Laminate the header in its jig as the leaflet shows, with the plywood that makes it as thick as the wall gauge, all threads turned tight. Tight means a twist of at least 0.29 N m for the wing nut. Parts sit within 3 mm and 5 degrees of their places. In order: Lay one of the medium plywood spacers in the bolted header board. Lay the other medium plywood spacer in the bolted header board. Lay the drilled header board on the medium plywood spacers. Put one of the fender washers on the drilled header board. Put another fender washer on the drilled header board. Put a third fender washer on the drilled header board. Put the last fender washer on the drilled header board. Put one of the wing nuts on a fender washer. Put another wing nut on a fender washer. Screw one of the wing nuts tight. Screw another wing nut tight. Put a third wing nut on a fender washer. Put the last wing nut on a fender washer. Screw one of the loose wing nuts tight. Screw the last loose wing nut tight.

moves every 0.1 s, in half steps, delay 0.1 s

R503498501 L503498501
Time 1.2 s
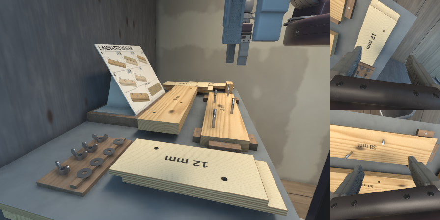C518 R566511416500600500504500400094e592389419 L531496314501600500503500400094e580390321

R503504501 L503504501
R502516499e500518500 L503516501e500518500
R502532499e502534499 L502532499e500536500
R501546502e498546501 L502544499e498546501
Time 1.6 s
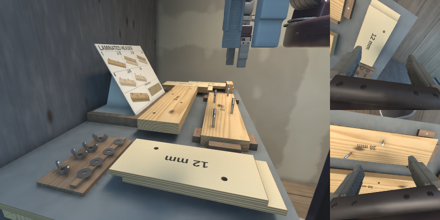C518 R566513416500600500503500400094e591390419 L531499314501600500503500400094e579391321

R501552502e491550500 L503552501e493548499
R502546499e493546499 L503548501e496546500
R502540499e500540500 L501538502e500542500
R503540501e500542500 L503538501e500542500
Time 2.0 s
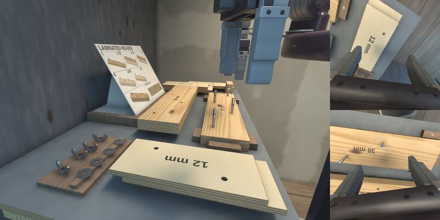C518 R566524416500600500503500400094e590400419 L531510314501600500503500400094e578401321

R503540501e500542500 L504540500e500542500
R503532501e507536501 L502532499e504538500
R503516501e512522501 L500514500e507526501
hold
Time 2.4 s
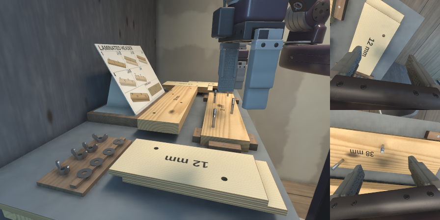C518 R566532416500600500503500400094e591409419 L531518314501600500503500400094e579410321

hold
L503500501
hold
hold
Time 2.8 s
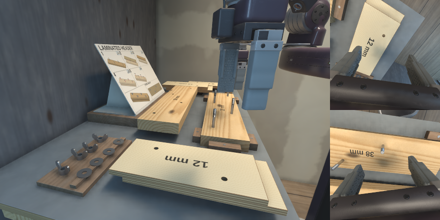C518 R566532416500600500503500400094e592410419 L531518314501600500503500400094e580411321

R502500514500504500500
R501500535500510500500
R499498560500518500500
R498498582500526500500
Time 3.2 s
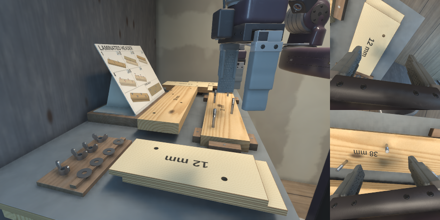C518 R566532421500600500498500400094e591410421 L531518314501600500503500400094e580411321

R496500607500532500500
R496502625502538499500
R504500634503542501500
R520500634504542500500
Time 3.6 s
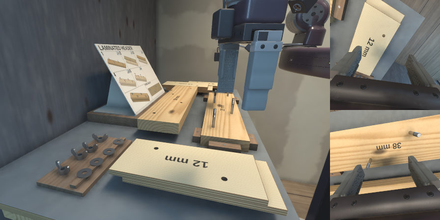C518 R566532445500600498474498404094e591411434 L531518314501600500503500400094e580411321

R544500625504540498500
R570500613504536498500
R593498596504532500500
R610498582504528498500
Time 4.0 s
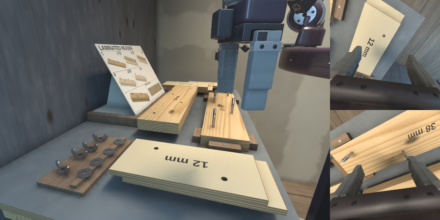C518 R577532470499600499448498415094e596412450 L531518314501600500503500400094e580411321

R616500575504526498500
R617500572504526498500
R608500567503524497500
R595498558501522497500
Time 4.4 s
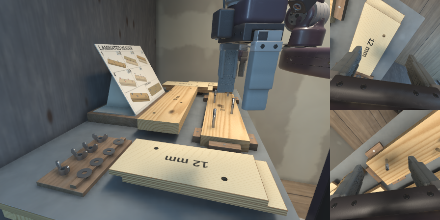C518 R601533486499600499432498427094e611411460 L531518314501600500503500400094e580411321

R575498545501516497500
R557500533503512497500
R533500520503508497500
R514498507
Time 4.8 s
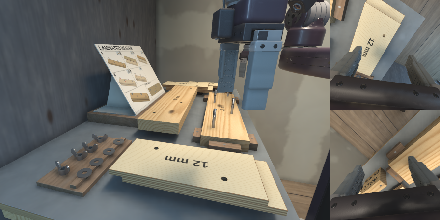C518 R615533495499600499424499435094e620413465 L531518314501600500503500400094e579411321

hold
R502498499
hold
hold
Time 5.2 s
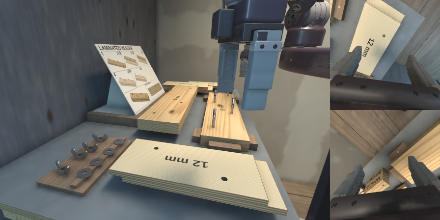C518 R616533495500600500424500435094e621413466 L531518314501600500503500400094e579411321

hold
R504498498
hold
hold
R486498489500494500500 L503502497500508500500
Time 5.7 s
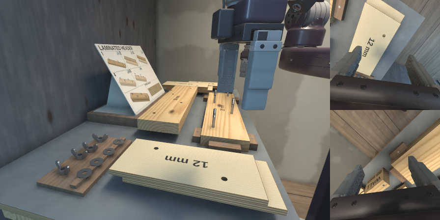C518 R616533495500600500424500435094e621413466 L531518314501600500503500400094e579411321

R468498477500486500500 L502506495500518500500
R446500463500478500500 L500510491500528500500
R430502453500472500500 L499512489500538500500
R412504442501464502500 L499516487501548502500
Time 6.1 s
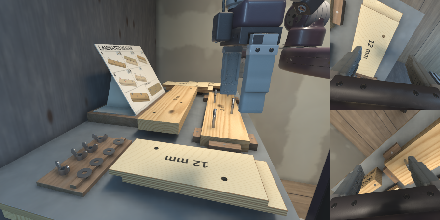C518 R609533491501600500430500428094e617412464 L531519314501600500491500400094e579412321

R399504434499460503500 L499518487499554503500
R393504430498458501500 L500518487498556501500
R392504428498456501500 L501518488500556500500
R396504422497454503500 L501520488500552500500
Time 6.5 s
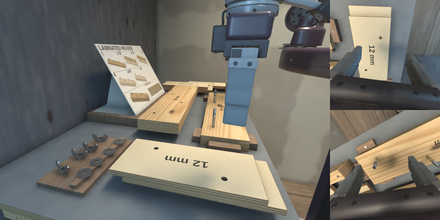C518 R588534478501600501453501412094e603412457 L531523311500600499454500411094e577414319

R404504416497454503500 L500518487500548500500
R416504404497452503500 L502516486500544500500
R429504394498448501500 L503516488498538501500
R443502385498446501500 L502514490498528501500
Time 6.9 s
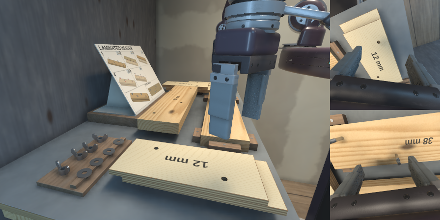C518 R567535461501600501486501401094e590414446 L530527309501600500424501434094e575417317

R454504380497446499500 L502512490497522499500
R458506379497448499500 L502512490497520499500
R458504379497448499500 L500514491499520498500
R459504378497446499500 L500514491499518498500
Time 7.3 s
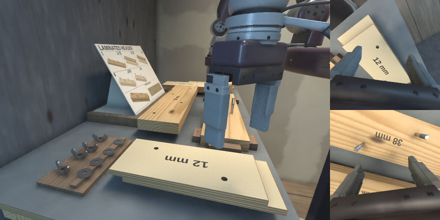C518 R555536436503600502525501403094e582416430 L530531306501600498413500450094e573419317

R459504378497446499500 L502512490498518501500
R459506378497446499500 L502512490498520501500
R459506378497446499500 L503512492497520499500
R459504378497446499500 L501514493497518499500
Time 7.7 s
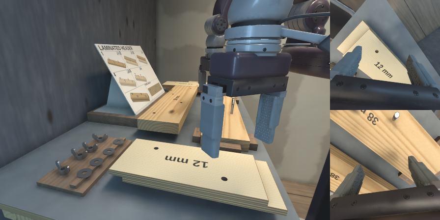C518 R545537410503600504560501420094e577420414 L530534304502600497407500463094e572421315

R458504379497446499500 L500512491497518499500
R458504379498446501500 L500512491498520501500
R459506378500446500500 L501512493498520501500
R459506378500446500500 L501512493497520499500
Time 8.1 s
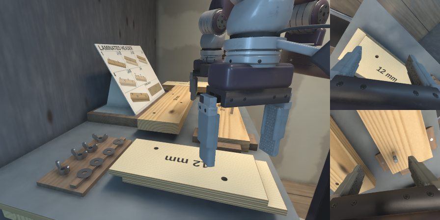C518 R536539384503600505587500450094e573427398 L530537302502600496403501477094e570423315

R459506382500448500500 L501512493497518499500
R463504396498452501500 L501510493498516501500
R468504411498460501500 L502508495498514501500
R475502432498470501500 L501506497498512501500
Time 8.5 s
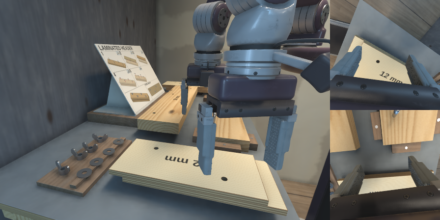C518 R527540359501600508599500486094e571438384 L530540300501600494400501491094e569426314

R483500453499478503500 L502504499498508501500
R491500476499488503500
R498498492
hold
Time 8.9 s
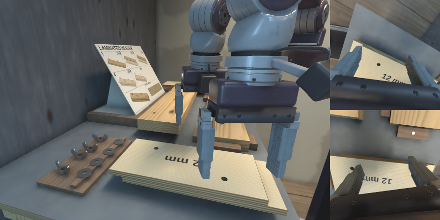C518 R523540348500600508600500503094e570446378 L530542300501600493400500497094e568426313

hold
L501498502
hold
R502498504
R501498506 L502496504
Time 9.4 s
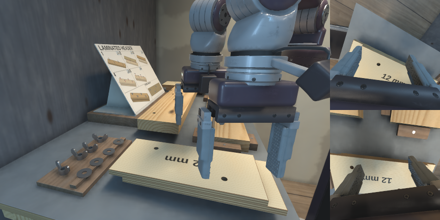C518 R523540348499600508600500503094e570446378 L530542300501600493400500497094e568426313

hold
hold
hold
B500501499
B500507490
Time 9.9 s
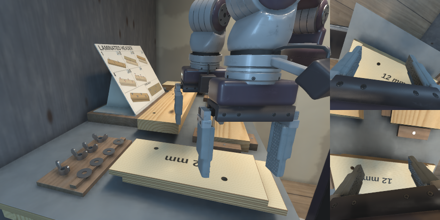C518 R523540348499600508600500503094e570445379 L530541300501600493400500497094e568426314

B501519474
B501532457
R501500493 B502542444
B503547437
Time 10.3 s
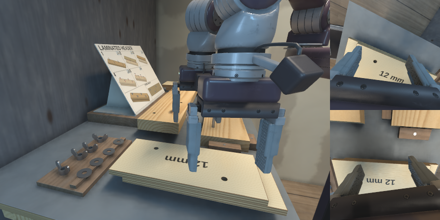C518 R521540351500600507600500495094e570446377 L524541302500600493400500504094e564426312

B503547437
L501498502 B503542443
B502534455
B501521471
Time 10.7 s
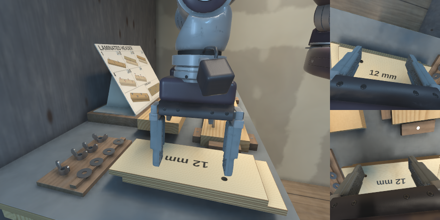C518 R517541352501600508597500478094e570446371 L511542304499600494403500522094e552426308

hold
hold
hold
hold
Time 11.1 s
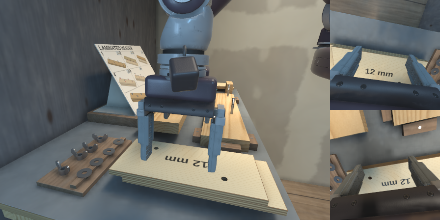C518 R516540355502600507596500472094e570445369 L508541306498600493404500527094e549426308

hold
hold
hold
hold
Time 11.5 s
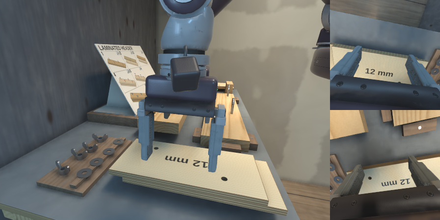C518 R516541354502600508596500473094e570446369 L508541306499600494404500527094e549426307

R501516502 L503516503
R497538499 L502540504
R496560495498498501500 L503564505
R495572494 L502574508
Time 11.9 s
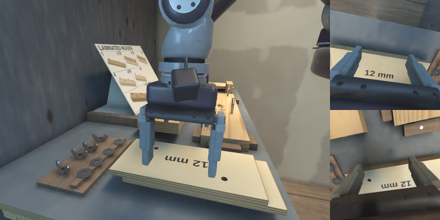C518 R515545354502600508596500473094e569449369 L508545306499600493404501527094e547430308

R497566497 L503566507500500500500
R498548496 L505548506
R500524491 L507524510
R500508487 L507508515
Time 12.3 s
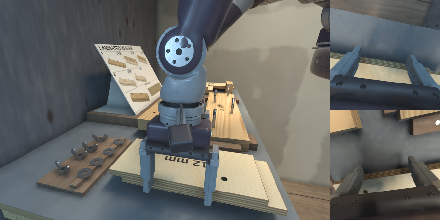C518 R514558353502600507596500473094e566461368 L508560307499600493404501527094e542440309

R499498489 L506500513
R498496492496500502500 L504498509
R497494488 L504498509
R497494484 L505500511
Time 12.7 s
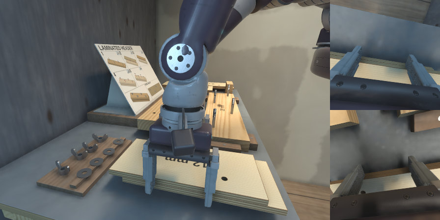C518 R514560352502600507596500473094e566463367 L509561309499600493404501527094e542441310

R497494484497500503500 L505500511502502499500
hold
hold
R495478485 L506482513
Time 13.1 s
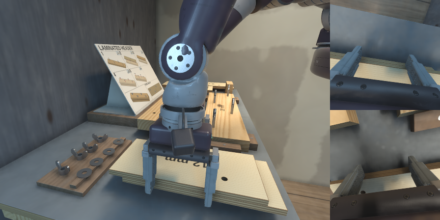C518 R514560352502600507596500473094e566463367 L509561309499600493404501527094e542441310

R495458485 L506464513
R498434486 L506440513
R502418490495504504500 L508424518502504499500
R521408508495516504500 L509414540502516499500
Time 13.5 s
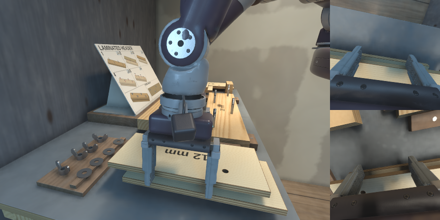C518 R514553351502600507596500473094e567457367 L509554309499600492404501527094e544436310

R542406529495528503500 L514414564503528497500
R562420549495542503500 L520428592503542497500
R575438562496550502500 L524448610503550497500
R578450563496554502500 L530460618503554497500
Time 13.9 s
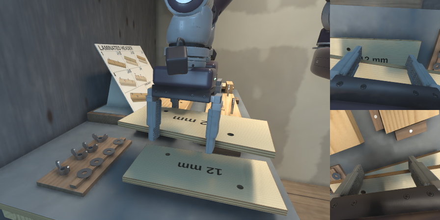C518 R523537360502600506589501455094e574436373 L510538319497600492411501545094e552424316

R577456562496556502500 L532464622503556497500
R575462558497556503500 L537470624505556496500
R572466557497556503500 L541476624505554496500
R569474554497556503500 L545484627503556497500
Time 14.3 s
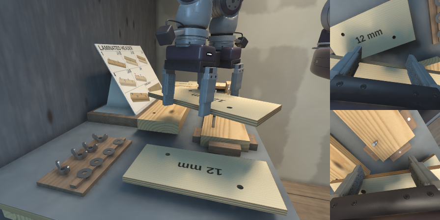C518 R542529375504600505565501424094e585420382 L514530342495600493436502576094e559420328

R565480551496556502500 L548490628503556497500
R561482551497556503500 L552492628503556497500
R557484548497556503500 L557492628505556496500
R555486547497556503500 L563494627505556496500
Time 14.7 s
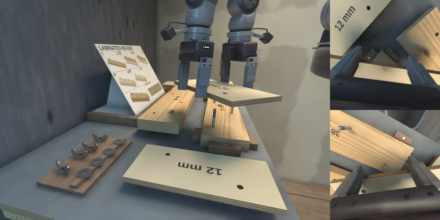C518 R559526387505600503529501404094e595412389 L521527369493600495471503596094e565421341

R549486546497556503500 L565496622505554496500
R538486540498550505500 L563496610502550495500
R528488533498544505500 L558496592502542495500
R516490526498534505500 L550498570502532495500
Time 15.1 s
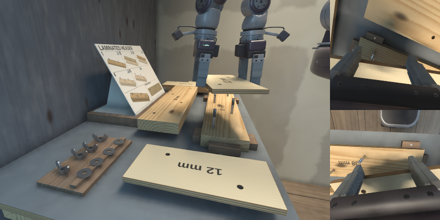C518 R573525397506600500491500400094e604407395 L531526394493600498509503600094e571426354

R506490517500524504500 L540500548502524495500
R495492509500514504500 L528500522
hold
L515498495502502495500
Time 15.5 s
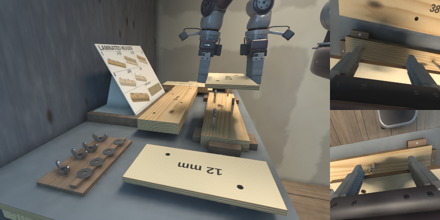C518 R578524401506600498474500403094e607406398 L536526406493600499527503596094e574430359

L515498495
hold
R485496500 L515504495
R484512499 L515518493503500497500
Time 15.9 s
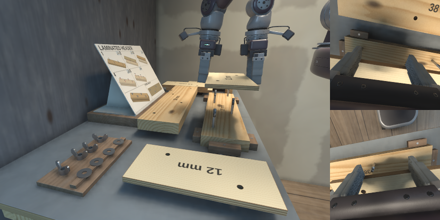C518 R578524401507600499474501404094e607406398 L536526406493600500527502596094e574430359

R483532497502502508500 L514538492
R481554498 L514558492
R481566498502502508500 L516572491501500497500
R482560499 L516566491
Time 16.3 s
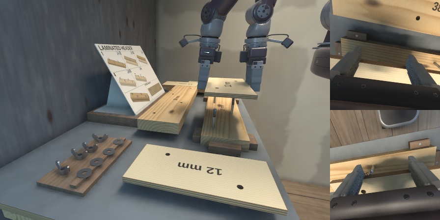C518 R578532400507600500473501404094e601410398 L537533406493600501527501596094e573433360

R482542499 L516550491
R482520499 L516528492
hold
R482494499 L516500492
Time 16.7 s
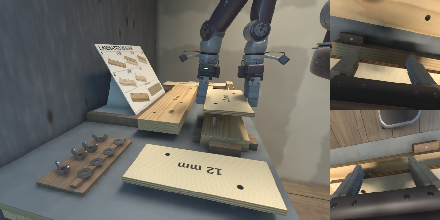C518 R578543400507600500474501404094e593418398 L537544406492600502527500596094e571439362

hold
hold
L514502492
R480496500 L512504492
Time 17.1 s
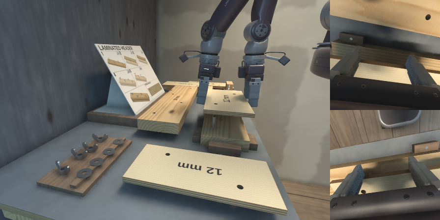C518 R578543400506600500474501404094e593418398 L537544406492600502527500596094e572439362

R480500500 L514506492
R480502500 L515506493
R482502499 L515508493
R480500500500502509500 L515508493
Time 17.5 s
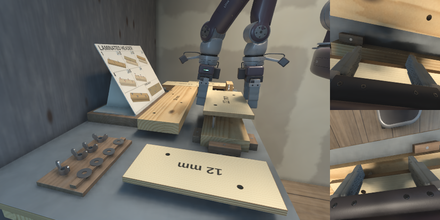C518 R578544400506600500474501404094e592419398 L536545405492600502527500596094e571440363

R480500500 L515510493
R482500499 L516508492
R482500499 L516506492
hold
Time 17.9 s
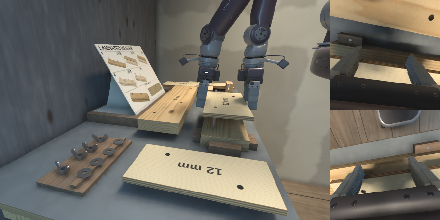C518 R578545400506600500474501404094e591420398 L537546405492600502527500596094e571441363

hold
hold
R480502500 L515510493
R480514500 L515520493
R480524500 L515530493
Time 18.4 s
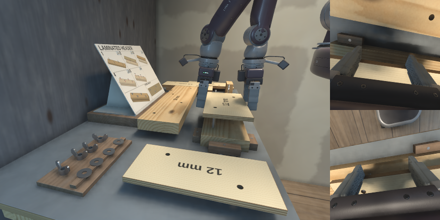C518 R578546400505600500474501404094e590421398 L537547405492600502527500596094e571442363

R480530500 L515538493
R480532500 L516540492
R480532500 L516540491
R480526500 L516534491
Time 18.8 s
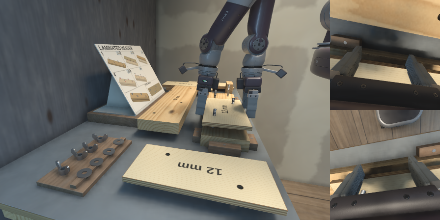C518 R578554400506600500474501404094e586428399 L537555405492600502527500596094e570447365

R480520500 L516528492
R480512500e503516501 L516520492e497510503
R481506502e506510499 L516514492
R480502500e503506501 L516510492
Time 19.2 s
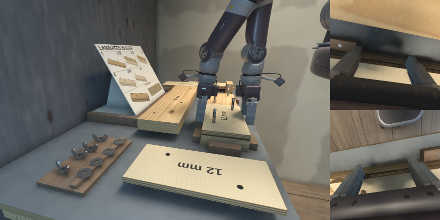C518 R578559400506600499474501404094e583433399 L537560405492600502527500596094e569452366

R480500500e500502500 L516508491
R478498501e503500501 Le498504501
hold
hold
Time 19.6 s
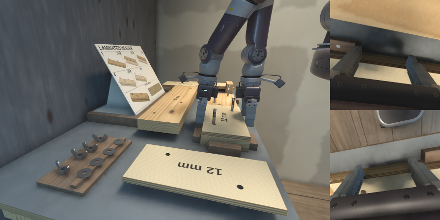C518 R578560400505600500474501404094e584434399 L537561405492600502527500596094e569452366

R487496500500500504500 L510502493
R495496498501500502500 L505498496499500498500
R503496497e513498499 L497496499e498498501
R512494497500500500500e515496500 L492492502502500499500e493500499
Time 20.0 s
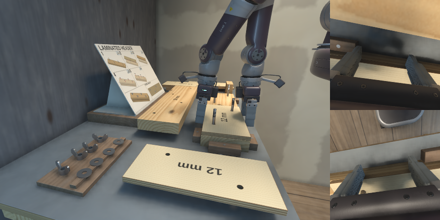C518 R578560400506600500474501404094e584434399 L537561405492600502527500596094e569452366

R518486496e515488500 L489484501e492496497
R515476495 L489474501e496490495
R506464495 L494462501e499480494
R503452497 L499450498
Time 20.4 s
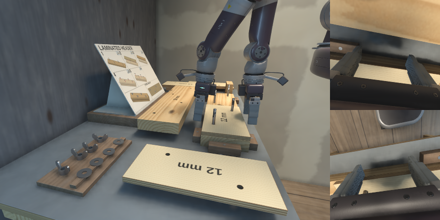C518 R580558400506600500474501403094e588432398 L534558406493600503527499596094e568451365

R499430498500498500500 L499430494500498500500
R495416494500494500500 L496416482500494500500
R479428479500478500500 L487426442500478500500
R459452464499460498500 L474450400497460499500
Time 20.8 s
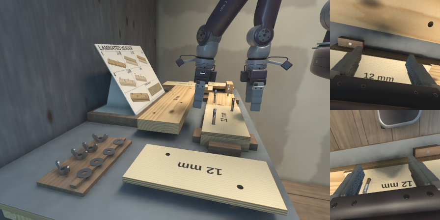C518 R580544399505600500476501403094e596420397 L533545405492600503525499597094e569440362

R447476456499450498500 L464476373497448499500
R443492453499446498500 L461492366497444499500
R443500453499444498500 L464500365497444499500
R443500452499444498500 L465500362497444499500
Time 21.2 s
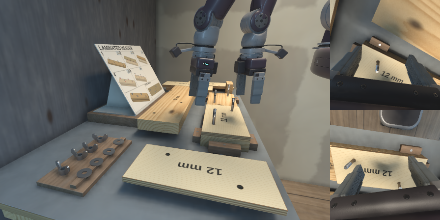C518 R570537391506600501510501400094e595417391 L526538381492600500491499600094e565429349

R438500447500444500500 L470500362497444499500
R431502441498442501500 L475502360497442499500
R423504434498440501500 L480502360497438499500
R415504429498440501500 L484504360497436499500
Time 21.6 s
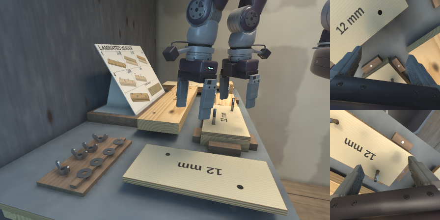C518 R556538380506600504550500414094e588422384 L519538352494600497451500587094e559424334

R408504424498438501500 L489504360498436501500
R406504420498438501500 L492504363498438501500
R416504426499444503500 L496502376498442501500
R428504438499452503500 L496502396497450499500
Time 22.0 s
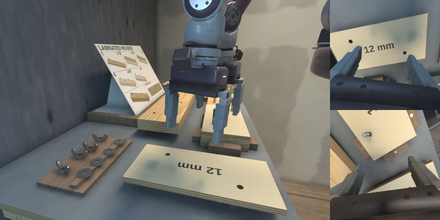C518 R536539364505600506584499445094e579432375 L516539323496600495417500556094e554422318

R444504455499464503500 L499502421497462499500
R462502469499474503500 L501500445497474499500
R480500485499486503500 L502498471496486502500
L502498490
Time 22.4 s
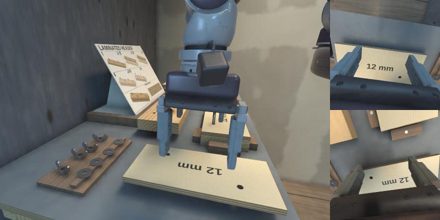C518 R523540353503600507596499471094e574441369 L515540305499600494404501529094e552423307

hold
hold
R500520500498500501500 L501522502
R499546498 L502550504501500497500
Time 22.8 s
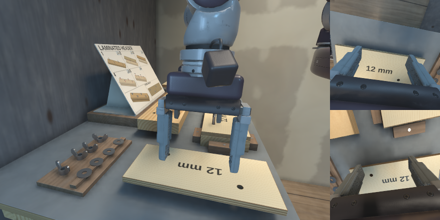C518 R522540352502600507596500473094e574442368 L515540304498600492404500527094e553423307

R497572497 L503576507
R497584497 L503588507
R501578497 L506580508
R502560495 L506560508
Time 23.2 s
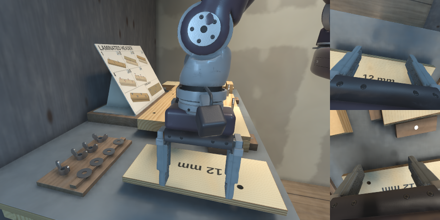C518 R521554352502600507596500473094e570453367 L515555305500600493404502527094e546434307

R500532491 L508532512
R499510487 L507510515
R499498487497500503500 L505498511
R498496490 L503498507
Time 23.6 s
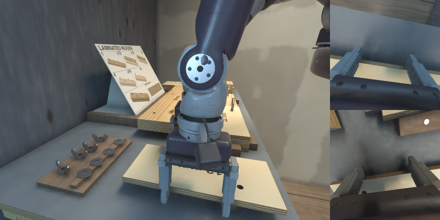C518 R521562350502600507596500473094e569461365 L516564307500600493404502527094e543441309

R497494488 L504498509
R495494485497502503500 L505498511502502499500
hold
hold
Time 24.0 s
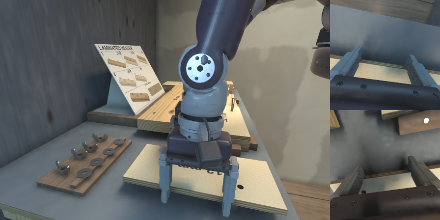C518 R521562350502600507596500473094e569461365 L516564307499600492404502528094e543441309

R493476485 L505482511
R493456485 L505462511
R496434486 L506440513
R503418492495504503500 L508424518502504499500
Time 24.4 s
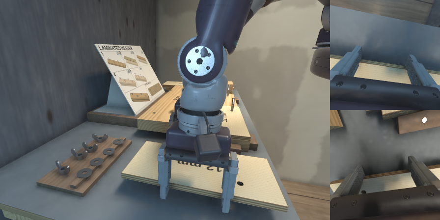C518 R520559349502600507596500473094e570458365 L515560307499600492404501528094e544438309

R518406510495514503500 L509412538502514499500
R536406530495528503500 L511412563504526498500
R554418550495542503500 L513424591504540498500
R567432564496550502500 L515440610503550497500
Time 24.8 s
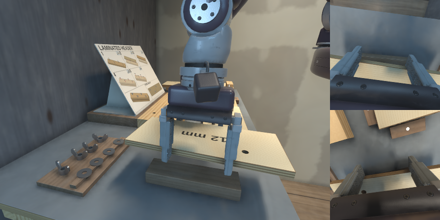C518 R525542354502600506593501463094e575441369 L516544312498600492407501537094e552425312

R571442564496554502500 L519454619503554497500
R570448561496556502500 L522458620505556497500
R567456555496556502500 L526464620505556497500
R564464548496556502500 L529470616505556496500
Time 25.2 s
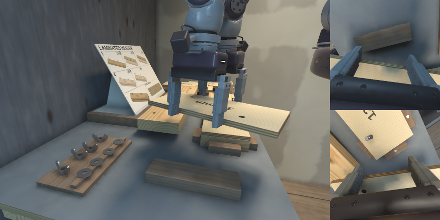C518 R542531369503600505572501431094e586423379 L518533334496600493428502569094e559419324

R559470541496556502500 L533480615505556496500
R552474538496556502500 L535484614503556497500
R548478533496556502500 L537488610503556497500
R545482530496556502500 L544490610505556496500
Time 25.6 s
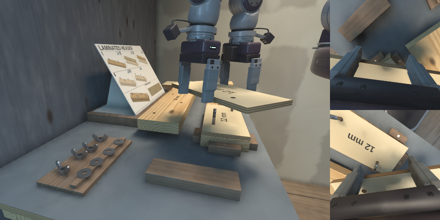C518 R557526380505600503539501408094e596414386 L521527358495600494461503592094e564418335

R541484527497556503500 L547492608505556496500
R537482527497556503500 L551492606505554496500
R529482524497550503500 L550494596502550495500
R520486519498542505500 L547494579502542495500
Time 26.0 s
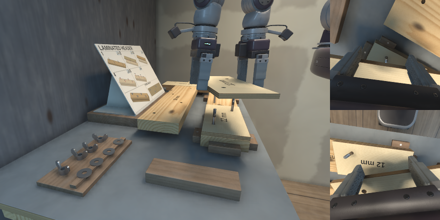C518 R569524387506600500499500400094e604409390 L528525381493600497501503600094e569421346

R510488513498532505500 L540496559502532495500
R502490508498524505500 L534498540502524495500
R495492503498514505500 L526498519
L519500502
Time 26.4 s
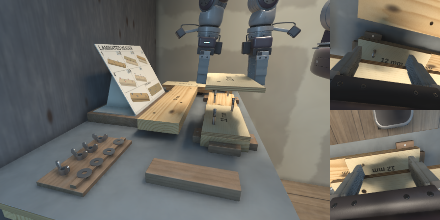C518 R575523390506600498475500403094e608407393 L533524395493600498526503597094e573424353

hold
hold
B500497500
B500489500
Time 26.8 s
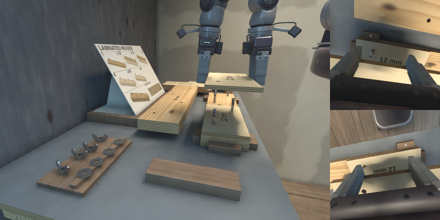C518 R576523390507600498473500404094e609407393 L534524396494600499527503596094e573424353

R486494502 B500478500
L517502503500500496500 B500467500
B500456499
B500447499
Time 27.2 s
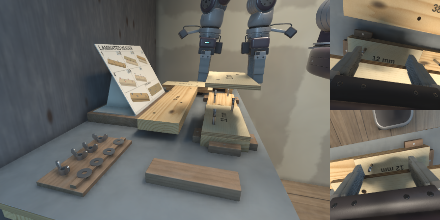C518 R578523400507600499473501404094e611407401 L537524406494600500527502596094e575424362

B500441500
B500436500
B500434499
B500434499
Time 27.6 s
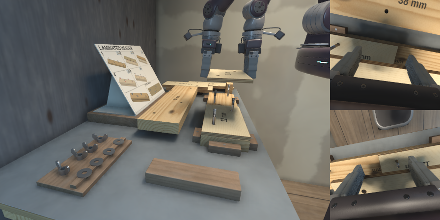C518 R585523426507600498473500404094e617407425 L544524431494600499527502596094e582424386

B500437499
B500441500
B501448500
B501456499
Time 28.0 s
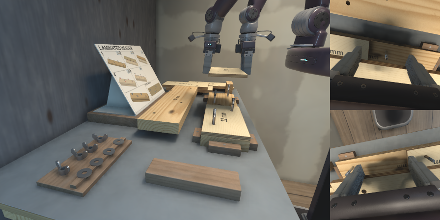C518 R593523452507600498473500404094e625407451 L551524458493600499527503596094e589424412

B500467499
L513500490 B500478500
B500489500
hold
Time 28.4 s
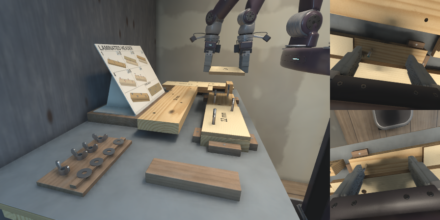C518 R596523465507600498473500404094e629407466 L555524470493600499527503596094e593424426

hold
hold
hold
hold
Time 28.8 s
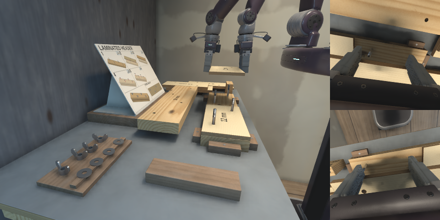C518 R596523464507600498473500404094e629407466 L554524470494600499527502596094e593424427

hold
hold
hold
R487496515 L518502510
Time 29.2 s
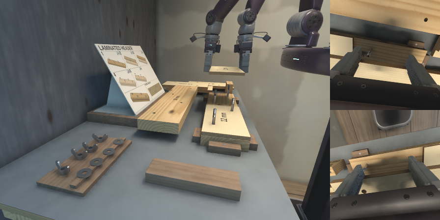C518 R596523465507600498473500404094e629407467 L554524470494600499527503596094e593424427

R490498531 L519504527
R492498541 L520506535
R492498539499500507500 L522506534
R488498523 L519504518
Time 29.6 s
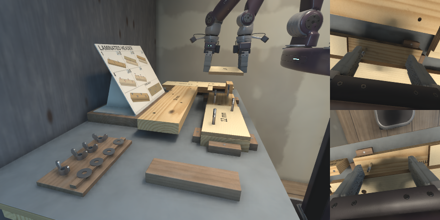C518 R597524471507600498473500404094e629407469 L555525476494600499527503596094e594427430

hold
hold
R484492499
hold
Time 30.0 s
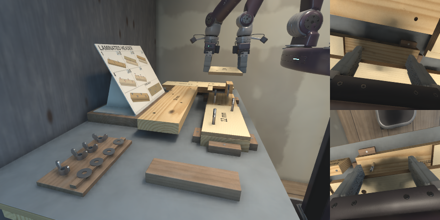C518 R598524473507600498473500404094e629407470 L556525478494600499527502596094e594429432

L515502495500500496500
R485504500 L515512495
R486520498501502506500 L517528494
R486542498 L518550492502500495500
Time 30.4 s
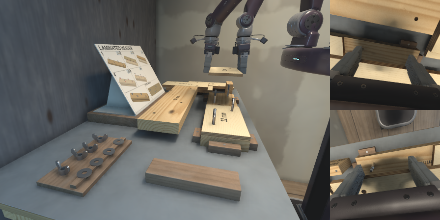C518 R598526473507600498473500404094e628407471 L556527478493600500527502596094e594429432

R486560498 L518568492502500495500
R484562499501500506500 L518570492
R484550499 L516560492
R484530499 L516540492
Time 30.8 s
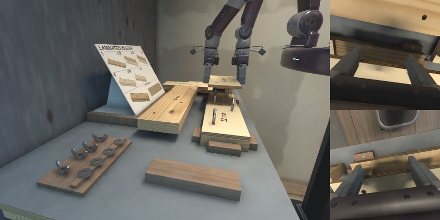C518 R598539473508600498473501404094e619416471 L557540478494600501527501596094e592436434

R485510500 L517518494
hold
hold
hold
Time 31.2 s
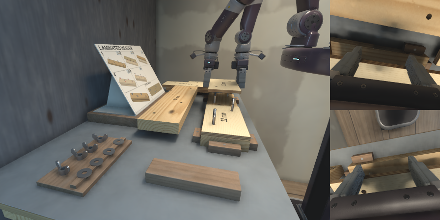C518 R598542473507600499473501404094e616419471 L557544478494600501527501596094e591439436

R480496500
R480498500502502508500 L513502494
R480498500 L513506494
R480500500 L515508493498500496500
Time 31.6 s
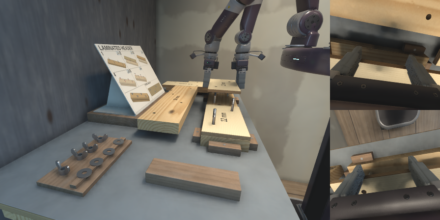C518 R598543473507600499473501404094e615419471 L557544478494600501527500596094e591439436

R482502499 L516508492
R482502499 L516510492
R482502499 L516510492
R480500500 L515510493
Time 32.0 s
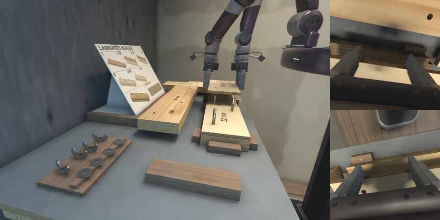C518 R598544473507600499473501404094e614421471 L557546478494600501528500596094e591440436

R480498500
hold
hold
hold
R480502500 L515512493
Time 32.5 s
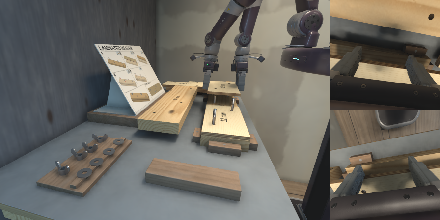C518 R598545473507600499473501404094e614421471 L557546478494600501528500596094e591441436

R480514500 L516522492
R480524500 L516532492
R480530500 L515538493
R480532500 L516542492
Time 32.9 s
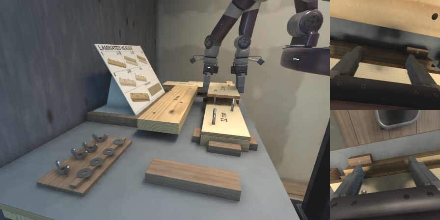C518 R598549473507600499473501404094e611425471 L557550478494600501528500596094e590444437

R480532500 L516540492
R480526500 L516534492
R480518500 L516526492
R478512501 L516518492
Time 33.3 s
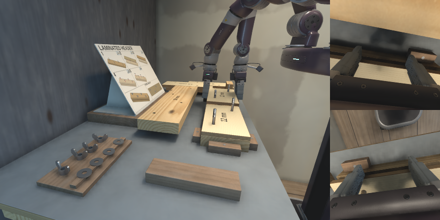C518 R598557472507600499473501404094e607432472 L557558478494600501528500596094e589450438

R480508500 L516514491
R478502501 L516512491
R478500501
L516506492
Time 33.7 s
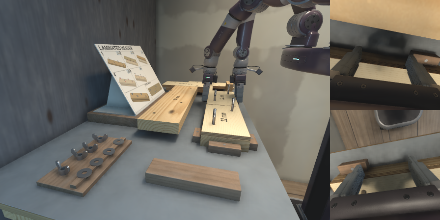C518 R598560472507600498473500404094e606434472 L557561478494600501527501596094e589452439

hold
hold
R487498500500500504500 L511502495500500496500
R496498500 L505498497501500497500
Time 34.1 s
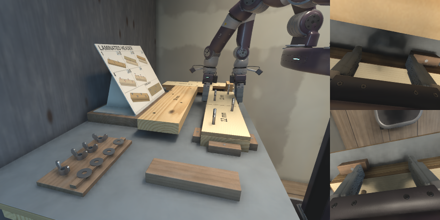C518 R598560472507600499473500404094e606434472 L557561478494600501527501596094e589453439

R504496498501500502500 L498494501502498499500
R512494497 L492492502
R517486494 L488484503
R515476495500500500500 L490474502
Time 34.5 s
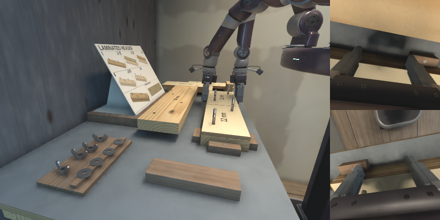C518 R599560472506600499473500404094e606434472 L556561478494600502527500596094e588453439

R509466496 L496462500
R504454498 L499454498
R500434500 L500434496500498500500
R493422503 L496420486500490500500
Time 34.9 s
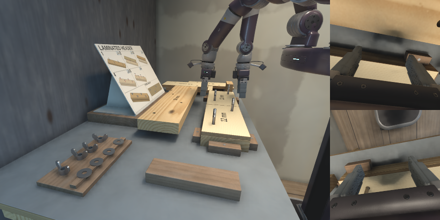C518 R601553472506600499473500404094e610427471 L554554479494600502527500596094e588448437

R470428516500500500500 L482426451499458498500
R444448532501500502500 L467444414498422496500
R427474542 L455470393500400496500
R420492546501500502500 L452490386500392496500
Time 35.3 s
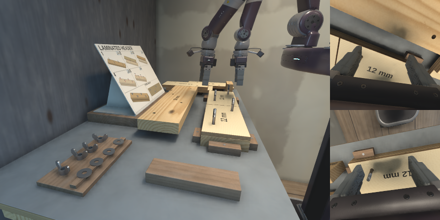C518 R595538476505600498473500404094e617417473 L550539469494600500496500600094e588435430

R419500548502500504500 L452500381500390496500
R421502549 L454500380500390496500
R423502548502500504500 L455500382501390497500
R422502547501500506500 L453500383501388497500
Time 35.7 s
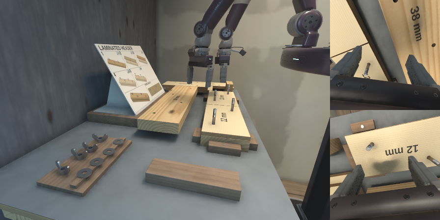C518 R577538486504600498473500404094e610421479 L540538445498600499426500567094e580430417

R421502547501500506500 L450500382501390497500
R419504548499500507500 L447500384502390495500
R419504548496500511500 L438502390506392493500
R421506547491500513500 L431506393511396491500
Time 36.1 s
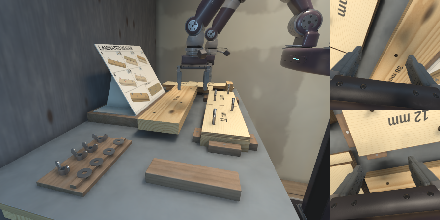C518 R560538497501600498473498404094e603428485 L529538421502600501400502491094e572430403

R422506547488500517500 L423508399516400492500
R426506545485498520500 L418506408519406493500
R435506541484498518500 L424506420521418497500
R445504534486500517500 L432506434520432500500
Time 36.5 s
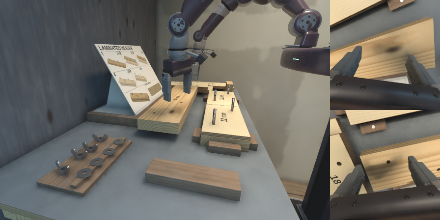C518 R544540507490599489475487404094e598437493 L512540400504599514434513426094e563437386

R457502526489500514500 L448502449514448502500
R472502520492500510500 L464500464511464504500
R485500511 L480500481506480504500
hold
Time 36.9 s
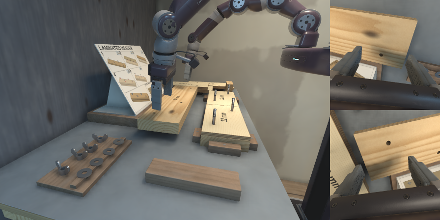C518 R534541513482596480477476406094e596445499 L500541389496597525468523408094e559444375

hold
hold
hold
hold
R504500498
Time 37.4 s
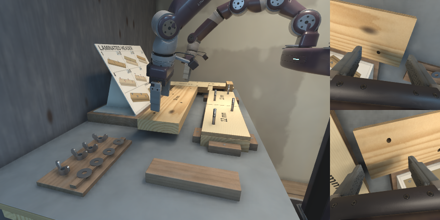C518 R533541513481596480477476406094e595445500 L499541388494596526471524407094e559445375

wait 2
R502498499
hold
R502500499 L503500501
R503510501 L504512500
R503522501 L506526499
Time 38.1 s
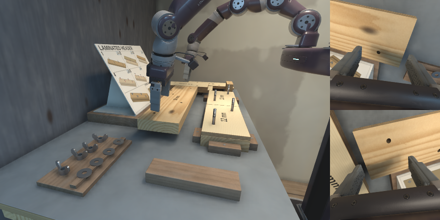C518 R533541513481596480477476406094e595445500 L499541388494596526470523407094e559445375

R502536499501500502500 L506542499
R500544500 L506552499
R502544499 L504548500
R503534497 L503534503
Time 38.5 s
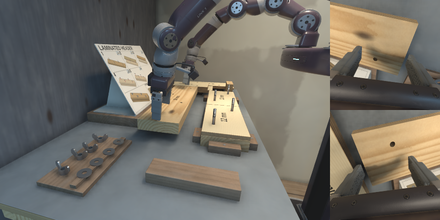C518 R533548513480596480477476406094e594451500 L500550388495596526470524407094e558451375

R502518495 L505518506
R500506491 L506506508
R501500488498498501500 L507500510502500499500
R500500485 L509500516
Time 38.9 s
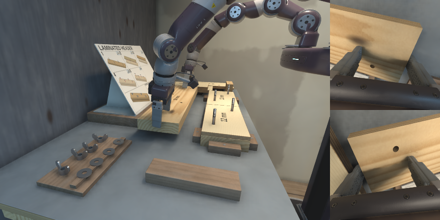C518 R533553513480596480477476406094e593454500 L500555389494596526470523407094e557454375

R500500480 L511500519503500497500
R499500478496498500500 L513500523
L513500523507502497500
R500498476
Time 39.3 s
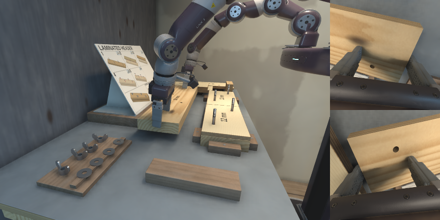C518 R533554512480596482477478405094e593454499 L500555389494597524471521407094e557454376

hold
hold
R501480478 L514482522
R503462477490498502500 L516464521
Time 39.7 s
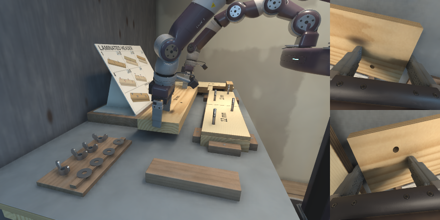C518 R533554512481597483477479405094e593454499 L500555389494597524471521407094e557454376

R504438476 L516440521
R512424474 L524424518
R524412471 L537412514
R542414467 L556414507
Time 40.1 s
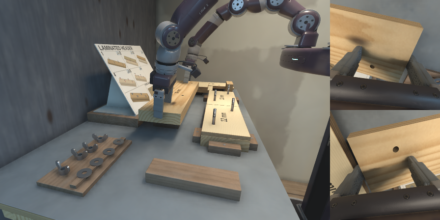C518 R535543512481597483477478405094e596444498 L502545389494597524471521407094e560444376

R567434463 L580436501
R588462457 L599462494
R601484456 L610484491
R603494455 L612494490
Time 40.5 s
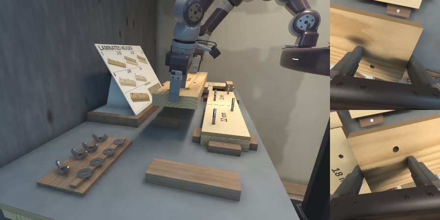C518 R548531508480596483477478405094e606428495 L515532385493597525471522407094e569427373

R603500457 L614500490
R602502458 L611502489
R592502460 L601502491
R578502464 L588504495
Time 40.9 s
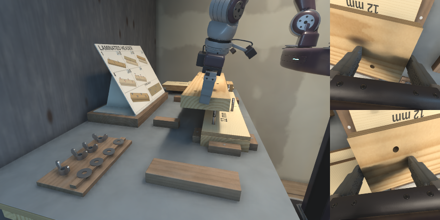C518 R570531502479596482477478405094e618420492 L537533379493597525471522407094e579418370

R558504469 L568504500
R540504473 L551504505
R523502478 L533502509506502495500
hold
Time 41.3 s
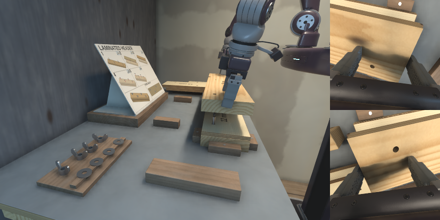C518 R583533499480596482477478405094e624418490 L550534376493597525471522407094e585416367

R503496483493498499500
hold
hold
R501496484 L509496516
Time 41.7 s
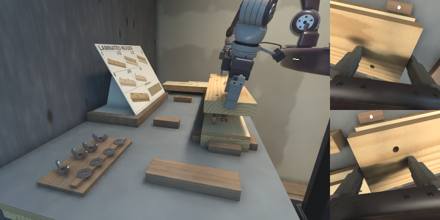C518 R584533498481596482477478405094e624418490 L551534375494597525471522407094e585416367

R501498484 L509498516
R501500484 L509500516
R501502484492498502500 L509500516
R501502484e500506500 L509502516e486502498
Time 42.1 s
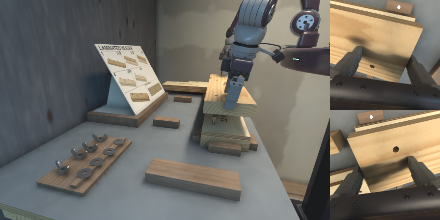C518 R584534498481596482477478405094e624418490 L551535375494597525471522407094e584416367

R501502484e503512497 L512502517e487502500
R501502484e503510497 L512504517e493506499
R501504484e500510500 L512504517e496508500
R501502484e495506503 L512504517e496508500
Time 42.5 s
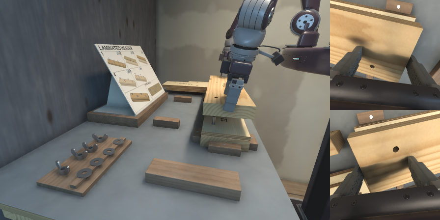C518 R584536498480596482477477405094e624420490 L551537375494597525471522407094e582417366

R501502484 L512504517e494510501
Le496504500
hold
hold
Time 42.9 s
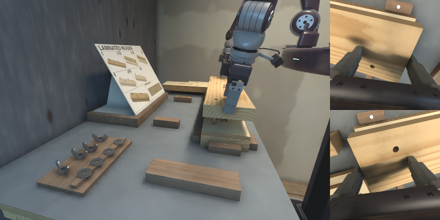C518 R584537498480596482477477405094e624421491 L551538375494597525471522407094e582418366

hold
R501506484 L512506517
R501518484 L512518517
R503530483 L512530517
R501536482 L512536517
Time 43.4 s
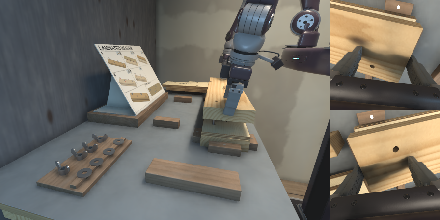C518 R584539498480596482477477405094e623422491 L551540375494597525471522407094e580420366

R502532481 L512532517
R503524483 L512524517
R503516483 L514516516
R503508483 L512510517
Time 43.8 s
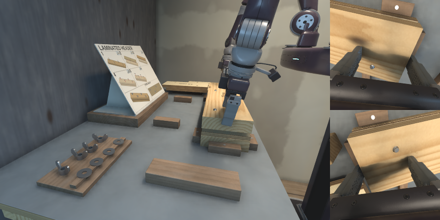C518 R584547498481596482477477405094e620429493 L551548375494597525471522407094e577426365

R503504483 L513506518
R502502481 L513502518
R502500481
L512498517509502496500
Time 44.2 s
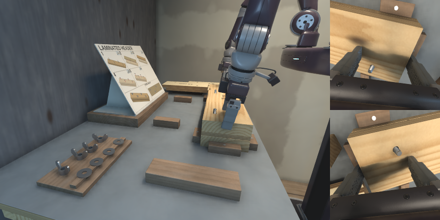C518 R584549498480596482477478405094e620430493 L551550375494597525471522407094e577428365

hold
hold
R500496487492498502500 L508496512506502499500
R501494493495500503500 L503494507
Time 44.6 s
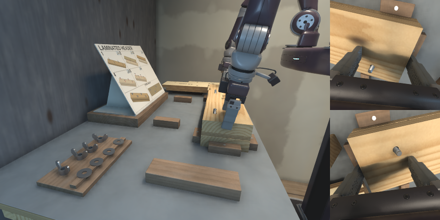C518 R584549498480596482477478405094e620430493 L551550375494597525471522407094e576428365

R501494497 L501494502504502500500
R501492502 L501492497
R501484506 L499484494
R502474508 L498474492
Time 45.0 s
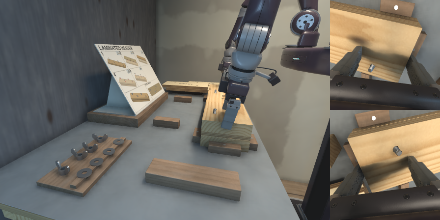C518 R584548498480596481477477405094e620430493 L551549375494596526470523408094e577428365

R502464504 L500466496
R502456499 L502456499
R498440492 L499440503
R490430478502500499492 L496430506497500499492
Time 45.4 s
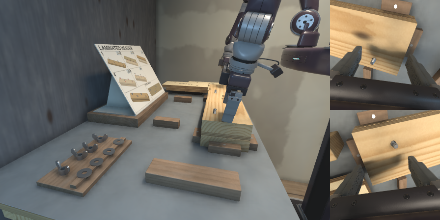C518 R584541499479596480477476406094e622425493 L550542374494596527470524408094e579422364

R473450446505500496500 L487450510495498498500
R456478413506500493493 L477478517492498497493
R445496395506500493500 L472498520492500497500
R442502392506500493493 L470504520490500498493
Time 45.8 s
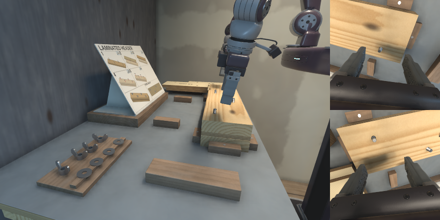C518 R578531488482597484476480405079e621416484 L547532376495597523471521406079e583415368

R445504393506500493500 L472506520490500498500
R446504393506500493493 L474504521490500498493
R446504391506500495500 L476504520490500498500
R446504391506500495493 L474504521490500498493
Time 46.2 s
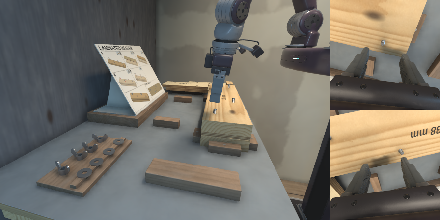C518 R565532466488599489475486404065e610417470 L541534381497599516471514405065e578417374

R446504391504500494500 L472504521490498498500
R446504391504500494493 L472504521490498498493
R446504393506500495500 L474504521490500498500
R447504394506500495495 L476506520490500498495
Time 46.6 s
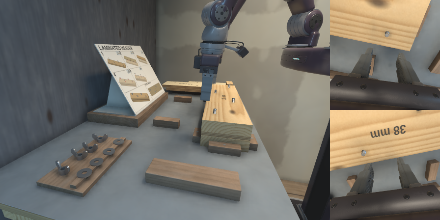C518 R553533443493600494474493404051e602423455 L534535385499600508472507404051e574420379

R454504404505500496500 L477504517493500499500
R461504419503502497500 L481502515493500499500
R469504437501500497500 L487500515
R480502456501500497500 L492500510496500500500
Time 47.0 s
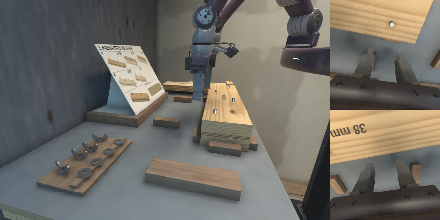C518 R542534423498600500473499404046e595435443 L529537388501600502472502404046e571423383

R491500476 L496500506
R498500492498500501497 L502498504500500500497
L503496501501500502497
hold
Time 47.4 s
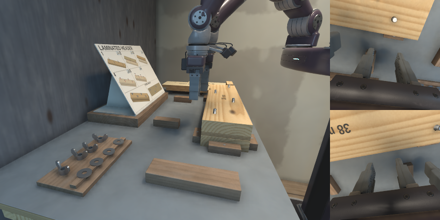C518 R539534417500600500473500404043e594440439 L528537390501600500472500404044e571425385

L503498501
hold
hold
hold
B502502500
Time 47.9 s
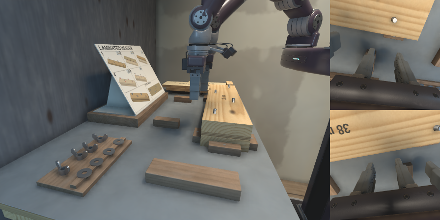C518 R539535417499600500473499404043e594440439 L528537390501600500472500404043e571424385

B506508500
B513516500
B520525500
B526533500
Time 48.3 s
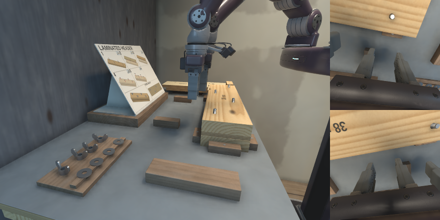C518 R537534415499600499473499404043e590440437 L525536388500600500472500404043e567425382

B532540500
B536546500
B539549501
R502498499 B541551501
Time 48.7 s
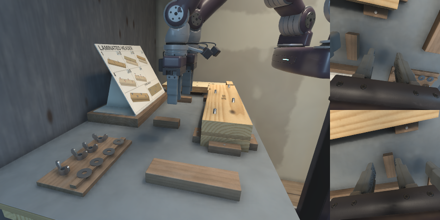C518 R519535402499600499473499404043e573440425 L507537375500600500472500404043e550425370

B542553500
B541553500
B540550500
B537546500
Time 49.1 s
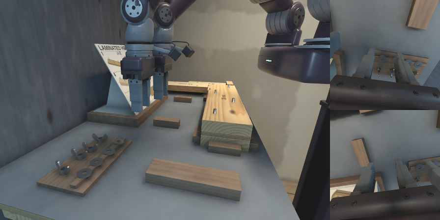C518 R495535385499600500473499404043e550440408 L484537358501600500473500404043e527424353

B533541500
B527535501
B521527501
R506496504501500502500 B515519500
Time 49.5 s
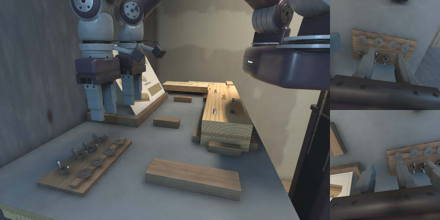C518 R476535371500600500473500404043e531439394 L465537344501600500473500404043e509424340

R506496504 B509511500
hold
hold
hold
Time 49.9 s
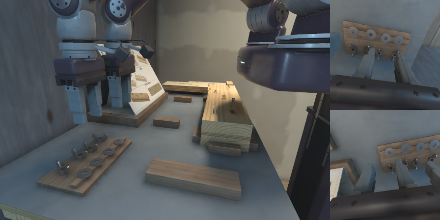C518 R471535367499600500473500404043e526439390 L459537340501600500473500404043e503424335

hold
hold
hold
hold
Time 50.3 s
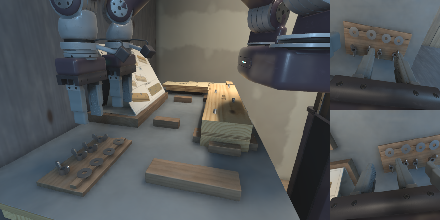C518 R471535367499600500473500404043e526440390 L460537340500600500473500404043e503424335

hold
R503506501 L504504498500492500500
R500516500 L501514493500482500500
R497524497 L499524487500474500500
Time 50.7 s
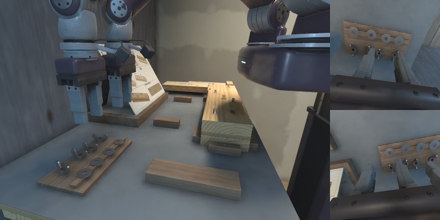C518 R471535367499600500473500404043e525440390 L460537340501600500475500403043e503425335

R495528498 L498528486500468500500
R496532500 L500530487500466500500
R496532500 L500530487500464500500
R497532497 L501530484498464501500
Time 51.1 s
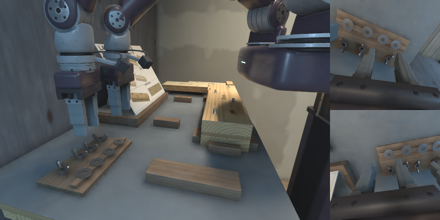C518 R470541367499600500474500404043e524445389 L459544337501600500497500400043e500429333

R497532497 L501530484498466501500
R497532497 L500530485501466502500
R497532497 L500530485501464502500
R497532497 L500530485500464500500
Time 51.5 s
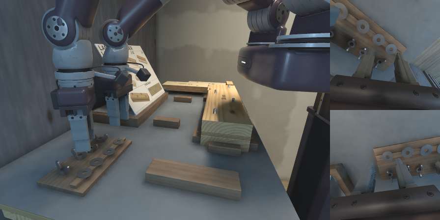C518 R468549366499600500473500404043e522452388 L459551333501600500523500403043e497435331

R497532499 L499530487500466500500
R496534500 L500532487498466501500
R496536500 L500534487498468501500
R500532500 L500530491501480502500
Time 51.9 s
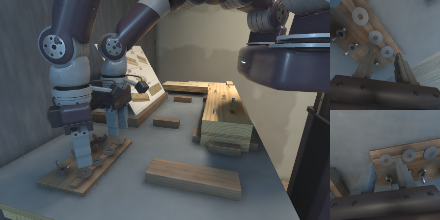C518 R467556365499600500474500404043e520460388 L458558330501600500548499412043e494440329

R502524499 L501524497501492502500
R503516501 L503516501
R501510502 L503510501
R503506501 L503506501
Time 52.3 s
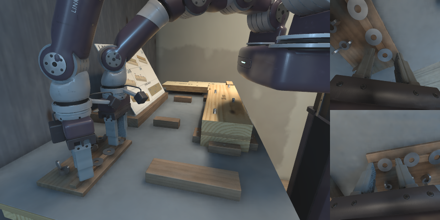C518 R467562365499600500473500404043e520465387 L458564329501600500557500417043e492445328

hold
R503498501
hold
hold
hold
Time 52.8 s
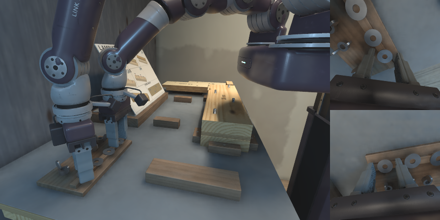C518 R467564365499600500474500404043e520466387 L458565329501600500556500417043e492446328

R501496502
hold
hold
R503498503
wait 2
L503496501
R503498501500500500480 L503496501500500500480
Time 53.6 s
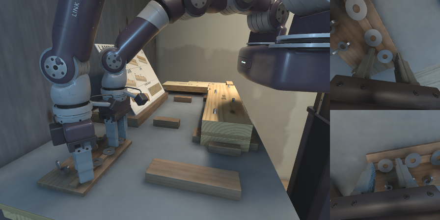C518 R466563365499600500474500404043e520466387 L458565329501600500556500417043e492446328

hold
hold
hold
R503494501 L503494501
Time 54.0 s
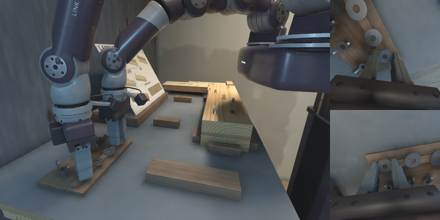C518 R466563365499600500474500404028e520466387 L458565329501600500556500417029e492446328

R503476501 L503476501
R503454503500500500490 L505454502500500500490
R513430505 L514430502
R524416509 L525416502
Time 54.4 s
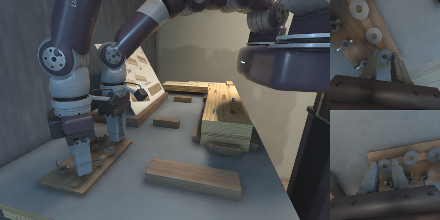C518 R466559365499600500474500404028e520462388 L458560329500600500556500417028e494442328

R536412516 L538414502
R545418521 L547420502
R541432518 L545432502
R531450514 L534450502499500498500
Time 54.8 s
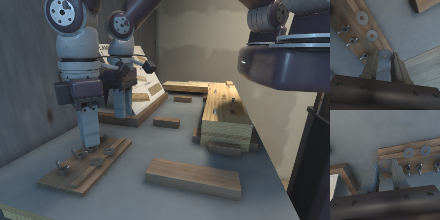C518 R473541368498600500474499404028e525442390 L465543329500600500556500417028e502426328

R518472510 L518474501
L507490501
hold
hold
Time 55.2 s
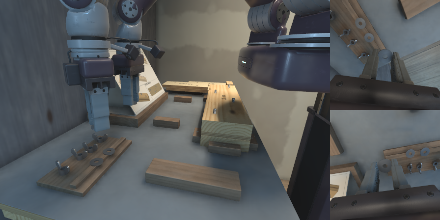C518 R477535370499600500474500404028e528435391 L469536329501600500556500417028e507420328

L503498501
hold
hold
R503498501 L503498501
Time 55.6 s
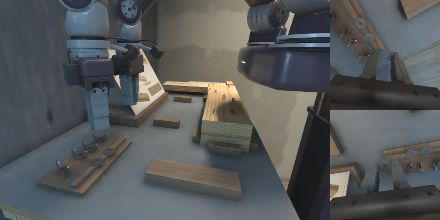C518 R477535370499600500473500404028e528435391 L469536329501600500556500417028e507420328

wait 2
B498500497
B492499487
B484497472
B475496458
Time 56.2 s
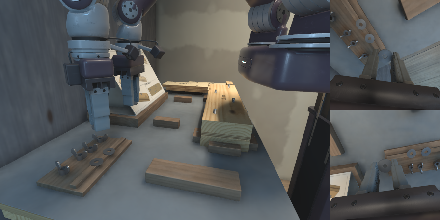C518 R478535371499600500472500404028e530435392 L469537330501600500555500416028e508420330

B468496446
B463496436
B459495430
B457495427
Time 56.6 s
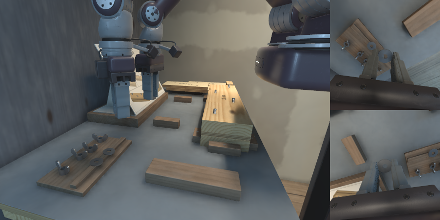C518 R493535387499600500458500409028e547435399 L478536348501600500541499409028e516419341

B457495427
B459496430
B464496438
L502498499 B470496448
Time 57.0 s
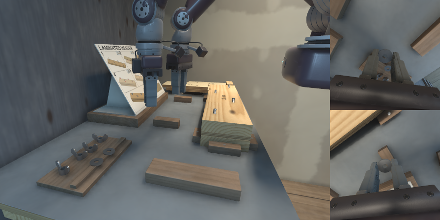C518 R517535404499600500439500421028e572435405 L494536369501600499521499402028e529420355

B476496459
B484498473
B493499488
hold
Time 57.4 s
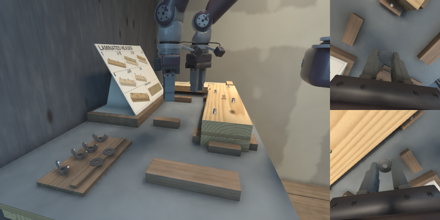C518 R533535412499600501430500429028e587435405 L506536380500600499509499400028e538420361

hold
hold
hold
hold
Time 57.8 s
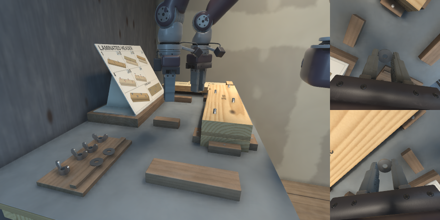C518 R533535412500600501429500429028e588435405 L506536380501600500508499400028e539420361

R514494516500498500500 L516494506500502500500
R524492533500494500500 L527492516500504500500
R538490553500490500500 L543490527500506500500
R551488569500488500500 L557486533500508500500
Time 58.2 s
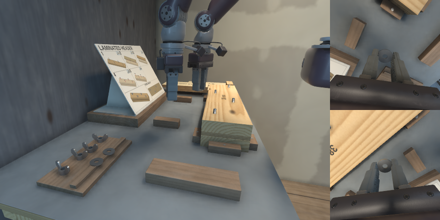C518 R535534415499600501431500428028e589433407 L508536382501600500507500400028e540419362

R561484584500484500500 L571482540500512500500
R568484596500482500500 L578482546500514500500
R573486601501480497500 L584486549501512497500
R574490603501480497500 L584490549501512497500
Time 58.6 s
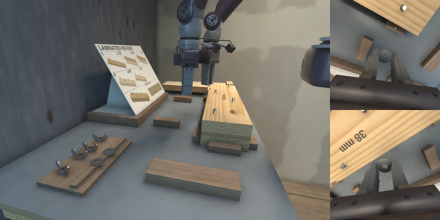C518 R547531433498600500440499420028e596427417 L522533390499600499499499400028e549414367

R572494604502482499500 L584494549501514497500
R574496603502482499500 L584496549502514499500
R574496605501480497500 L584496549502514499500
R574496605501480497500 L584496549501514497500
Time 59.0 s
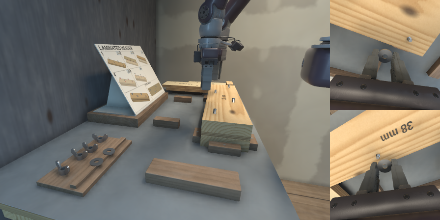C518 R562530455498600500452499413028e605424429 L540531400500600499489499401028e560412373

R572496604502480499500 L583496548501512497500
R570496600502480499500 L582496548502512499500
R563496590502484499500 L575496543502512499500
R555496576504486498500 L562496535501510497500
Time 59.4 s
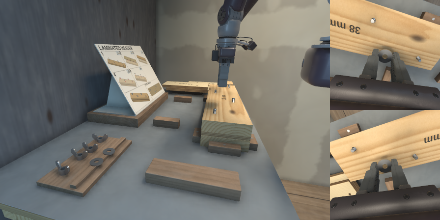C518 R578530477499600499465499406028e614424441 L557531411499600499480499402028e571412379

R542498558504488498500 L547498527501508497500
R528498542502492499500 L533498518
R514496522 L518498510500502500500
hold
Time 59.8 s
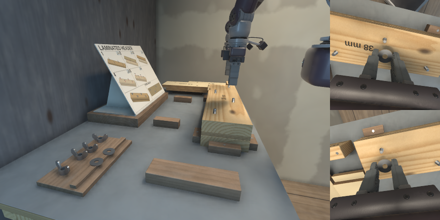C518 R588530490499600500473500404028e619426448 L568531417500600499474499403028e577413382

hold
hold
hold
hold
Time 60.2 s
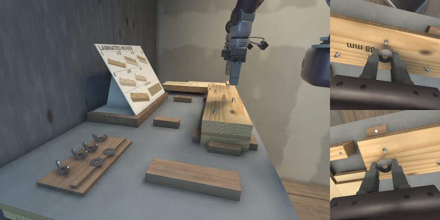C518 R588529491499600500474500404028e619426449 L569531418500600499474499404028e578413383

R498500496 L498498496
hold
L498500496
R500496496
hold
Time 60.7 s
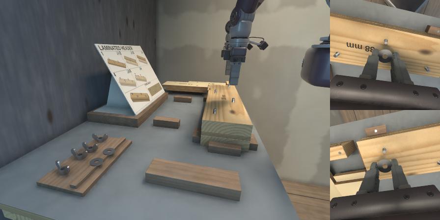C518 R588530491500600500474500404028e619426449 L568531417500600499474499404028e577413383

R501500497 L501500497
R505514496 L505514496
R509530496 L506530495
R513544494 L509546496502500499500
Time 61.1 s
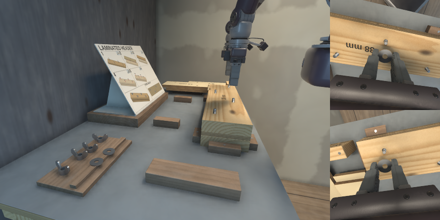C518 R588531491500600500474500404028e619427449 L569532417500600499474499404028e577414383

R513550494 L511552495
R509538496500500500504 L508538494502500499495
L503514497502500499504
hold
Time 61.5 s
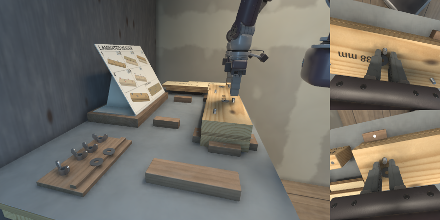C518 R590541490500600500474500404022e618432452 L570542417500600499474499404019e577420389

R500496496
hold
L501500497
hold
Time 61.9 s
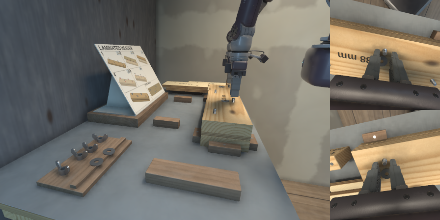C518 R591541490500600500474500404023e618432452 L571542416500600500474500404023e577421389

hold
R499498498500500500510 L499498498500500500510
R486500502 L488500503
R470504507500500500513 L477504508500500500513
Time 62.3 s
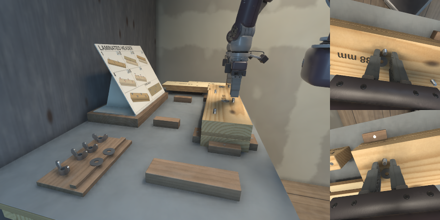C518 R590541490500600500474500404031e618432452 L571542416501600500474500404031e577421389

R460510509502500499500 L469512510
R458516510 L467516511
R474516505 L479516507
R494514501 L494514501501500502500
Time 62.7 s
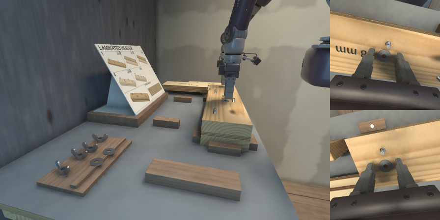C518 R583543493500600500474500404044e613438453 L565545419501600499474500404044e573424390

R502510499 L501512497
R503510497 L503508497
R501506497 L501506497
L499502498
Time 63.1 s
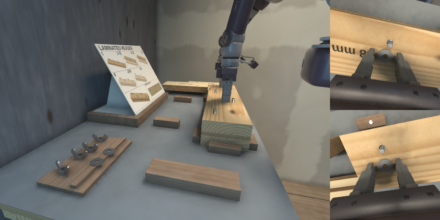C518 R582546493500600500474500404044e612440453 L564548419500600499474499404044e572426392

hold
hold
R501498497500500500483 L501498497500500500483
hold
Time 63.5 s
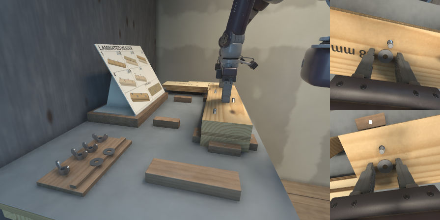C518 R582547493500600500474500404044e612441453 L564548419500600499474500404044e572427392

hold
R499498498501500502496 L501498497500500500497
L501498497
R501496497500500500500
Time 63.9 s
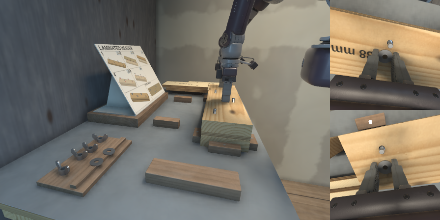C518 R582547493500600500474500404029e613441454 L564548419500600499474499404029e572427392

R501494497 L501496497
R501478497 L501480497
R503460497 L501460497
R510440493 L508440494
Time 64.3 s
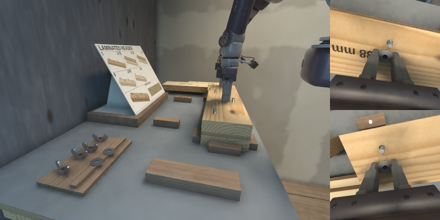C518 R582545493500600500474500404029e613439453 L564547419500600499474499404029e572425391

R518430492 L516430491
R526440490 L521442488
R530460488 L523462487
R520480491 L514482492
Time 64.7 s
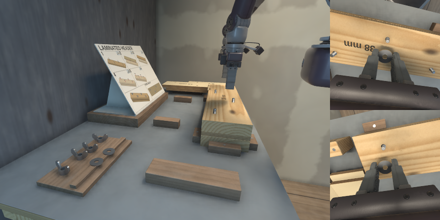C518 R585533492499600501474501404029e617429450 L567534418500600500474500404029e576416384

hold
L499498498
hold
hold
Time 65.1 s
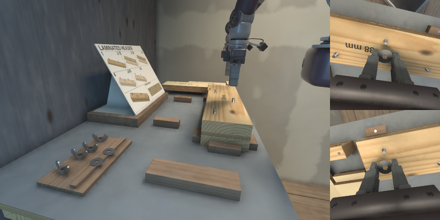C518 R588530491500600500474500404029e619427449 L568532417500600499474499404029e577414383

hold
hold
R501496497 L501498497
hold
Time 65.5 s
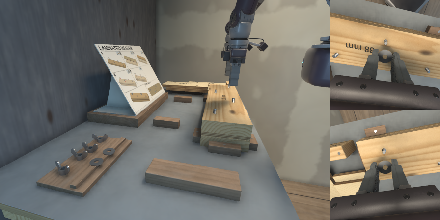C518 R588530491500600500474500404029e619427449 L568531417500600499474499404029e577414383

R501498497
hold
hold
R507512497 L505514497
R513530494 L509530496
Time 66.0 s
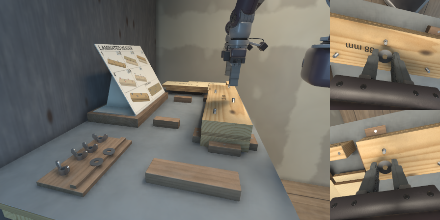C518 R588530491500600500474500404029e619427449 L569532417500600499474499404029e577414383

R517544494 L511544495
R517546494 L511548495
R511536495 L509536496
R503520497 L505520496
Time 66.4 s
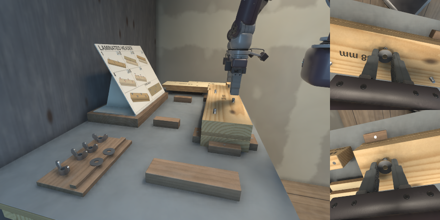C518 R591540490500600500474500404029e619431451 L571541417500600499474499404029e577419388

R501506497 L500508496
hold
L499498498
hold
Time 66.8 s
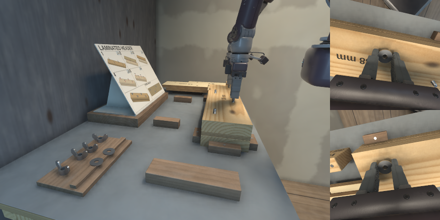C518 R592542490500600500474500404029e618433452 L571543416500600499474499404029e577422389

hold
hold
R499498498
L499498498
R499498498
R499498498
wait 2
L501500497
R500500496 L501502497
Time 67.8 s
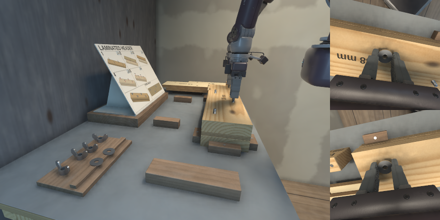C518 R591542490500600500474500404029e618433452 L571543417500600499474499404029e577422389

R500502496 L501504497
R501504497 L501504497
R501504497 L501504497
R501506497 L499506498
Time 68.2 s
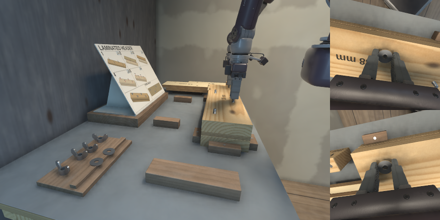C518 R591543490500600500474500404029e618433452 L571544417500600499474499404029e577422390

R499508498 L499508498
R499510498 L501512497
R501512497 L501512497
R501512497 L501512497
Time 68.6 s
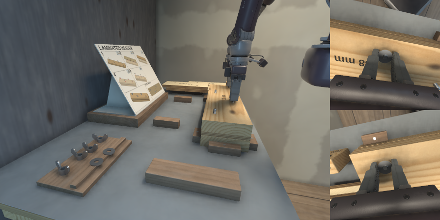C518 R591545490500600500474500404029e617435453 L571546417500600499474499404029e577424391

hold
hold
hold
R501498497500500500515 L499498498500500500515
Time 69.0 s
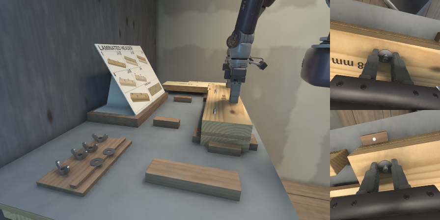C518 R591547490500600500474500404029e617436453 L571548417500600499474499404029e576425392

hold
hold
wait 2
R501494497 L500496496
R501488497 L500488496
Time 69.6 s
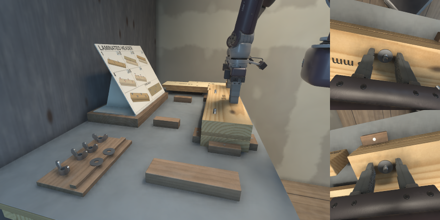C518 R591547490500600500474500404044e617436453 L571548417500600499474499404044e576425392

R499474498 L501474497
R497460495 L501458497
R492446484502502499500 L493442490500502500500
R481438469500504500500 L480434485500506500500
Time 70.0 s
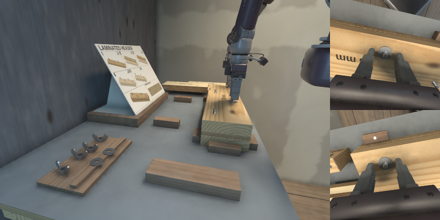C518 R591542490500600500474500404044e618433452 L571543417500600499474499404044e577421389

R460456437500510500500 L456454472500510500500
R440482408499514498500 L436482461500514500500
R432498395499516498500 L425498457500516500500
R430502391500516500500 L424502454498516501500
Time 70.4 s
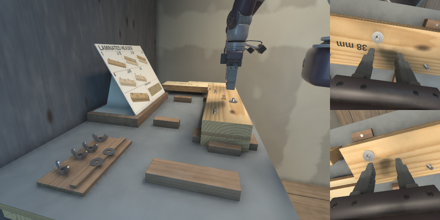C518 R583533478500600501467501405044e615425443 L563533412500600500467500406044e573414381

R432502390498516501500 L426504453499516503500
R434500389498516501500 L426502455499518503500
R433502392498516501500 L426502455499518503500
R433502392498516501500 L426502455499516503500
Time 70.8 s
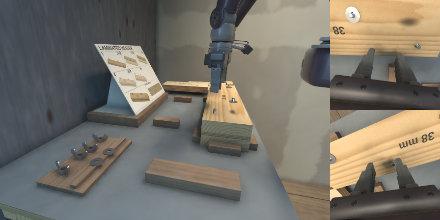C518 R568534455501600501456501410044e606424430 L546534403501600500456500410044e563414376

R432502390498518501500 L425504455498516501500
R431502393499518503500 L425502455498518501500
R431504393499516503500 L426502455499518503500
R433502392498516501500 L428502454499516503500
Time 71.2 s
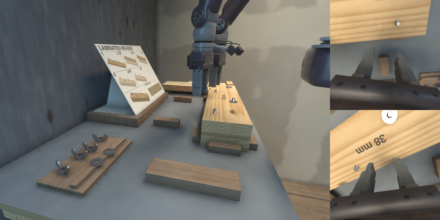C518 R553534433501600502445502417044e598427417 L530535394501600500445501417044e553415370

R433502392498516501500 L427502456499516503500
R434502394499516503500 L428502458499516503500
R441502404499514503500 L436502461499516503500
R450502420498512501500 L445500466499514503500
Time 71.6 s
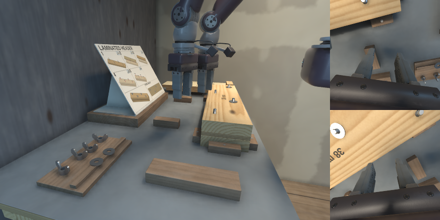C518 R538535410501600502435502424044e590433404 L515535385501600500435501424044e544418364

R463502438498510501500 L460500474496510502500
R474502457499508503500 L472500482498506501500
R487500477 L487500491499504503500
L497498497
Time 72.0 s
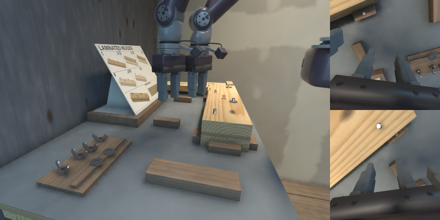C518 R529536396501600501430502429044e586439396 L505536379501600500429500429044e539420361

hold
hold
hold
hold
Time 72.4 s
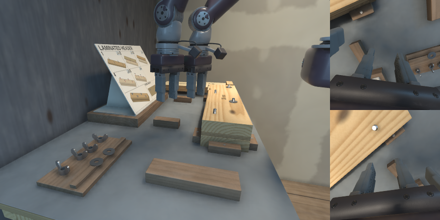C518 R528536395500600501429501429044e585439396 L504536379500600499429499430044e539420360

R503498501 L504498500
R503498503 L505498502
hold
hold
hold
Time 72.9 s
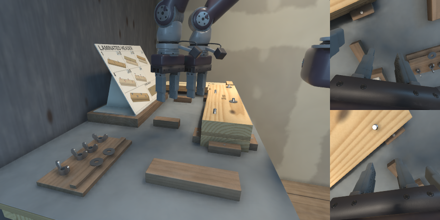C518 R528536396500600501429501429044e585439396 L504536379500600499429499430044e539420361

B501500501
B506501508
B515504520
R501500502 B526507535
B537510549
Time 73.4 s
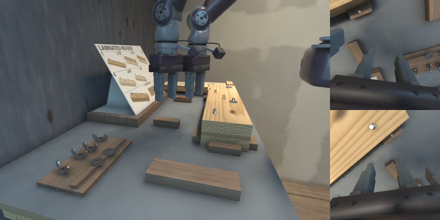C518 R525535394500600501432501427044e582440396 L502536377499600499431499428044e536420360

B545513560
B550514567
R500500500 B553515571
L504496498 B555516573
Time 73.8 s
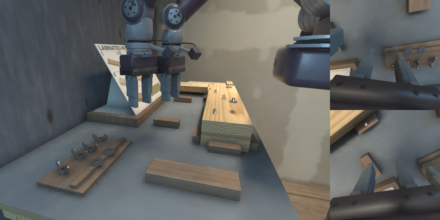C518 R503536384500600501445501417044e559439396 L482536363500600499444499417044e520420352

B553516571
B549515566
B543513558
B534509546
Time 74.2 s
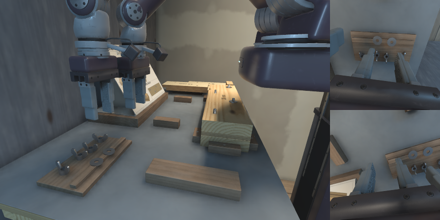C518 R478536366500600501463501407044e531439389 L462536342500600499462499407044e502420338

B524506533
B514503518
hold
hold
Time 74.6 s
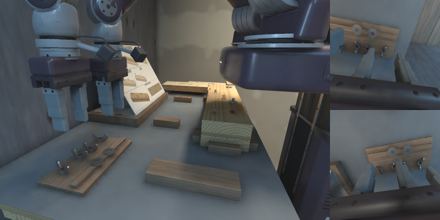C518 R468536356500600501473501404044e518439384 L455536329500600499472499404044e495420330

hold
hold
hold
hold
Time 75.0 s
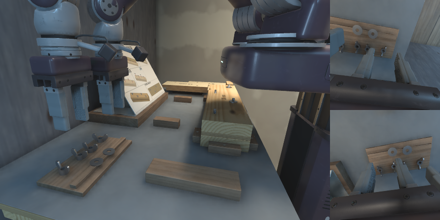C518 R468536356499600501473501404044e517439384 L455536330500600499472499404044e494420330

hold
hold
R499518498 L502498499
R495544494 L499498494
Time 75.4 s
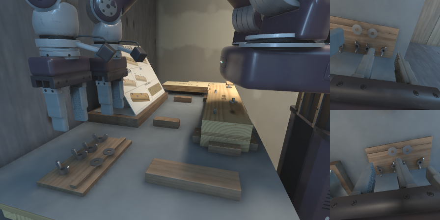C518 R468536356500600501473501404044e517439384 L455536330500600499472499404044e494420330

R491566489 L498498490
R489580485498500501500 L499498487
R490584487 L501498488
R491578489496500502500 L500498491
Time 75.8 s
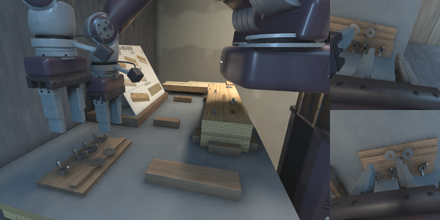C518 R465549353500600501473501404044e514451382 L454536328500600499472499404044e494420329

R495556494 L502498495
R499532498
R500518500
R503512501
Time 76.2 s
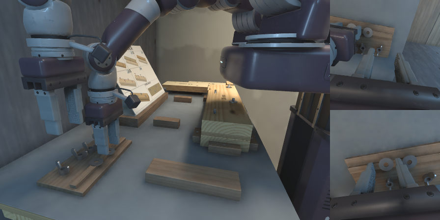C518 R464562352500600500473500404044e512463381 L454536326500600499472499404044e494420328

hold
hold
hold
R501498502500500500483
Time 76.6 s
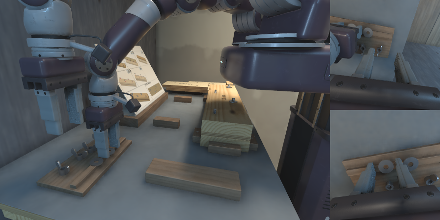C518 R464564352500600500473499404044e512465380 L454536326500600499472499404044e494420328

hold
hold
R503498501500500500494
R503484501
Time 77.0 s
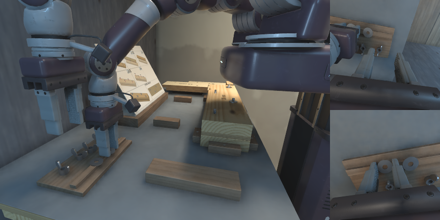C518 R464564352500600500473500404031e512465381 L454536326500600499472499404044e494420328

R503460501
R515440513 L506512508
R537428532 L513536523
R555426547 L518558536
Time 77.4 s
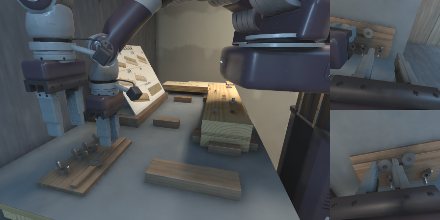C518 R465555353499600499473499404031e513458381 L455538327500600499472499404044e493421329

R569432559 L524572544500500500500
R572440562 L525578546502498499500
R570442562 L524580544
R556456549 L518568534
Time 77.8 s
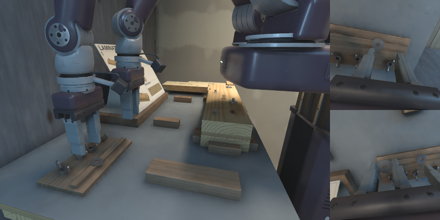C518 R479541365499600499473499404031e520435388 L459554336501600499473500404044e487431334

R531478525 L511546519
L505526506
R503498501 L501516502
L500510500
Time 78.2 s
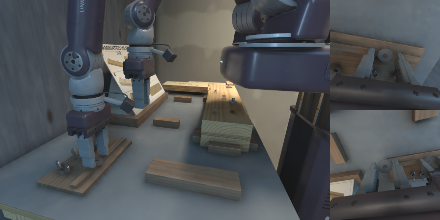C518 R485537370500600500473500404031e525427391 L461564339501600500473500404044e484440337

L503502501
hold
hold
hold
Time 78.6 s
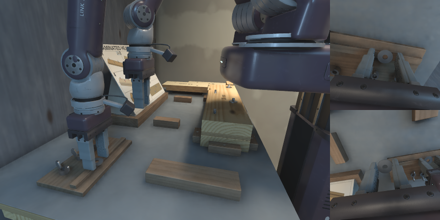C518 R485537370500600500473500404031e525427391 L461565339501600500473500404044e483441337

L501498502500500500483
hold
hold
L503498501500500500493
L503486501
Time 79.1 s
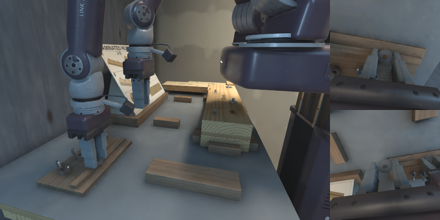C518 R485537370500600500473500404031e525427391 L461565339501600500473500404031e483441337

L503464501
L509440500
L517422499
L530416499
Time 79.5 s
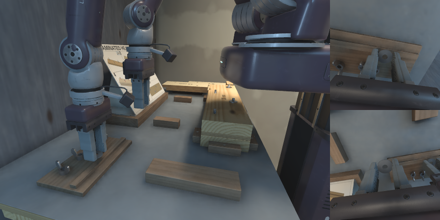C518 R485537370500600500473500404031e525427391 L461558339501600500473500404031e486435337

L545416497
L547426496
L540442497
L528462498
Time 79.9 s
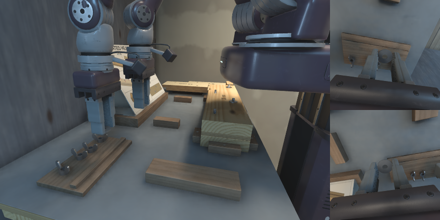C518 R485537370500600500473500404031e525427391 L469541338500600500473500404031e497419336

L513482500
hold
hold
hold
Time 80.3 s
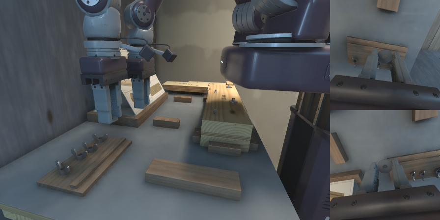C518 R485537370500600500473500404031e525427391 L472536338501600500473500404031e501415335

B497500497
B488499487
B475498474
B463498461
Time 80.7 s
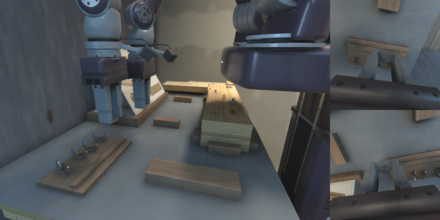C518 R486537371500600500472500404031e527427392 L473537339501600500472500404031e502415336

B452498449
R506496499 B443498440
B438498435
B436499433
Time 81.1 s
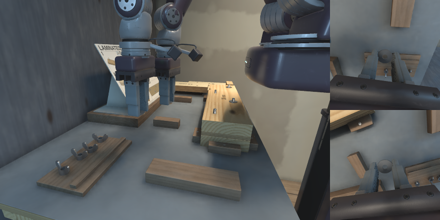C518 R507537379500600500458500409031e550427394 L489536350501600500458500409031e517415343

B437499434
B441498438
B448498445
B457498454
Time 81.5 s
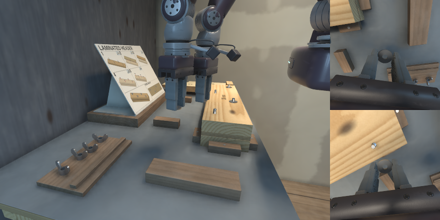C518 R535537386500600500442500419031e580427392 L513536360501600500441500419031e538415348

B469499467
B482499480
hold
hold
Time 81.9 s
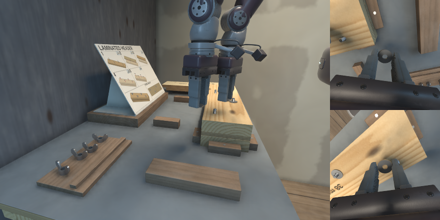C518 R551537387499600500433500425031e596427389 L526536364500600500433500426031e550415349

hold
hold
hold
R509490516500496500500 L510492502500496500500
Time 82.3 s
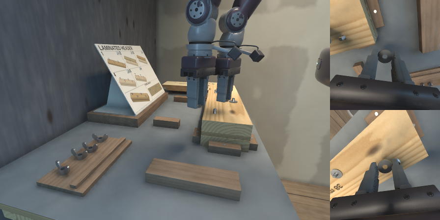C518 R550537387500600500433500426031e596427389 L525536365501600499433500426031e550415349

R509486538500492500500 L511490510500492500500
R508482565500488500500 L515486519500488500500
R510478584500484500500 L521484526500486500500
R514474603500482500500 L527482530500482500500
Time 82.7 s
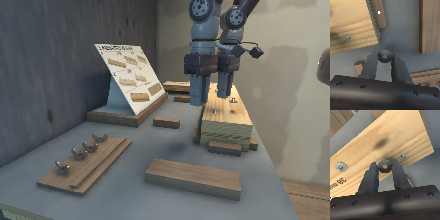C518 R551535395500600500437499422031e597425393 L527535366501600499437500422031e552414350

R518476617502478499500 L530482532500478500500
R518484626502476499500 L531488534502476499500
R517492629502476499500 L530494537502474499500
R517496629503474501500 L530494537500474500500
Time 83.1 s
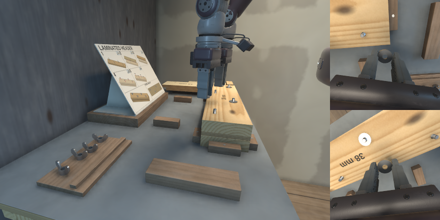C518 R555530419500600499450499413031e601423407 L532532373501600499450500413031e556412353

R516496627503474501500 L529494535500476500500
R515496614503478501500 L528496531502480499500
R515496594504482500500 L524496524502482499500
R511496572504486500500 L519496518500486500500
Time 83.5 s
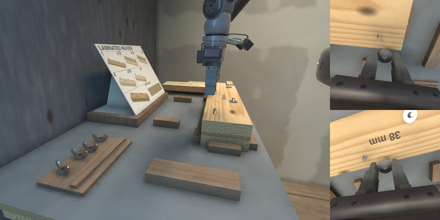C518 R558530445499600499467499406031e603426421 L538531381500600499467499406031e561411357

R507496549502490499500 L512498512500490500500
R504498527 L507498506
hold
hold
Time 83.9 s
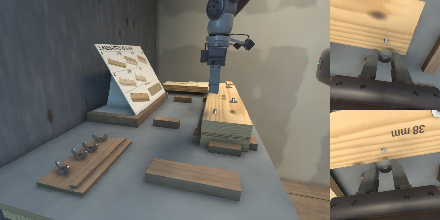C518 R560529457500600500474500403031e604428427 L541531384500600499474499403031e562411359

hold
hold
hold
R501498497
hold
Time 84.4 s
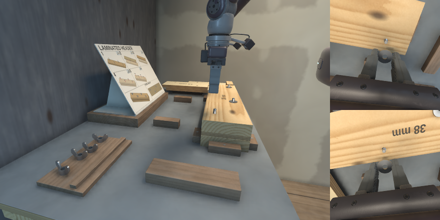C518 R560529457500600500474500403031e604428427 L541531384500600499474499403031e562411359

hold
hold
R507516497 L505514497
R515532495501500502500 L511532495
R520548495 L514548496
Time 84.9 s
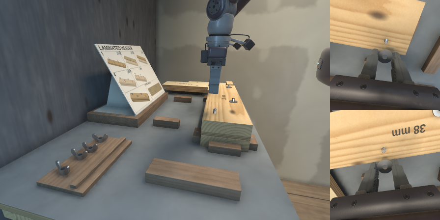C518 R560531457500600500474500403031e604429427 L541532384501600499474499403031e562412359

R518550496 L514552496
R512540497 L509540496
R506522499 L505522497
R504508498
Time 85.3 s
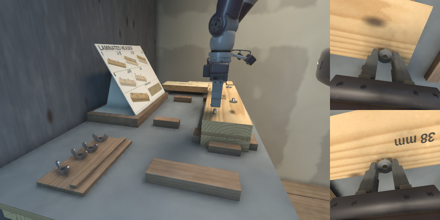C518 R563541456499600500474500403031e603433428 L543542383501600499474499403031e559419364

hold
L502498499
hold
hold
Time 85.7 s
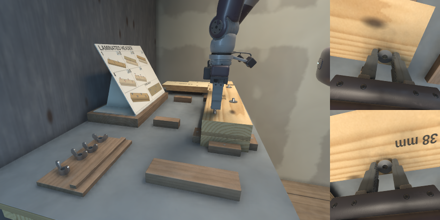C518 R563542456499600500474500403031e602434429 L544543383500600499474499404031e559420365

R500500500 L499500498
L499502498
R502502499 L502502499
R502504499 L502504499
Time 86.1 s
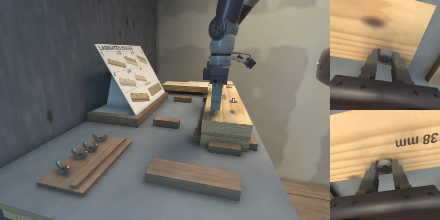C518 R563542456499600500474500403031e602434429 L543544383501600499474499404031e558420365

R502504499 L502504499
R502506499 L502506499
R502510499 L502508499
R502512499 L500512500
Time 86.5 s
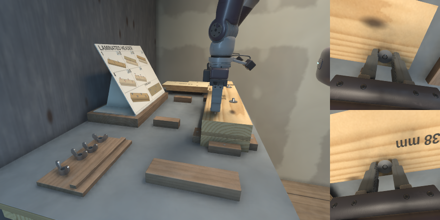C518 R563544456499600500474500403031e602435429 L544545383500600499474499403031e558421365

R502512499 L500512500
R502510499 L501510497
L501506497
R501500497
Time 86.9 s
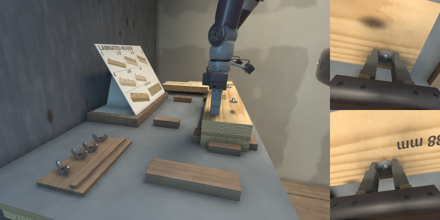C518 R563547456499600500474500403031e601437430 L543548383500600499474499404031e557423367

hold
hold
R502498499500500500513 L502498499500500500513
hold
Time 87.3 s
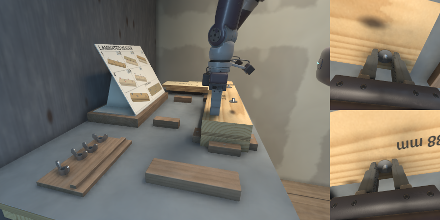C518 R563547456499600500474500403031e601437430 L543548383500600499474499404031e557424367

hold
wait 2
R502494499 L502494499
R502488499 L502488499
R502474499 L503474497
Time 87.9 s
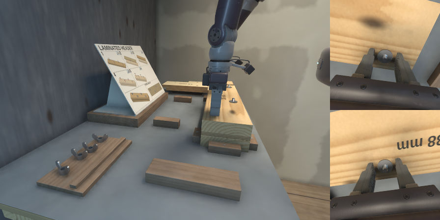C518 R563547456499600500474500403044e601437430 L543548383500600499474499404044e557423367

R500460496 L501458497
R492444484500502500500 L489440496500506500500
R480438465500504500496 L472434493500514500496
R459460431500510500500 L443458486500528500500
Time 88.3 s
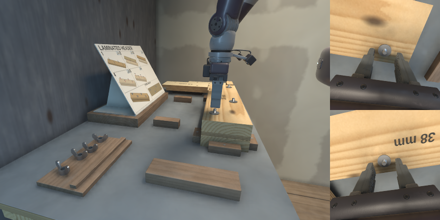C518 R562539455499600500474500404044e603432427 L542539383500600499472500404044e559417362

R439486400500514500497 L417486481500540500497
R427500388500516500500 L404504478500546500500
R426502387500516500497 L403506476498546501497
R430504387498516501500 L406506477499546503500
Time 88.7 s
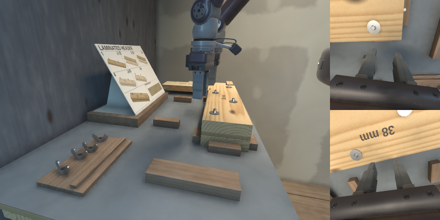C518 R550534437499600501465501406037e598430416 L527534380501600500448501415037e553416357

R435502387498516501497 L409504478499546503497
R441502400498516501500 L417504481499542503500
R447502414498514501500 L429504484499536503500
R461502434499510503500 L446502487499528503500
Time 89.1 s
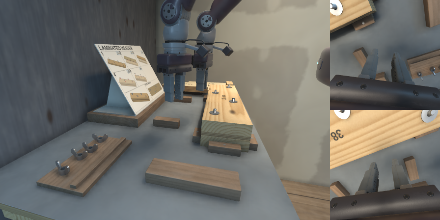C518 R535534414500600501454501411031e590435403 L507536375501600500423501436031e543422353

R475502454499506503500 L464502493499518503500
R489500476 L483500497501510502500
R497498493 L497498499
hold
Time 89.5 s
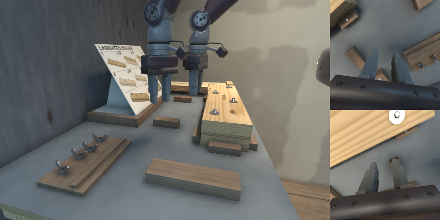C518 R529535403500600501449501414031e587439397 L499537373501600500414501448031e538425352

L502498499
hold
hold
hold
R503498503
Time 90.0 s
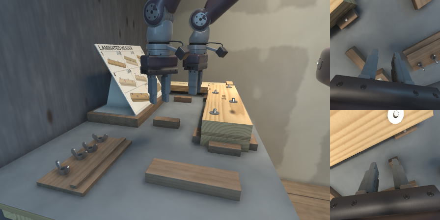C518 R528535403499600501449500414031e586439397 L498537373501600500414500449031e538425352

hold
hold
hold
B503500502
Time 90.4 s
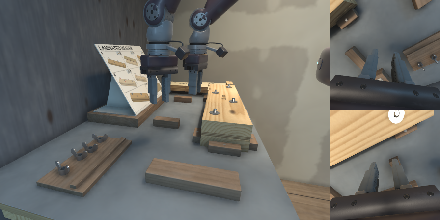C518 R529535404499600500449500414031e586439398 L498537373501600500414500448031e538425352

B510501511
B521503523
B533505534
B543507544
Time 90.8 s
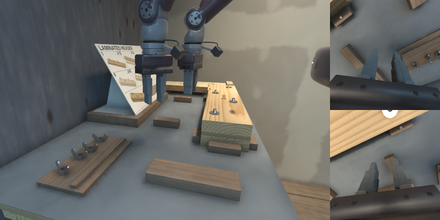C518 R522534402499600501453500412031e581439398 L493536370500600500417500445031e534426351

B550508552
B555509558
B558510562
B558510563
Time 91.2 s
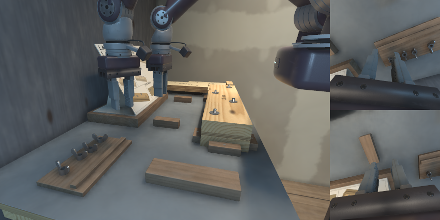C518 R494535395499600500468500405031e556439401 L471537359501600500427500432031e517426347

B557510561
B553509556
B547507550
B539506541
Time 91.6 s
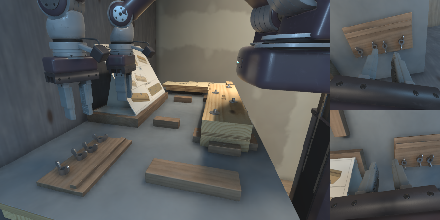C518 R467535381499600500485500401031e526439398 L450537342501600500440501420031e498425338

B529504531
R507496501 B518503519
B508501508
hold
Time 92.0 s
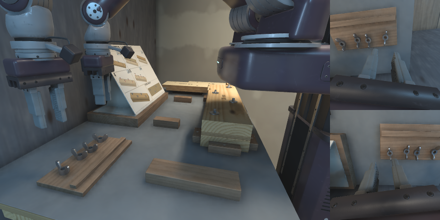C518 R456535373499600500493500400031e511439394 L442537333501600500446501416031e488425331

L503496503498500501500
hold
hold
hold
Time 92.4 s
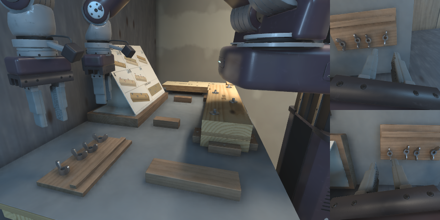C518 R456535373499600500493500400031e511439394 L443536333500600500446500416031e488425332

hold
hold
R503500501 L505500502
R499520498 L504520500
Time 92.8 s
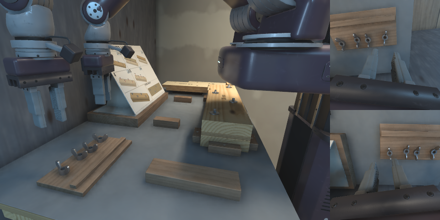C518 R456535373499600500493500400031e510439394 L442536333500600500446500416031e488425332

R493544494 L504544500500498500500
R488568492 L504568498500496500500
R484584490 L507582497500496500500
R487586491 L510582498498496501500
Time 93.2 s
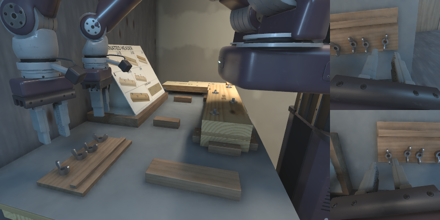C518 R454546372500600500493500400031e508447392 L443548332501600500448500415031e484432332

R492576493 L508574498
R497556497498500501500 L507554501501498502500
R499536498 L504536500
R502522499 L503522501
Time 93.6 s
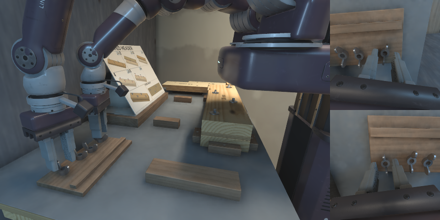C518 R451561370500600500493500400031e505463391 L444563332501600500450500414031e479443332

R503516501 L501516502
R503514501 L503512501
R501510502 L503510501
hold
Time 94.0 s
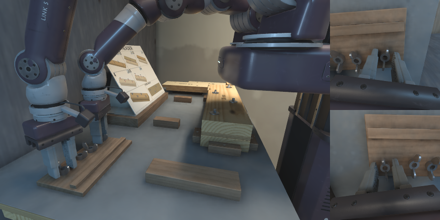C518 R451565370500600500493500400031e504467391 L444566332501600500450500414031e478447331

R503500501
hold
hold
R503498503500500500479 L501498502500500500479
hold
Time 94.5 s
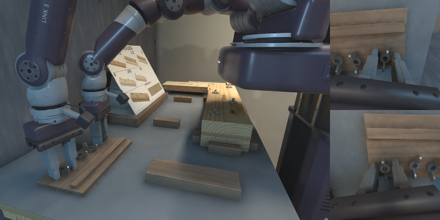C518 R451566370500600500493500400031e504468391 L444567332501600500450500414031e478448331

hold
hold
R503494501 L502494499
R503474501 L503474501
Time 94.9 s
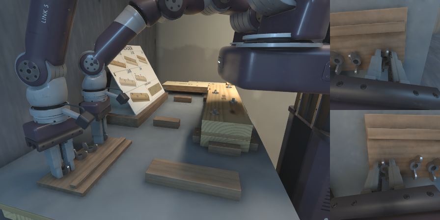C518 R451566370500600500493500400019e504468391 L444567332501600500450500414019e478448331

R503450501 L505450502
R511426506 L516426501
R525410511 L527410501
R537404514 L539406500
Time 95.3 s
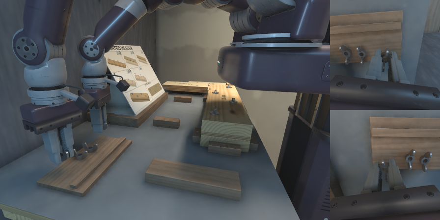C518 R453554371499600499493499400019e505458391 L446555332500600500450500414019e481440331

R543410518 L548414500499500498500
R541428517 L545430502
R531446514 L534446502
R517470508 L518470501
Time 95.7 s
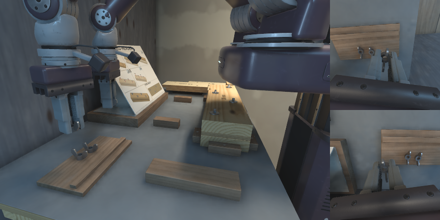C518 R461537374499600499493499400019e512439394 L454539332500600499450499414019e491423331

hold
R503498501
hold
B499500499
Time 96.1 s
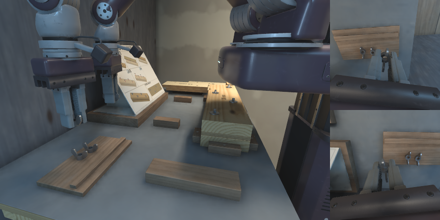C518 R462535374500600500493500400019e513435394 L455537332501600499450500414019e493420331

B494499492
B485496480
B474494465
B463492452
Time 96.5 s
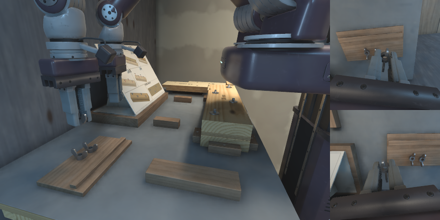C518 R466535379500600500489500401019e517435396 L458537336501600500446500416019e495420333

B455491442
B449490434
B445490428
B443490426
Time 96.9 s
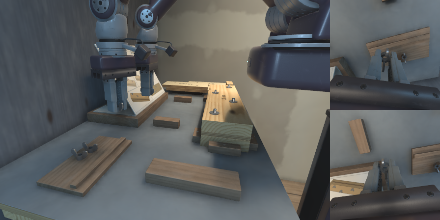C518 R490535397500600500471500404019e541434404 L475536357500600499432500427019e509420346

B445490428
B449491434
B455491441
B463492451
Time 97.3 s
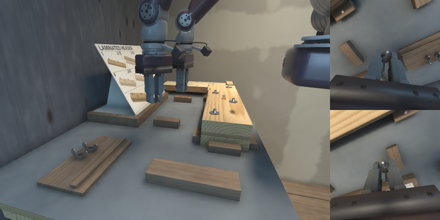C518 R521535411499600500452500412019e572435408 L497536375500600499418500443019e529420358

B474494465
B485497480
hold
hold
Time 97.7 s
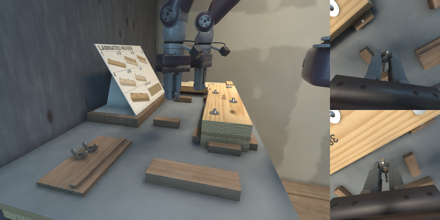C518 R535534415499600500444500417019e588435408 L508536382500600499413499450019e540420362

hold
hold
hold
hold
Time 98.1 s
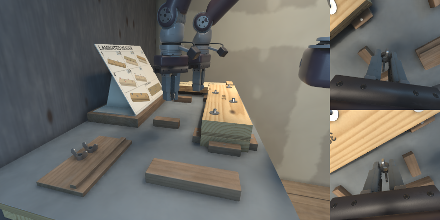C518 R534535416500600500445500417019e589435407 L507537382500600499413500450019e540420362

hold
hold
hold
hold
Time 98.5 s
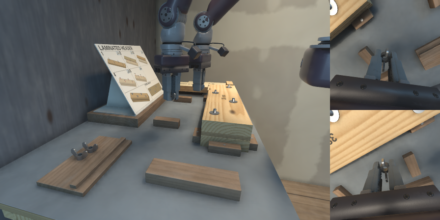C518 R534535415500600500445500417019e589435407 L507536382500600499413500450019e540420362

R515492513500498500500 L516492506500496500500
R525488530500496500500 L528488513500490500500
R538482549500494500500 L544482524500486500500
R550480565500492500500 L556478531500482500500
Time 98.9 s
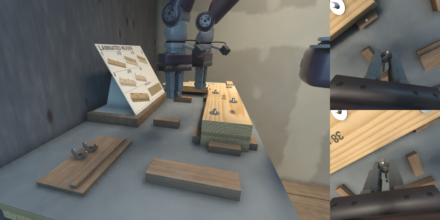C518 R537534420500600500446500416019e590433409 L511535384500600499416500446019e542419363

R561476580500490500500 L568476539500478500500
R568476592500490500500 L577476544502474499500
R573480596502490499500 L583480546501472497500
R574484598502488499500 L585484547501470497500
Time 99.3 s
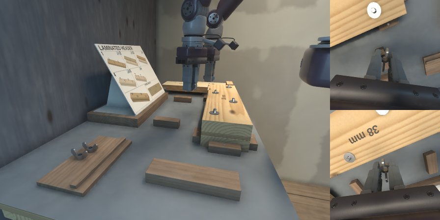C518 R550529437499600499452499412019e598426418 L525530392499600499427499432019e551414367

R572490599501488497500 L585490547501470497500
R572494599501488497500 L585494547502470499500
R574496598502488499500 L583498546502472499500
R574496600502488499500 L583496546501472497500
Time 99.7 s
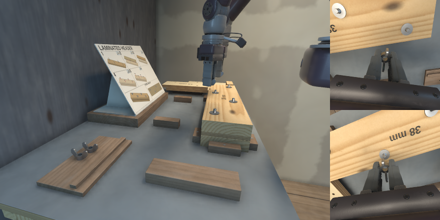C518 R566528458499600499461499408019e606422429 L543529402499600499443498418019e562411372

R572496599504488498500 L584496545501470497500
R571496597504488498500 L583496546502470499500
R564496587502490499500 L574498541502474499500
R554496574502490499500 L564496534501478497500
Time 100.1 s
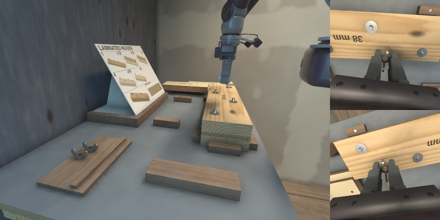C518 R581527479499600500469499405019e615423440 L560528412499600499462498407019e572411377

R541496556502492499500 L549496526501484497500
R529496539 L534498517501488497500
R515498519502498499500 L519500507
hold
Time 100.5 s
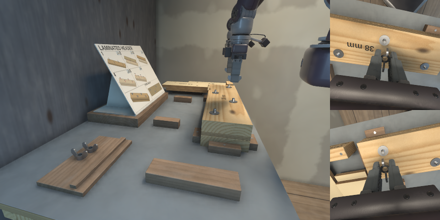C518 R589527490499600500473499404019e620424447 L569528417500600499473499404019e578412380

hold
L498498496
hold
hold
hold
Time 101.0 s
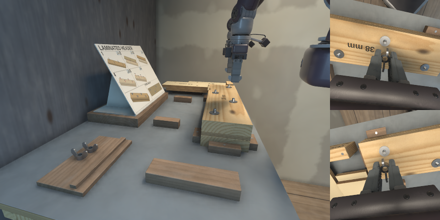C518 R590527490500600500473500404019e620424447 L569528417500600499473499404019e578412380

R498496496 L500498496
hold
hold
hold
R503518497 L501518497
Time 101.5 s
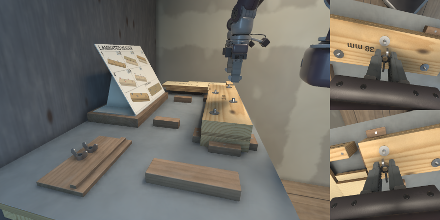C518 R589527490500600500473500404019e620424447 L569528417500600499473499404019e578412380

R507538497 L504538498
R508556498 L506556499503500501500
R508562498 L508562498
R507548497 L505548497
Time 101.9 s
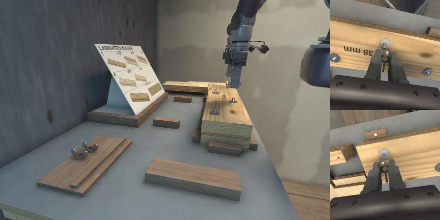C518 R590534490500600500473500404019e619429449 L570536417500600499473499404019e577417384

R503526497 L501526497
R500508496 L500510496
R500500496
hold
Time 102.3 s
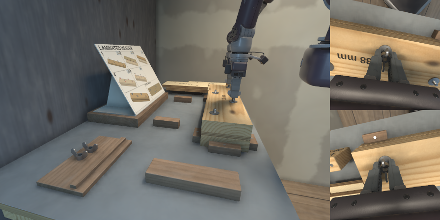C518 R591542490500600500473500404019e618433451 L570543417500600500473499404019e577422388

hold
hold
R499500498 L502500499
R501502497 L501502497
R501504497 L501504497
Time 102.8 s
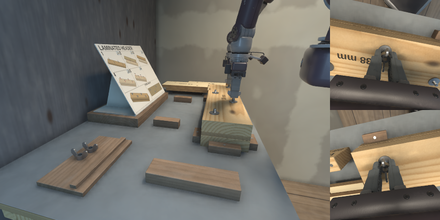C518 R591542490500600500473500404019e618433452 L571543417500600500473500404019e577422388

R501506497 L499506498
R499508498 L499508498
R499508498 L499510498
R501508497502508499500 L501510497500508500500
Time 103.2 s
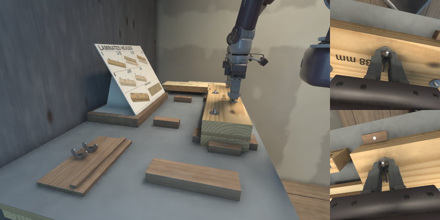C518 R591544490500600500473500404019e618435452 L571545417500600500473499404019e577423389

R501504497502550499500 L500506500501550502500
R501502497500594500500 L500504500501594502500
R501502497500616500500 L500504500500616500500
R501502497500622500500 L500504500500620500500
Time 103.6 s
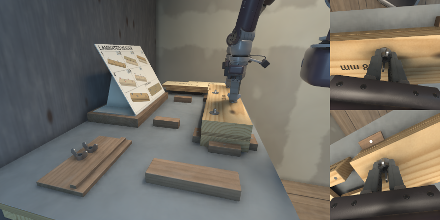C518 R591545490500600501442500419019e617435452 L571546416499600500441499419019e577424390

R501502497500622500500 L500504500501622502500
R501502497500612500500 L500504500501614502500
R501502497500570500500 L500504500501572502500
R501502497500528500500
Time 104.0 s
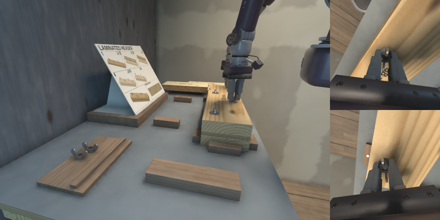C518 R591545490500600500400500492019e617435452 L571546416500600500400500493019e577424390

hold
hold
R500498500 L500498500500500500500
hold
hold
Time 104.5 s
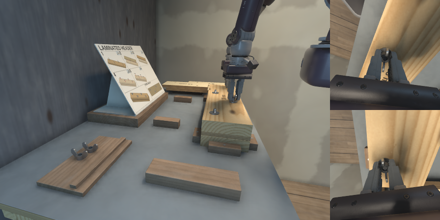C518 R591545490500600500400500504019e617435452 L571546416500600500400500504019e577424390

hold
R501498497 L501498497
hold
hold
hold
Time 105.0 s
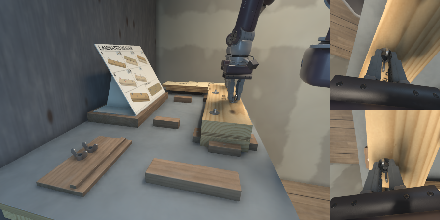C518 R591545490500600500400500504019e617435452 L571546416500600500400500504019e577424390

R499498498500500500531 L501498497500500500531
hold
hold
R501498497 L499500498
hold
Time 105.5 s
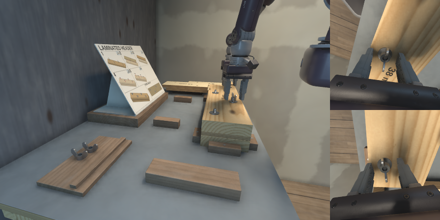C518 R591545490500600500400500504050e617435452 L571546417500600500400500504050e577424390

R509500516502496499500 L509500516501498502500
R524502542502490499500 L524502542501492502500
R536502550500486500500 L535502548500486500500
R543500535500486500500 L542502534500484500500
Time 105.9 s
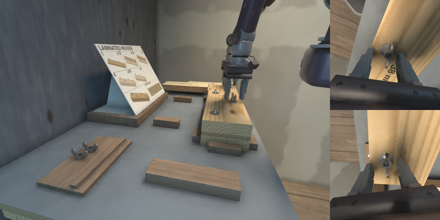C518 R593545494500600501400500501050e618437454 L573546421499600500400499502050e579425391

R545498506500486500500 L545500506502486499500
R543496478502484499500 L544498480502486499500
R535498456502484499500 L535498457501486497500
R522498442500486500500 L522500442499486498500
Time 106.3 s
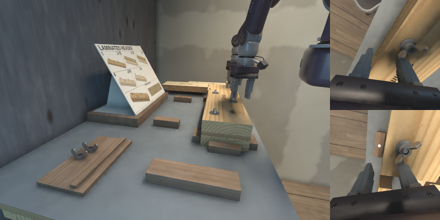C518 R602545497500600501401500490050e624435456 L581547424499600500400499490050e585426393

R503498439500486500500 L500500438500484500500
R484496446499484498500 L481498445500484500500
R464496466499484498500 L463498467500486500500
R451500489497486499500 L451500489500486500500
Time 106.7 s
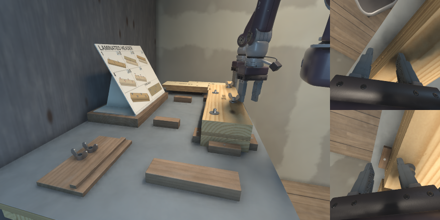C518 R603545486500600501402500479049e623431451 L583546413499600500402499480049e585423389

R451500518498486501500 L452500515500484500500
R457500540500484500500 L457498540500484500500
R469498556501484502500 L471498557500484500500
R483498565501486502500 L484498567501486502500
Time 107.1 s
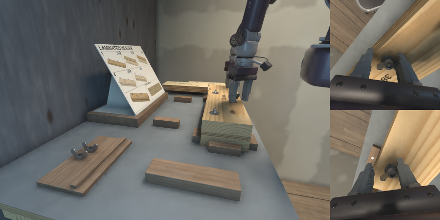C518 R594545489501600500405501468049e618435452 L573547415500600500405500469049e578424390

R507498558501486502500 L507498558501486502500
R528498542503486501500 L528498542501486502500
R542496516503486501500 L543498518503486501500
R549498491502486499500 L549500493502486499500
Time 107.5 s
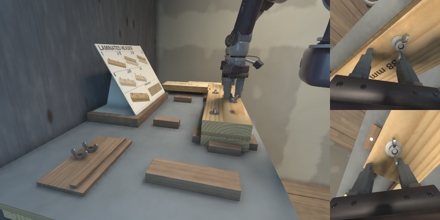C518 R594545501500600500409500458050e620440457 L574547427499600499409499458050e580428394

R548498469500486500500 L546498470502486499500
R537498452500486500500 L537498450502486499500
R520498442500484500500 L519498441499484498500
R498496444500484500500 L497498442499484498500
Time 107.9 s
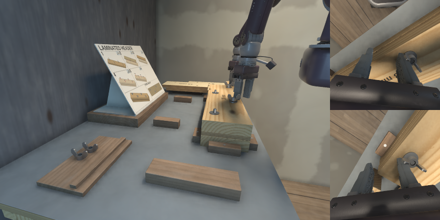C518 R603546496499600501414500449050e624435456 L583547423499600500414499449050e585426392

R475496459499486498500 L474500457499486498500
R457498478499486498500 L457500478500486500500
R447500500499484498500 L445500501498484501500
R443500524500484500500 L443500524498484501500
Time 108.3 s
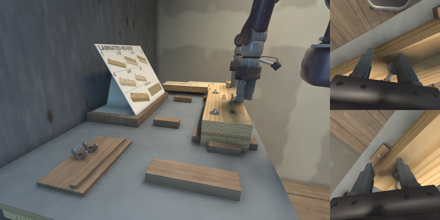C518 R599545488500600501420500439049e621433452 L579547415499600500420500440049e582424389

R450498545501486502500 L452498544500486500500
R465498558501486502500 L467498557500486500500
R490500555501486502500 L490498555501486502500
R515498546501486502500 L515498546501486502500
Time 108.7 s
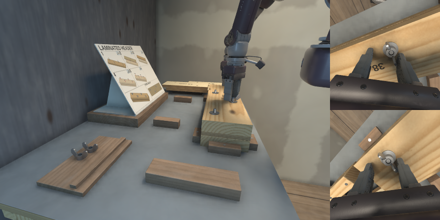C518 R589545496501600500428500431050e617439455 L569547423500600499428499431050e576427392

R535496528503486501500 L537498527503486501500
R550496508503486501500 L551498505503486501500
R554498484502486499500 L553498482502486499500
R550498464502486499500 L549498462500484500500
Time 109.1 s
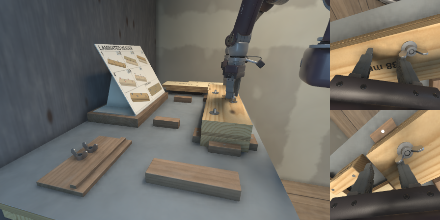C518 R595546502500600500436500423050e620440458 L575547429499600499436499424050e580429395

R535498451500484500500 L533498452500484500500
R515496447500484500500 L513498448502486499500
R487498453499484498500 L485500454499486498500
R462498465499484498500 L462500465499484498500
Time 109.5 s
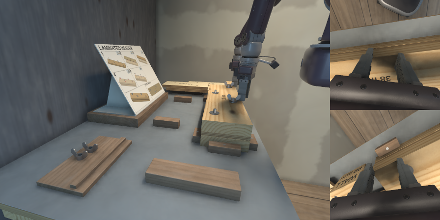C518 R602546494499600501445500417049e624434455 L582547421499600500444500417049e585425392

R447498485499486498500 L445500486499484498500
R436498505500486500500 L436500505500486500500
R439498526500484500500 L439498526498486501500
R449498543501486502500 L451498542500486500500
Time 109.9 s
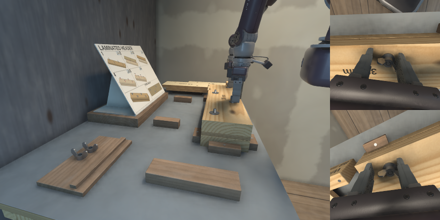C518 R593546491500600501454501411049e618436453 L572547418500600500454500411049e577425390

R473500547499486503500 L475500547501486502500
R501498546501486502500 L502498547501486502500
R527496536501486502500 L529496535501484502500
R547496520501486502500 L547496520501484502500
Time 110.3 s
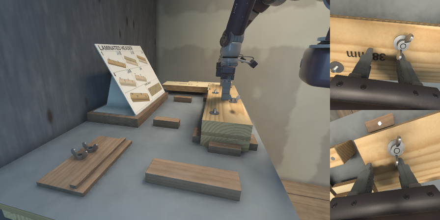C518 R586546501500600500465500406050e616443457 L566547427500600499464499407050e574429393

R557498500502486499500 L557498500500486500500
R560498481502486499500 L557500480502486499500
R546498466500484500500 L545500464502486499500
R525498453500484500500 L527498453499486498500
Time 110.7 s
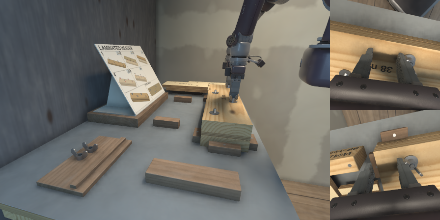C518 R597546502500600501475501403050e621439458 L576547428499600500475499403049e581428394

R497498451499486498500 L497498451499484498500
R471498456499486498500 L469498457499484498500
R451498470500484500500 L448500469499484498500
R436498485500484500500 L436500485500486500500
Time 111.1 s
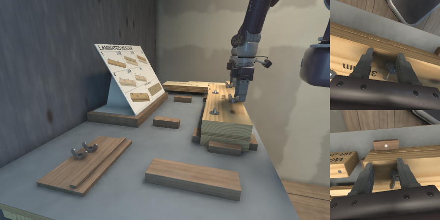C518 R597546494500600501486501401049e621435454 L577547420500600500485500401049e581425391

R436496505500486500500 L436498505498486501500
R445498523500486500500 L445498523498486501500
R465500525500490500500 L465498525501490502500
R486498513 L487498515
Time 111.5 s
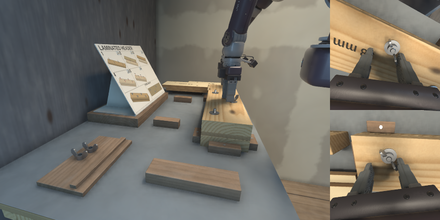C518 R585546494500600501497501400050e614440454 L565547420501600499496499400050e573427391

R498496501501498502500 L499498503501498502500
L502498499
hold
hold
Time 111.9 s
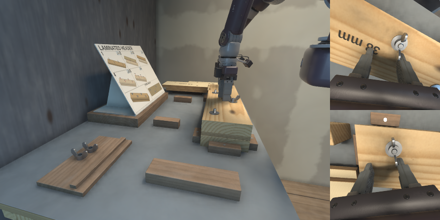C518 R583546496500600501500501400050e613441454 L563547422500600499499499400050e572428391

hold
R510498484 L510498484
R522498470 L522498470
R536496468 L535498466
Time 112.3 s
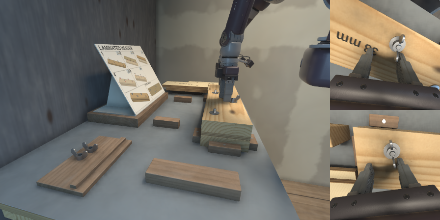C518 R584546494500600501500501400050e614441454 L564547421500600500499500400050e572427391

R544496476 L541498475
R531498486 L529498487
L511500495
hold
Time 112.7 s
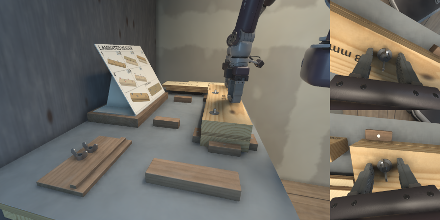C518 R591546490500600501499501400050e617436452 L571547417500600500499500400050e577425390

R497498499500500500460 L499500498500500500460
hold
hold
hold
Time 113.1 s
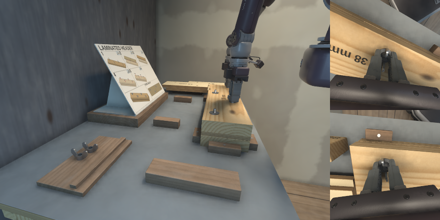C518 R591546490500600501500501400019e617436452 L571547417500600499499499400019e577425390

R503498497500508500500 L501498497500508500500
R503498497500546500500 L501498497500546500500
R503498497500586500500 L501498497500586500500
R503498497500606500500 L501498497500606500500
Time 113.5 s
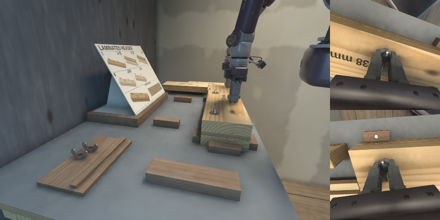C518 R591546490500600501477500403019e617436452 L571547417500600499476499403019e577425390

R501498497500610500500 L501498497500608500500
R499498498500600500500 L499498498501598502500
R500498500500584500500 L500498500501584502500
R500498500500566500500 L500498500499568503500
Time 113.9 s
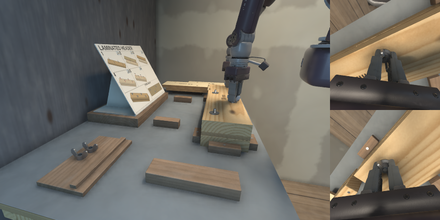C518 R591546490500600500417500445018e617436452 L571547416500600500417500445018e577425390

R500498500502548499500 L500498500500550500500
R502498499502528499500 L500498500500528500500
L500498500500512500500
hold
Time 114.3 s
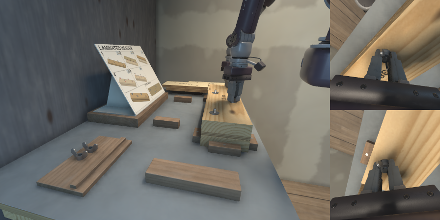C518 R591546490500600500405500469018e617436452 L571547416499600499405499470018e577425390

hold
R502498499502504499517 L500498500502504499517
hold
L501498497
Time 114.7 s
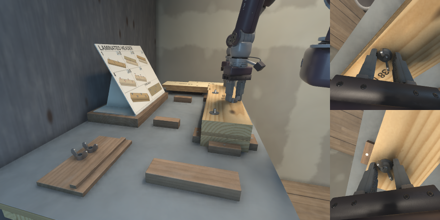C518 R591546490500600500404500471035e617436452 L570547417499600500404499471035e577425390

hold
R501494497 L500496496
R499490498 L501492497
R499482498 L501482497
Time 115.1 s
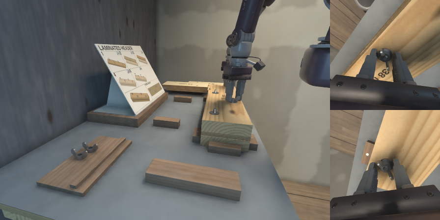C518 R591545490500600501404500471035e617436452 L570547417499600500404499472035e577425390

R501470497 L501468497
R496456491 L495452494
R486444478500498500500 L483438492500498500500
R466450454500494500500 L463446486498494501500
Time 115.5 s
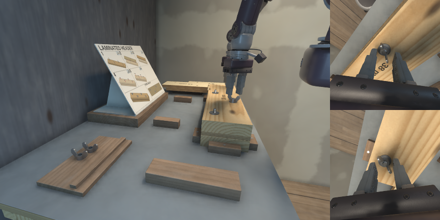C518 R590538489500600501404500471035e618432450 L570539416499600500404499472035e577420386

R442474426500490500500 L436474481498488501500
R427494408499488498500 L419494478500486500500
R422500402500488500500 L412502476500486500500
R423502399498486501497 L414504476498486501497
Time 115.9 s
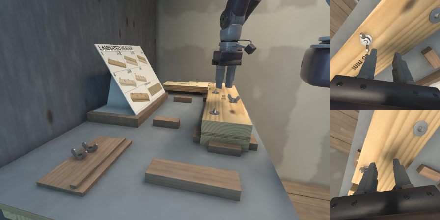C518 R577534474501600501407501464035e613426441 L556534413500600500407500464035e571415380

R426502400498486501500 L417502477498486501500
R426502400498488501500 L417502477501486502500
R424502401498488501500 L414502476501484502500
R424502401498486501500 L414502476499484503500
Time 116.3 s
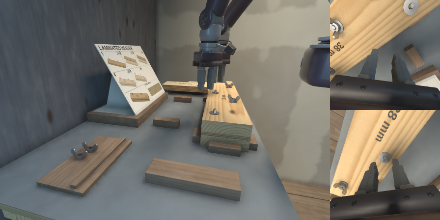C518 R561534453501600501410501456032e603427429 L538534408500600500411500454032e560417378

R424502401499486503500 L415502477499486503500
R424502401499486503500 L415502477499486503500
R424502401498488501500 L417502477499484503500
R429502407498488501500 L424502478501486502497
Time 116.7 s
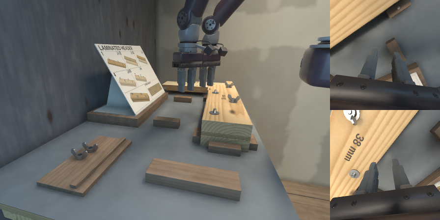C518 R544535432501600501415501447032e594431418 L519535404500600500416500445032e550421374

R438502418499488503500 L430502482501488502500
R451502437499492503500 L445502486499490503497
R463500453499494503500 L462500489499492503500
R480500470498496501500 L478498495501496502497
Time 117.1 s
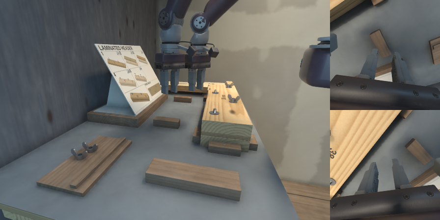C518 R531535416501600502419501441032e587437408 L505536400500600500421500438032e542425372

R492498486 L490498498500498500497
hold
hold
hold
hold
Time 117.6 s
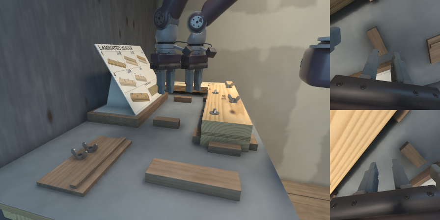C518 R529535414501600501420501440032e586439406 L503536400500600500422500437029e540426371

hold
hold
R504498500 L504498500
R505498502 L506498504
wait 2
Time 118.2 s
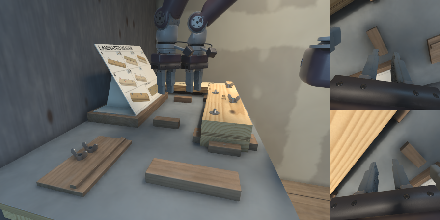C518 R529535414500600501420501440032e586439406 L503536400500600500422500437029e540426371

R503498501
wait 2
B505501507
B513502518
B521503531
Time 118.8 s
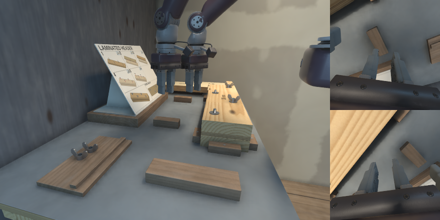C518 R528535413500600501421501439032e585439406 L503536400500600500423500436029e539426371

B529505543
B537508554
L500498500 B544509564
B548510570
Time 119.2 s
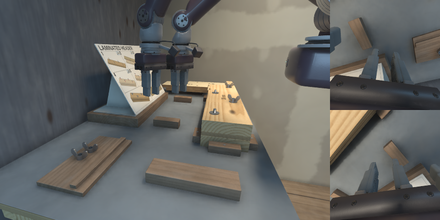C518 R512535407500600501429501430032e569439407 L488536390500600500431500427029e528426366

B551511575
B552511577
R504498498 B552511577
B550511574
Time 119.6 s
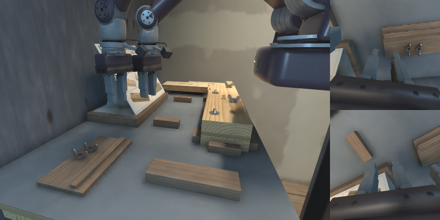C518 R484535391500600501445501416032e540439403 L465536369500600500449500414029e509426354

B546510568
B541509561
B535507552
B528505541
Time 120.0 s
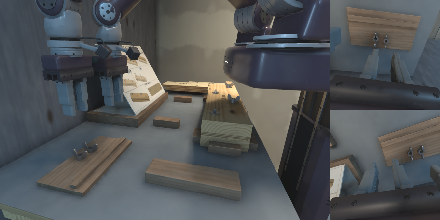C518 R462536370500600501464501407032e515439393 L447536345500600500467500405029e494426339

B520503529
B511502515
hold
hold
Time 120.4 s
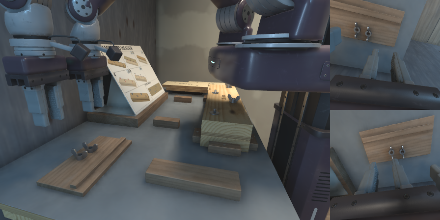C518 R454536359500600501473501404032e504439387 L442536333500600500476500403029e489425332

hold
hold
hold
hold
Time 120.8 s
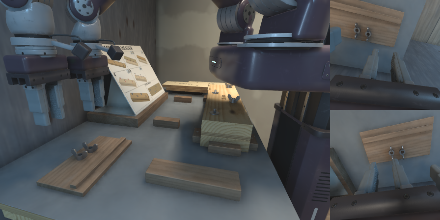C518 R454535359500600501473501404032e504439387 L442536333500600500476500403029e489426332

hold
hold
R499520498500500500497 L502498499
R493544494 L500498496
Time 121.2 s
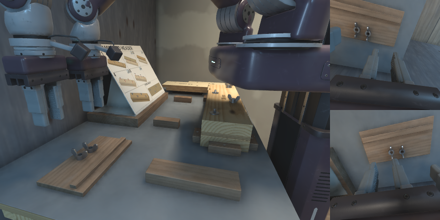C518 R454535359500600501473501404032e504439387 L442536333500600500476500403029e489426332

R488570492498500501500 L498498492
R484582490 L498498490
R487584491 L500498491
R490574493 L501498493
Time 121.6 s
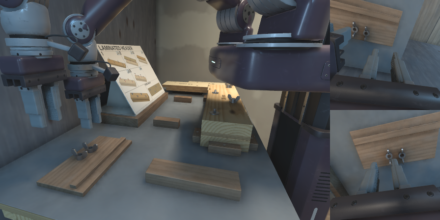C518 R451549357500600501473501404029e500452385 L441536331500600500476500403029e488426331

R494554496
R500536500
R503524501
R503518501
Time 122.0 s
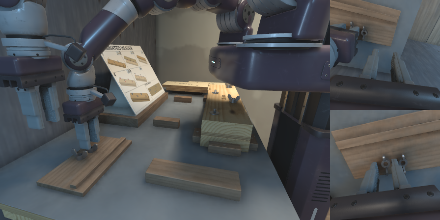C518 R449562356500600501473501404029e498464384 L441536330500600500476500403029e488426330

R501512502498500501500
R501510502
hold
hold
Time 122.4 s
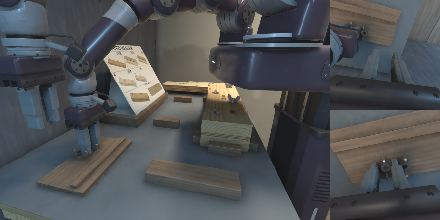C518 R449565356500600500473500404029e498467384 L441536330500600500476500403029e488426330

hold
R503498501
R503498501500500500481
hold
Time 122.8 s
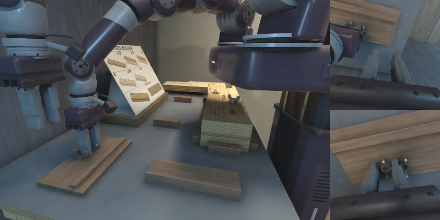C518 R449566356500600500473500404023e498467384 L441536330500600500476500403029e488426330

hold
hold
R503494501
R503474501
R504452505 L503500503
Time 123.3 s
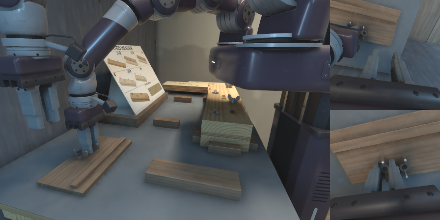C518 R449565356500600500473500404019e498467384 L441536330500600500476500403029e488426330

R519436518 L507514515
R537428533 L511532528
R552430547 L516546539
R560438554 L518554544
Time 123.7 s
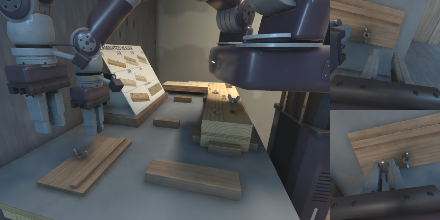C518 R454551360499600499473499404019e500452386 L442541334500600500476500403029e487428332

R563440557 L519558546
R563442557 L518560544
R559448552 L517560541502500499500
R551456545 L515558537
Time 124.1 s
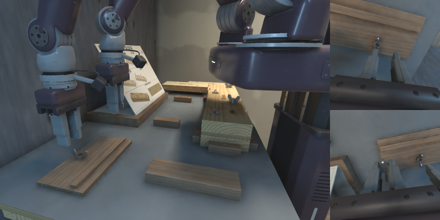C518 R467539372499600499473499404019e508432393 L446554343501600499476500403029e484436338

R532472527 L509548524
R514488511 L504534509
L501524502
L502516499
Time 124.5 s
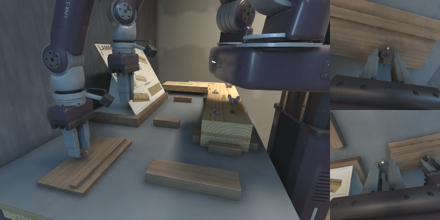C518 R473535376500600500472500404019e513424396 L447564347501600500476500403029e481445341

L503512501
L503510501
hold
hold
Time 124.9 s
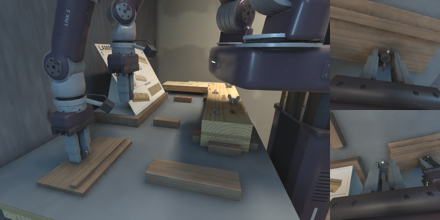C518 R473535376500600500473500404019e513424396 L447567347501600500476500403029e480447342

hold
hold
L503498501500500500480
hold
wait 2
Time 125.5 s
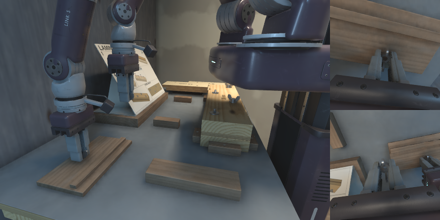C518 R473535376500600500473500404019e513424396 L447567347501600500476500403019e480448341

L501494502
L503476501
L504452500
L513426499
L525412497
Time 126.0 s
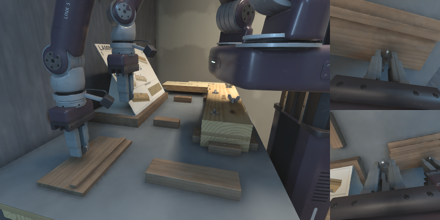C518 R473535376500600500473500404019e513424396 L448562347500600500476500403019e482443341

L540408495
L546414494
L542428496
R501498502 L533446496
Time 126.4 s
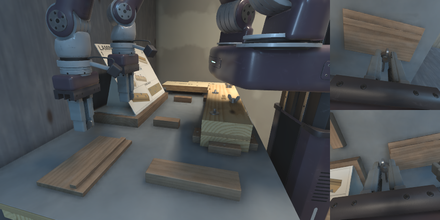C518 R473535376500600500473500404019e513424396 L454543346500600500476500403019e491426340

L519470498
hold
hold
hold
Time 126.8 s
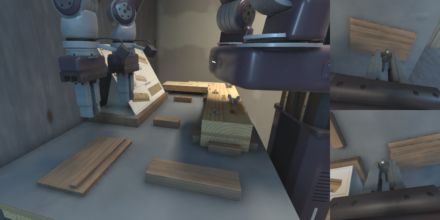C518 R473535376500600500473500404019e513424396 L459536345501600500476500403019e496420339

L503496501 B499500499
B494500493
B483500481
B471500466
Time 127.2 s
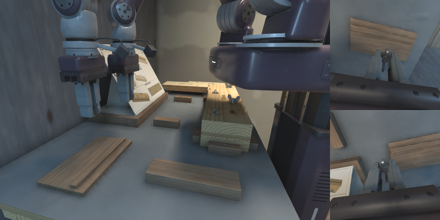C518 R473535377500600500472500404019e514424397 L459536346501600500475501403019e497420339

B460501453
B451502442
B443502434
B438503429
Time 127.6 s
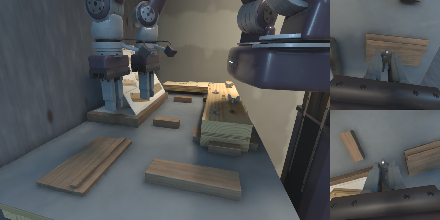C518 R491535387500600500459500409019e534424401 L472536358501600500463500407019e509419347

B436503426
B436503425
B439503428
B444503434
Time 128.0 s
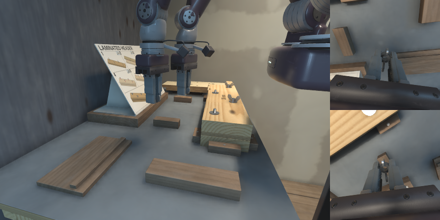C518 R522534398500600500441500420019e566424403 L498536374501600500444500417019e530420355

B451502443
B460501453
B471500466
B483500480
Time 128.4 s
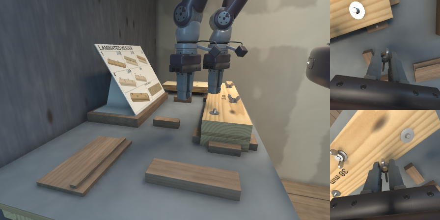C518 R548534402499600500427500431019e592424399 L520536382501600500430500429019e548420358

hold
hold
hold
hold
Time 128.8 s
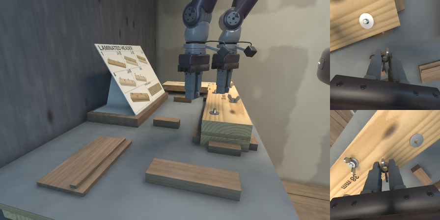C518 R553535403500600500425500434019e597424398 L524536384501600500428500431019e552420359

hold
hold
hold
hold
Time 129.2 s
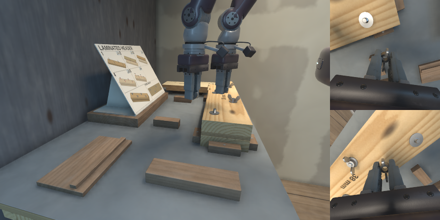C518 R553535403500600500425500434019e597424398 L524536384501600500428500431019e552420359

R504492518500494500500 L507492501500496500500
R509484538500488500500 L515482500500490500500
R513474558500484500500 L526472499500482500500
R517470576500478500500 L531470501500478500500
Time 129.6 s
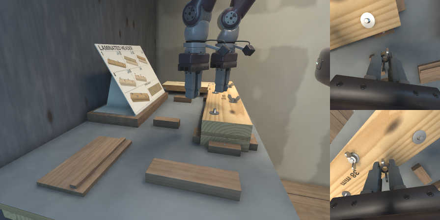C518 R553533407500600500428500430019e598423400 L525534384501600500430500429019e553418358

R521474598500470500500 L538472500500472500500
R522480615502466499500 L542478501500468500500
R522486624502464499500 L544486500500466500500
R521492622503462501500 L544494500499466498500
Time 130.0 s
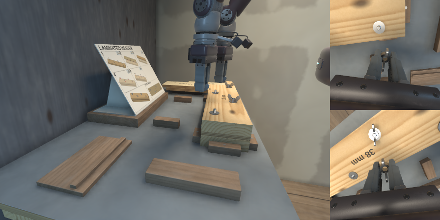C518 R557528426500600499444499417019e602421411 L532529384500600500446500416019e559413356

R520494610503466501500 L539496500499470498500
R518496593503472501500 L535496499500474500500
R515498570502478499500 L528496498500480500500
R510496550504484498500 L519496498500486500500
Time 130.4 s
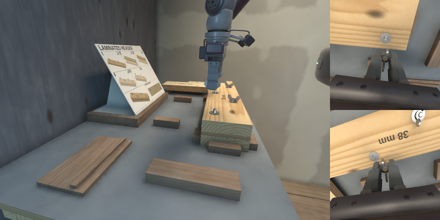C518 R561527450499600499466499406019e605423423 L540528384500600499467499406019e564411356

R505496526
R503498507 L504498498
R502498499501500502500
hold
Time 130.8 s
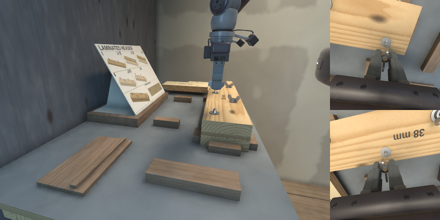C518 R563527457500600500473500404019e606424426 L543528384500600499473499404019e566410356

hold
hold
hold
R499498498 L499500498
R498498496
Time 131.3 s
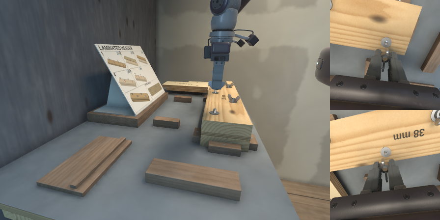C518 R563527457499600500473500404019e606424426 L543528384500600499473499404019e566410356

hold
L501498497
hold
hold
R504518498 L504516498
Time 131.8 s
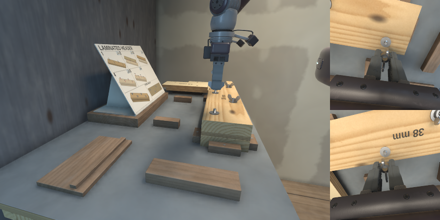C518 R562527457499600500473500404019e606424426 L543528384500600499473499404019e565410356

R505540496 L505538496
R505558496 L505556496
R503562497500500500500 L505562496
R504548498 L505546496502500499500
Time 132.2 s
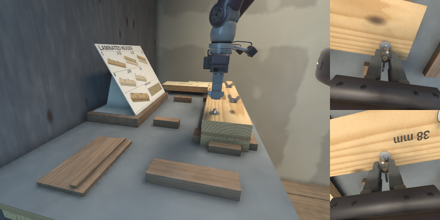C518 R563536456500600500473500404019e604429428 L543537383500600499473499404019e562415360

R505526497 L503526497
R503508497
R503500497
L502498499
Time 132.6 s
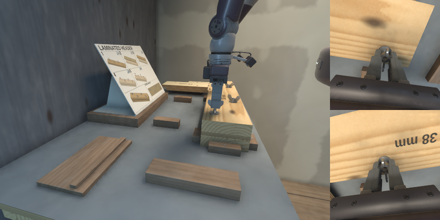C518 R563542456500600500473500404019e602433429 L543543383501600500473500404019e560420363

hold
hold
hold
R502498499
R500500500 L502500499
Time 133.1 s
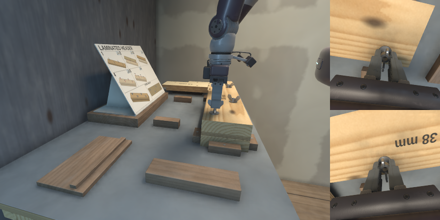C518 R563542456500600500473500404019e602433429 L543543383501600500473500404019e560420363

R500502500 L502502499
R502502499 L500504500
R502506499 L499506498
R502508499 L501508497
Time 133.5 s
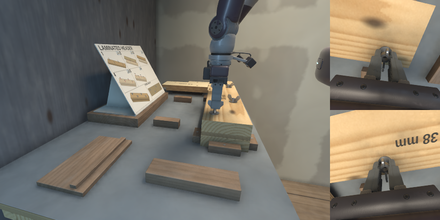C518 R563543456500600500473500404019e601434429 L543543383501600500473500404019e559421363

R501508497 L502510499
R501510497500508500500 L502510499500508500500
R502506499500548500500 L502504499500550500500
R504502498500594500500 L502502499499594503500
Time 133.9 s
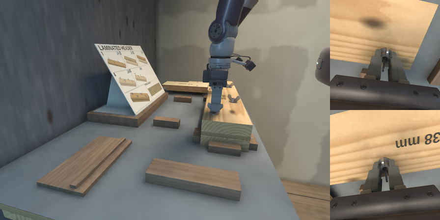C518 R563545456500600500471500404019e601435430 L543545383501600500471500404019e559422364

R503502497502616499500 L502502499499616503500
R503502497502620499500 L500502500498620501500
R503500497500620500500 L500502500498622501500
R503500497500614500500 L500502500501614502500
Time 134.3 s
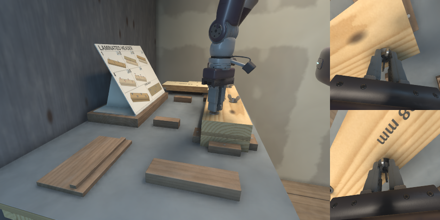C518 R563545456500600501412500452019e601436430 L543545383500600499412500452019e559422364

R503500497500572500500 L502502499501572502500
R503500497500526500500
L502502499500506500500
hold
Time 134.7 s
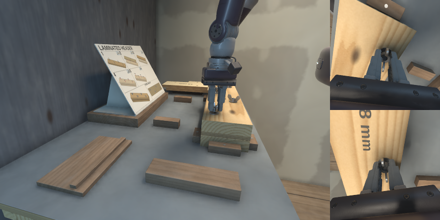C518 R563545456500600501400500505019e601436430 L543546383500600500400500504019e559422364

hold
L502498499
hold
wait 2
R504500498500500500531 L502498499500500500531
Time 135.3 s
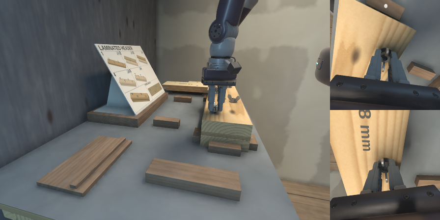C518 R563545456500600501400500505019e601435430 L543546383500600500400500505019e559422364

hold
hold
hold
R502498499 L502500499
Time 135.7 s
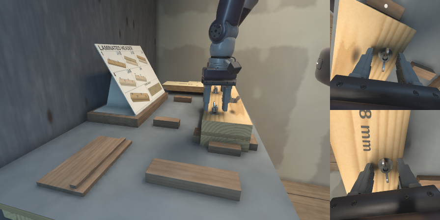C518 R563545456500600501400500505050e601436430 L543545383500600500400500505050e559422364

R512498521500494500500 L512500521500496500500
R526498547500488500500 L526502547500490500500
R538500549498486501500 L540502548500486500500
R544500533500486500500 L547502531500484500500
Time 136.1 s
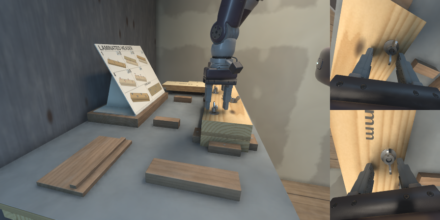C518 R567545462500600500400500499050e602436432 L547546389500600499400500500050e561423367

R545498502500486500500 L547500501502484499500
R543498474500486500500 L544498476502486499500
R534498454502486499500 L532498455500486500500
R519498441502484499500 L517498442500486500500
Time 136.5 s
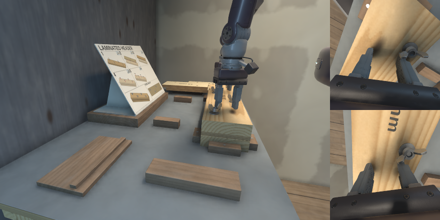C518 R575545462500600500401500489050e607433434 L555546388500600499401499489050e566422370

R499498441499484498500 L498500439500484500500
R478498448499484498500 L480500447500484500500
R462498471500486500500 L463500473499484498500
R452498496498486501500 L452500496499484498500
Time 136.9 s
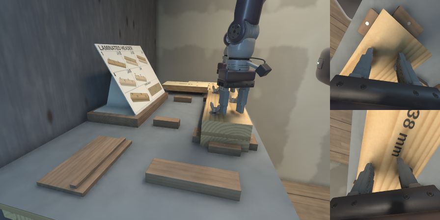C518 R574545451500600501403501477049e605430428 L554546377500600500402500478049e564421365

R452498524498484501500 L452500524500486500500
R456498544500484500500 L457498546501486502500
R474498558501486502500 L472498559501486502500
R491500566501486502500 L491498566501486502500
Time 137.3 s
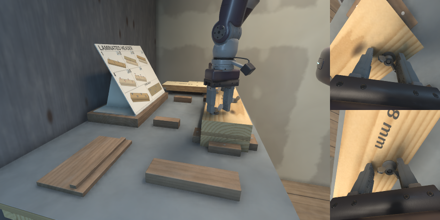C518 R564545457501600500406501466049e601435430 L545546383501600499406500467050e559423365

R512500556501486502500 L514498555500486500500
R533498538501486502500 L534498540501486502500
R545496512501486502500 L545498512501486502500
R552498489502486499500 L551498487500486500500
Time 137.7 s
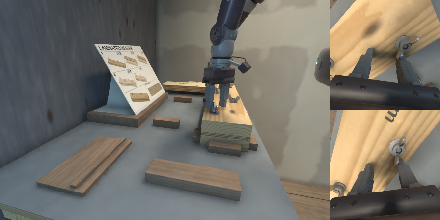C518 R567545467500600500410500456050e603438436 L548546394500600499410499457050e562424370

R547498468502486499500 L546498466502484499500
R536498448500484500500 L534498449502484499500
R517498442499484498500 L515500442499486498500
R495498445499486498500 L495500445499486498500
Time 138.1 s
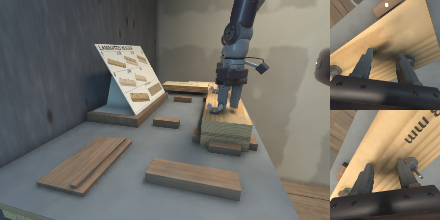C518 R576546460500600500415500447049e607432434 L556546386500600500415500447049e567422369

R472500462499486498500 L470500463500484500500
R455500483500484500500 L454500481500484500500
R447500509500484500500 L446500507498484501500
R443498530500486500500 L445500529498486501500
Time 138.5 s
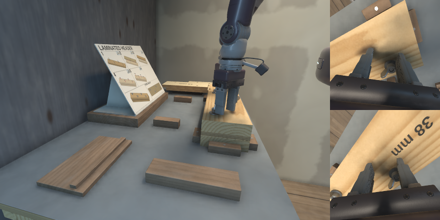C518 R569546454500600500422501438049e604432429 L550546381501600500422500438049e562422365

R454498548499486503500 L456498549500486500500
R469498558499486503500 L470498560500486500500
R497500552500486500500 L496498554501486502500
R520498544503486501500 L520498544501486502500
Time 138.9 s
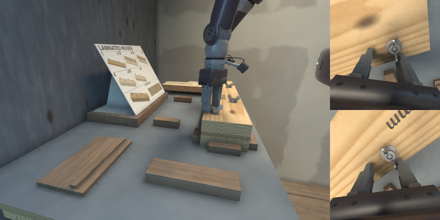C518 R561546464500600499429500429050e600439434 L541547391501600499429500430050e558425368

R539496524501484502500 L541496523503486501500
R554498504501486502500 L553496504503486501500
R555498481503486501500 L555498481500486500500
R551498461502486499500 L551500461500484500500
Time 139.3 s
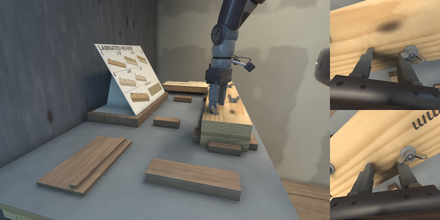C518 R569546468499600500437500422050e604438437 L549547395500600499437499423050e563425371

R532498450499484498500 L530498451502484499500
R509496447499484498500 L507498448502486499500
R481498458499486498500 L480500456499486498500
R458500471500486500500 L459500468499484498500
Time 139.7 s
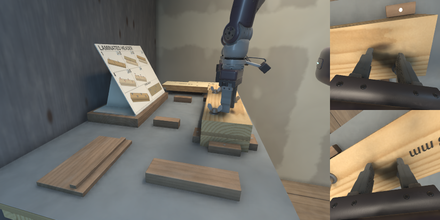C518 R574545459500600500446500416049e606433433 L554546385500600500446500416049e565422368

R443500491500484500500 L445500490499484498500
R437498511500484500500 L437500511498486501500
R442498531500486500500 L442500531499486503500
R455500545499486503500 L453498546501486502500
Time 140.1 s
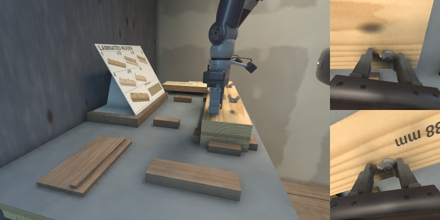C518 R562545459500600500456501410050e601437431 L543547385501600499456500410050e559424366

R482500548499486503500 L480498549501486502500
R507498545501486502500 L510498546501486502500
R533496533501486502500 L536498534501486502500
R550498519501486502500 L550498519502486499500
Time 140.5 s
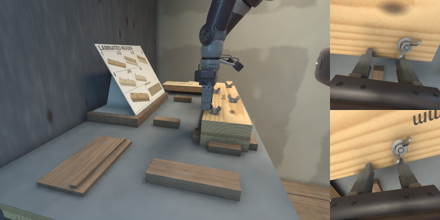C518 R559546468500600500466500406050e599442435 L540547395501600499466499406050e558426369

R560498497500486500500 L558498497502484499500
R561498479502484499500 L558498478500484500500
R547498463501484497500 L544498462500486500500
R522496452500486500500 L523498454502486499500
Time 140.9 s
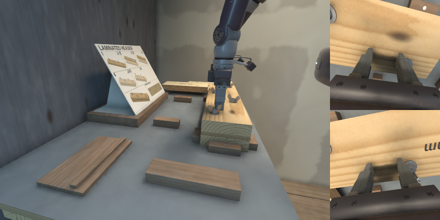C518 R571546467499600500477500403049e605437436 L551547393500600499476499403049e564425371

R492498453500486500500 L492500453500484500500
R467498458499484498500 L465500457499484498500
R448500473499484498500 L445500472499486498500
R436500490500486500500 L436500490500486500500
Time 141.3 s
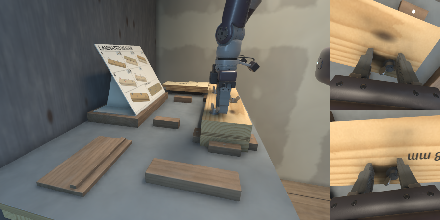C518 R568546459500600500488500401049e604434432 L548547385501600500487500401049e562423367

R436498509500486500500 L439500510500486500500
R446498527500486500500 L449498528499486503500
R471498524499490503500 L471498524499490503500
R492498512499496503500
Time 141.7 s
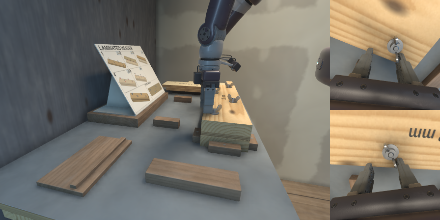C518 R555546461501600500498500400050e598441432 L536547388501600499498499400050e555426366

L501496502
hold
hold
R509498487 L509500487
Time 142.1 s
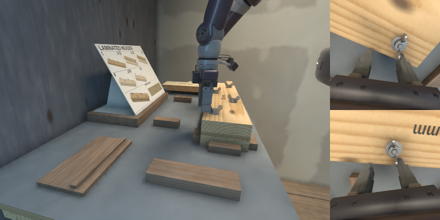C518 R555546462500600500499500400050e597442433 L536547389500600500498500400050e555426366

R518498472 L518500472
R532498470 L532498470
R544498476 L545498473
R535498486 L535498484
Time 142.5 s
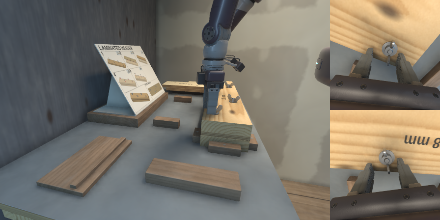C518 R560546457500600500499500400050e599438431 L540547384500600500498500400050e556424365

R517498494 L514498496
hold
R499500498500500500460 L500500500499500498460
hold
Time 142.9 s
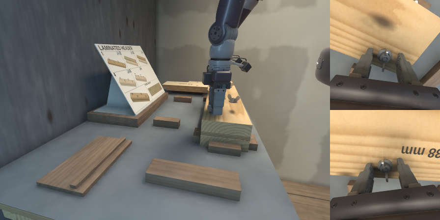C518 R563546456500600500499500400047e601436430 L543547383500600500498500400047e558423365

hold
hold
R503496497500502500500 L504498498500502500500
R504496498500536500500 L504498498500536500500
R502496499500580500500 L504498498501580502500
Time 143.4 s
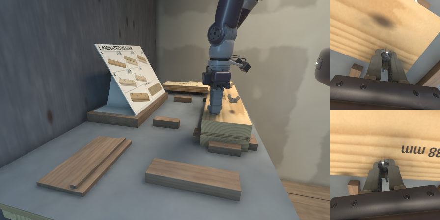C518 R563546456499600500495500400019e601436430 L543547383501600499495499400019e558423365

R502496499502604499500 L504498498501604502500
R502496499502608499500 L502498499500608500500
R502496499500600500500 L502498499500602500500
R502496499500588500500 L500498500500588500500
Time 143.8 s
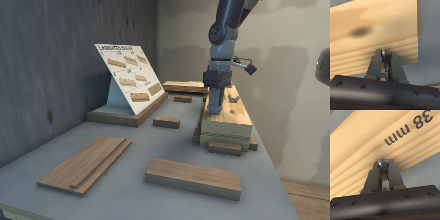C518 R563546456500600501429501430018e600436430 L543547383500600499428500430018e558423365

R502498499500570500500 L502498499498570501500
R502498499500554500500 L502498499499552503500
R503498501500532500500 L502498499500532500500
hold
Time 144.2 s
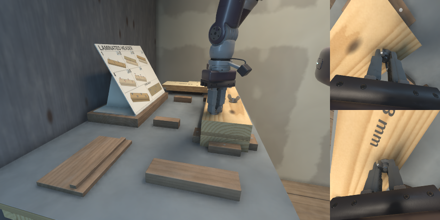C518 R563546456500600500405500468018e600436430 L543547383500600499405499468018e558423365

L502498499500506500500
hold
hold
R503498501502504499526 L502498499500504500526
hold
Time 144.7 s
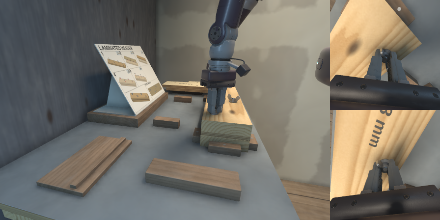C518 R563546456500600500405500470018e601436430 L543547383500600499404500471018e558423365

hold
hold
L502498499
R501494497 L502494499
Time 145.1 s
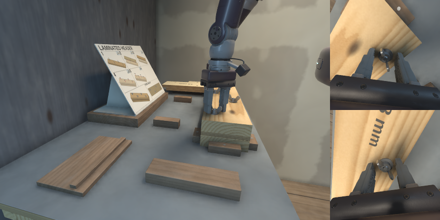C518 R563546457500600500404500472044e600436430 L543547383500600499404500472044e558423365

R501490497 L502490499
R502478499 L502478499
R502464499500500500504 L502460499500500500504
R502442499 L502436499
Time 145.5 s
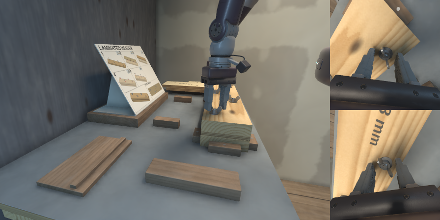C518 R563543456500600501404500472044e601435429 L543544383500600499404500472044e559422364

R502422499500500500515 L503418497500500500519
R501410497 L501408497
R501408497500500500507 L501406497500500500507
R500422500 L502422499
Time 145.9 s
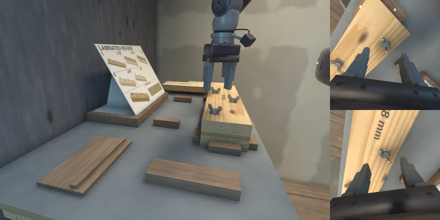C518 R563526456500600501404500472070e606425426 L543526383500600500404499472070e566410356

R500442500 L502442499
R500466500 L500466500
hold
hold
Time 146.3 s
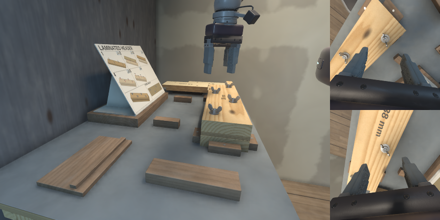C518 R563516456500600501404500472070e609418424 L543516383500600500404500472070e571403349

hold
hold
hold
hold
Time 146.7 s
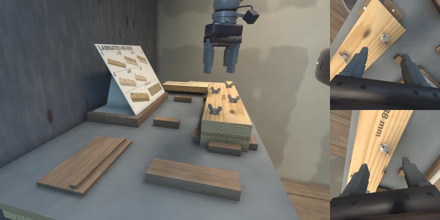C518 R563516456500600501404500472070e609418424 L543516383500600499404500472070e571403349

hold
hold
hold
hold
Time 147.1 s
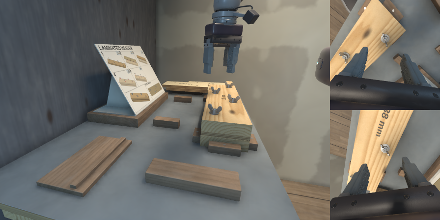C518 R563516456500600501404500472070e609418424 L543516383500600499404500472070e571403349

done
